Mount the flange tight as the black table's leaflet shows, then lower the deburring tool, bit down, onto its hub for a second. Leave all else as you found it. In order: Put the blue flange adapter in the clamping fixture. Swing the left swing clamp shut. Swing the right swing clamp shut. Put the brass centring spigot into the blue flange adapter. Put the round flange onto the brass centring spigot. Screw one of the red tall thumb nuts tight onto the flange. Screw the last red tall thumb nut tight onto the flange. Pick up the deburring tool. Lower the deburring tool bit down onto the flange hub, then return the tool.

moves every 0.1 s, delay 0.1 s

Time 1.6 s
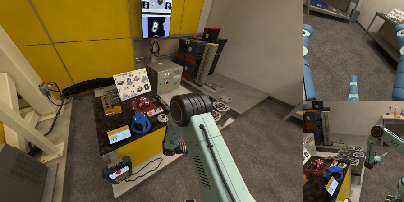C539 R585652316600507494494510401142t500418647i571541647m429541647e528561308

hold
R500498500
R500492500e500492500
R500485501e500485501
R500479501e500479501
R500475501e500475499
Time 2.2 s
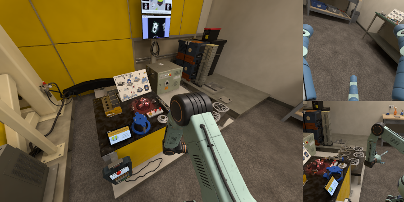C539 R585652317600507495494510401142t500418647i571541647m429541647e528562309

R500473501e500474498
R500478500e499478501
R499480501e499479503
R499479501501500500500e498479504
R500479501e498478504
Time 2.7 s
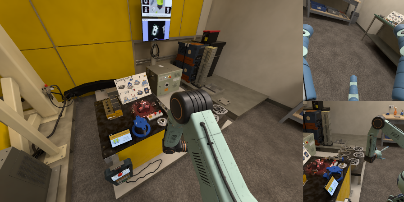C539 R584650318600507495494510401142t500418647i571541647m429541647e528560309

R500480501e498479506
R500481500e497480507
R500481500e497480508
R500484500e496483510
R500489498e495488513
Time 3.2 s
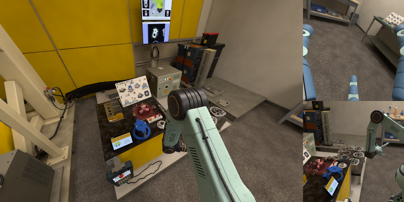C539 R584651319600507495494511401142t500418647i571541647m429541647e526560313

R501497497499500500500e496496509
hold
R500501497
hold
hold
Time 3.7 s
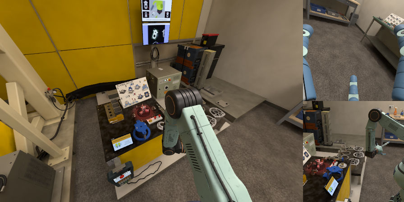C539 R584653318600506495494510401142t500418647i571541647m429541647e524562318

R496500505502501503500t500504500i496498500m504498500
R490501506505502506500t500505500
R482502509510503509500i496498500m504498500
R476503513515505513500t500504500i497498500m503498500
R472504516517507517500t500503500i496498500m504498500
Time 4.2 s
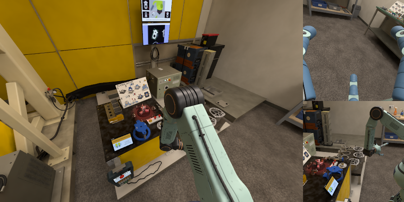C539 R578654321598518492489521403137t500423647i566538647m434538647e523558314

R470504517517507518500t500503500
R469504517516507518500t500501501i498499501m502499501
R468504518516508519500t500511503i485491503m515491503
R468504518516508519500t500503501i494496501m506497501
R468505517515509520500t500512501i483490501m517490501
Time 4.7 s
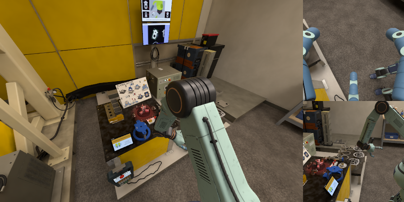C539 R559659331583555491462543418113t500433649i554531649m445532649e523544303

R468505518514509520500t500495497i508505497m492505497
R467505519514509520500
R465506519514510520500t500492498
R464506520513511521500
R464506520512511521500m498501500
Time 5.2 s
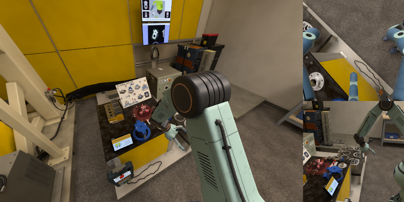C539 R539663342555583496432542440127t500427646i562536646m438536646e525539298

R462507521512511521500
R460508521512512521500i501500500
R460508521512512520500
R459509522511512520500
R458509522510512520500
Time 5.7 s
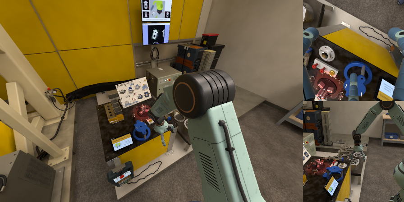C539 R518667353525597507410525464129t500427646i563536646m437537647e526538297

R460509521510511519500
R463508520509511517500
R473507514506508513500
R484505508504504508500
R493502503502502504500
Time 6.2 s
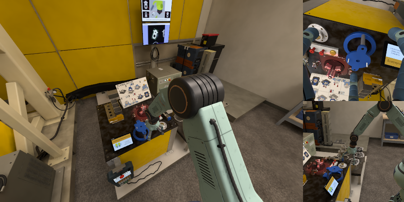C539 R499671363499598520401502485129t500427646i563536646m437537647e523542300

R498501500
hold
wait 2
R500500500
B505496506
B515490515
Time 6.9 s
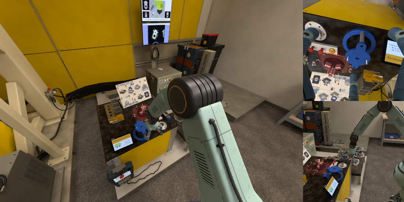C539 R498672364497598521401500486129t500427646i563536646m437537647e523542301

B526484526
B535478535
B542473543
B547471548
B550469552
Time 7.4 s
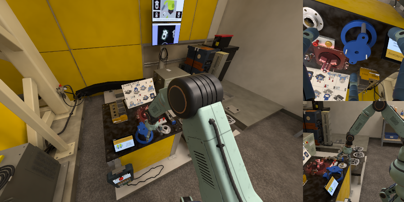C539 R498672364497598521401500486129t500427646i563536646m437537647e523542301

B550469552
B548471549
B544473545
B537477538
B527483529
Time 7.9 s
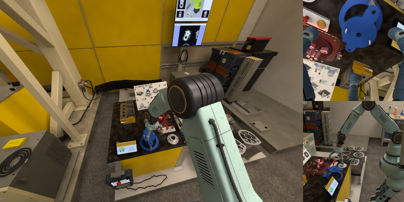C539 R497672363497598521401500486129t500427646i563536646m437537647e523542300

B518489519
B508495509
hold
hold
R499507498 B501500500
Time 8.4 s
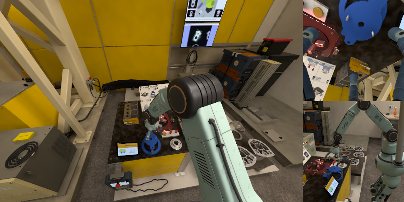C539 R498672363497598520401500486129t500427646i563536646m437537647e523542300

R500516498
R500524498
R499528496
R499529495500501500500
R499529496
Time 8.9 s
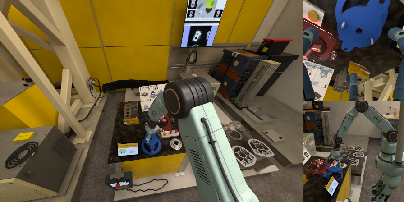C539 R497681362497598521401500486129t500427646i563536646m437537647e521547305

R499529498
R499529500
R499527503
R500523504
R500516503
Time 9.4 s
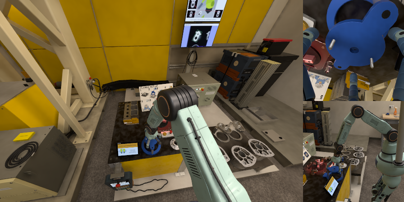C539 R497697361497598520401500487129t500427646i563536646m437537647e517558312

R500510502
R500505501
hold
hold
hold
R500500501
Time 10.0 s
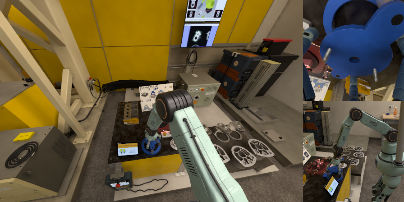C539 R497702362497598521401500487129t500427646i563536646m437537647e516563314

R500500502500501500500t500506500i494497500m505497500
Rt500513500i489494500m510494500
Ri489494500m510494500
Rt500508500i489494500m510494500
Rt500504500i489494500m510494500
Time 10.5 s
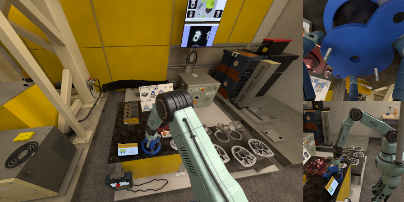C539 R497702363497598521401500488106t500439647i553531646m447531647e516563315

Rt500503500i489494500m510494500
Rt500505500i501500500m510494500
Rt500508500m499500500
R501500500t500507500i485492499m513493499
Rt500518499i468482494m526485495
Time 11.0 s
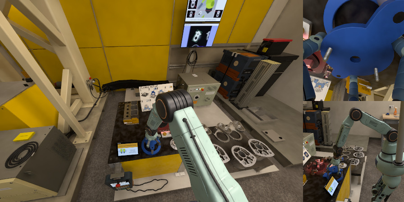C539 R497703363498598521401500488097t500443646i550529646m453528647e516563314

Rt500526497i458476488m538477488
Ri463479490m538478488
Rt500527497i468481493
R500498500t500526497i470482494m539480488
R500497500
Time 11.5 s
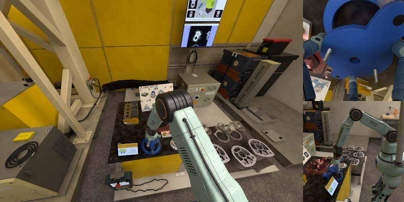C539 R497703363498598521401501487088t500444646i541525643m453525647e516563314

R500495500
R500492499i470481494m538480489
R500487499
R500481499
R500473499
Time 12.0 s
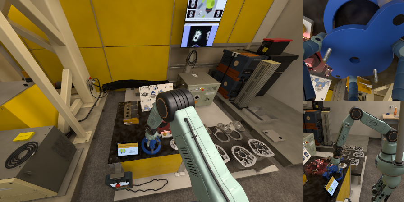C539 R497700363498598520401500487089t500444646i542525644m453526647e517561313

R500470499
R501470499
R501470500
R502469504501500500500
R504472509
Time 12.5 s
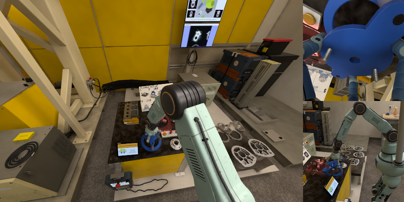C539 R497685363497598521401500487089t500444646i542525644m454526647e520551307

R507476516
R509480521
R511482527
R512484530
R514486532
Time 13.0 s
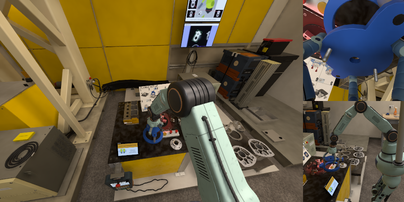C539 R502675375497598521401500487089t500444646i542525644m454526647e524548306

R514487534
R514490534
R514492534
R514494534
R514494535
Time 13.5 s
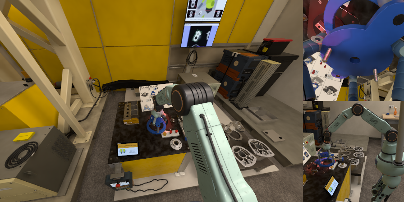C539 R509671394497598520401500487089t500444646i542525644m454526647e529554313

R514496535i470480494m537479488
R514496535
R514496535
R514496534
R513496531501499500500
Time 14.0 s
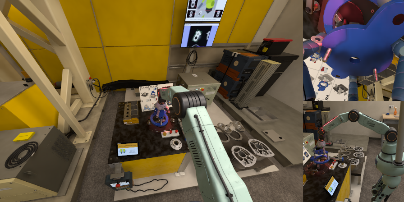C539 R517671413497598520401500487089t500444646i542525644m454525647e533569322

R512495529
R510495525
R508495521
R506495516
R503495510
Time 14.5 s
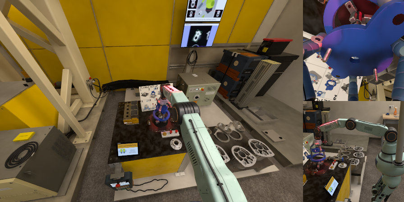C539 R523671427497598520401500486089t500444646i542525644m454525647e536588329

R501496505
hold
hold
Rt499526496i470481495
R500497499
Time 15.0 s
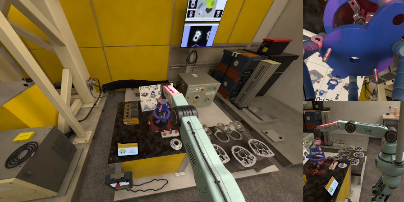C539 R523671429497598520401500486089t500444646i542525644m454525647e536595331

R499503499501500500500
R498510498
R499518499501500501500
R502523500501499502500
R504525500500498503500
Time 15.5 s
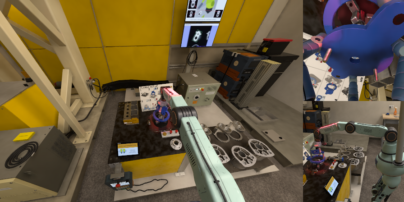C539 R523679429496598521401499486089t500444646i543525644m454526647e536596331

R504523500500498504500
R502516500500499504500
R502508501
R501501500
hold
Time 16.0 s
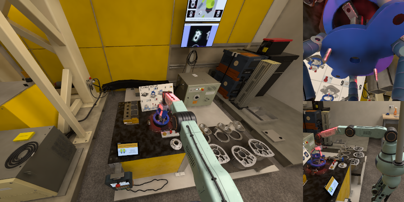C539 R524690429491598520401494484089t500444646i543525645m454525647e538606332

R500496500501500501500
hold
hold
Rt499526497i471480495m537480488
hold
R500495499
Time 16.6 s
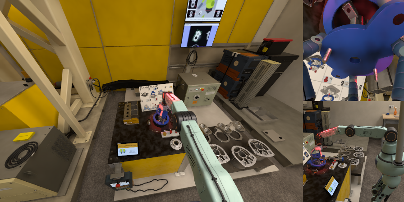C539 R524690429490597520401493484089t500444646i543525645m454526647e539606332

hold
hold
R500495500
hold
hold
R500497500t499526497i469482495
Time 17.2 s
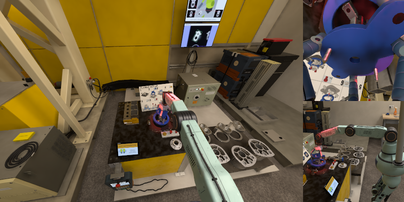C539 R524690429490597520401493484090t500444646i544524645m454526647e539605332

R500499501501499501500
R500501501
R500502500
R500503500501500501500
R500502500
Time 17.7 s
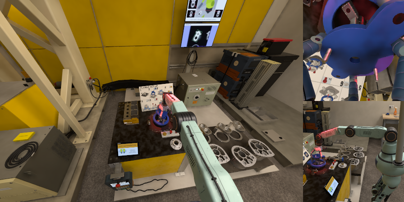C539 R524692429489597521402493483090t500444646i544525645m454526647e539607332

R500501499
R500501499
R500502500
R500501500
R500499500500501500500
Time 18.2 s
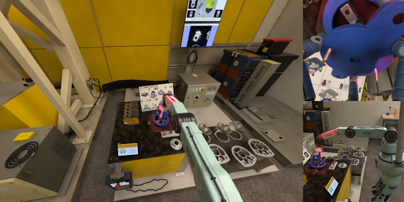C539 R524695429489597521402492483090t500444646i544525645m454526647e539609332

R500497500500503500500
R501497500501503501500
R501496500501503501500
R500496500500503500500
hold
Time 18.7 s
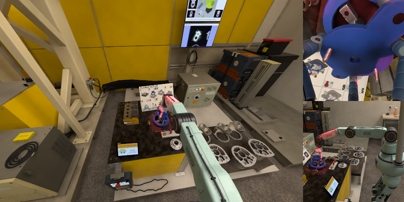C539 R524695429489597522401492488090t500444646i544525645m454526647e539609332

R500498499
R500498499501500499500t499526497i470482496
R499499500501500498500
R498500500501499497500
R498500500501499497500
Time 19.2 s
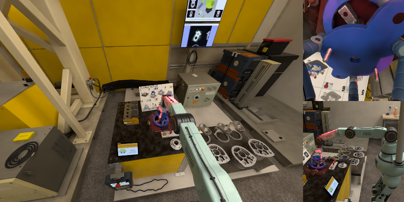C539 R523697429492597522401494488090t500444646i545525645m454526647e538610332

R497499500501499497500
R497500499501499497500
R498500499
R499500500501500499500
R500500500
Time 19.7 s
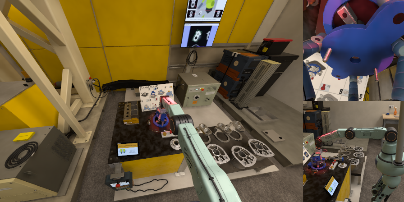C539 R522699429496597522401499486090t500444646i545525645m454526647e536612332

R500501499
R500502499
R500496499
Rt499526497i470482495
Rt499526497
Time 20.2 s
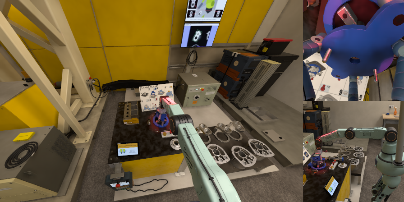C539 R522699428497597522401500486090t500444646i544525646m454526647e536612331

Rt499526497
Rt499526497
Rt499526497
R500496499t499526497
Rt499526497i471483495
Rt499526497
Rt499526497
R500499499500500500500t499523498i474484496m533482490
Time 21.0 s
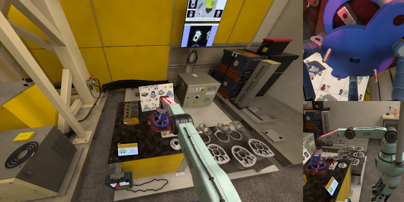C539 R522699428497597523401500486090t500444646i544525646m454526647e536611332

Rt499511500i488493500m516491498
Rt500499500i500500501m500500501
Rt500498500i502501500m498501500
Rt500496500i503501500m497502500
Rt500489500i513507500m491506499
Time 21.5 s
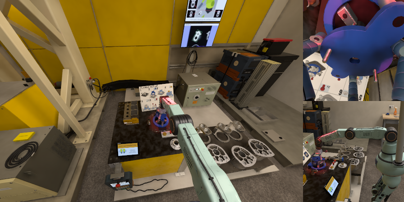C539 R522699428497597523401500486096t500442646i545527646m451527647e536612332

Rt500481500i521511500m484511499
Rt500488500i517509500m486509499
Rt500496500i507504499m494505499
hold
Ri498499500m502499500
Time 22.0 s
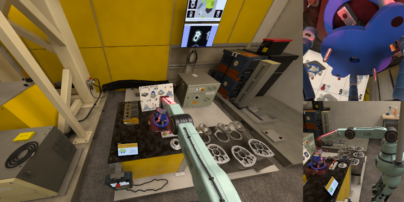C539 R522699428497597523401500486133t500426646i565537646m435537646e536611332

hold
Rt500499500i501500500m499500500
R500495499t500492500i508504500m492505500
R500489498500500501500t500492500
R500479498t500493500
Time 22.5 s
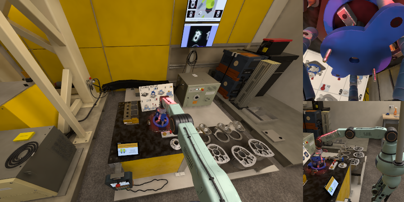C539 R522698428497597523401500486135t500425646i565538646m435538646e536609332

R500470498
R500465498
R499464498501501501500
R494474497502505504500
R489488497502510508500
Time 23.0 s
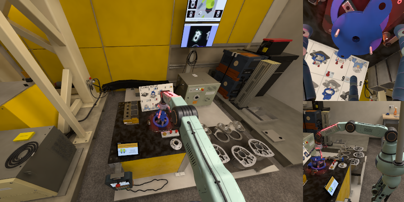C539 R522682427495597524401498487142t500417646i571541646m429541646e536592331

R486496497503512510500
R486499497504513510500
R486500496504514510500
R486500496503513510500
R486499496503513510500
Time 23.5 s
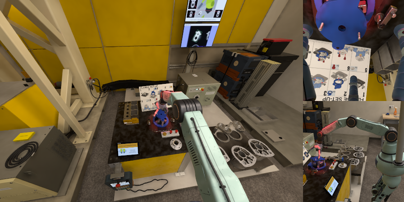C539 R515679426486594532402482509142t500417646i571541646m429541646e535581328

R486499496504514510500
R485499497504514510500
R485500496503514510500
R485500496503514509500
R485500496504514509500
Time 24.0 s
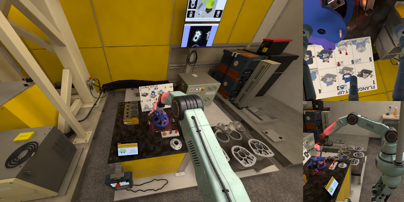C539 R506679424479588543413463533142t500417646i571541646m429541646e533575325

R485500496504514509500
R485499496504514509500
R484500496504514509500
R484500496504515509500
R484499497505515508500
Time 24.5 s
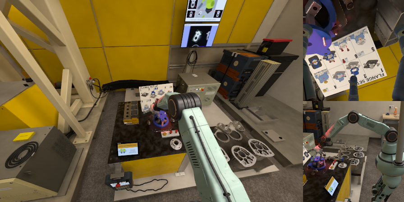C539 R498678422478580555432447551142t500417646i571541646m429541646e528571323

R484499497505514508500
R486503498505514508500
R488507500505514508500
R491510502505514507500
R491512503505514507500
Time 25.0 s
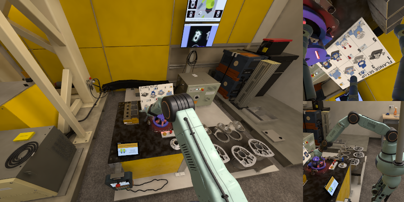C539 R491679421484572568458433561142t500417646i571541646m429541646e521572321

R491513503506514507500
R491513503507514507500
R494513503507514507500
R496514501507514507500
R498515500507514507500
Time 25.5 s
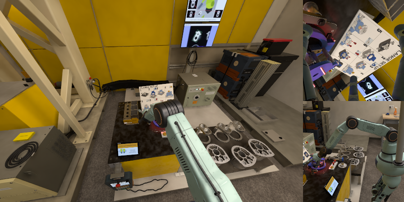C539 R487686423495562578484422561142t500417646i571541646m429541646e514581322

R499514500506514506500
R505511498505510504500
R511505497503505502500
R516502498
R517500501
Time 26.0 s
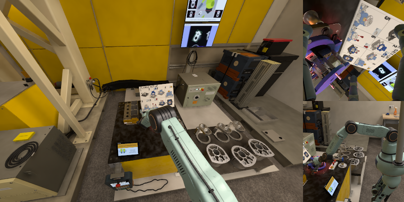C539 R489692423507554584504416554142t500417646i571541646m429541646e510589322

R518501504
R520500507t500501500
R518500510
R516500512t500501501
R513500514
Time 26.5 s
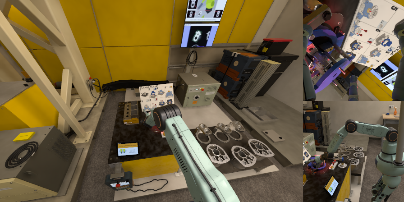C539 R498692425507554584505416554142t500417646i571541646m429541646e515588324

R511500516
R508500516
R505500514t500503501
R503500510t500504501
hold
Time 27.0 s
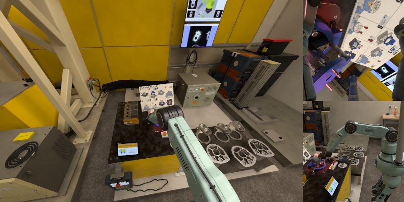C539 R502692433507555584505416554142t500417646i571541646m429541646e518592327

Rt500504501
hold
hold
R499499497
R499498491t500504502
R498498483
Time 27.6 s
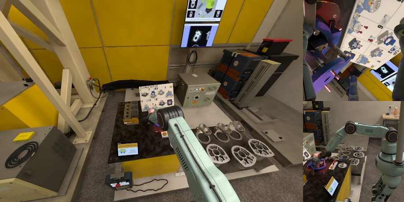C539 R502692433507555584504416554142t500418646i571541646m429541646e518592326

R498498477501499500500t500499500
R504495471t500498499
R512493467t500497499
R520493467500496499500
R526493470500491499500
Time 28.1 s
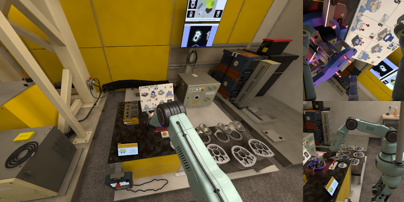C539 R504690419506553584504415553142t500419647i571541646m429541646e518581324

R531494475500488500500
R534495480499486500500
R538497489499486500500
R543498501500489500500
R547499508500491500500
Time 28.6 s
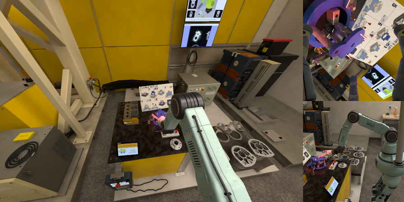C539 R520686407487554583492416553142t500418647i571541646m429541646e534571324

R547500510500491500500
R547501511500491499500
R546501511500492499500
R540503519500494500500
R532505529
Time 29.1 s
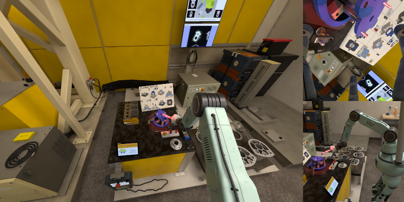C539 R545686412474554580483416551142t500418647i571541646m429541646e556573326

R524508535500499500500
R519508537
R511508531
R501508523
R491506511
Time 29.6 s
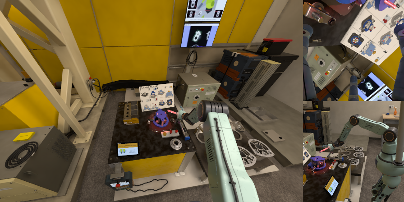C539 R558691429471554579481416550142t500418647i571541646m429541646e564586329

R485503501
R483500497500500500500
R482500497
R480500499t500501500
R480500501
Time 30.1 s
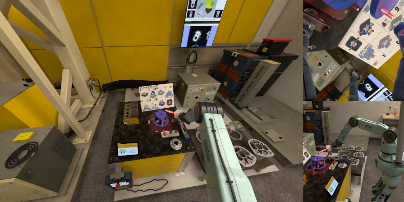C539 R551692431471554579481416550142t500417647i571541646m429541646e560588330

R481500504
R482500507
R484500510
R485500512t500502501
R488500513t500503501
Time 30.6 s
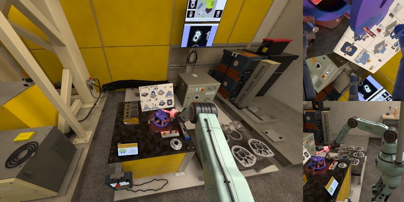C539 R542692434471554579481416550142t500416646i571541646m429541646e555589331

R492500512
R495500508
Rt500503501
Rt500504502
Rt500505502
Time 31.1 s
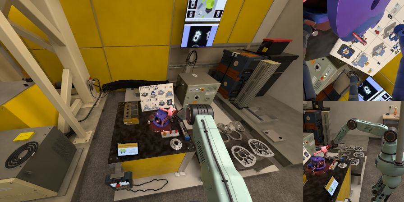C539 R539692439471555579481416551142t500416646i571541646m429541646e553592332

hold
R500500500t500506502
R501499497
R504498492t500506502
R507496486i497499500m503498500
R507493478t500499500i488494501m511493501
R505491471t500497499i489494500m511493500
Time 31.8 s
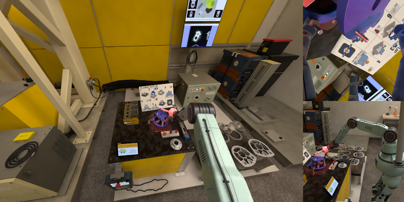C539 R541691435471554579481416551142t500422648i570540646m430541646e554589331

R502489465i490494500m510494500
R498488460t500498499i491495499m509495499
R495489458499500499500i490494500m510494500
R494492458496501498500i490494500m510494500
R491498461490502495500i489494500m511494500
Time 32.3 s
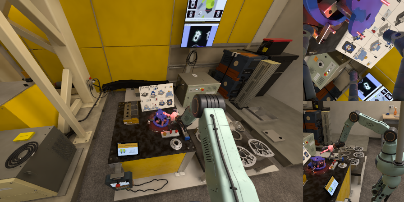C539 R541685413473555579481416551118t500419647i552530646m448530646e553570324

R487504465483503491500i489494500m511494500
R483510469476505489500i490494500m511494500
R481515473471506488500i490494500m510494500
R484514480475505491500i490494500m510494500
R490508489484504495500i490494500m510494500
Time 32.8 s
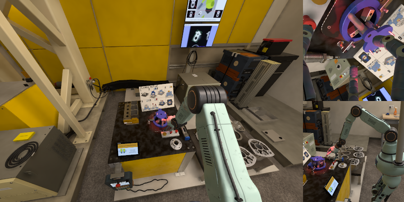C539 R535689396488581557474442577097t500419646i539522647m462522647e544560320

R498505496491503496500t500513501i495497499m505497499
R500505497492503497500t500510500i499499500m501499500
R495506495492502499500t500519500i497498500m503498500
R493506496492501500500t500520499
R495505496492501500500t500520499
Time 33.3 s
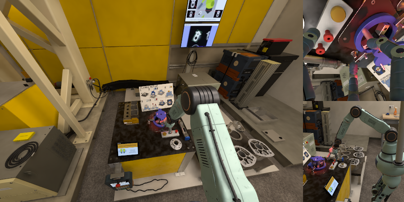C539 R532693391497592539476461589077t500431647i531517646m469517646e539561320

R497505496492502499500t500516499
R498507496491503498500t500512500
R497515497485505499500t500512500
R497522498479507500500t500512500
R497520499482507500500t500506500i497499500m502499500
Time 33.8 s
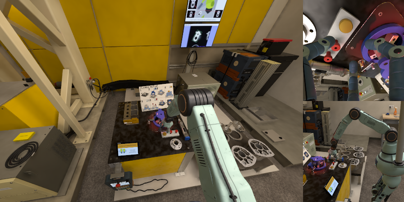C539 R530698389500598521480480596055t500457646i528516646m472516646e537567323

R499513500488505500500t500510497i485491494m515491494
R500506500494502501500t500504500i501500500m499500500
Rt500507499i494496498m507496498
Rt500500502i508505503m492505503
Rt500499501
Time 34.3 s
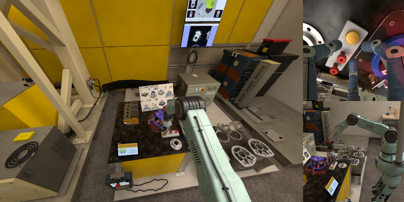C539 R529704388500600501487499599039t500469645i522512645m478512645e537578327

hold
hold
R500501500
R501502501
hold
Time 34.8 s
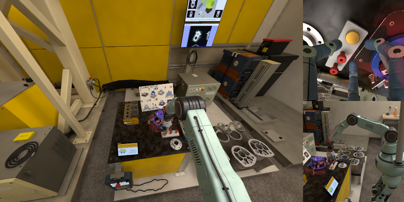C539 R529704388500600501487499599047t500468646i527516647m473516647e537578327

R500500500
hold
hold
R500509499
R499519498
R499525499
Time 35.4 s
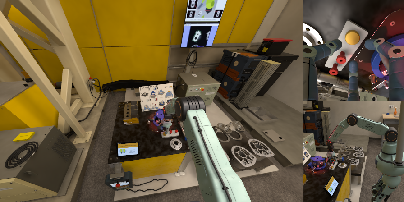C539 R529706388500600501487499599047t500468646i527516647m473516647e537579328

R500527499499500499500
R500522500
R500513500
R500505500
hold
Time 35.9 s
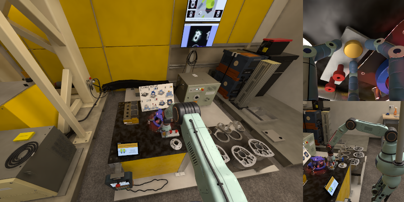C539 R529718387501600500488500599047t500468646i527516647m473516647e536589330

hold
R500501500500500501500
Rt500506500i495497500m505497500
R500501500t500512500i490494500m511494500
Rt500512500i489494500
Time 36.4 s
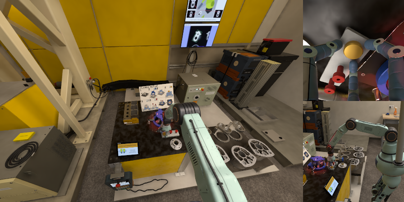C539 R529718387500600500487500599043t500471647i526515647m474515647e536589330

Rt500501499i497499499m503498499
R500502500t500504497i494496496m504496496
Rt500508495i489493493m510493494
Rt500510496i488492494
R500499501i490493495
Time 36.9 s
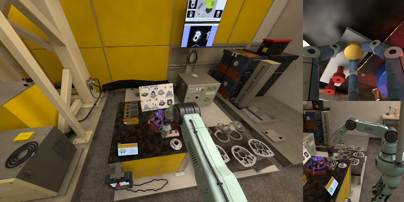C539 R529718387500600500487500599032t500475646i520512646m479512646e537589330

R500495501
R500489500
R500482499i490492495
R500470500
R500460500
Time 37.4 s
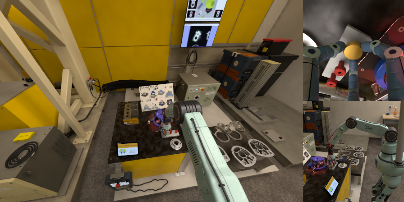C539 R529712387500600500488500599032t500475646i521512646m479512646e537585329

R500454499
R500452500500499500500
R499456507501499500500
R497465516503500500500
R494476530506500501500
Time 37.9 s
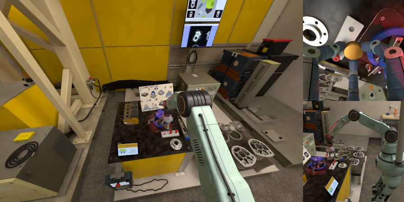C539 R529688389500600502487498599032t500475646i521512646m479512646e537568323

R492484541508500501500
R492490543508499501500i491491495
R493492542508499501500
R494497536505500501500
R494501531503500501500
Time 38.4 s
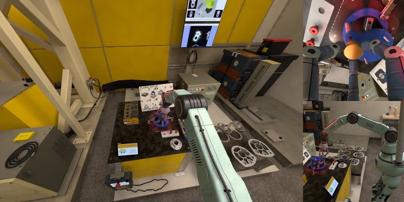C539 R525681411498599515486485598032t500475646i521511646m480512646e537574326

R494503530
R495503528
R496502522
R497501514
R499500507
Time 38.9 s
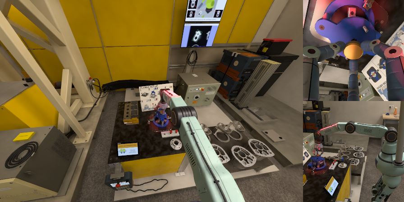C539 R522682425497599516486484598032t500475646i521511646m480512646e536596331

R500500502
R500500501
hold
hold
hold
R500501500
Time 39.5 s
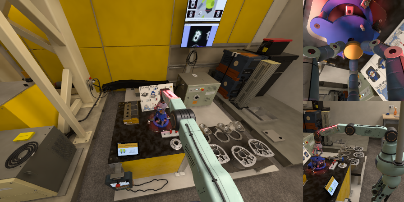C539 R522683426497599517486483598032t500475646i521511646m480512646e535601332

R500503500
R500505499
R501505499
R501505500
R500505499m508494496
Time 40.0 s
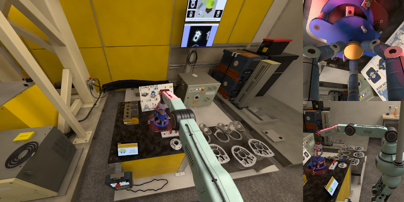C539 R522685426497599517486483598032t500475646i521511646m480512646e535602332

R500505499
R500505500
R500506500
R500505501
R500505501
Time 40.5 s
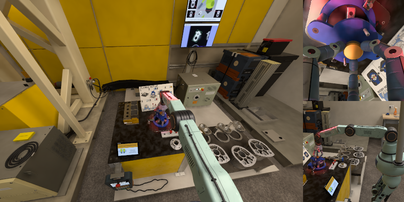C539 R522688426497599517486483598032t500475646i521511646m480512645e535604332

R500505501
R500505501
R500506500
R500504501
R500500500m507493496
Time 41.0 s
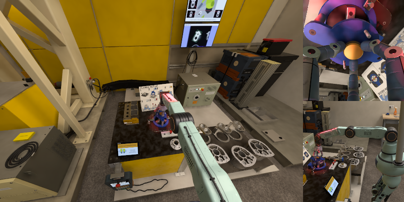C539 R522690427497599517486483598032t500475646i521511646m480512645e535608332

hold
hold
hold
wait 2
Rt500505498i495495498m504497499
Rt500501500i499500500m501500500
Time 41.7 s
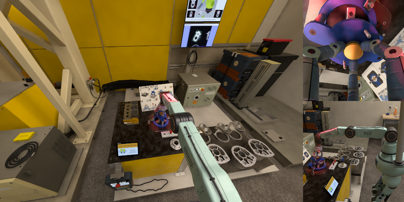C539 R522690426497599517486483598032t500475646i521511646m480511645e536608332

Rt500498500i502501500m498501500
Rt500496500i503502500m497501500
Rt500495500i503501499m497501499
Ri503501500
hold
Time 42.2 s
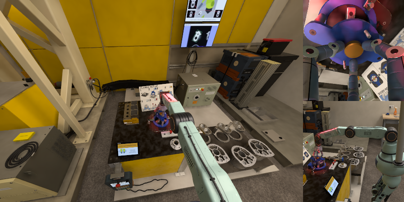C539 R522690426497599517486483598038t500473645i524513646m477513646e536608332

Rt500497500
R500497500t500489501i507505501m493504501
R500491499t500487501m492505501
R502485495499500500500t500488501i510507501m489506501
R506483487497500500500t500492500i510506500m490506501
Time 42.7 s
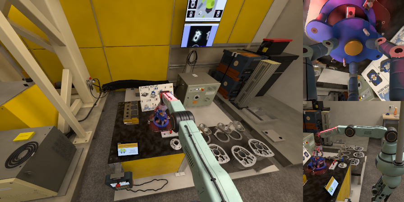C539 R522687426497599516486483598056t500461646i531517647m470517646e536605332

R511486478496500500500
R517495467496500500500m495503500
R521502458496501500500
R522505455496501500500i501501500
R521506455497501500500
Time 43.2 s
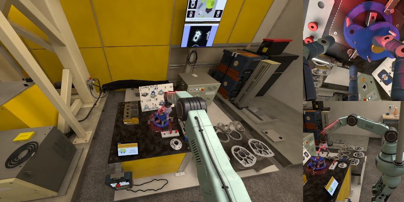C539 R531684409497599511487489599074t500455646i539522647m461522646e539580328

R521508456498502500500
R521511457499502500500
R520515458
R520518459500502500500
R520520458500503499500
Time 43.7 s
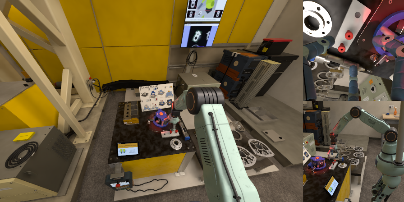C539 R542690385497599510490490599075t500455646i539523647m461523646e545563321

R519520459500502499500
R518519461500502499500
R516516467500502498500
R511511478
R506506487500501500500
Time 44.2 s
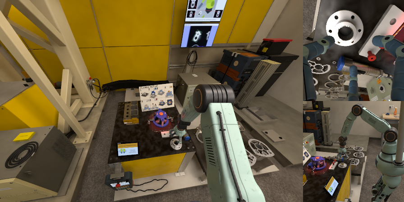C539 R552699365499599511494489599075t500455646i539523647m460523646e549559319

hold
R501501499
hold
hold
R499507500
R499516500
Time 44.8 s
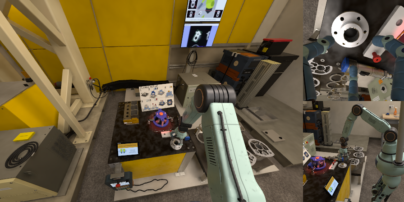C539 R553700363499599511494489599075t500455646i539523647m460523646e551559319

R499523500
R499526500
R499527500
R500524500
R500517500
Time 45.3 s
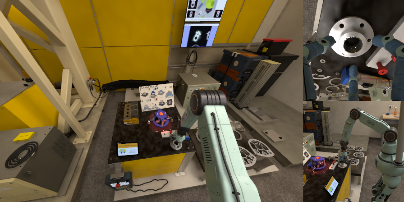C539 R552712363499599511494489599075t500455646i539523647m460523646e550568324

R500509500
R500504500
hold
hold
R499499501
Rt500506500i495497500m505497500
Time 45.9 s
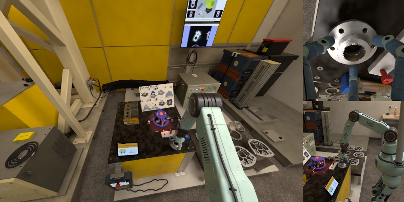C539 R552718363499599511494489599075t500455646i539523647m460523646e551573326

Rt500512500i490494500m510494500
Rt500512500i490494500m510494500
Rt500504500i496498500m504498500
Rt500506498i491495497m509495497
Rt500517494i478487491m522487491
Rt500527489i467481483m534480483
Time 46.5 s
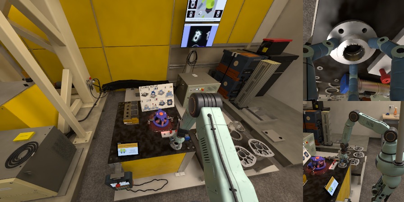C539 R552717363499599511494489599058t500463646i532518646m468519646e550573326

hold
hold
R500497500
R500493500
R500485500
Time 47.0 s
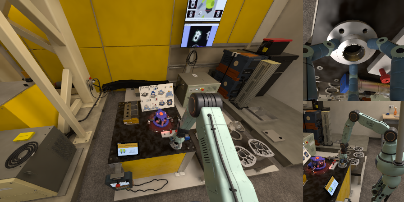C539 R552717363499599511494489599055t500465646i531518646m469518646e550572326

R500477500
R498466504
R495460509
R490461520501498500500
R486466530502497500500
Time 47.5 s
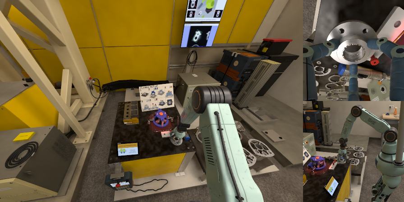C539 R550701366499599512494488599055t500465646i530518646m469518646e549561320

R484468536502497500500
R483470536502497500500
R483470536502497500500
R483472536502497500500
R481478539
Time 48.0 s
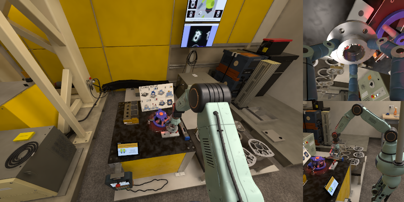C539 R541684386499599515488485598055t500465646i530518646m469518646e545557317

R481486541
R479491544
R478494545
R480497543
R480497542
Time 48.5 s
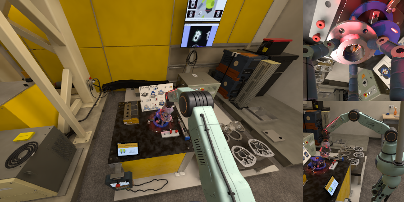C539 R530678409499599515487485598055t500465646i530518646m469518646e540569324

R483499537
R486502531
R490503523
R493501515
hold
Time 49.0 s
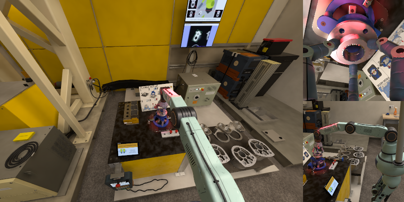C539 R523679425498599515487485598055t500465646i530518646m469518646e536597331

hold
R500499501i470480484m532481483
hold
hold
R501499500501499500500
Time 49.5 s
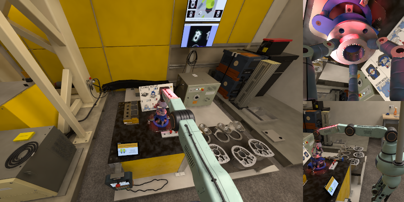C539 R522679427498599516487484598055t500465646i531517646m469518646e535603332

R501500500
R501501499501498501500
R500504499500497501500
R501504499500497501500
R500505500
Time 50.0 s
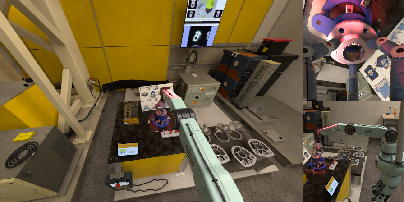C539 R522681426496599517483483597055t500465646i531517646m469518646e536600332

R500504500
R500505500
R500505500
R500505500
R500505500
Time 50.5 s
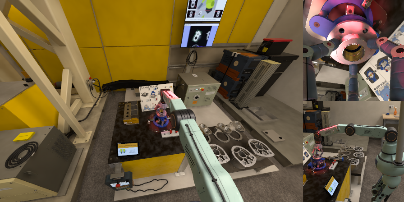C539 R522684427496599517483483597055t500465646i531517646m469518646e536602332

R500505500
R500505500
R500505500
R500504500
R500503500
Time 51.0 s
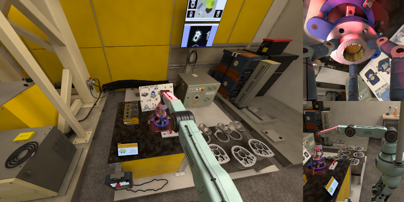C539 R522687427496599517483483597055t500465645i531518646m469518646e536605332

hold
R500503500
hold
R500499500
hold
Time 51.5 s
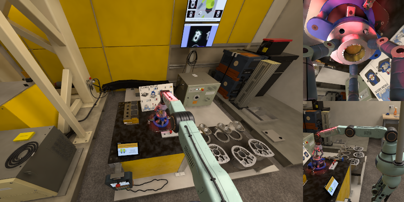C539 R522687427496599516483483597055t500465645i531518646m469518646e536606332

hold
hold
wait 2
R500501500t500516495i479486491m522486491
Rt500504499i495496499m505496499
Rt500498500i501501500m499501500
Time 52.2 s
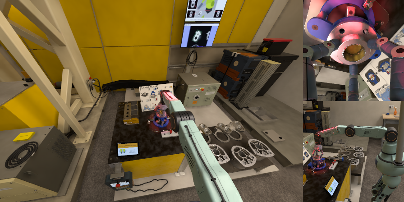C539 R522687427496599517483483597055t500465645i531518646m468518646e536605332

Rt500496500i503501500m498502500
Ri502501500m498501500
R500499501
hold
Ri502501500
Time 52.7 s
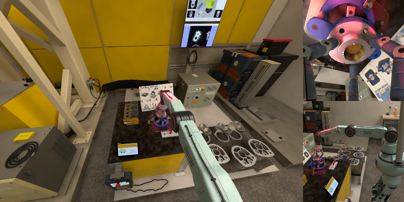C539 R522687427496599517483483597063t500461645i534520646m465520646e536606332

R500498500t500498501m499501500
R501493499500499500500
R502488497500495500500t500506501i493495500m507496500
R506485490499487499500t500511500i490494500m510494500
R510486483499477498500t500511500i490494500m510494500
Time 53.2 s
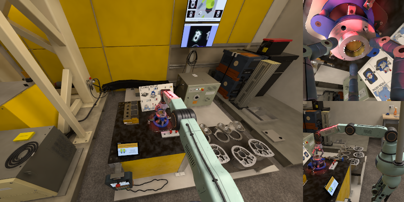C539 R523683426495599516477483596059t500463646i532519646m468519646e536601332

R515492475499466498500t500502500i499499500m501499500
R519500469499459497500t500508498i489494497m511494497
R521503467501456497500t500504500i496498500m504498500
R521504466502455497500t500503501m503498501
R520505466503456496500t500502500i496498499m503498499
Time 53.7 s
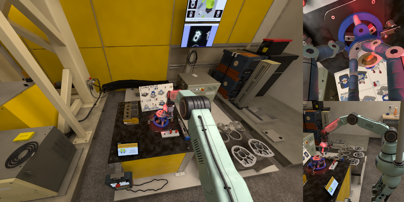C539 R532681410490599512420484558034t500474646i521513645m479513645e542578328

R520507467505456495500t500514495i483490492m517490492
R518511470506456495500t500502499i498499499m502499499
R514517475506456494500t500497502i505503503m495503503
R510526482507457493500
R508531487507457493500
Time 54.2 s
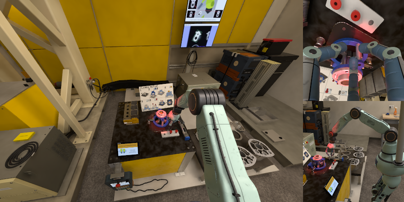C539 R541688395488598514403491477028t500477646i518511645m481511645e548565323

R507533489507458492500
R506530491507463492500i501500500
R504522493505474494500
R502513496503485496500
R501505498502493498500
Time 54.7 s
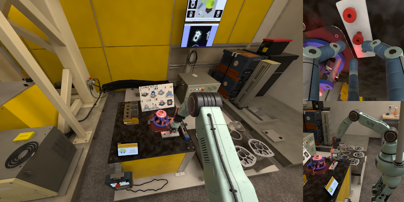C539 R545703389489598518436507423035t500475647i522513647m478513647e549571325

R500501499
hold
hold
R498507500
R497514499
R498518499
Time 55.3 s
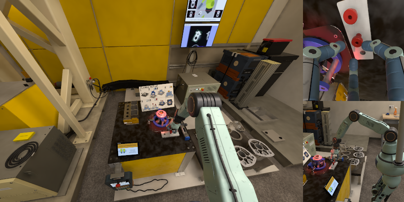C539 R544705389490598518439509421035t500475647i522513647m478513647e549573326

R499519500
R499516500
R499509500
R500504500
hold
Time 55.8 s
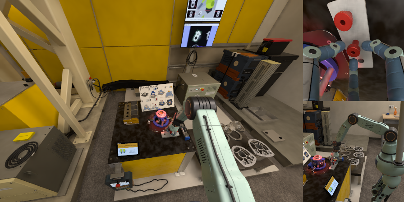C539 R544713389490598518439508421035t500475647i522513647m478513647e549579328

hold
hold
Rt500511500i490494500m510494500
Rt500504498i496498498m505497498
Rt500504500i496498500m504498500
Rt500501500m503498500
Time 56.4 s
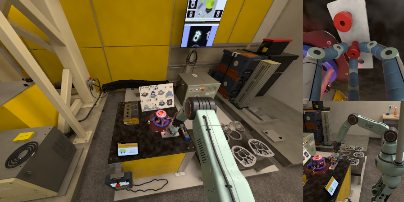C539 R544714389490598518439509421023t500480646i517510646m483510646e549579328

Rt500506499i493496498m506496498
Rt500510496i488493494m512493494
Rt500512494i485492492m514492492
Rt500511495
R500499500500499500500
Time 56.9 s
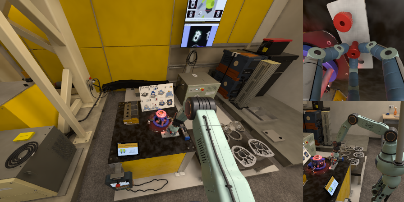C539 R544714389490598518439509421019t500483646i516509646m485509646e549579328

R500497500i487492493
R500492500
R500486500
R499476500
R499465501
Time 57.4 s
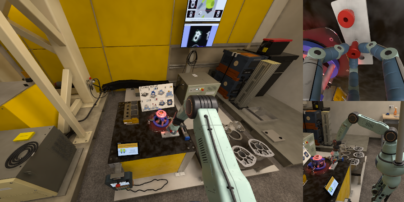C539 R544709389490598518440509421019t500483646i516509646m485509646e549576327

R497456504
R495454508
R493455513499499500500
R492459517500497500500
R492467523500493499500
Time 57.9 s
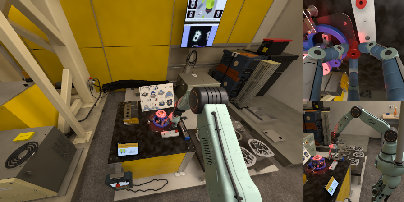C539 R541685394490598518441509420019t500483646i516509646m485509646e548562321

R492479529501488498500
R493487534501485498500
R493489536501484497500
R493491536502484497500
R492494534502488498500
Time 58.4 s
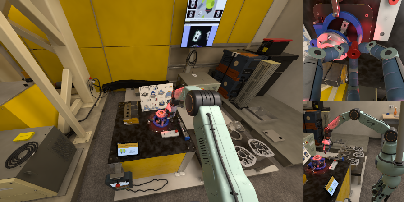C539 R537675411489598517463512408019t500483646i516509646m485509646e546568324

R492498532501493499500
R492502530501497500500
R493504526
R495503519
R497501512
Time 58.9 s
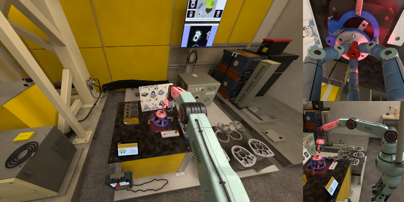C539 R533675426489598517472513405019t500483646i516509646m485509646e544589331

hold
hold
R500500500
hold
R500501500
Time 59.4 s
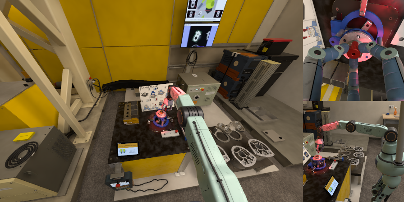C539 R532675428489598517472514405019t500483646i516509646m485509646e544596332

R500503500
R500505500
R500505500
R500505500
R500506499
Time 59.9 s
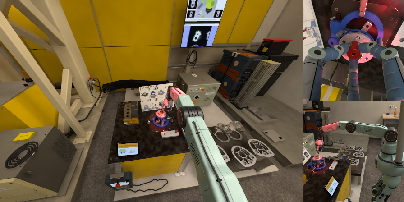C539 R532677428489598517472514405019t500483646i516509646m485509646e544597332

R500506499
R500505500
R500506500
R500506500
R500505500
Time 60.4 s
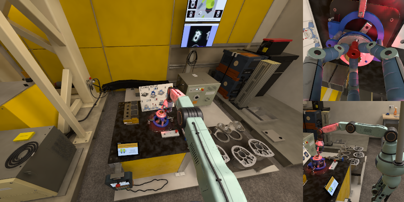C539 R532681428489598517472514405019t500483646i516509646m485509646e544599332

R500505501
R500505501
R500506501
R500505501
R500503501
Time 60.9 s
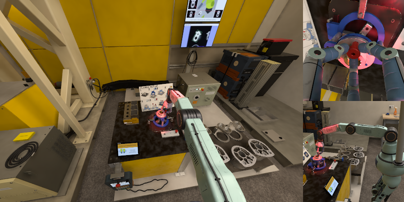C539 R532683428488598517472514405019t500482646i515509646m485508646e544602333

R500500500
Rm512493494
hold
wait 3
R501500500498522504500
R501500500495545508500
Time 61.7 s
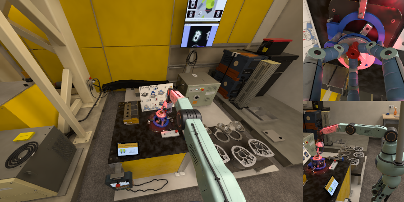C539 R532683428489598517472514405019t500482646i515509646m485508646e544602333

R501500500494552510500
R501500500494553510500
R501500500494553510500
R500500499494552510500
R500500499493553510500
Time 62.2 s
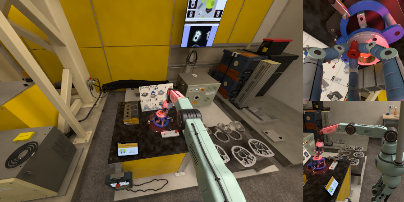C539 R533683428489598518406495466019t500483646i515509646m485509647e544602333

R500500499493552510500m514491492
R500500499494552510500
R500500499494552510500
R500500499494552511500
R500501500494553511500m512490493
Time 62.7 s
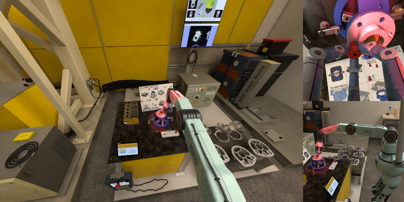C539 R533683428489598517423481561019t500484645i516509646m485510647e544603333

R499500500494553510500i486492492m512489492
R499500500494552510500
R499500500494553511500
R499500500494552510500
R499500500494553510500t500508497i484493492m511490494
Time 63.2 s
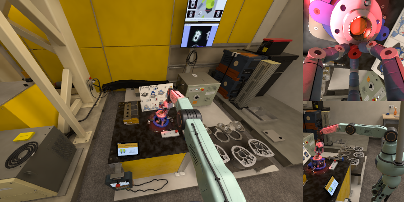C539 R532683428488598517515485598019t500484645i517509647m486510646e544602333

R499500500494553510500
R499500500494554511500
R499500500495553511500
R500500500494552510500
R500500501494552510500i483494491m510490494
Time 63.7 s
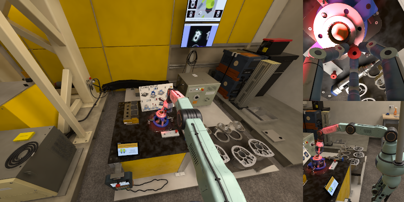C539 R532683428488598518592504538019t500483646i517509647m486509645e544601332

R499500501494553510500
R499500501494554510500t500510495m510492495
R500500501494553510500
R500500500494553510500
R500500500495552510500t500511494i486495493
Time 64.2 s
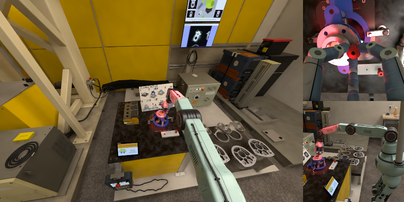C539 R532683428489598517579519442019t500482647i515508646m485508646e543603333

R500500501495548509500t500509496i489497496m508495496
R499500501497531506500t500503499i497499499m503498499
R499500500499511502500t500499500i502500500m500501499
Rt500497500i503501500m498501499
Rt500496499i503502500m497502499
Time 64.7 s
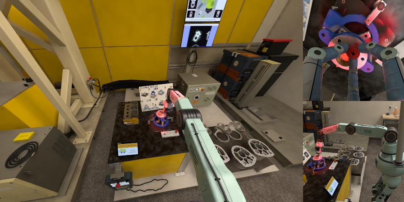C539 R532683428489598518523520405021t500481647i516509645m484508646e543602333

Rt500497500
Ri502501500
Rt500499500i501500500m499501500
Ri501501501m499501501
Rm499501501
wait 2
R500500500502478496500
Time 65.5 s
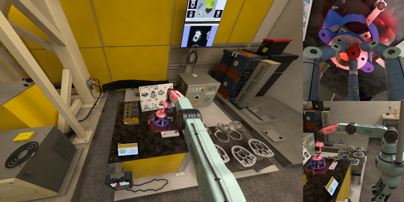C539 R532683428489598518523520405030t500477647i520511646m480511646e543602333

R500499500505455492500
R500499500506447490500
R501499500506447490500
R500500500506448490500
R500500500506447490500
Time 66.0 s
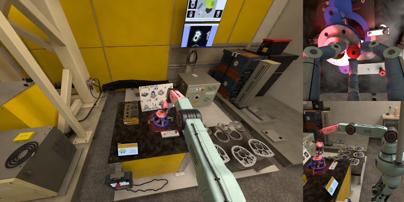C539 R532683428489598517588518457030t500477647i520511646m480511646e544602333

R500500500506448490500
R500500500506447490500
R500500500506447490500
R500500500506447490500
R500500500506448490500
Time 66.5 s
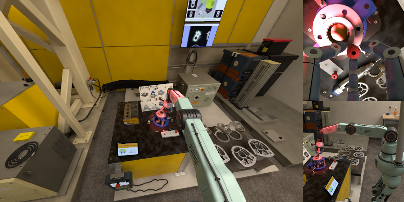C539 R532683428489598518585500553030t500477647i520511646m480511646e543602333

R500500499506447490500
R500500499506447490500
R501500500506447490500
R501501500506448490500
R500501500506448490500
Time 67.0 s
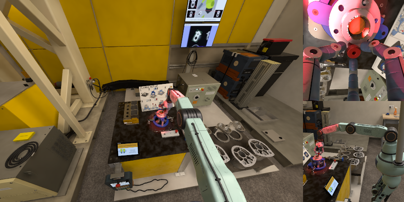C539 R532683428489598518499482598030t500477647i520511646m480511646e544601333

R500500500506446489500
R500500500506447489500
R500500500506448490500
R500500500506447490500
R501500500506447490500
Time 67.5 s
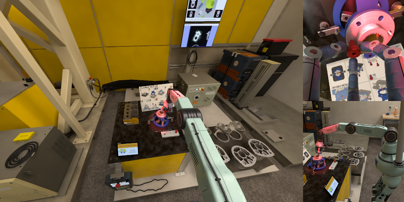C539 R533683428489598518413481547030t500477647i520511646m480511646e544601333

R500500500506448490500
R500500500506447490500
R500501500506446489500
R500501500506448490500
R500500501506448490500
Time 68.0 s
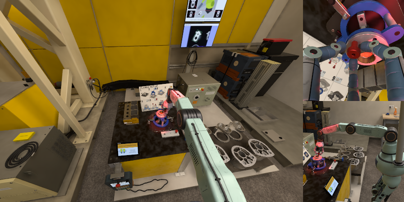C539 R533683428489598518414499449030t500477647i520511646m480511646e544601333

R500500501506448490500
R499501500506451491500
R500501500504469494500
hold
hold
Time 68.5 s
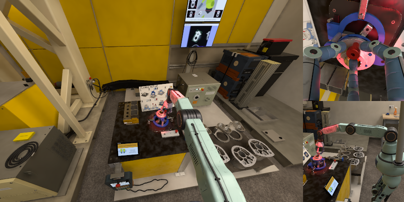C539 R533683429489598518475514404030t500477647i520511646m480511646e544602333

R500500500500500500500t500505500i496498500m504498500
hold
Rt500505500i496498500
Rt500505500i496498500
Rt500501500i496497500m500501500
Rt500504498i495497498m505497498
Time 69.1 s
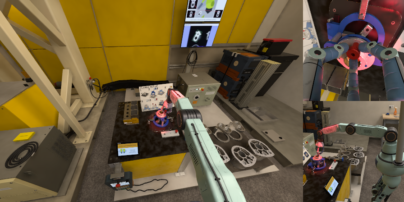C539 R533683429489598518475514404022t500482647i516509647m482510647e544602333

Rt500507496i491494495m511494495
Rt500508496
R499500500500504501500
R500499500498522504500
R500499500495542508500i491495495
R500500500494552510500i489496495m509493495
R501500500494552510500t500509496i487495493m510492494
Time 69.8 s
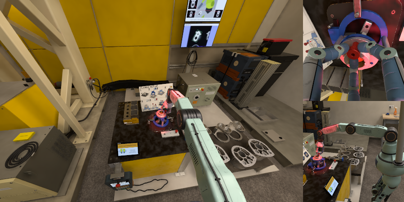C539 R533684428489598518444508418020t500483646i516508646m484510646e544602333

R501499500494553510500t500509496i486495493m512490493
R500500500494553510500
R500499500494553511500i486494493
R500499499494553511500
R500499500494554510500
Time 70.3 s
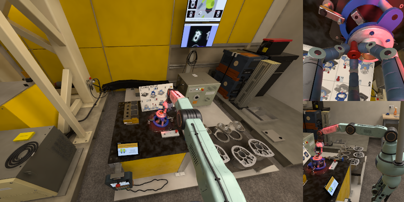C539 R533684428489598518401488503019t500484645i516509646m484510646e544602333

R500500500494553510500
R500500500495552511500
R500500500495552511500
R500500500494553510500i485494492m512489493
R500500500494552510500
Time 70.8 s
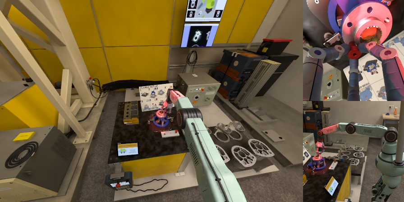C539 R533684428489598518455479587019t500484645i516509647m485510646e544600333

R500500500494553511500
R500500500494553511500
R500500500494553510500
R500500500494554510500
R500500500494554511500m510490494
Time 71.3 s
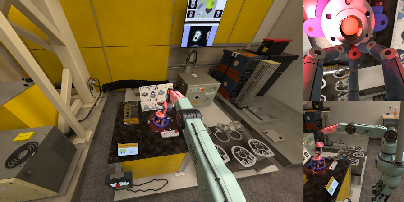C539 R532683428489598517552491585019t500483646i516509647m485509646e543602332

R500500500495552511500
R500500500494553510500
R500500500494552510500
R500500500494553510500m509493495
R500500500495553511500
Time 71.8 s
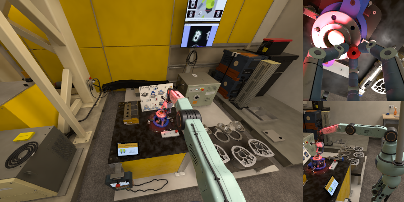C539 R532683428489598517599511500019t500482646i516509646m485508645e543603333

R500500500495553511500
R500500500494552510500
R500500501494553510500
R500499501495549510500t500509496i490497496m508495497
R500500500497531506500t500503499i497499499m503498499
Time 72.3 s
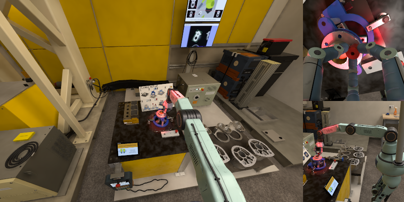C539 R533684428489598517549521415019t500482647i514508645m484508645e544603333

R499500501499510502500t500499500i502500500m500500499
R499500501t500496500i504501501m499501499
Ri503501500m498501499
R500500500t500497500
hold
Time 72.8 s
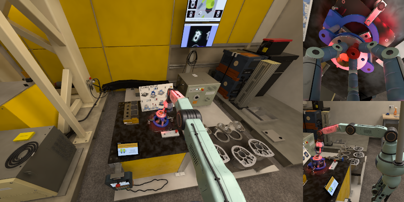C539 R532683429489598518523520405025t500478647i517510646m482509645e544603333

Rt500499500m501500500
Ri502501501m500501501
Rm499502501
Ri502501501
Ri501501501
hold
R500500500500496499500
R500500500502478496500
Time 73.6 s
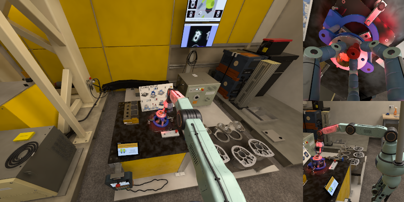C539 R532683429489598518524520405030t500477647i520511647m480511646e544602333

R500500500505458492500
R500499500506449490500
R500499500506447490500
R500500500506448490500
R500500500506447490500
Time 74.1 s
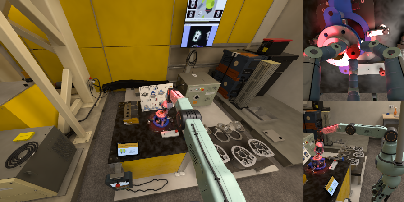C539 R532683429489598517588518456030t500477647i520512647m480511646e544603333

R500499499506447490500
R500500499506446490500
R500500500506448490500
R500500500506447490500
R500500500506447490500
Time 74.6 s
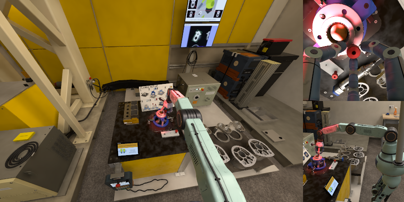C539 R532683428489598518584500554030t500477647i520512647m480511646e543602333

R500500500506447490500
R500500500507446490500
R500500500506447490500
R501500499506448489500
R500501499506448490500
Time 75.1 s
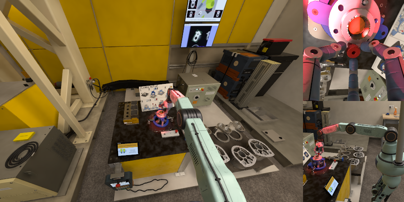C539 R532683428489598518498482598030t500477647i520512647m480511646e544601333

R500500500506448490500
R501501500506448490500
R500500500506447489500
R500500500506447489500
R500500500506448490500
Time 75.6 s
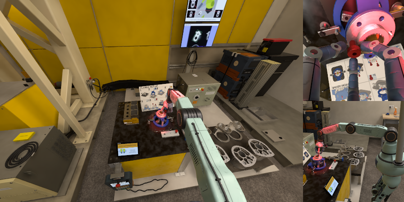C539 R533683428489598518414481547030t500477647i520512647m480511646e544600332

R500500500506447490500
R500500500506447490500
R500501500506448490500
R500501501506448490500
R500501501506448490500
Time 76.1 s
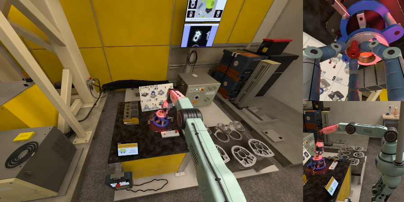C539 R533683428488598518414499450030t500477647i520512647m480511646e544601333

R500501500506447490500
R500500500506450490500
R500500500504469494500
hold
hold
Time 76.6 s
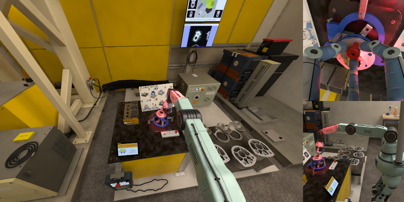C539 R533684428488598517475514404030t500477647i520512647m480511646e544603333

R500500500500500500500t500506500i495497500m504498501
Rm508496501
Rt500506500i495497500m504498501
Rt500501500i495497500m501500500
Rt500505497i494497497m506496496
Rt500508496i490494494m511493494
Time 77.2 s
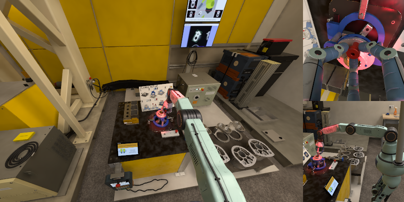C539 R533684428488598517475514404022t500481647i516509648m483510648e544602333

R499500500500504501500t500509496
R500500500498522504500
R500499500495542508500
R500499500494552510500i490495495m510493494
R501500500494552510500t500509496i488495494m511492494
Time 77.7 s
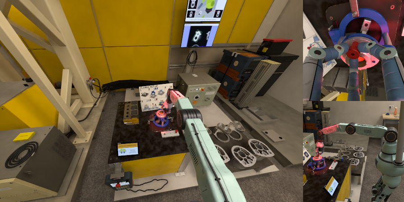C539 R533684428488598518436506424020t500482646i516508646m485510647e544602333

R501500500494552510500t500510495i486494493m513491492
R501500499494553510500i485494493m513490492
R500499499494553511500m513489492
R500499499494552511500
R500499499494552510500m514488491
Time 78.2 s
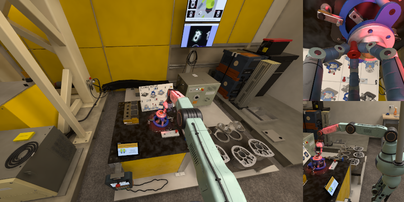C539 R533684428489598518404484524019t500484645i516509647m484511647e544600332

R500500500494553510500
R500500500494552511500
R500500499494552511500t500508497i484493491
R500500500494553511500
R499500500494554511500
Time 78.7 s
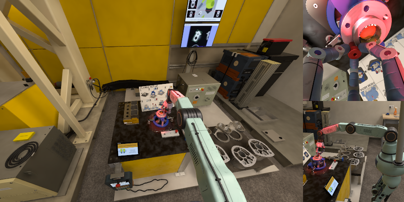C539 R533684428489598518464479591019t500484645i516509647m485510646e544600332

R500500500494552510500
R500500500494553510500t500508497m512489493
R500500500494552510500
R500500500495553511500
R500500500495553511500
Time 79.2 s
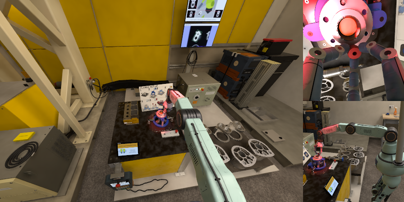C539 R532684428489598517561493579019t500483646i516509647m486510646e543601332

R500500500494554511500
R499500500494553510500
R499500500494552510500i483494491m510491495
R499500500494552511500
R500500501494553511500
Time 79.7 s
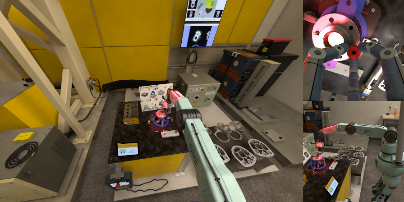C539 R532684428489598517598513489019t500482647i516508647m486509645e543602333

R500500501495552510500
R500500501495553510500t500511494
R499500500494552510500i486495493
R500500501494549510500t500509496i489496495m509494496
R500500501497530506500t500503499i497499499m503498499
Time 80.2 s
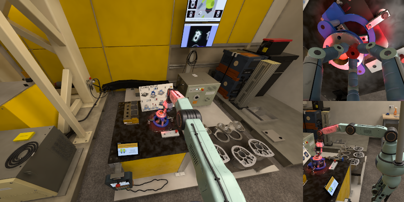C539 R532684428489598517540520410019t500481647i514509645m484508646e543603333

R499500500500510502500t500499500i502500500m500500499
Rt500497500i504501500m498501499
Rt500495500i504502500m497502499
hold
Rt500498500
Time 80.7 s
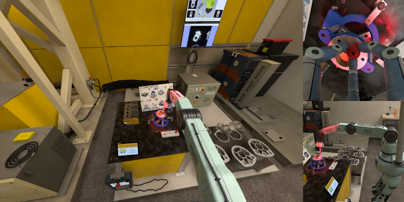C539 R532684428489598518523520405027t500477647i518510645m482510646e543601333

Ri501501501
Rm499501501
Ri501501501
hold
Rm500501500
hold
R500500500500497499500
R500500500502478496500
R500499500505458492500
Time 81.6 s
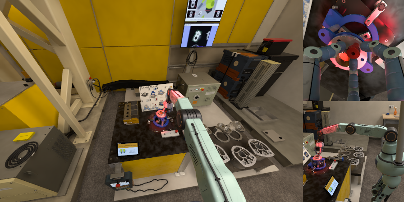C539 R532684428489598518529520406030t500476647i520512647m480511646e543602333

R501499500506448490500
R500499501506447490500
R500500500506448490500
R500499500506447490500
R500499500506447489500
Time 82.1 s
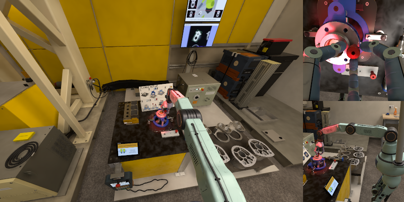C539 R532683428489598518596516475030t500476647i520512647m480512646e544602333

R500501500507447489500
R500500500506447490500
R500500499506447490500
R500501499506447490500
R500500500506447490500
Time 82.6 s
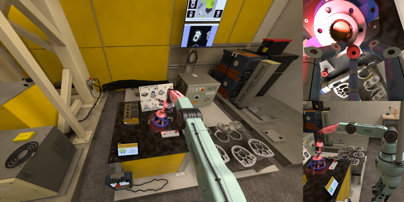C539 R532683428489598519572495569030t500476647i520512647m480512646e543600332

R500500500506447490500
R500500500506448490500
R501500499506448489500
R501500499506447489500
R500500500506446490500
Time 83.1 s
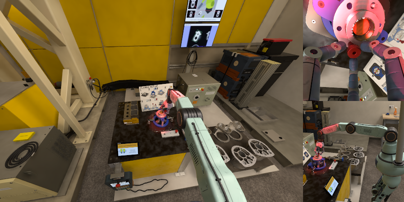C539 R533683428489598518479479596030t500476647i520512647m480512646e544600332

R500500500506447490500
R500500500506447490500
R500500500506447490500
R501501500507448489500
R500500501507448489500
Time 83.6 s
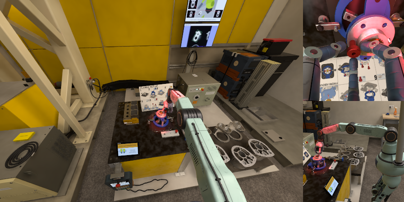C539 R533683428488598518406483528030t500476647i520512647m480512646e544601333

R500500501506447490500
R500501500506448490500
R500501500506447489500
R499500500506448489500
R500501500506448490500
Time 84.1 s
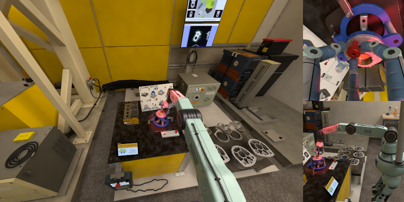C539 R533684428488598518425503433030t500476647i520512647m480512646e544602333

R500500501506451491500
R500500501504469494500
hold
hold
R500500500500500500500t500506499i496497500m504498500
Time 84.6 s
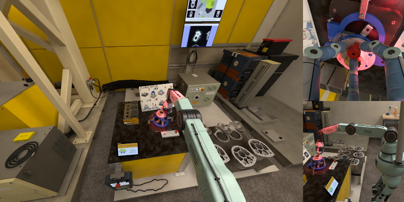C539 R533684429488598518474514404030t500476647i520512647m480512646e544603333

hold
Rt500506500i496497500m504498500
Rt500504500i499500500m504497500
Rt500500499i498499499m501499499
R500501500t500504498i492496497m506496497
Rt500507496i489493494m510494494
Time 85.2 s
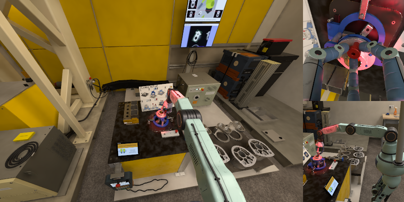C539 R533683429488598518474514404022t500482647i517510647m483510647e544603333

Rt500507497i490494495m510495495
R500500500499504501500
R500500500497522505500
R500500500495542508500
R501500500494552510500t500507497i490496495m509494496
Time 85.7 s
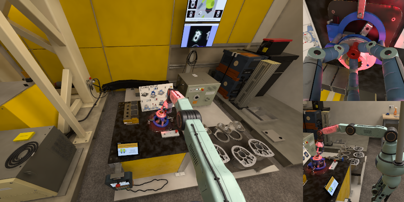C539 R533684429488598517461511409020t500483646i516508646m484510646e544604333

R501500500494552510500t500508497i488496495m510493495
R500500499494552510500i486495494m511491494
R500500499494553510500t500508496i486494493m513490492
R500499500494553511500
R500499500494552511500i486495493
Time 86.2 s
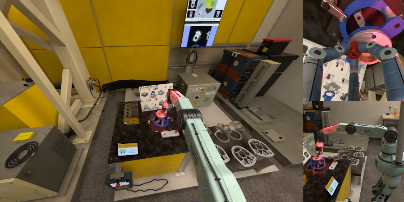C539 R533684428488598518402491485019t500484645i516508646m484511646e544602333

R500499500494553511500
R500500500494553510500
R500500500494553510500
R500500500494553511500t500507498i485495493m512489493
R500500500494553511500
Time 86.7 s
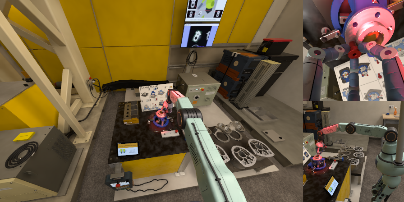C539 R533684428489598518438479575019t500484645i516509646m485511646e544600333

R500500500494552511500
R500500500494553511500
R500500500494552510500
R500500500494554510500
R500500500494554511500t500508496i484494492m510490494
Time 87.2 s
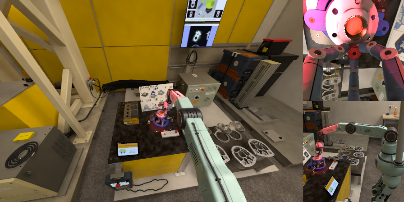C539 R532684428489598518534487593019t500483646i516509647m485510646e543600332

R500500500494553511500
R500500500494552510500
R500500500494552510500m509491495
R500500500494553511500
R500500501494553511500
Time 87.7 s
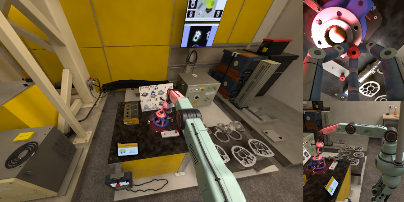C539 R532684428489598518598507519019t500482646i516509647m486509645e543601332

R499500501494553510500t500511495i486494493m508493496
R499500500494553510500
R500500500495553511500
R500500501495553511500
R500500501494549510500t500509496i491496496m507495497
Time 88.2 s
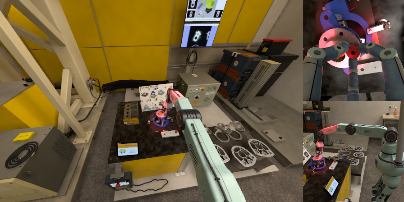C539 R532684428489598518565521427019t500481647i515508646m485508645e544602333

R500500501496531506500t500503499i497498499m503498499
R500501501499511502500t500499500i502500500m500500499
R499501500t500497500i503501500m498501499
Rt500496500i503502500m498501499
hold
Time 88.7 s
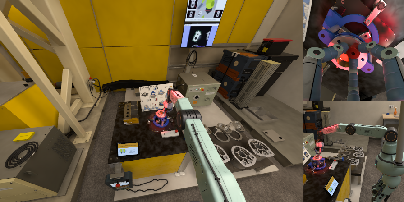C539 R532684429489598518522520404023t500480647i516509646m483509646e544603333

Rm499500500
Ri502501501m500500501
Rm499501501
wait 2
R500499500503477496500i501501500m499501500
R500499500505455491500
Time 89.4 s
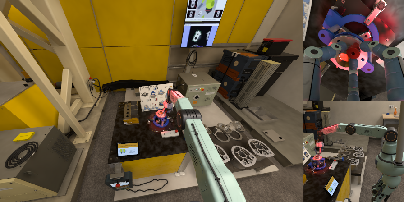C539 R532684428488598518527520406029t500477647i519511646m481511646e544602333

R500499501506447490500
R500500500506448490500
R501500500506448490500
R500499500506447490500
R500500500506447490500
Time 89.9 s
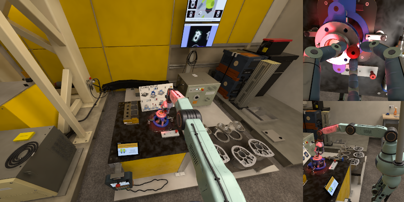C539 R532683429489598518595516475030t500477647i520512646m480511646e544603333

R500500500506447490500
R500500499506447490500
R500500499506447490500
R500500500506447490500
R500500500506447490500
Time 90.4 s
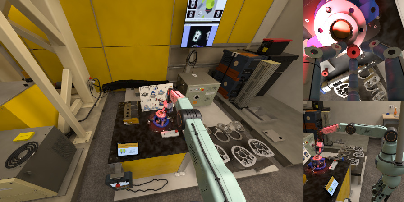C539 R532683428489598518572496570030t500477647i520512646m480511646e544602333

R500500500506448490500
R500500500506448490500
R500500500506446490500
R500500500506447490500
R501500499506447489500
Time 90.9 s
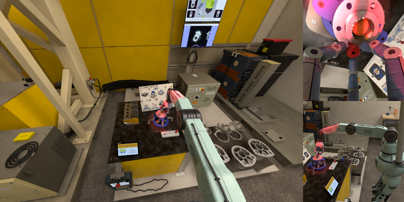C539 R532683428488598518478480595030t500477647i520512646m480511646e544602333

R501500499506447489500
R500499500506447490500
R500500500506448490500
R500500500506447490500
R500500500506447490500
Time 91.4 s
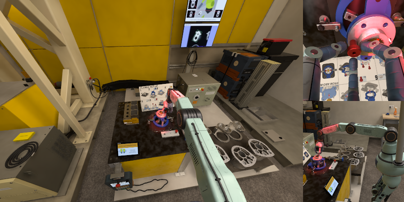C539 R533683428489598518406484529030t500477647i520512646m480511646e544601332

R500501501506447490500
R500501501506447490500
R500501500506447490500
R500500500506448490500
R500501500506448490500
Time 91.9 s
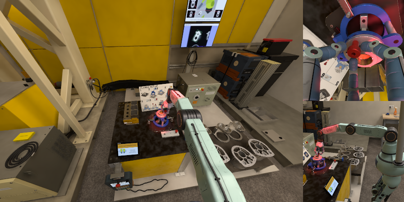C539 R533683428488598517426503433030t500477647i520512646m480511646e544602333

R500501500506451491500
R500500501504471494500
R500500500501491498500
R499500500500498500500
Rt500505500i496497500m504498501
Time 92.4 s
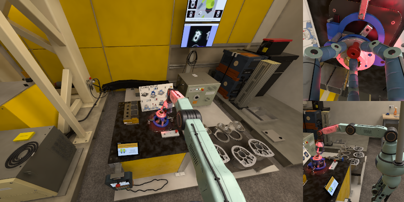C539 R533684429488598517475514404030t500477647i520512646m480511646e544603333

R500500500m508496501
Rt500506500m504498500
Rt500505500i496498500m503499500
Rt500503499i497498499m505497498
Rt500506497i492496496m510494495
R500501500500504501500t500508496i490494495m513493494
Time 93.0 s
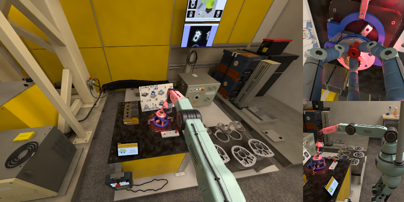C539 R532684429488598518475514404021t500482647i517510647m483510648e544603333

R500500500498523504500m512493494
R501500500495542508500
R501500500494550510500t500508496i490496495
R501500500494553510500t500509495i488495494m512491493
R501500500494552510500t500509495i487495493m514490492
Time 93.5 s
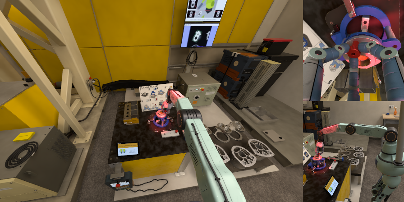C539 R533684429488598518422502438019t500483646i516509646m485510647e544602333

R500500499494553510500t500509496i486494493m515489491
R500500499494554511500
R500499499494553511500
R500499499494553511500
R500500500494552510500
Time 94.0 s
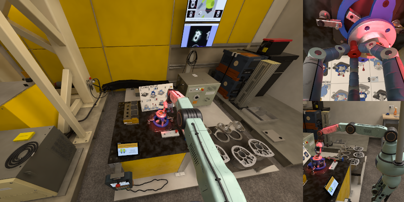C539 R533684428489598518407483534019t500484645i516509646m485510647e544601332

R500500500494553510500
R500500500494552511500
R499499500494552511500t500508497i485494492m514488491
R499500500494553511500
R499500500494552510500
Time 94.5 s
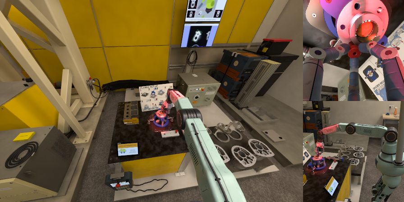C539 R532684428489598518483481597019t500484646i516509646m485510647e543601332

R500500500494554510500
R500500500494553510500
R500500500495552511500i484494492m512489493
R499500500495552511500
R499500501494553510500
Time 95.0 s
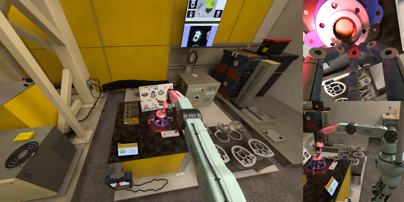C539 R532684428489598518576497565019t500483646i517509647m486509646e543601333

R499500501494552510500
R499500501494554511500
R500500501494553510500t500511495m512491494
R500500501494553510500
R500500501495553510500
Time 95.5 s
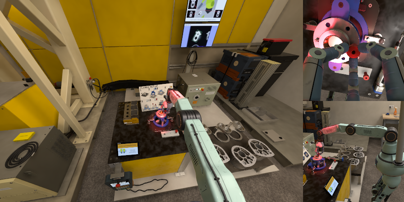C539 R532684428489598517594516469019t500482647i516509646m485508646e543604333

R500500501495553510500
R500501501495552510500t500508496i490498496m507492496
R500501501495549510500t500506497i492499497m505493497
R501501501496531506500t500502499i497500499m501496499
Rt500499500i500502500m499498500
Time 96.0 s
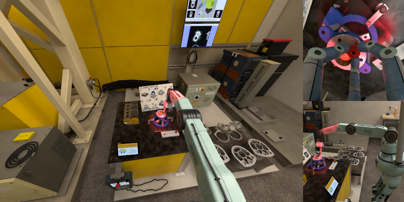C539 R532683429489598518527520406020t500482647i516506645m486513647e544602333

Rt500496500i502503500m497498499
R499501500t500495500i504504500m495499499
hold
hold
Rt500499500i500501500
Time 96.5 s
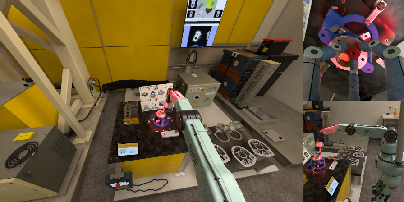C539 R532684429489598517523519405029t500477647i520510645m481512646e544604333

Ri500501501m499500501
Ri500501501
hold
Rm499499500
hold
R500500500501499500500t500499500i501501500m498500500
R500499500502489498500
R500499500502477496500
R500499500503470494500
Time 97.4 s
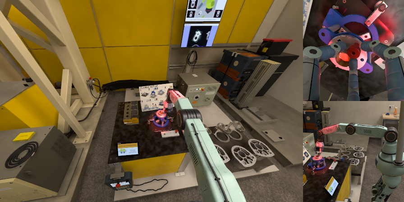C539 R532683429489598518530520407032t500476647i521512646m479512647e544602333

R500500499504466494500
R499500499504465494500
R499501500504464493500
R499501500504464493500
R500501499504465493500
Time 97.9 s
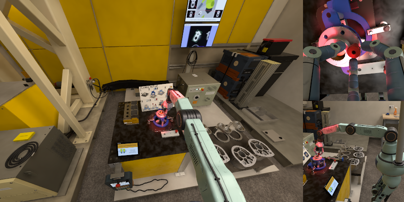C539 R532683428489598517582519446033t500475647i521512646m479512647e543603333

R500500499504464493500
R499500500504465494500
R499501500504467494500
R500501500503472495500
R500500500502483497500
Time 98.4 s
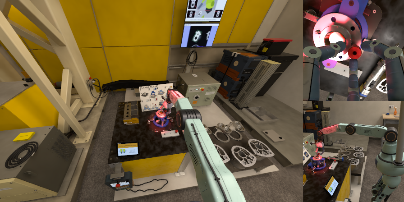C539 R532684428489598517599510509033t500475647i521512646m479512647e543602333

hold
R500500500500499500500
R500500500
hold
hold
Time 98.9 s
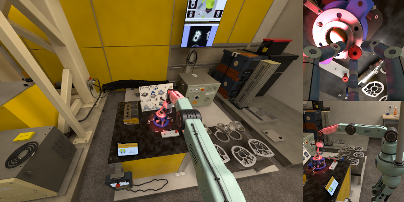C539 R532684428488598517597507525033t500475647i521512646m479512647e543602333

R501501500
R503502500t500506500i495497500m505497500
Rt500503499i497498499m504498499
Rt500512495i486492493m515492493
Rt500501500i496498500m504498500
Rt500499500i502501501m499501501
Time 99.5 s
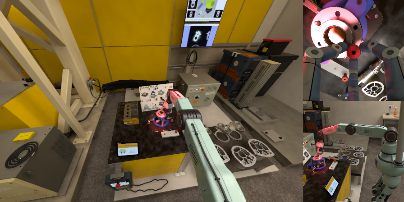C539 R533685428488598517597507525023t500479646i517510645m484509645e544603333

R500500500t500509496i490494495m509495496
Rt500520490i477486485m522488486
Rt500527485i469482477m529483477
Ri471482478m528484478
Rm527484479
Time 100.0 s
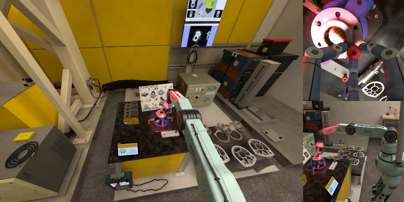C539 R532685428488598517597507524020t500480646i515510645m486508644e544603333

R501500500500500499500i472482479
hold
R500500500500501499500m527485480
R500500500500507499500
R500500500500514499500
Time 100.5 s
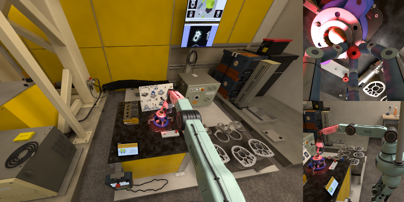C539 R532685428489598517597508522020t500480646i516509645m487508644e544604333

R500500500500517500500
R500499500500518500500
R499499500500518500500i470486479m524483481
R499499501500517500500i468488478m523481481
R500499501500513500500
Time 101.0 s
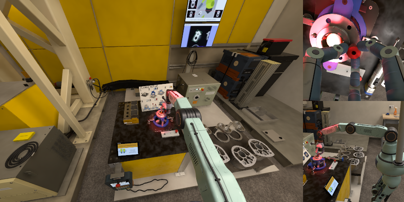C539 R532685428494598519599508486018t500483645i518505645m490511644e542600332

R500499501501509500500t500522487i467490478m521478481
R500499501501507500500
R501499501500507500500i465492477m520476481
R501499501500506500500
R500500500500499500500
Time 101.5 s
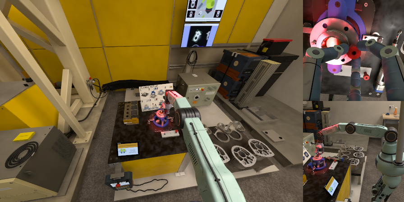C539 R532685428496598519596509473018t500483644i518504645m490512644e541600332

Ri464494477m519474480
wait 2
Rt501522487i464495477m518473480
Rt501518490i469494481m517478484
Rt500507497i488497495m507492496
Rt500499500i501500500m500501500
Rt500498500i502501500m498501500
hold
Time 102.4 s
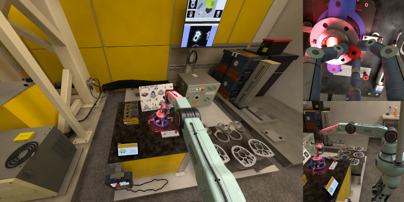C539 R532685428496598519597509477020t500482645i520504646m490513644e541600332

hold
Rt500498500i500502500m498500500
R500495500500499500500m498500500
R501489499500497499500
R503485496500489497500t500501500
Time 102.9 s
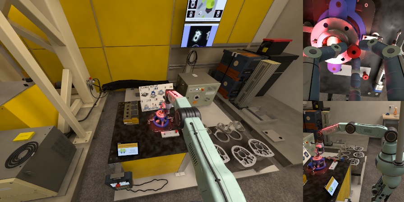C539 R532683428496598519597509477026t500478645i521507646m487513644e541599332

R504486492499479495500t500499500i501503500m495500501
R506491488499469492500t500498501i501504501m494500502
R508499486499461490500t500497501i501504501m494500502
R509502485499457490500i501503501m495500502
R509503485498455490500t500498501
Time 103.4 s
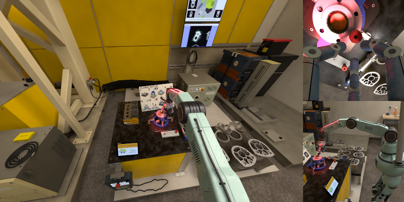C539 R536679422499599517595496531031t500476646i522511646m481513646e542587330

R509503484498455490500i500502500
R509503484498455490500
R509503484498454490500
R509503484498454490500
R509503484497454490500
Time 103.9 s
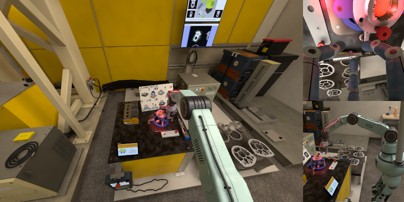C539 R541681413503599515536485592034t500475647i522513646m478513647e543578328

R509503484497454491500
R509504484497454491500
R509503485497454491500
R509504485496453491500
R509504485496455491500
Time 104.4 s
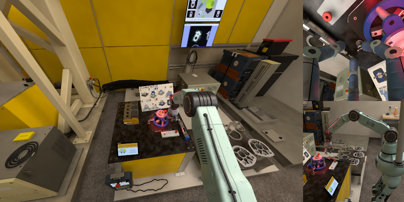C539 R546682405507599515449491586034t500475647i522513646m478513647e544570325

R508507487496454491500
R507510490497455492500
R507513491496454492500
R508514492496454491500
R508516492496454491500
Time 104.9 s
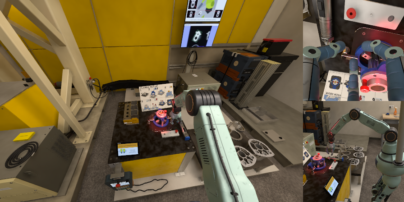C539 R550688398509599515401507515034t500475647i522513646m478513647e546567324

R507516492496454491500
R507515493497454491500
R507515493496454492500
R507516492496454491500
R507516493496454491500
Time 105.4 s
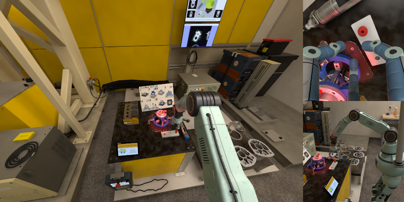C539 R554696394510598516428519434034t500475647i522513646m478513647e547570325

R507515493496456492500
R507513494497460492500
R505510495498469494500
R503506496498481496500
R501503499499491498500
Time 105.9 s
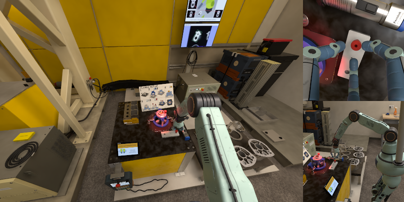C539 R558703391511598518492519402034t500475647i522513646m478513647e549572326

R500501500
hold
R500500500500500500500
R500501500
R499506499500499500500
R498512499
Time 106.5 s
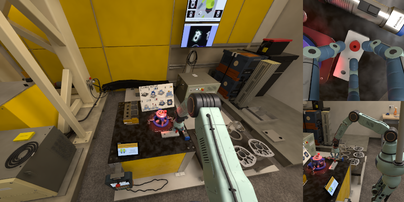C539 R558704391511598518497519402034t500475647i522513646m478513647e549573326

R498517500500499500500
R499520500500499500500
R500517500
R500511500
hold
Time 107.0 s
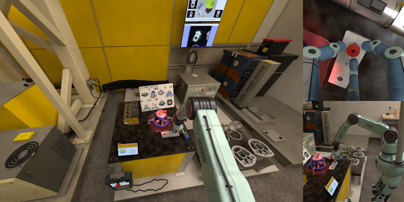C539 R557713390511598518499518402034t500475647i522513646m478513647e549580328

hold
hold
R500501499
Rt500506500i495497500m505496500
Rt500503500i499499500m502498499
Rt500505498i494496498m507496497
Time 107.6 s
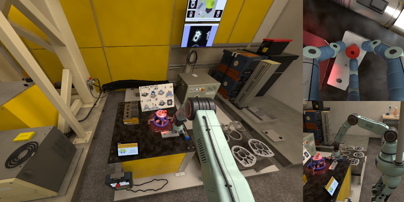C539 R557714390511598518499518402033t500476647i521512646m479512647e549580329

Rt500505500i496497500m505497500
Rm503498501
Rt500498501i501501501m498501501
R500501500500499500500t500502498i496498497m504498497
Rt500506496i491495494m509495494
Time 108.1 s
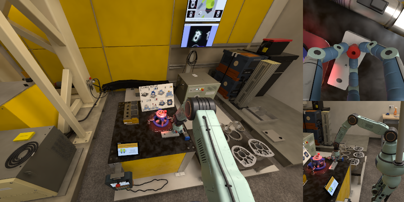C539 R557714390511598518499518402023t500481647i517510647m484509647e549580329

R500500500t500510495i488493493m512493493
R500497500i489494495
R500494500t500508497m510494495
R500489500
R499481500
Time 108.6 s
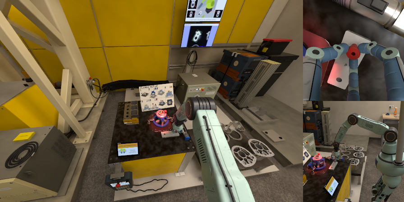C539 R557713390511598518500519402019t500482645i516509645m485509645e549579328

R498469501
R496458504
R489453511
R483456517
R479460521
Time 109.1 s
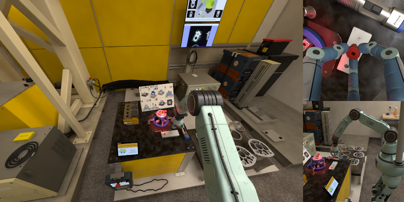C539 R555694393510598519500519402019t500482645i515509645m485508645e547567323

R475463523
R468473525500500501500
R461482528501500502500
R458488529501499502500
R458489529501499502500
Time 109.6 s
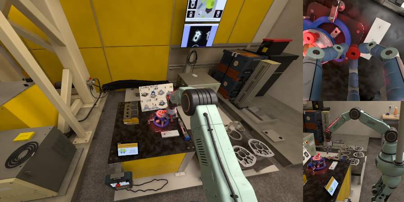C539 R539677406509598519500519402019t500482645i515509645m485508645e540566323

R461492527501499502500
R464495525501499502500
R469500522
R475503520
R481504515
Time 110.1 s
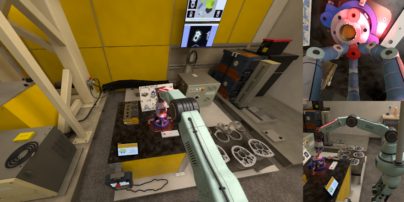C539 R518674420506598520501520402019t500482645i515509645m485508645e531583328

R487503511
R493501506
hold
hold
hold
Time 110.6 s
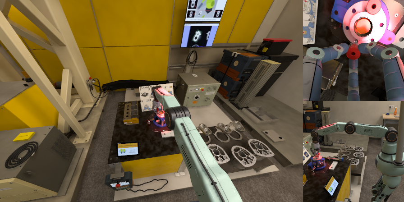C539 R512675425506598520501520402019t500482645i515509645m485508645e527595330

R500501500
R500504500
R500505500
R500505500
R501505500
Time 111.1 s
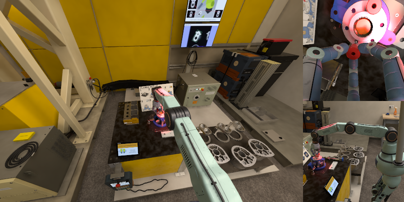C539 R512677425506598520501520402019t500482645i515509645m485508645e527596330

R501506500
R500506500
R500506500
R500506500
R500506501
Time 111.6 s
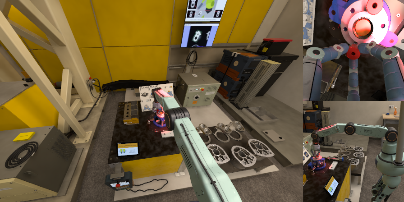C539 R512680425506598520501520402019t500482645i515509645m485508645e527598330

R500505501m511495495
R500505500
R500505500
R499506501
R499506501
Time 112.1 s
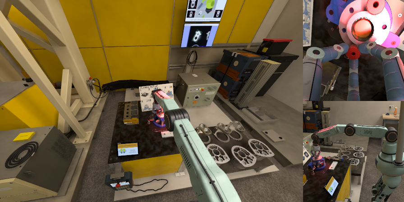C539 R512683425506598520501520402019t500482645i516509645m485509645e527600330

R500504501
R500500500
hold
hold
hold
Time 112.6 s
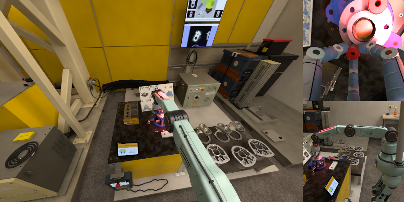C539 R512684426506598520501520402019t500481646i515508645m485509645e527602330

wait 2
R501500500502522505500
R501500500503545510500t500509495m509495495
R501500500503552512500
R500500500503552511500
R500500500504553511500t500509496i491496496m510494495
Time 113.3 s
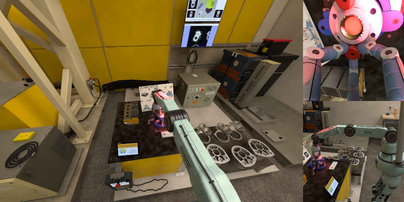C539 R512684426506598520440520422019t500481645i515508644m485509645e527602330

R500500501504553512500
R501500501503552512500
R501500500503553512500i491496497m511492494
R501500500503552511500
R500500500504553511500
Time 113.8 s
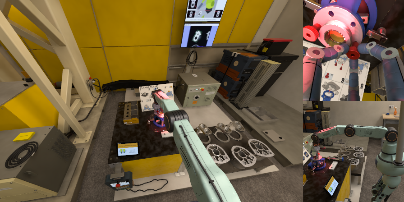C539 R512683426506598520401504512019t500483645i515509645m484510646e527602330

R500500500504552511500
R501500500504553512500
R501500500503552512500t500506497i490495495m512490492
R500500500503553512500
R500500500504553512500t500504498
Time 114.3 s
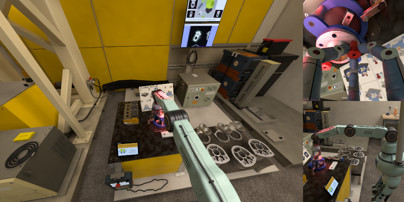C539 R512683425506598520458485589019t500484644i516510646m484510646e527602330

R500500500504552511500
R500500500503552511500
R500500500503553512500i487495494
R500500500504553512500
R500500500504553512500t500505499m510492494
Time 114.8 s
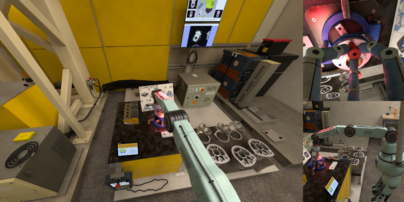C539 R512684425506598520555480581019t500483644i516509646m485509645e527602330

R500500500503552512500
R500500500503552511500
R500500500503553511500
R499500500504553512500i486496493m508493496
R500500501504553512500
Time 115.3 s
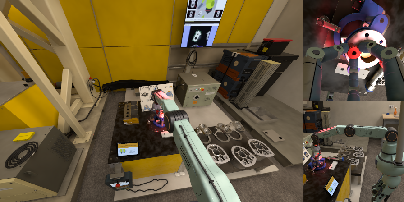C539 R512683426506598520600495495019t500482645i516509646m486509644e527602330

R500500501503553511500
R500500501503552511500
R500500501503549511500t500506497i491497495m506496497
R500500501502530506500t500502499i497499499m502499499
R500500501501511502500t500499500i501501500m500501500
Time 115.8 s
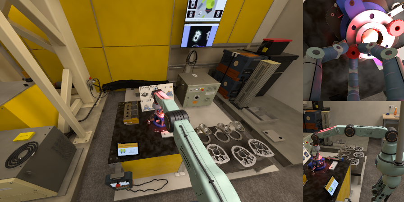C539 R512683426505598520554514417020t500481646i515509645m485508644e528602331

Rt500498500i503501501m499501500
Ri502501500
hold
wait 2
R500500500499477495500
R500500500498455490500
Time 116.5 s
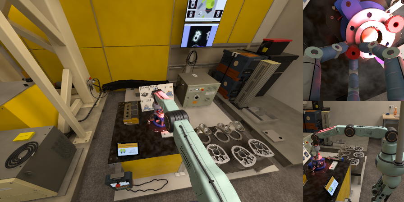C539 R512683426506598520550515415025t500479646i518510646m483510644e528602330

R500499500497448489500
R500499500497448489500
R500500500497447488500
R500499500497446488500
R500500500497447489500
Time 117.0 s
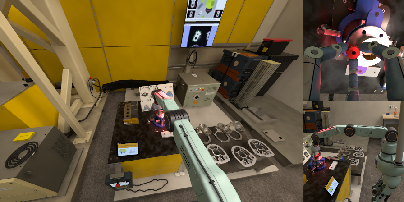C539 R512683426506598520600496491025t500479646i518510646m483509644e527601330

R500500500497448489500
R500500500497447488500
R500500500497448489500
R500500500497447489500
R500500499497448489500
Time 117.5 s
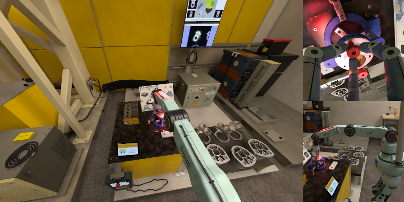C539 R512683426505598520558480579025t500479646i518511646m483509644e528601330

R500500499497447488500
R500500500497447488500
R500501500497448488500
R500501500497447488500
R500500500497447489500
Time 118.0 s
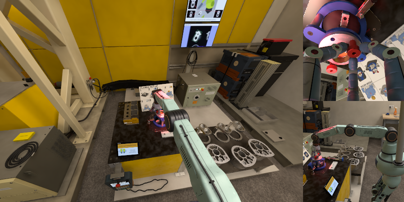C539 R512683426506598520460484590025t500479646i518511646m483509644e528601330

R500500500496447489500m502500499
R500500500497448488500
R500500500497447488500
R500500499497448489500
R500501500497447488500
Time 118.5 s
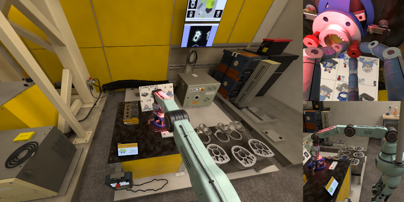C539 R512683426506598520401503513025t500479646i518511646m483509644e528602330

R500500500497448488500
R499501500497447488500m503500499
R500500500497447489500
R500501500497447489500m503499500
R500501500497447488500
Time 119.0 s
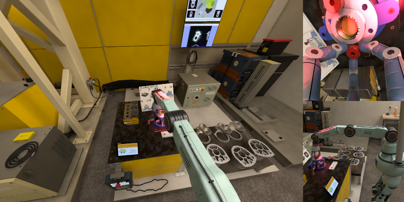C539 R512683426506598520439519423025t500479646i518511646m483510644e527603330

R500501500497451489500
R500500500498471494500
R500500500500490498500
hold
Rt500503501i498498501m498502502
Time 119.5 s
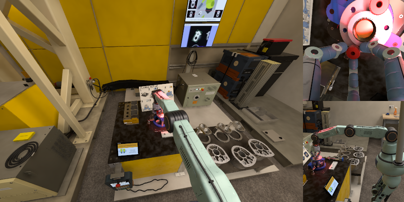C539 R512684426506598520504520402024t500479646i518511646m484509645e527602330

Rm497502502
Rt500504501i497498501m497502502
Rt500499500i496498500
Rt500503498i497499498m502499499
R500500500t500507497i494496496m507496497
R500500501500504501500i495497497
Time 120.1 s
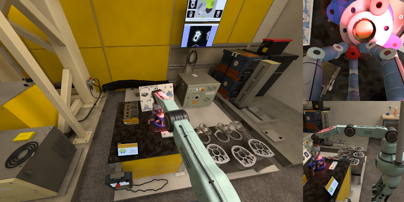C539 R512683426506598520504520402023t500481647i516509647m482511646e527602330

R500500500501522505500t500506498m505497498
R500500500502542509500t500506498i493495497m505496498
R500500500503551511500t500507497i491495496m506495497
R500500499503552511500t500508496i490494495m507494496
R500500499503553512500t500509496i489494495m509493496
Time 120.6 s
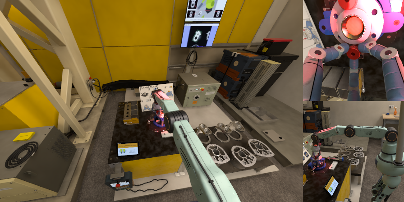C539 R512683426506598520442520421020t500482647i516509646m484510646e527603330

R500500500503553512500t500510495i488494494m510493494
R501500500503553511500t500511495i487493494m511493494
R500500500503553511500
R500500499503554512500t500510496
R500500499503553512500m512492493
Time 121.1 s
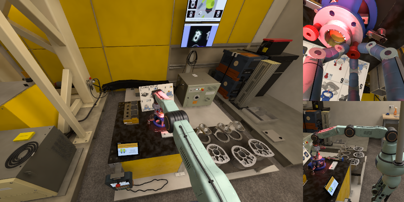C539 R512684426506598519401504510019t500483646i515508646m484510646e527603330

R500500500503552511500
R500500500504553511500
R500500500504553512500
R500500500503553512500t500508496i487493493m512490492
R500500500503554512500
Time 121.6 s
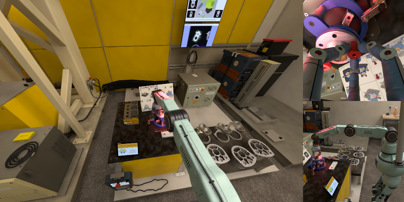C539 R512684425505598520456485588019t500485646i516509646m484511646e528602330

R500500500504553512500
R500500500504552511500
R500500500503552511500t500507497i485493492m511489493
R500500501503552512500
R500500501503553512500
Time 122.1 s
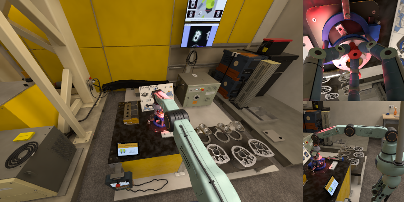C539 R512684425505598520555481582019t500485645i517509647m485511645e528601330

R500500500503553511500
R500500500504553511500
R500500500504553511500i484495492m509490495
R500499500503553512500
R500500501503553512500i483495491m508491495
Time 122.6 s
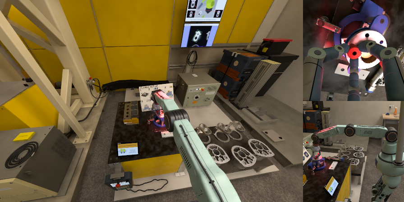C539 R512684426505598520600496495019t500483646i517509647m486510644e527601330

R500500501503553511500
R500500500503553511500
R500500500503549510500t500507497i488496495m507495497
R500500500503531507500t500503499i496499499m503499499
R499500500501511502500t500500499i502501500m500501500
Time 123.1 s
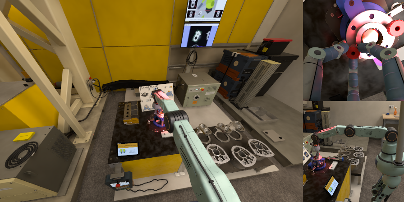C539 R512684426506598520554514417019t500482647i515508646m485508644e527603330

R499500501500502500500t500497499i503502500m498502500
Ri503502500m497502500
R500500500t500498500m498501500
hold
Rt500498500i501501500m500500501
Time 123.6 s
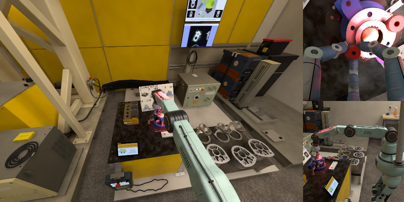C539 R512684426506598520550515415026t500479646i519510646m482511644e527603330

Rt500498500m499500501
Ri501501500m498501501
Rm498501501
R500500500500496499500
R500500500499477495500
R500499500498458491500
R500498500497449489500
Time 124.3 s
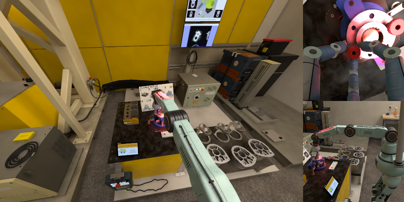C539 R512684426506598520563512423030t500477646i520512646m480511646e527602330

R500499500497448489500
R500500500497448489500
R501499500497447488500
R500500500496447488500
R500500500496447488500
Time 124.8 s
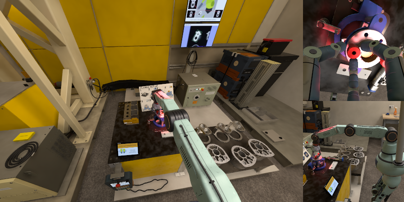C539 R512683426506598521599492511030t500477646i520512646m480511646e527601330

R500501500497448489500
R500500500497447489500
R500500499497447489500
R500500500497447488500
R501499500497447488500
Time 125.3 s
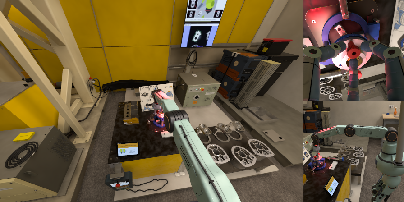C539 R512683426505598520540479589030t500477646i520512646m480511646e527602330

R500500500496448488500
R500500500497447488500
R500501499497448489500
R501499500496447489500
R501500500496447488500
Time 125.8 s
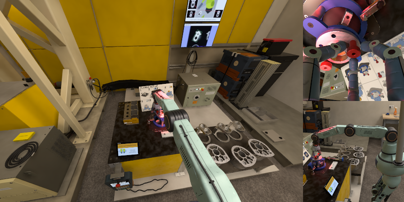C539 R512683426506598520442487580030t500477646i520512646m480511646e527601330

R500501500497447488500
R500500500497446488500
R500500500497447488500
R500500500497448489500
R500500500497447489500
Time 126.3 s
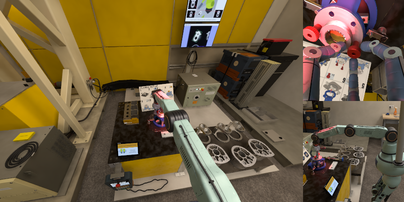C539 R512683426506598520401508492030t500477646i520512646m480511646e527602330

R500500501497448489500
R500501501497448488500
R500501500497447488500
R499500500497447488500
R500500500497451489500
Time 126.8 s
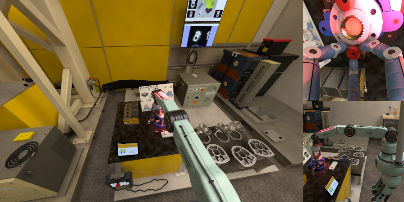C539 R512683426506598520457521412030t500477646i520512646m480511646e527602330

R500501500498470494500
R500501500500489498500
hold
Rt500505500i496498500m504498500
R500500500t500509500m508496500
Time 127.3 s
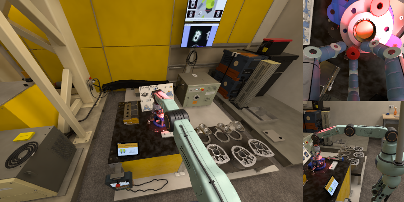C539 R512684426506598521505521402030t500477646i520512646m480511646e527601330

Rt500504500i496498500m503498500
Rt500499500i496498500m499500500
Ri496498500
Rt500504499i498499499m505497499
Rt500508497i494496496m510495496
Rt500507498i495497497m508495497
R500500500500504501500i493496496m508495496
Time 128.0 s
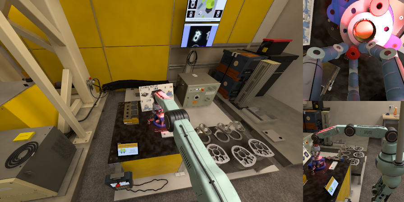C539 R512683426506598521504521402021t500481646i515509646m483510647e527601330

R500500500501523505500t500507497i492495496m509494496
R500500500502542509500t500508497i491495496m510494495
R501500500503550511500m510493495
R501500500503552511500t500510496i489495495m511492494
R501500500503553511500t500510495i488495494m513491493
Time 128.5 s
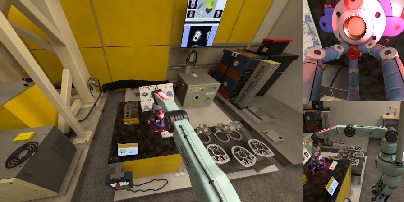C539 R512684426506598520451521415020t500482646i515508646m484510646e527602330

R500500500503554512500t500511495i487494494m514490492
R500500500504552512500i488494494
R501500500504552511500t500510496
R500500500503553512500i488495495
R500501500503552512500
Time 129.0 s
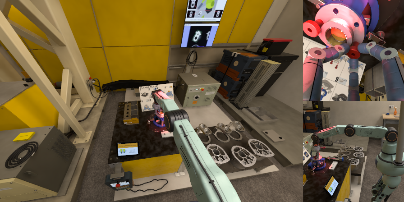C539 R512684426507598520400507499019t500484646i515509646m484510647e527602330

R500500500503553512500
R500500500503553511500
R500501500504552511500t500508496i487494493m515489491
R500501500504552511500
R500500500503552512500
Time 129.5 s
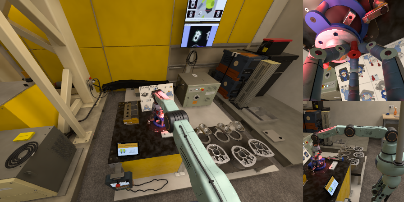C539 R512684425506598520447486584019t500485645i516509646m484511647e527602330

R500500501503552512500
R500500501504553512500
R500500501504553511500t500507497i485494492
R500500501503554511500
R500500501504554512500
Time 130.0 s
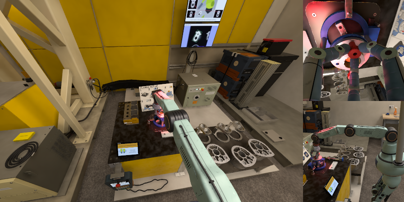C539 R512684425506598520545480587019t500484645i516509646m486511646e527602330

R500500500504552512500i485496493m513490492
R500500500503552511500i484495493
R500500501503553511500i485496493m512490493
R500500501504552511500i483495492m511491494
R500500501504552511500
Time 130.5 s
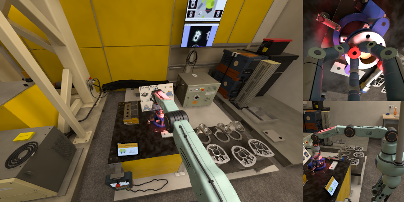C539 R512684425506598519600493505019t500483646i517509647m486510645e527603330

R500500501504553512500
R500500501504553512500t501510495
R501500501503549511500t501508497i488497495m509494496
R500501501502531507500t500503499i496499499m503498499
R500501501501511502500t500499500i501501500m500501500
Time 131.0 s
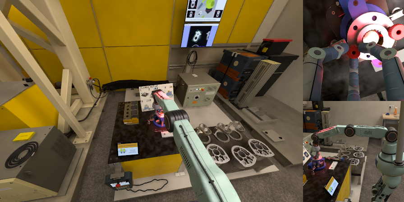C539 R512683426505598520558513420019t500482647i515509646m486509645e528602330

Rt500497499i503502500m498502500
Rt500497499i504502500m497502500
hold
R500500500
hold
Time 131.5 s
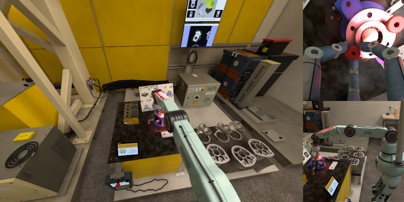C539 R512684426506598520550515415027t500478646i519511647m483512646e527603330

Rt500499500
Rm498500501
Rt500499501
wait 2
R500500500499477495500m499500500
R500499500497455490500
R500499500497447488500
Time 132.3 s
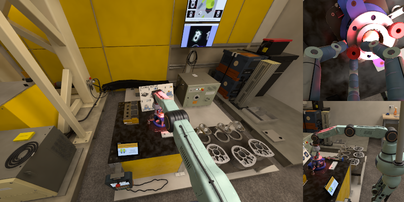C539 R512684426506598520570511429030t500477647i520511647m480512646e527602330

R500500500497447489500
R500499500497447489500
R500499500497447488500
R500499500497448488500
R500500500497448489500
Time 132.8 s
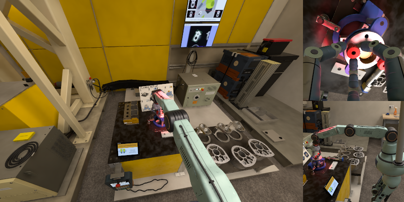C539 R512683426506598520597490521030t500477647i520511647m480512646e527602330

R500500499497447489500
R500500499497447488500
R500500500497448488500
R500501500497448489500
R501501500497448489500
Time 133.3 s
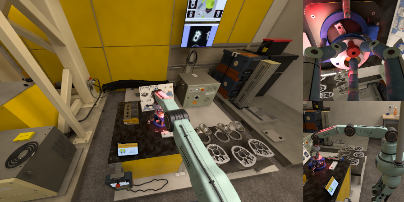C539 R512683426506598521530479593030t500477647i520511647m480512646e527601330

R501500500497447488500
R500500499497447488500
R500500499496447488500
R500500500497448488500
R500501500497448488500
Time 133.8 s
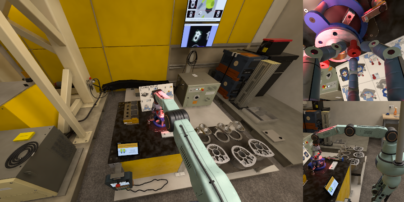C539 R512683426506598520433489574030t500477647i520511647m480512646e528601330

R500499500497447488500
R500500500497448489500
R500500501497447489500
R500500500497448488500
R500500500497447488500
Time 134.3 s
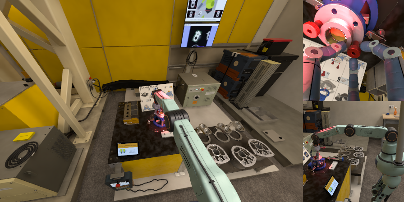C539 R512683426506598520405511472030t500477647i520511647m480512646e527601330

R500500501497448489500
R500502501497447488500
R500501500497447488500
R500501500497447488500
R500500500497451489500
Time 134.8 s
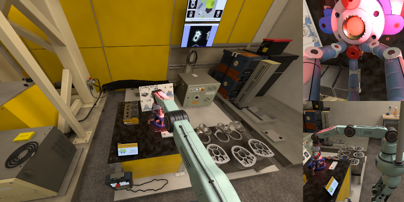C539 R512684426506598520466521408030t500477647i519514647m480512646e528603330

R501500501499470494500i502497500
R501500502500490498500i502496500
Ri502497500
Rt500506500i497496500m504498500
hold
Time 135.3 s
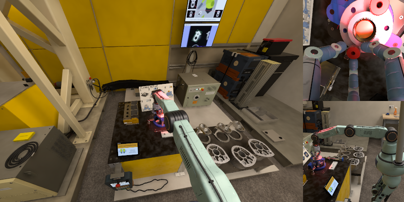C539 R512684426506598520504520402030t500477647i520512647m480512646e527603330

Rt500506500i496497500m504498500
Rt500501499i495498500m504498500
Rt500500499i499500500m504497500
Rt500504498i497498498m502498499
Rt500510497i492496496m507496496
Rt500513495i487493493m511494493
R500500500500503501500t500510496i490494495m509495495
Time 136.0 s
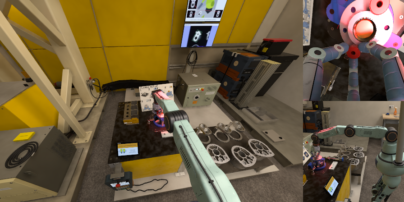C539 R512684426506598520504520402020t500482647i516509647m485509646e527603330

R500500499501522505500m508495496
R501500499503542509500
R501500499503551511500t500510496i489495495
R501500499503553512500t500511495i488494495m510494495
R500500500503554512500t500513494i488494494m512493493
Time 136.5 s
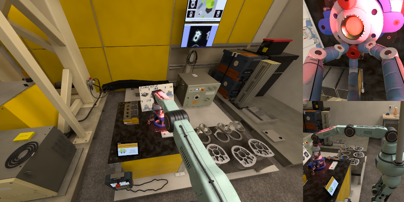C539 R512684426506598520435519426019t500482647i515508646m484509646e528602330

R500499500503554512500i488493494m513492492
R500500499503553512500
R500500499503553512500
R500500500503552511500m514491492
R500500500503552511500
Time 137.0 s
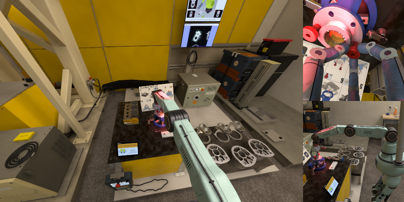C539 R512684426506598520402502519019t500484646i515508645m484510647e528602330

R500500499504552512500
R500500499504553512500
R499500500503553512500
R499500500503552512500t500509496m514489491
R499500500503553512500
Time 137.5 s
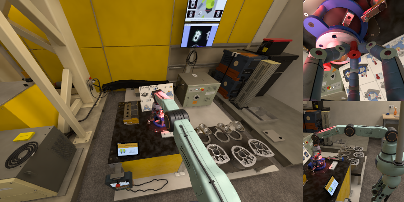C539 R512684425506598520456485588019t500485646i515509646m484511647e528601330

R499500500503552511500
R500500500504553511500i486493493m513488491
R500500500504553512500
R500500501504554512500
R500500501503554512500t500508497i484493491
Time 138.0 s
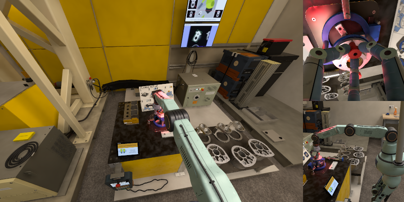C539 R512684425505598520554480582019t500485646i517509647m485511646e528601330

R500500500503553512500
R500500500504553512500
R500499501504552511500
R500499500503552511500i483494491m510489494
R500500500503553511500
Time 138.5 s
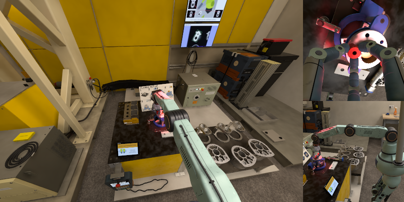C539 R512684426506598520600495495019t500483647i517509647m486509645e527601330

R500500500503553511500
R500500500504553512500
R500500500503549511500t500509496i487496494m507493496
R499499500502530506500t500503499i496499499m503498499
R499500501501510502500t500500499i501501500m500501500
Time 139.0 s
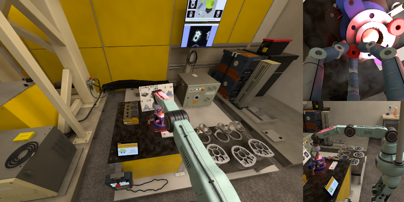C539 R512684426506598520554514417019t500482648i516508646m485508644e528602330

Rt500497499i503502500m498502500
R500500500t500496499i504503500m496502500
Ri503502500
Rt500496500
Rt500498500i500501500m499500501
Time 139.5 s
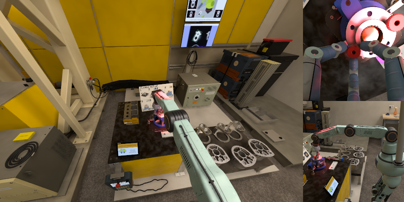C539 R512684426506598520550515415028t500478647i521511647m482511645e527602330

Rt500499500m499500502
Rm499501502
Rm499501501
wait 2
R500500500499478495500
R500499500498455490500
R500499500497448488500
R500500500497447488500
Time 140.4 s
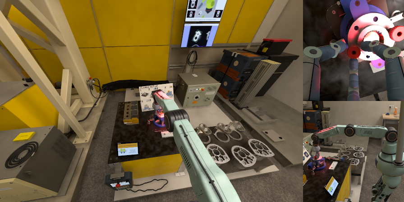C539 R512683426506598521576509436031t500476647i520512647m480512647e527601330

R500500500497448489500
R501499500497447488500
R501500500496447488500
R500500500496448489500
R500501500497448489500
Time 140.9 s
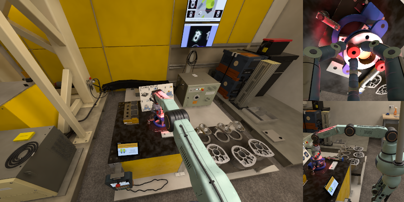C539 R512683426506598520594488531031t500476647i520512647m480512647e527602330

R500500500497448489500
R500499500497447488500
R500500500497446488500
R500500500497448489500
R500500499497447488500
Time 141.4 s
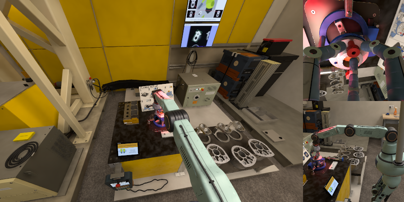C539 R512683426506598520520479596031t500476647i520512647m480512647e528602330

R500500500497447488500
R500500500497447489500
R501501500497447488500
R501499500497448488500
R500500500496447488500
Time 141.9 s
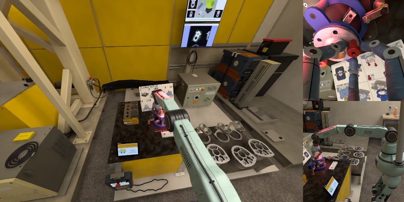C539 R512683426505598521427490567031t500476647i520512647m480512647e528601330

R500500500497446488500
R500500500497447488500
R500500500497448488500
R500501500497448489500
R500500501497447489500
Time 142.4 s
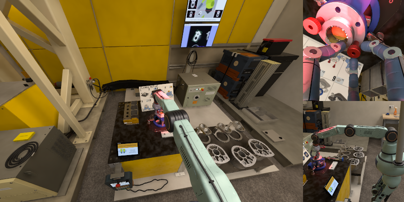C539 R512683426506598520404511473031t500476647i520512647m480512647e528602330

R500500501497448488500
R500501500497448488500
R500501500497447488500
R500501500497451489500
R500501500498470494500
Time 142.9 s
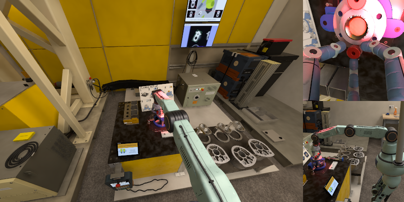C539 R512683426506598520476521405031t500476647i520512647m480512647e528603330

R500501500499489498500
hold
Rt500505500i496497500m504497500
hold
Rt500505500i496498500m504497500
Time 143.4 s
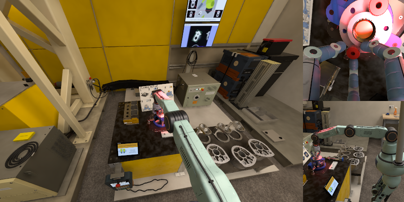C539 R512684426506598520504520402029t500477647i520511647m481511647e528603331

Rt500505500i495498500m501500500
Rt500501500i495498500
Rt500504498i495497498m506496497
Rt500508496i491495495m512493494
Rt500509495i490494493m513492493
R500500501501504501500t500508496i492495495m511494495
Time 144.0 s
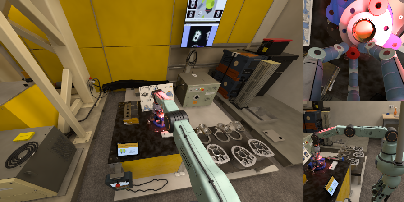C539 R512684426506598520503520402020t500482647i515508647m483509647e528603330

R500500501502522505500t500507497
R500499500503542509500i491495496m509494496
R501499500503551511500t500507497i490495495m509492495
R501500500503553512500t500509496i488495494m511491494
R501500500503554512500t500510496i487494494m512490493
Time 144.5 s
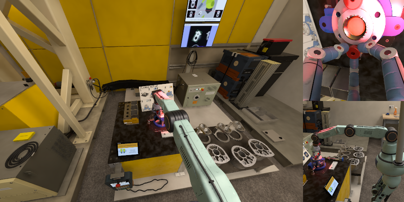C539 R512684426506598520452521415020t500482646i516508646m485510646e528602330

R500499500503553512500i487494494m513490493
R500500500503552512500m514490492
R501500500503553512500
R501500500503554511500
R500500500503552511500
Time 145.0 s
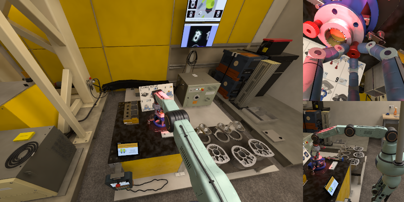C539 R513684426505598520400506499019t500483646i515508646m484510647e528602330

R500500500504553512500
R501500500504553512500
R500500500503552512500
R500500500503553512500i485494493m514489492
R500500500503552511500
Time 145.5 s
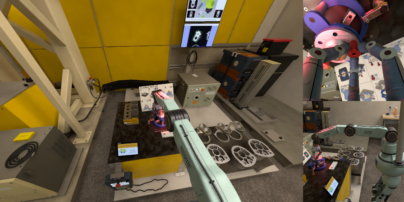C539 R512684426505598520448486584019t500484646i516508646m484511647e528601330

R500500500503553512500
R500500501504553512500
R500500501504552511500t500507497i484494492m513488492
R500500501503553512500
R500501501503552512500
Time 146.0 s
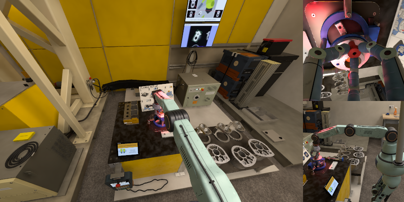C539 R512684426506598520546479586019t500484646i516509647m485510647e528601330

R500500500503553511500
R500500500503553511500
R500501501504553512500i483494491m511490493
R500501501504553512500
R500500501503552511500
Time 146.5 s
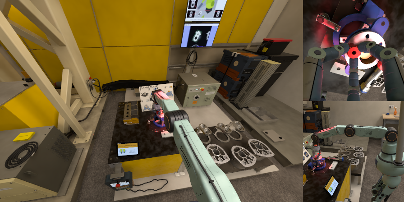C539 R512684426505598520600494504019t500483646i516509647m486509646e528602330

R500500501503552511500
R500500501504553511500t500508496i486496493m508493496
R500500501503549511500t500507497i489497495m506494497
R500500501502531507500t500503499i496500499m502497499
R500501501501511502500t500499500i500502500m498498500
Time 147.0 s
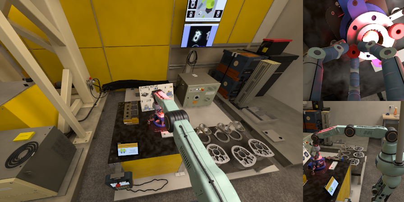C539 R512684426506598520558513420020t500481647i517506646m487511645e528603331

Rt500497500i502504500m496498500
Rt500496500i503504500m496499500
Rm497499500
Ri502501500
hold
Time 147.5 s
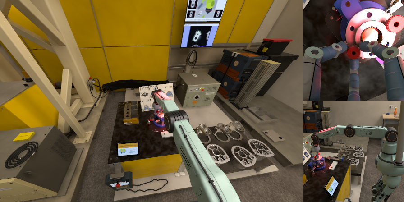C539 R512684426506598520550515415027t500478647i519510646m483512646e528603330

hold
hold
R500499500499489499500t500499500i501501500m498500500
R500498499499477499500
R501498499499471499500t500499500m497500501
R501498500499467498500i501501500
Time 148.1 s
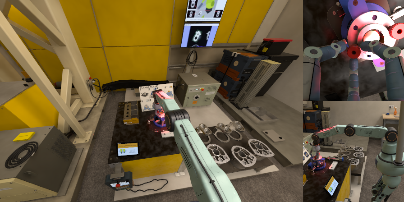C539 R512683426502598520568513428030t500476647i521511646m481512646e528601330

R501500500500465497500
R501500500500466498500m499501500
R501499500501468498500
R501500500502473499500
R501500500501483499500
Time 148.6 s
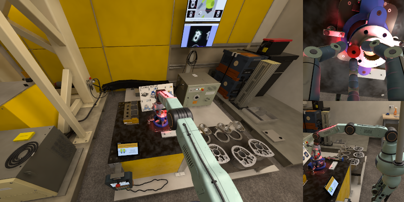C539 R512683426493598520598510482032t500476647i521512646m479512647e531599331

hold
hold
hold
R500502500
R500505500t500506500i495498500m505497500
R500504500i491495500m509495500
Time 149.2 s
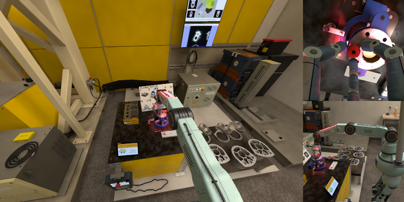C539 R512683426492598519599510492033t500476647i521512646m479512646e532599331

Rt500506500m509495500
Rt500506500i496497500m505497500
Rt500506497i493496496m506496496
Rt500516492i480489488m519489488
R500501500500501501500t500524485i471483478m529484478
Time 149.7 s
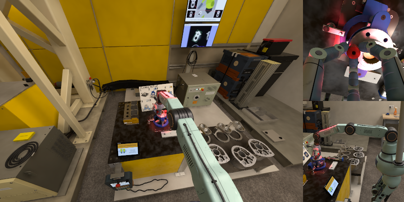C539 R512684426492598519599510492021t500482648i516509647m484509647e532599331

R500500500500507501500t500525485i470483477m530483477
R500500500500513501500t500526484i469482476m531482476
R500499500500515501500i468483475
R500499500500515502500m529481477
R500499501500516502500i466485475m528480477
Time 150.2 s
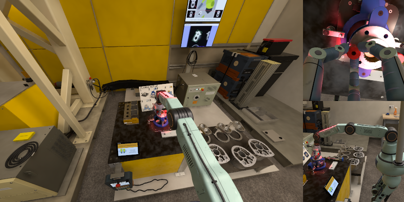C539 R512685426494598520597511476018t500483646i517507646m488510645e531598331

R500499501500515501500
R500499501500512501500i465488475m525477477
R501499501500508501500
R501499501500505500500i463490475m523475478
R501499501500504500500
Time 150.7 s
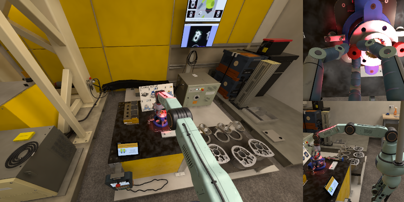C539 R512685426496598521588513455018t500483646i518504646m490512645e531598331

Ri462491475m523473478
R501499500500502500500
R500499500500502500500t501526484i463493475m523472477
R500499499500503500500
R500499499501504500500t501526484i463494476m523471476
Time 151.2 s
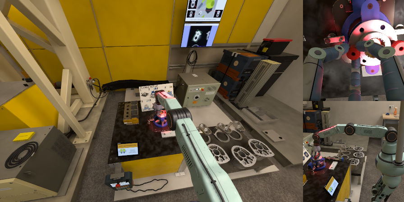C539 R512685426498598520586512451018t500483646i516504646m488513645e530599331

R500499499501505501500
R500499499500505501500t501526484i463495476m523469476
hold
R499499499500502500500t501526484i463497476m523468475
R499499499500503500500
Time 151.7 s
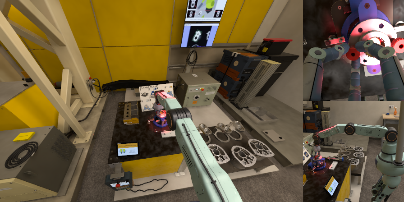C539 R513685426498598521583513445017t500483646i515503645m488513646e530599330

R499499499500503500500t501526484i463498476m522467475
R500500500500499500500
Rt501526484i463500477m522466475
R500499499t501526484i464500478m523466474
Rt501526484i465501479
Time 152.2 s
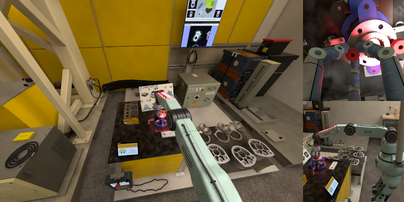C539 R513685426499598521582513445017t500483646i514504644m485511647e530600330

Rt501524485m531475472
Rt500519488i475482479m525507489
R500498497500500500500
hold
Rt500518489i475486480m526506488
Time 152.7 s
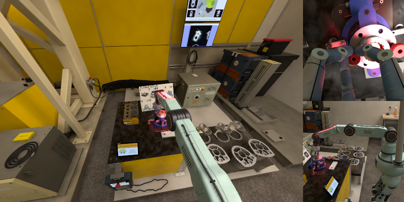C539 R512684428499597522582514445007t500491642i508504643m490486637e530602330

Ri479493484m526504487
R502502496
Rt500517489i478492483m526502486
Ri479492483
R500499499500500500500i479493483
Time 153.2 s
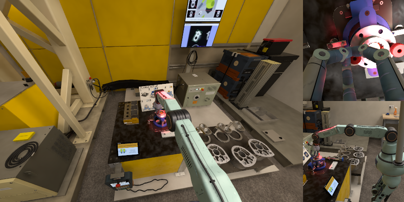C539 R512683428499597523582514445001t500494642i505498641m490488638e530602331

Rt500516489m525502486
Ri480493483m524502485
Rt500514489
R500500500500500500500i481493483m523503485
Rt500513488i481493483
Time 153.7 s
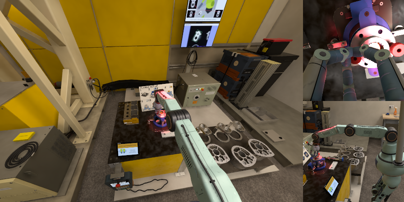C539 R512683429498597524582515444001t500494642i504501641m490489638e530602331

Ri482493484m522503486
Rt500511489m521503486
Rt500511490i482493485m520503487
Rt500507492i486495488m516501489
Rt500494500i499503499m504507500
Rt500480505i516513507m487517508
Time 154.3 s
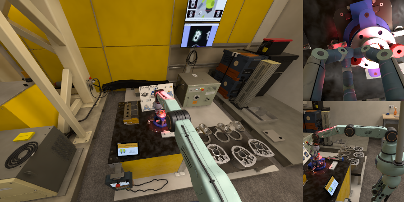C539 R512683429498597524582515444001t500494639i505503638m490490636e530602331

Rt500475506i521516509m479522510
Rt500479506i520513508m480519509
Rt500491502i510505503m480520509
Rt500499501i502500501m481521510
Rt500503500i499498499m487521508
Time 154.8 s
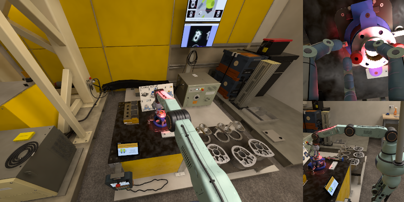C539 R511682429498597524582515444042t500469646i525518647m474503644e530602331

Ri499498500m500514503
Rt500502500i499498499m507501499
Rt500502501i499498500m508496498
Rm507493498
Rm506494498
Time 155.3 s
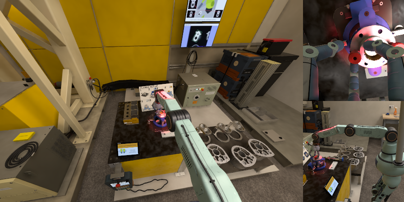C539 R512683429498597524582515444043t500472646i524515647m472518648e530602331

Rt500501500i499499500m507494498
Rm508494498
Ri499499500m509493497
R501499498499500500500t500501500m509493497
R502499493498500500500m509493497
R502496492498500500500m508495497
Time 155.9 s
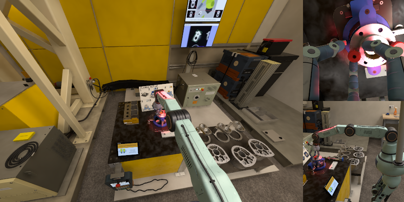C539 R512683428498597523582514444037t500474647i522513647m476513647e530601331

R501491495
R500491498m499501501
Rm496503502
Rm495504502
hold
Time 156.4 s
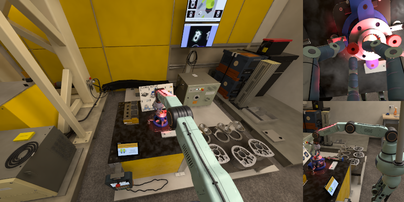C539 R512680426498598521582514444032t500474647i522513647m481510646e530595330

hold
R500501500500492499500t500501500i499499500m500501500
R500503501500483498500m501500500
R500505501500477498500t500501500
R500506500501475498500m500499500
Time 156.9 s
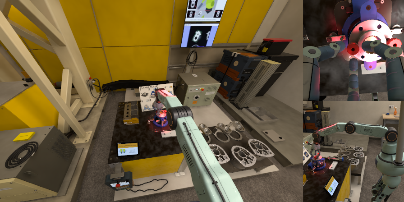C539 R512680426497598521588512455034t500475647i522513647m479513647e530596330

R500506500501477498500
R500505500501480498500
R500503500501487499500
R500501500500496500500
R501500500
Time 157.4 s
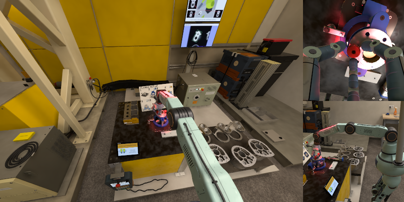C539 R512683426492598520599510492033t500475647i521512647m479512646e532597331

hold
hold
R500503500
R500505501t500506500i495497500m505497500
R500504501t500503499i496498499m503498499
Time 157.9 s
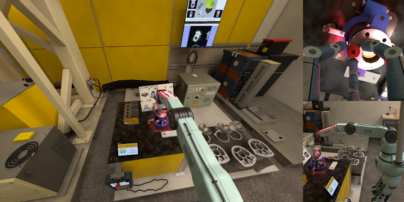C539 R512684426492598520599510492033t500475647i521512647m479512646e532598331

Rt500512495i485491493m514492493
Rt500505500i496497500m504498500
Rt500498501i501501501m499501501
Rt500508497i489494495m511494495
Rt500519489i476486483m524486483
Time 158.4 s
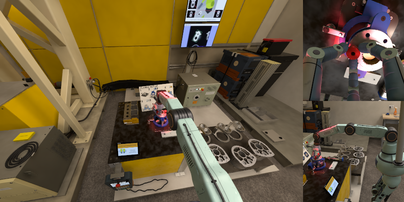C539 R512684426492598520599510492022t500481647i516510646m483509646e532600331

Rt500525485i470482476m530483477
R500500500500501500500i471483478m528484479
R500499500500507501500i472483478
R500499500500513502500
R500499500500515502500m527484480
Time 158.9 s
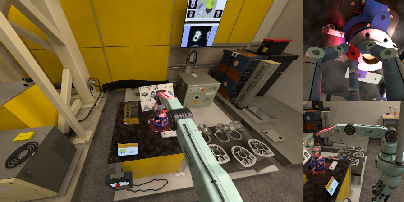C539 R512685426493598520599510487018t500482645i515508645m486508644e532600331

R500499500500515501500i471485478
R500499501500516501500
R500499501500515501500i469487478m524481481
R500499501500511501500
R500499501500508501500i468489477m522479481
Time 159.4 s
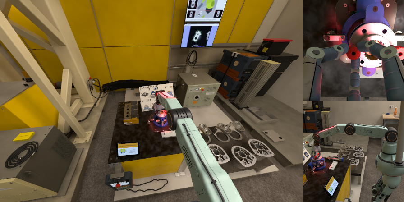C539 R512685426496598521591512460018t500482645i517505645m489511644e531599331

R501499501501505500500
R501499501501503500500
R501499501500503500500i467490477m522478481
hold
R501499501501502500500m521477481
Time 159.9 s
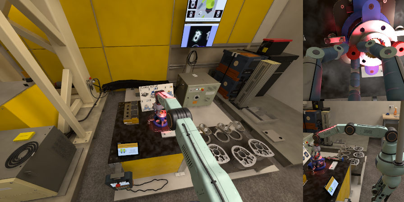C539 R512685426498598521587512452018t500482645i516506645m488511644e530599331

R501499501501503500500
hold
R500499501500502500500t501523486i467491477m521477481
R501499501500503501500
R501499501500503501500
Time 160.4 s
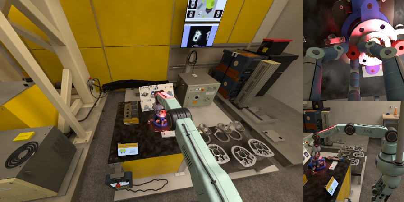C539 R512685426498598521585512449018t500482645i516506645m487510644e530599331

R501499501500503500500
hold
R500499501501502500500t501523486i467491477m521476481
R500500500500500500500
hold
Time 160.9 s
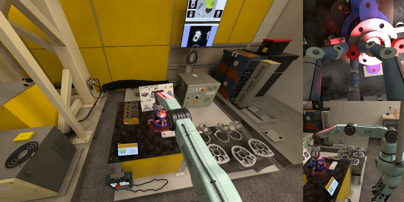C539 R512685426499598521583513446018t500482645i515507645m486509644e530600331

hold
hold
hold
hold
hold
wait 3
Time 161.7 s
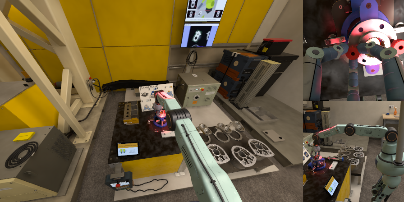C539 R512685426499598521584512447018t500482645i514507644m486508644e530600331

Rt501524486i468491479
hold
Rt501521488i472491482m520481484
Rt500509496i488496494m509491495
Rt500499500i501500500m499500500
Rt500497500i502501500m498501500
Ri502502500
hold
Rt500498500i503502500m498501500
R500496500t500483500i515509501m484510501
R501490500500498500500t500474501i522514502m472516501
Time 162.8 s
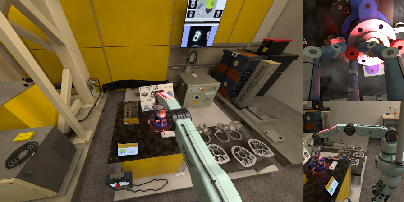C539 R512685426499598521584512447025t500477645i517509645m483510645e530600331

R506486498499491498500t500479501i520512502m479513502
R511485496499483496500m489507501
R518489494498473494500i506503500
R524494491497465492500
R527498491497460492500i501501500
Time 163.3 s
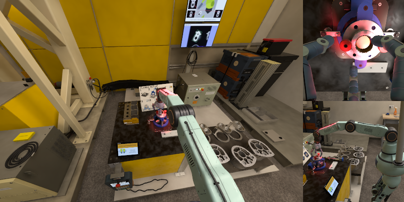C539 R517678425499598519595507470077t500453647i539522647m460524647e532592330

R527499491497459492500
R528501491497458492500
R528500491497457492500
R528500490497458493500
R527500490497458494500
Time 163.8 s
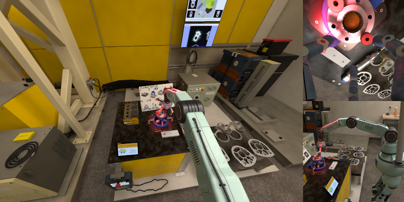C539 R532678419500599514588493547078t500453647i540523647m460524647e540584329

R528501491497458494500
R527500491497458494500
R527502491498458495500
R525505490498459495500
R524509490497458495500
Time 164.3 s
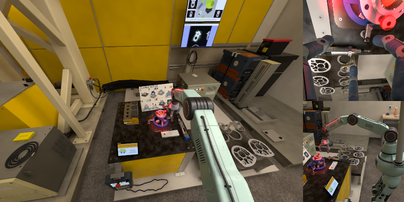C539 R547678414501600510526490596078t500453647i540523647m460524647e547579328

R522513491497457496500
R521516491496458497500
R521518490496457497500
R521519490497457497500
R520519490498457498500
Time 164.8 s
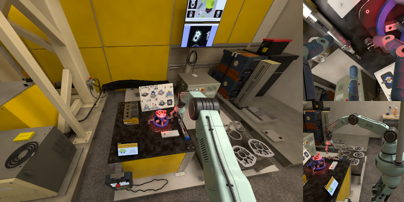C539 R560686408501600505447496585078t500453647i540523647m460524647e554581329

R520517490498457498500
R520518490498456498500
R520518490498458499500
R518516491498463499500
R514512493498472499500
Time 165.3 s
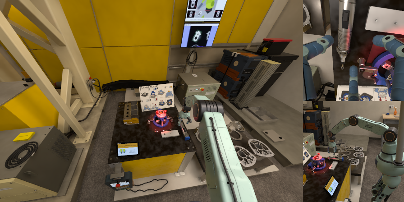C539 R571696403500600501402500520078t500453647i540523647m460524647e560585329

R509508496499481500500
R504504498500490500500
hold
hold
R499508501
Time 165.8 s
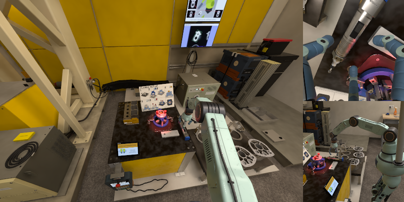C539 R575700400500600500401500488078t500453647i540523647m460524647e562587329

R498518501
R497527501
R496531502500501500500
R497532501
R499528500
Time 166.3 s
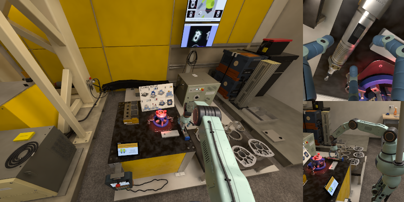C539 R574711401500600500401500489078t500453647i540523647m460524647e562596331

R500521500
R500513500
R500506500
hold
hold
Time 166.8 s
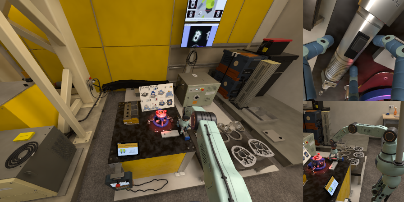C539 R574720401500600500401500489078t500453647i540523647m460524647e562605332

hold
Rt500512500i490494500m510494500
hold
Rt500512500i489494500m510494500
Rt500512500i489494500m511493500
Ri489494500m511493500
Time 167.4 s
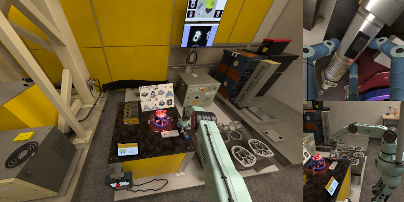C539 R574720401500600500401500489054t500465647i530517647m469518647e562605332

R499500500t500503499i497498499m503498499
Rt500511495i488492494m512493494
Rt500522490i477486486m523486486
Rt500528487i471482481m529482481
Ri477483484m523483484
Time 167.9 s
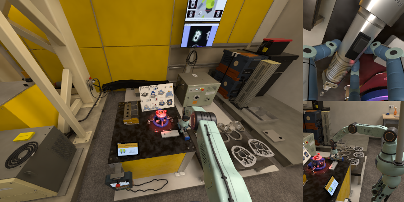C539 R574721400500600500401500489032t500468646i514514643m485514643e562605332

R500496500t500531486i483483488m516483488
R500494500t500532485i490483491m510484492
R500489500t500531486m509483492
R501482500i487483488m513483489
R501473500500504502500
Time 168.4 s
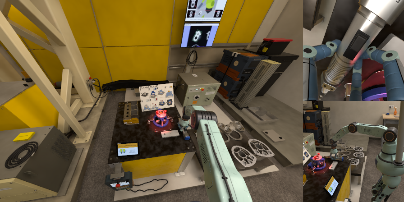C539 R574717401500600500401500489024t500469646i507513640m493513640e562602331

R500464499501509505500
R501460499501514508500
R502461499500520512500
R502462499500523514500
R502463498500524515500
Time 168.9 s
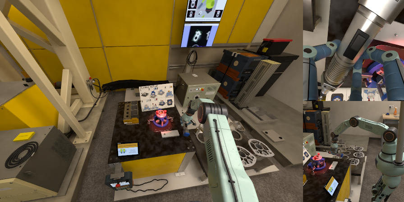C539 R574700401485599503402485515024t500469646i507513640m494513640e566589329

R502463498499524516500
R502463498499524517500
R502463499499523517500
R502463499499523517500
R499465499499522518500
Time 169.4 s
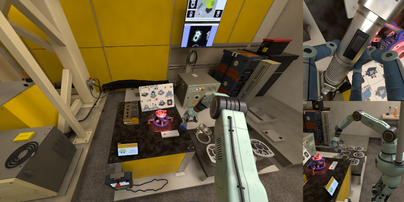C539 R574680401461591515427459555024t500469646i507513640m494513640e573575323

R495466501499521519500
R490466505498521520500
R484468508498519520500
R480469510498518522500
R478469511497518523500
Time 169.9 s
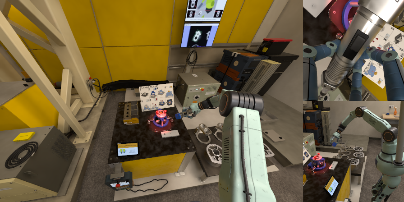C539 R567662404440573533472443577024t500469646i506513640m494513640e577566318

R477469512497517523500
R476469511497516524500
R476469511497516524500
R476468512497515525500
R475467512497514525500
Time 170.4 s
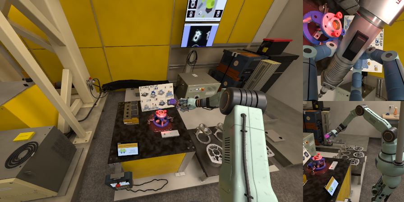C539 R554645412427545552524447581023t500469646i506513640m494513640e575562316

R475469512496513526500
R473473513496512526500
R471481515495511526500
R470493516494510525500
R468505516494509525500
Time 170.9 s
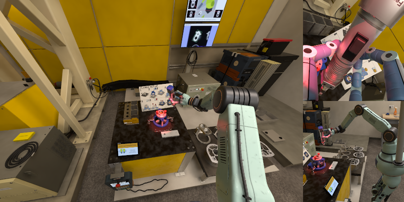C539 R539631420427515567563476574023t500469646i506513639m494513640e568560317

R473510514495507520500
R480508510496504514500
R489504505498502508500
hold
R500499499500501501500
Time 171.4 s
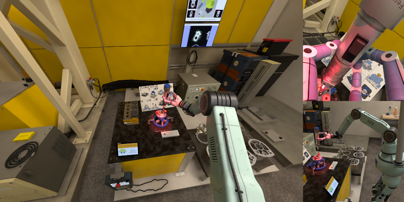C539 R529635426431500573573500569023t500469646i505513639m494513640e561569323

hold
hold
R499500500i489483490
R500501499
R501502499
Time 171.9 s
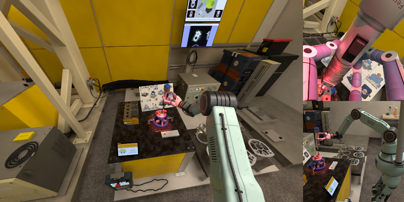C539 R528635426432500573573500568023t500469646i505513639m494513640e561569323

R501503499
R501504499
R501504499
R501504499
R501504499
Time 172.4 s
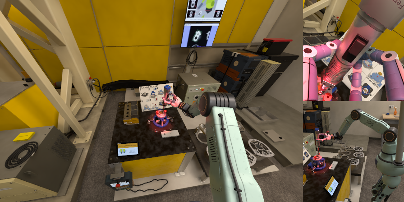C539 R529638426432500573573500568023t500469646i505513639m494513640e561571324

R501504499
R501504499
R501504499
R500504499
R500504500
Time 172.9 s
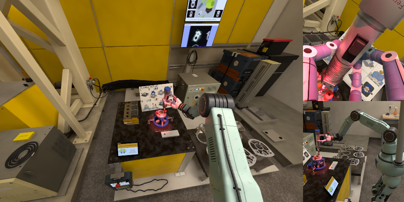C539 R529641426432500573573500568023t500469646i505513639m494513640e561573325

R500503500
R500504499
R500498499
R500498500
hold
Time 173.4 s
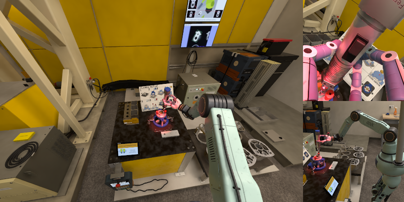C539 R529642426432500573573500568023t500469646i505513639m494513640e561574325

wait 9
R500500500
hold
R500499499
hold
hold
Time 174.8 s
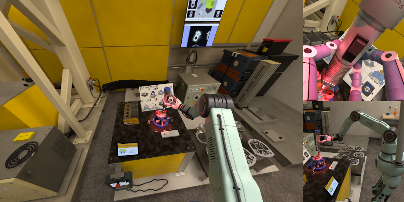C539 R529642426432500573573500568023t500469646i505513639m494513640e561574325

hold
R500495500
R500491500
R498483501
R498478501
R503483497500499497500
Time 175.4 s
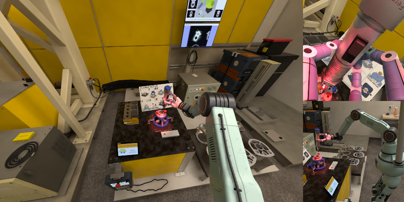C539 R529637426432500573573500568023t500469646i505513639m494513640e561571324

R511488493502497492500
R522489488504495485500
R529487485506493480500
R531494483506491477500
R531505483505490475500
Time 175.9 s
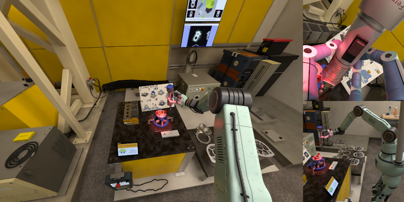C539 R540632419427516566562474574023t500469646i505513639m493513640e568561317

R529517485505488474500
R527526486504487474500
R526530487503486474500
R525529487503485475500
R524528487503485476500
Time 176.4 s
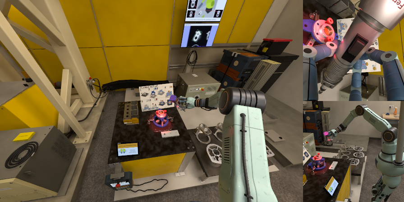C539 R554645412426544552526447581023t500469646i505513639m493512640e574561316

R524528487503485476500
R524528487502484477500
R523527488502483477500
R522527488502482477500
R520528488501481478500
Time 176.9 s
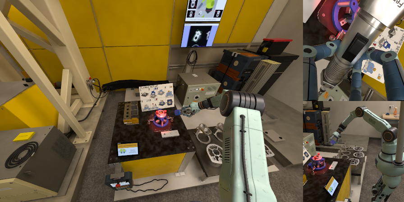C539 R567662404439571534475442577023t500469646i505513640m494512640e577566317

R515529491501480479500
R509529495501480481500
R503531498501479482500
R500531500501478482500
R498532501500477482500
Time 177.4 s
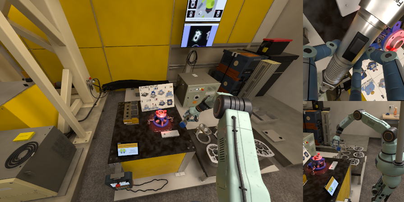C539 R574680401459590516429457556023t500469646i505513640m494512640e576573322

R498532501500477483500
R497532501500477484500
R497533501500476484500
R497532501500477485500t500530486i488483488m512484489
R497533500499477485500
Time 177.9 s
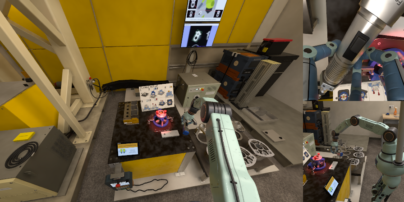C539 R574699401483599503403483517023t500469646i505513640m494513640e568587328

R497535500499480487500
R497533500500486491500
R498523500501493491500
R498513500501497491500
R498504500501499494500
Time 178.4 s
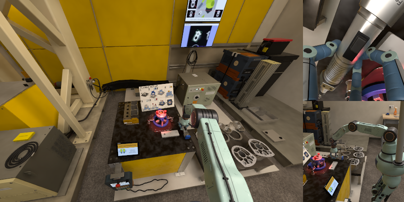C539 R574716401504600500401504489023t500469646i505513640m494513640e561600331

hold
hold
hold
hold
hold
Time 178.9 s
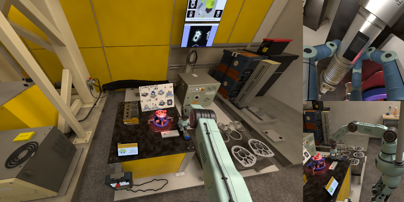C539 R574717401507600501401507489023t500469646i505513640m494513640e560601332

hold
R499497499500501499500
hold
R500497499
hold
hold
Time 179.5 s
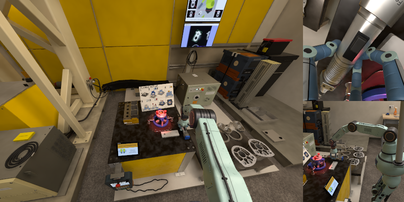C539 R574717400508600501401508490023t500469646i505513640m494513640e559600332

R500499500
R500500500
R500501500500499500500
R500502500
R500503500
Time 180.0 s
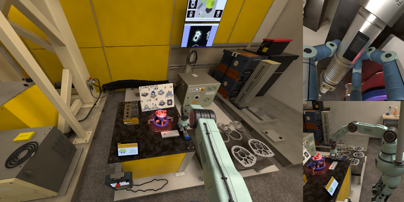C539 R574718400507600501401507489023t500469646i505513640m494513640e560601332

R500503500
R500503500
R500503500
R500503500
R500502500
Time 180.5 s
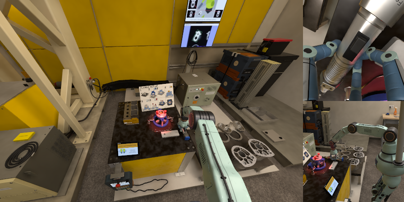C539 R574721400507600501401507489023t500469646i505513640m494513640e560604332

R500501500500500500500
R500502500
R500498500
hold
hold
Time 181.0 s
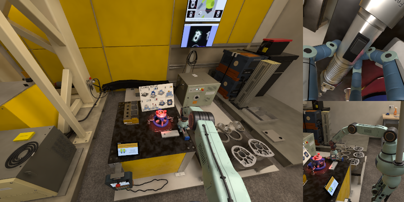C539 R574722401508600501401508489023t500469646i505513640m494513640e560605332

Rt500529487i487483487m512484490
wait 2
R500500500t500524491i488488490m511489492
Rt500510497i496494497m504495497
Rt500499500i501500500m499500500
Rt500497500i502501500m497501500
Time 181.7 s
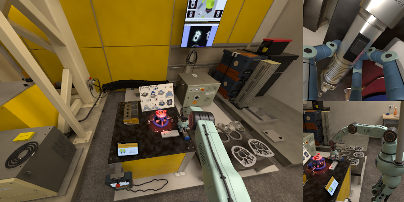C539 R574722401507600501401507489024t500469646i505514640m494514640e560605332

Rt500495500i504501500m496501500
Rt500486500i522509504m479508504
Ri530509505m473511505
Rt500495500i526506505m475506505
Rt500503500i513501502m488501502
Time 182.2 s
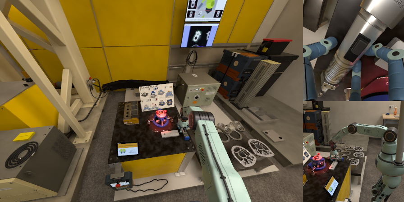C539 R574722401507600501401507489054t500456646i523520644m477520644e560605332

Rt500504500i506499501m495498501
R500500500t500496500i510502501m491502501
R500491500t500491500i514505501m487504500
R500480499i514506501m487505500
R499469497502500500500i504503500m495502500
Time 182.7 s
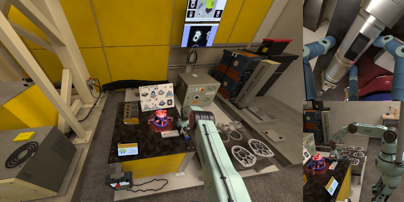C539 R574720401507600501401507489077t500454647i541523647m459523647e560603332

R499462495505500500500i499500500m501501500
R499465490510500501500i496499500
R498471484516501501500
R497475481519501500500
R497477481520501500500m501499500
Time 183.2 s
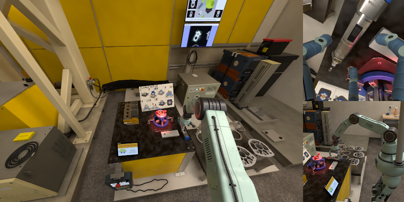C539 R573703397507598517401508491086t500450646i544526647m455526646e559577327

R498479482520502500500
R498480483520502499500
R497480484520501499500
R497480484520501499500
R497481484520501499500
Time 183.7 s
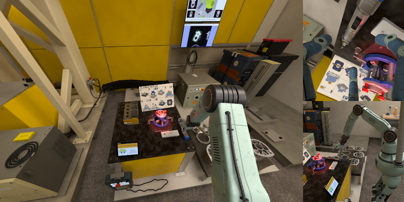C539 R572689387509583556401513498085t500450646i544525647m456525647e559556316

R497481484520501499500
R498484487516501499500
R499488491512501499500
R499494496507500499500
R499499499503500500500
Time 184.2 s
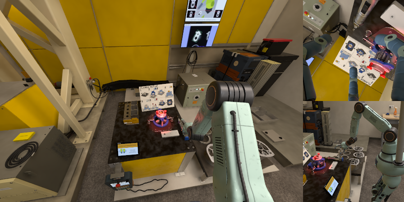C539 R571680381512564576401514504085t500450646i544525647m456525647e558554315

hold
hold
R500500500
hold
hold
R500501501
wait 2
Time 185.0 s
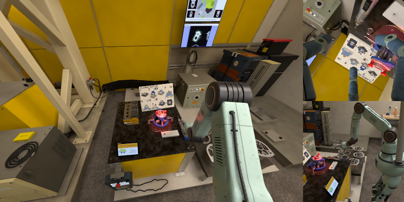C539 R571680381512562578401514504085t500450646i544525647m456525647e558555315

hold
hold
hold
hold
hold
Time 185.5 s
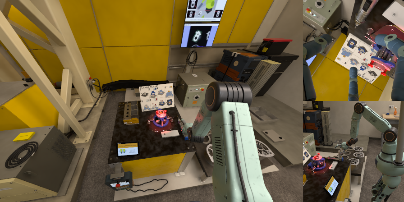C539 R571680381512562578401514504085t500450646i544525647m456525647e558555316

hold
hold
hold
hold
hold
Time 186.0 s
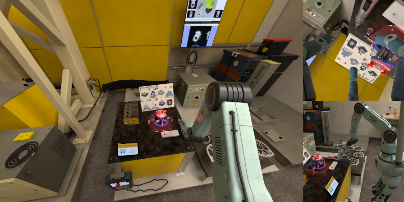C539 R571680381512562578401514504085t500450646i544525647m456525647e558555316

done
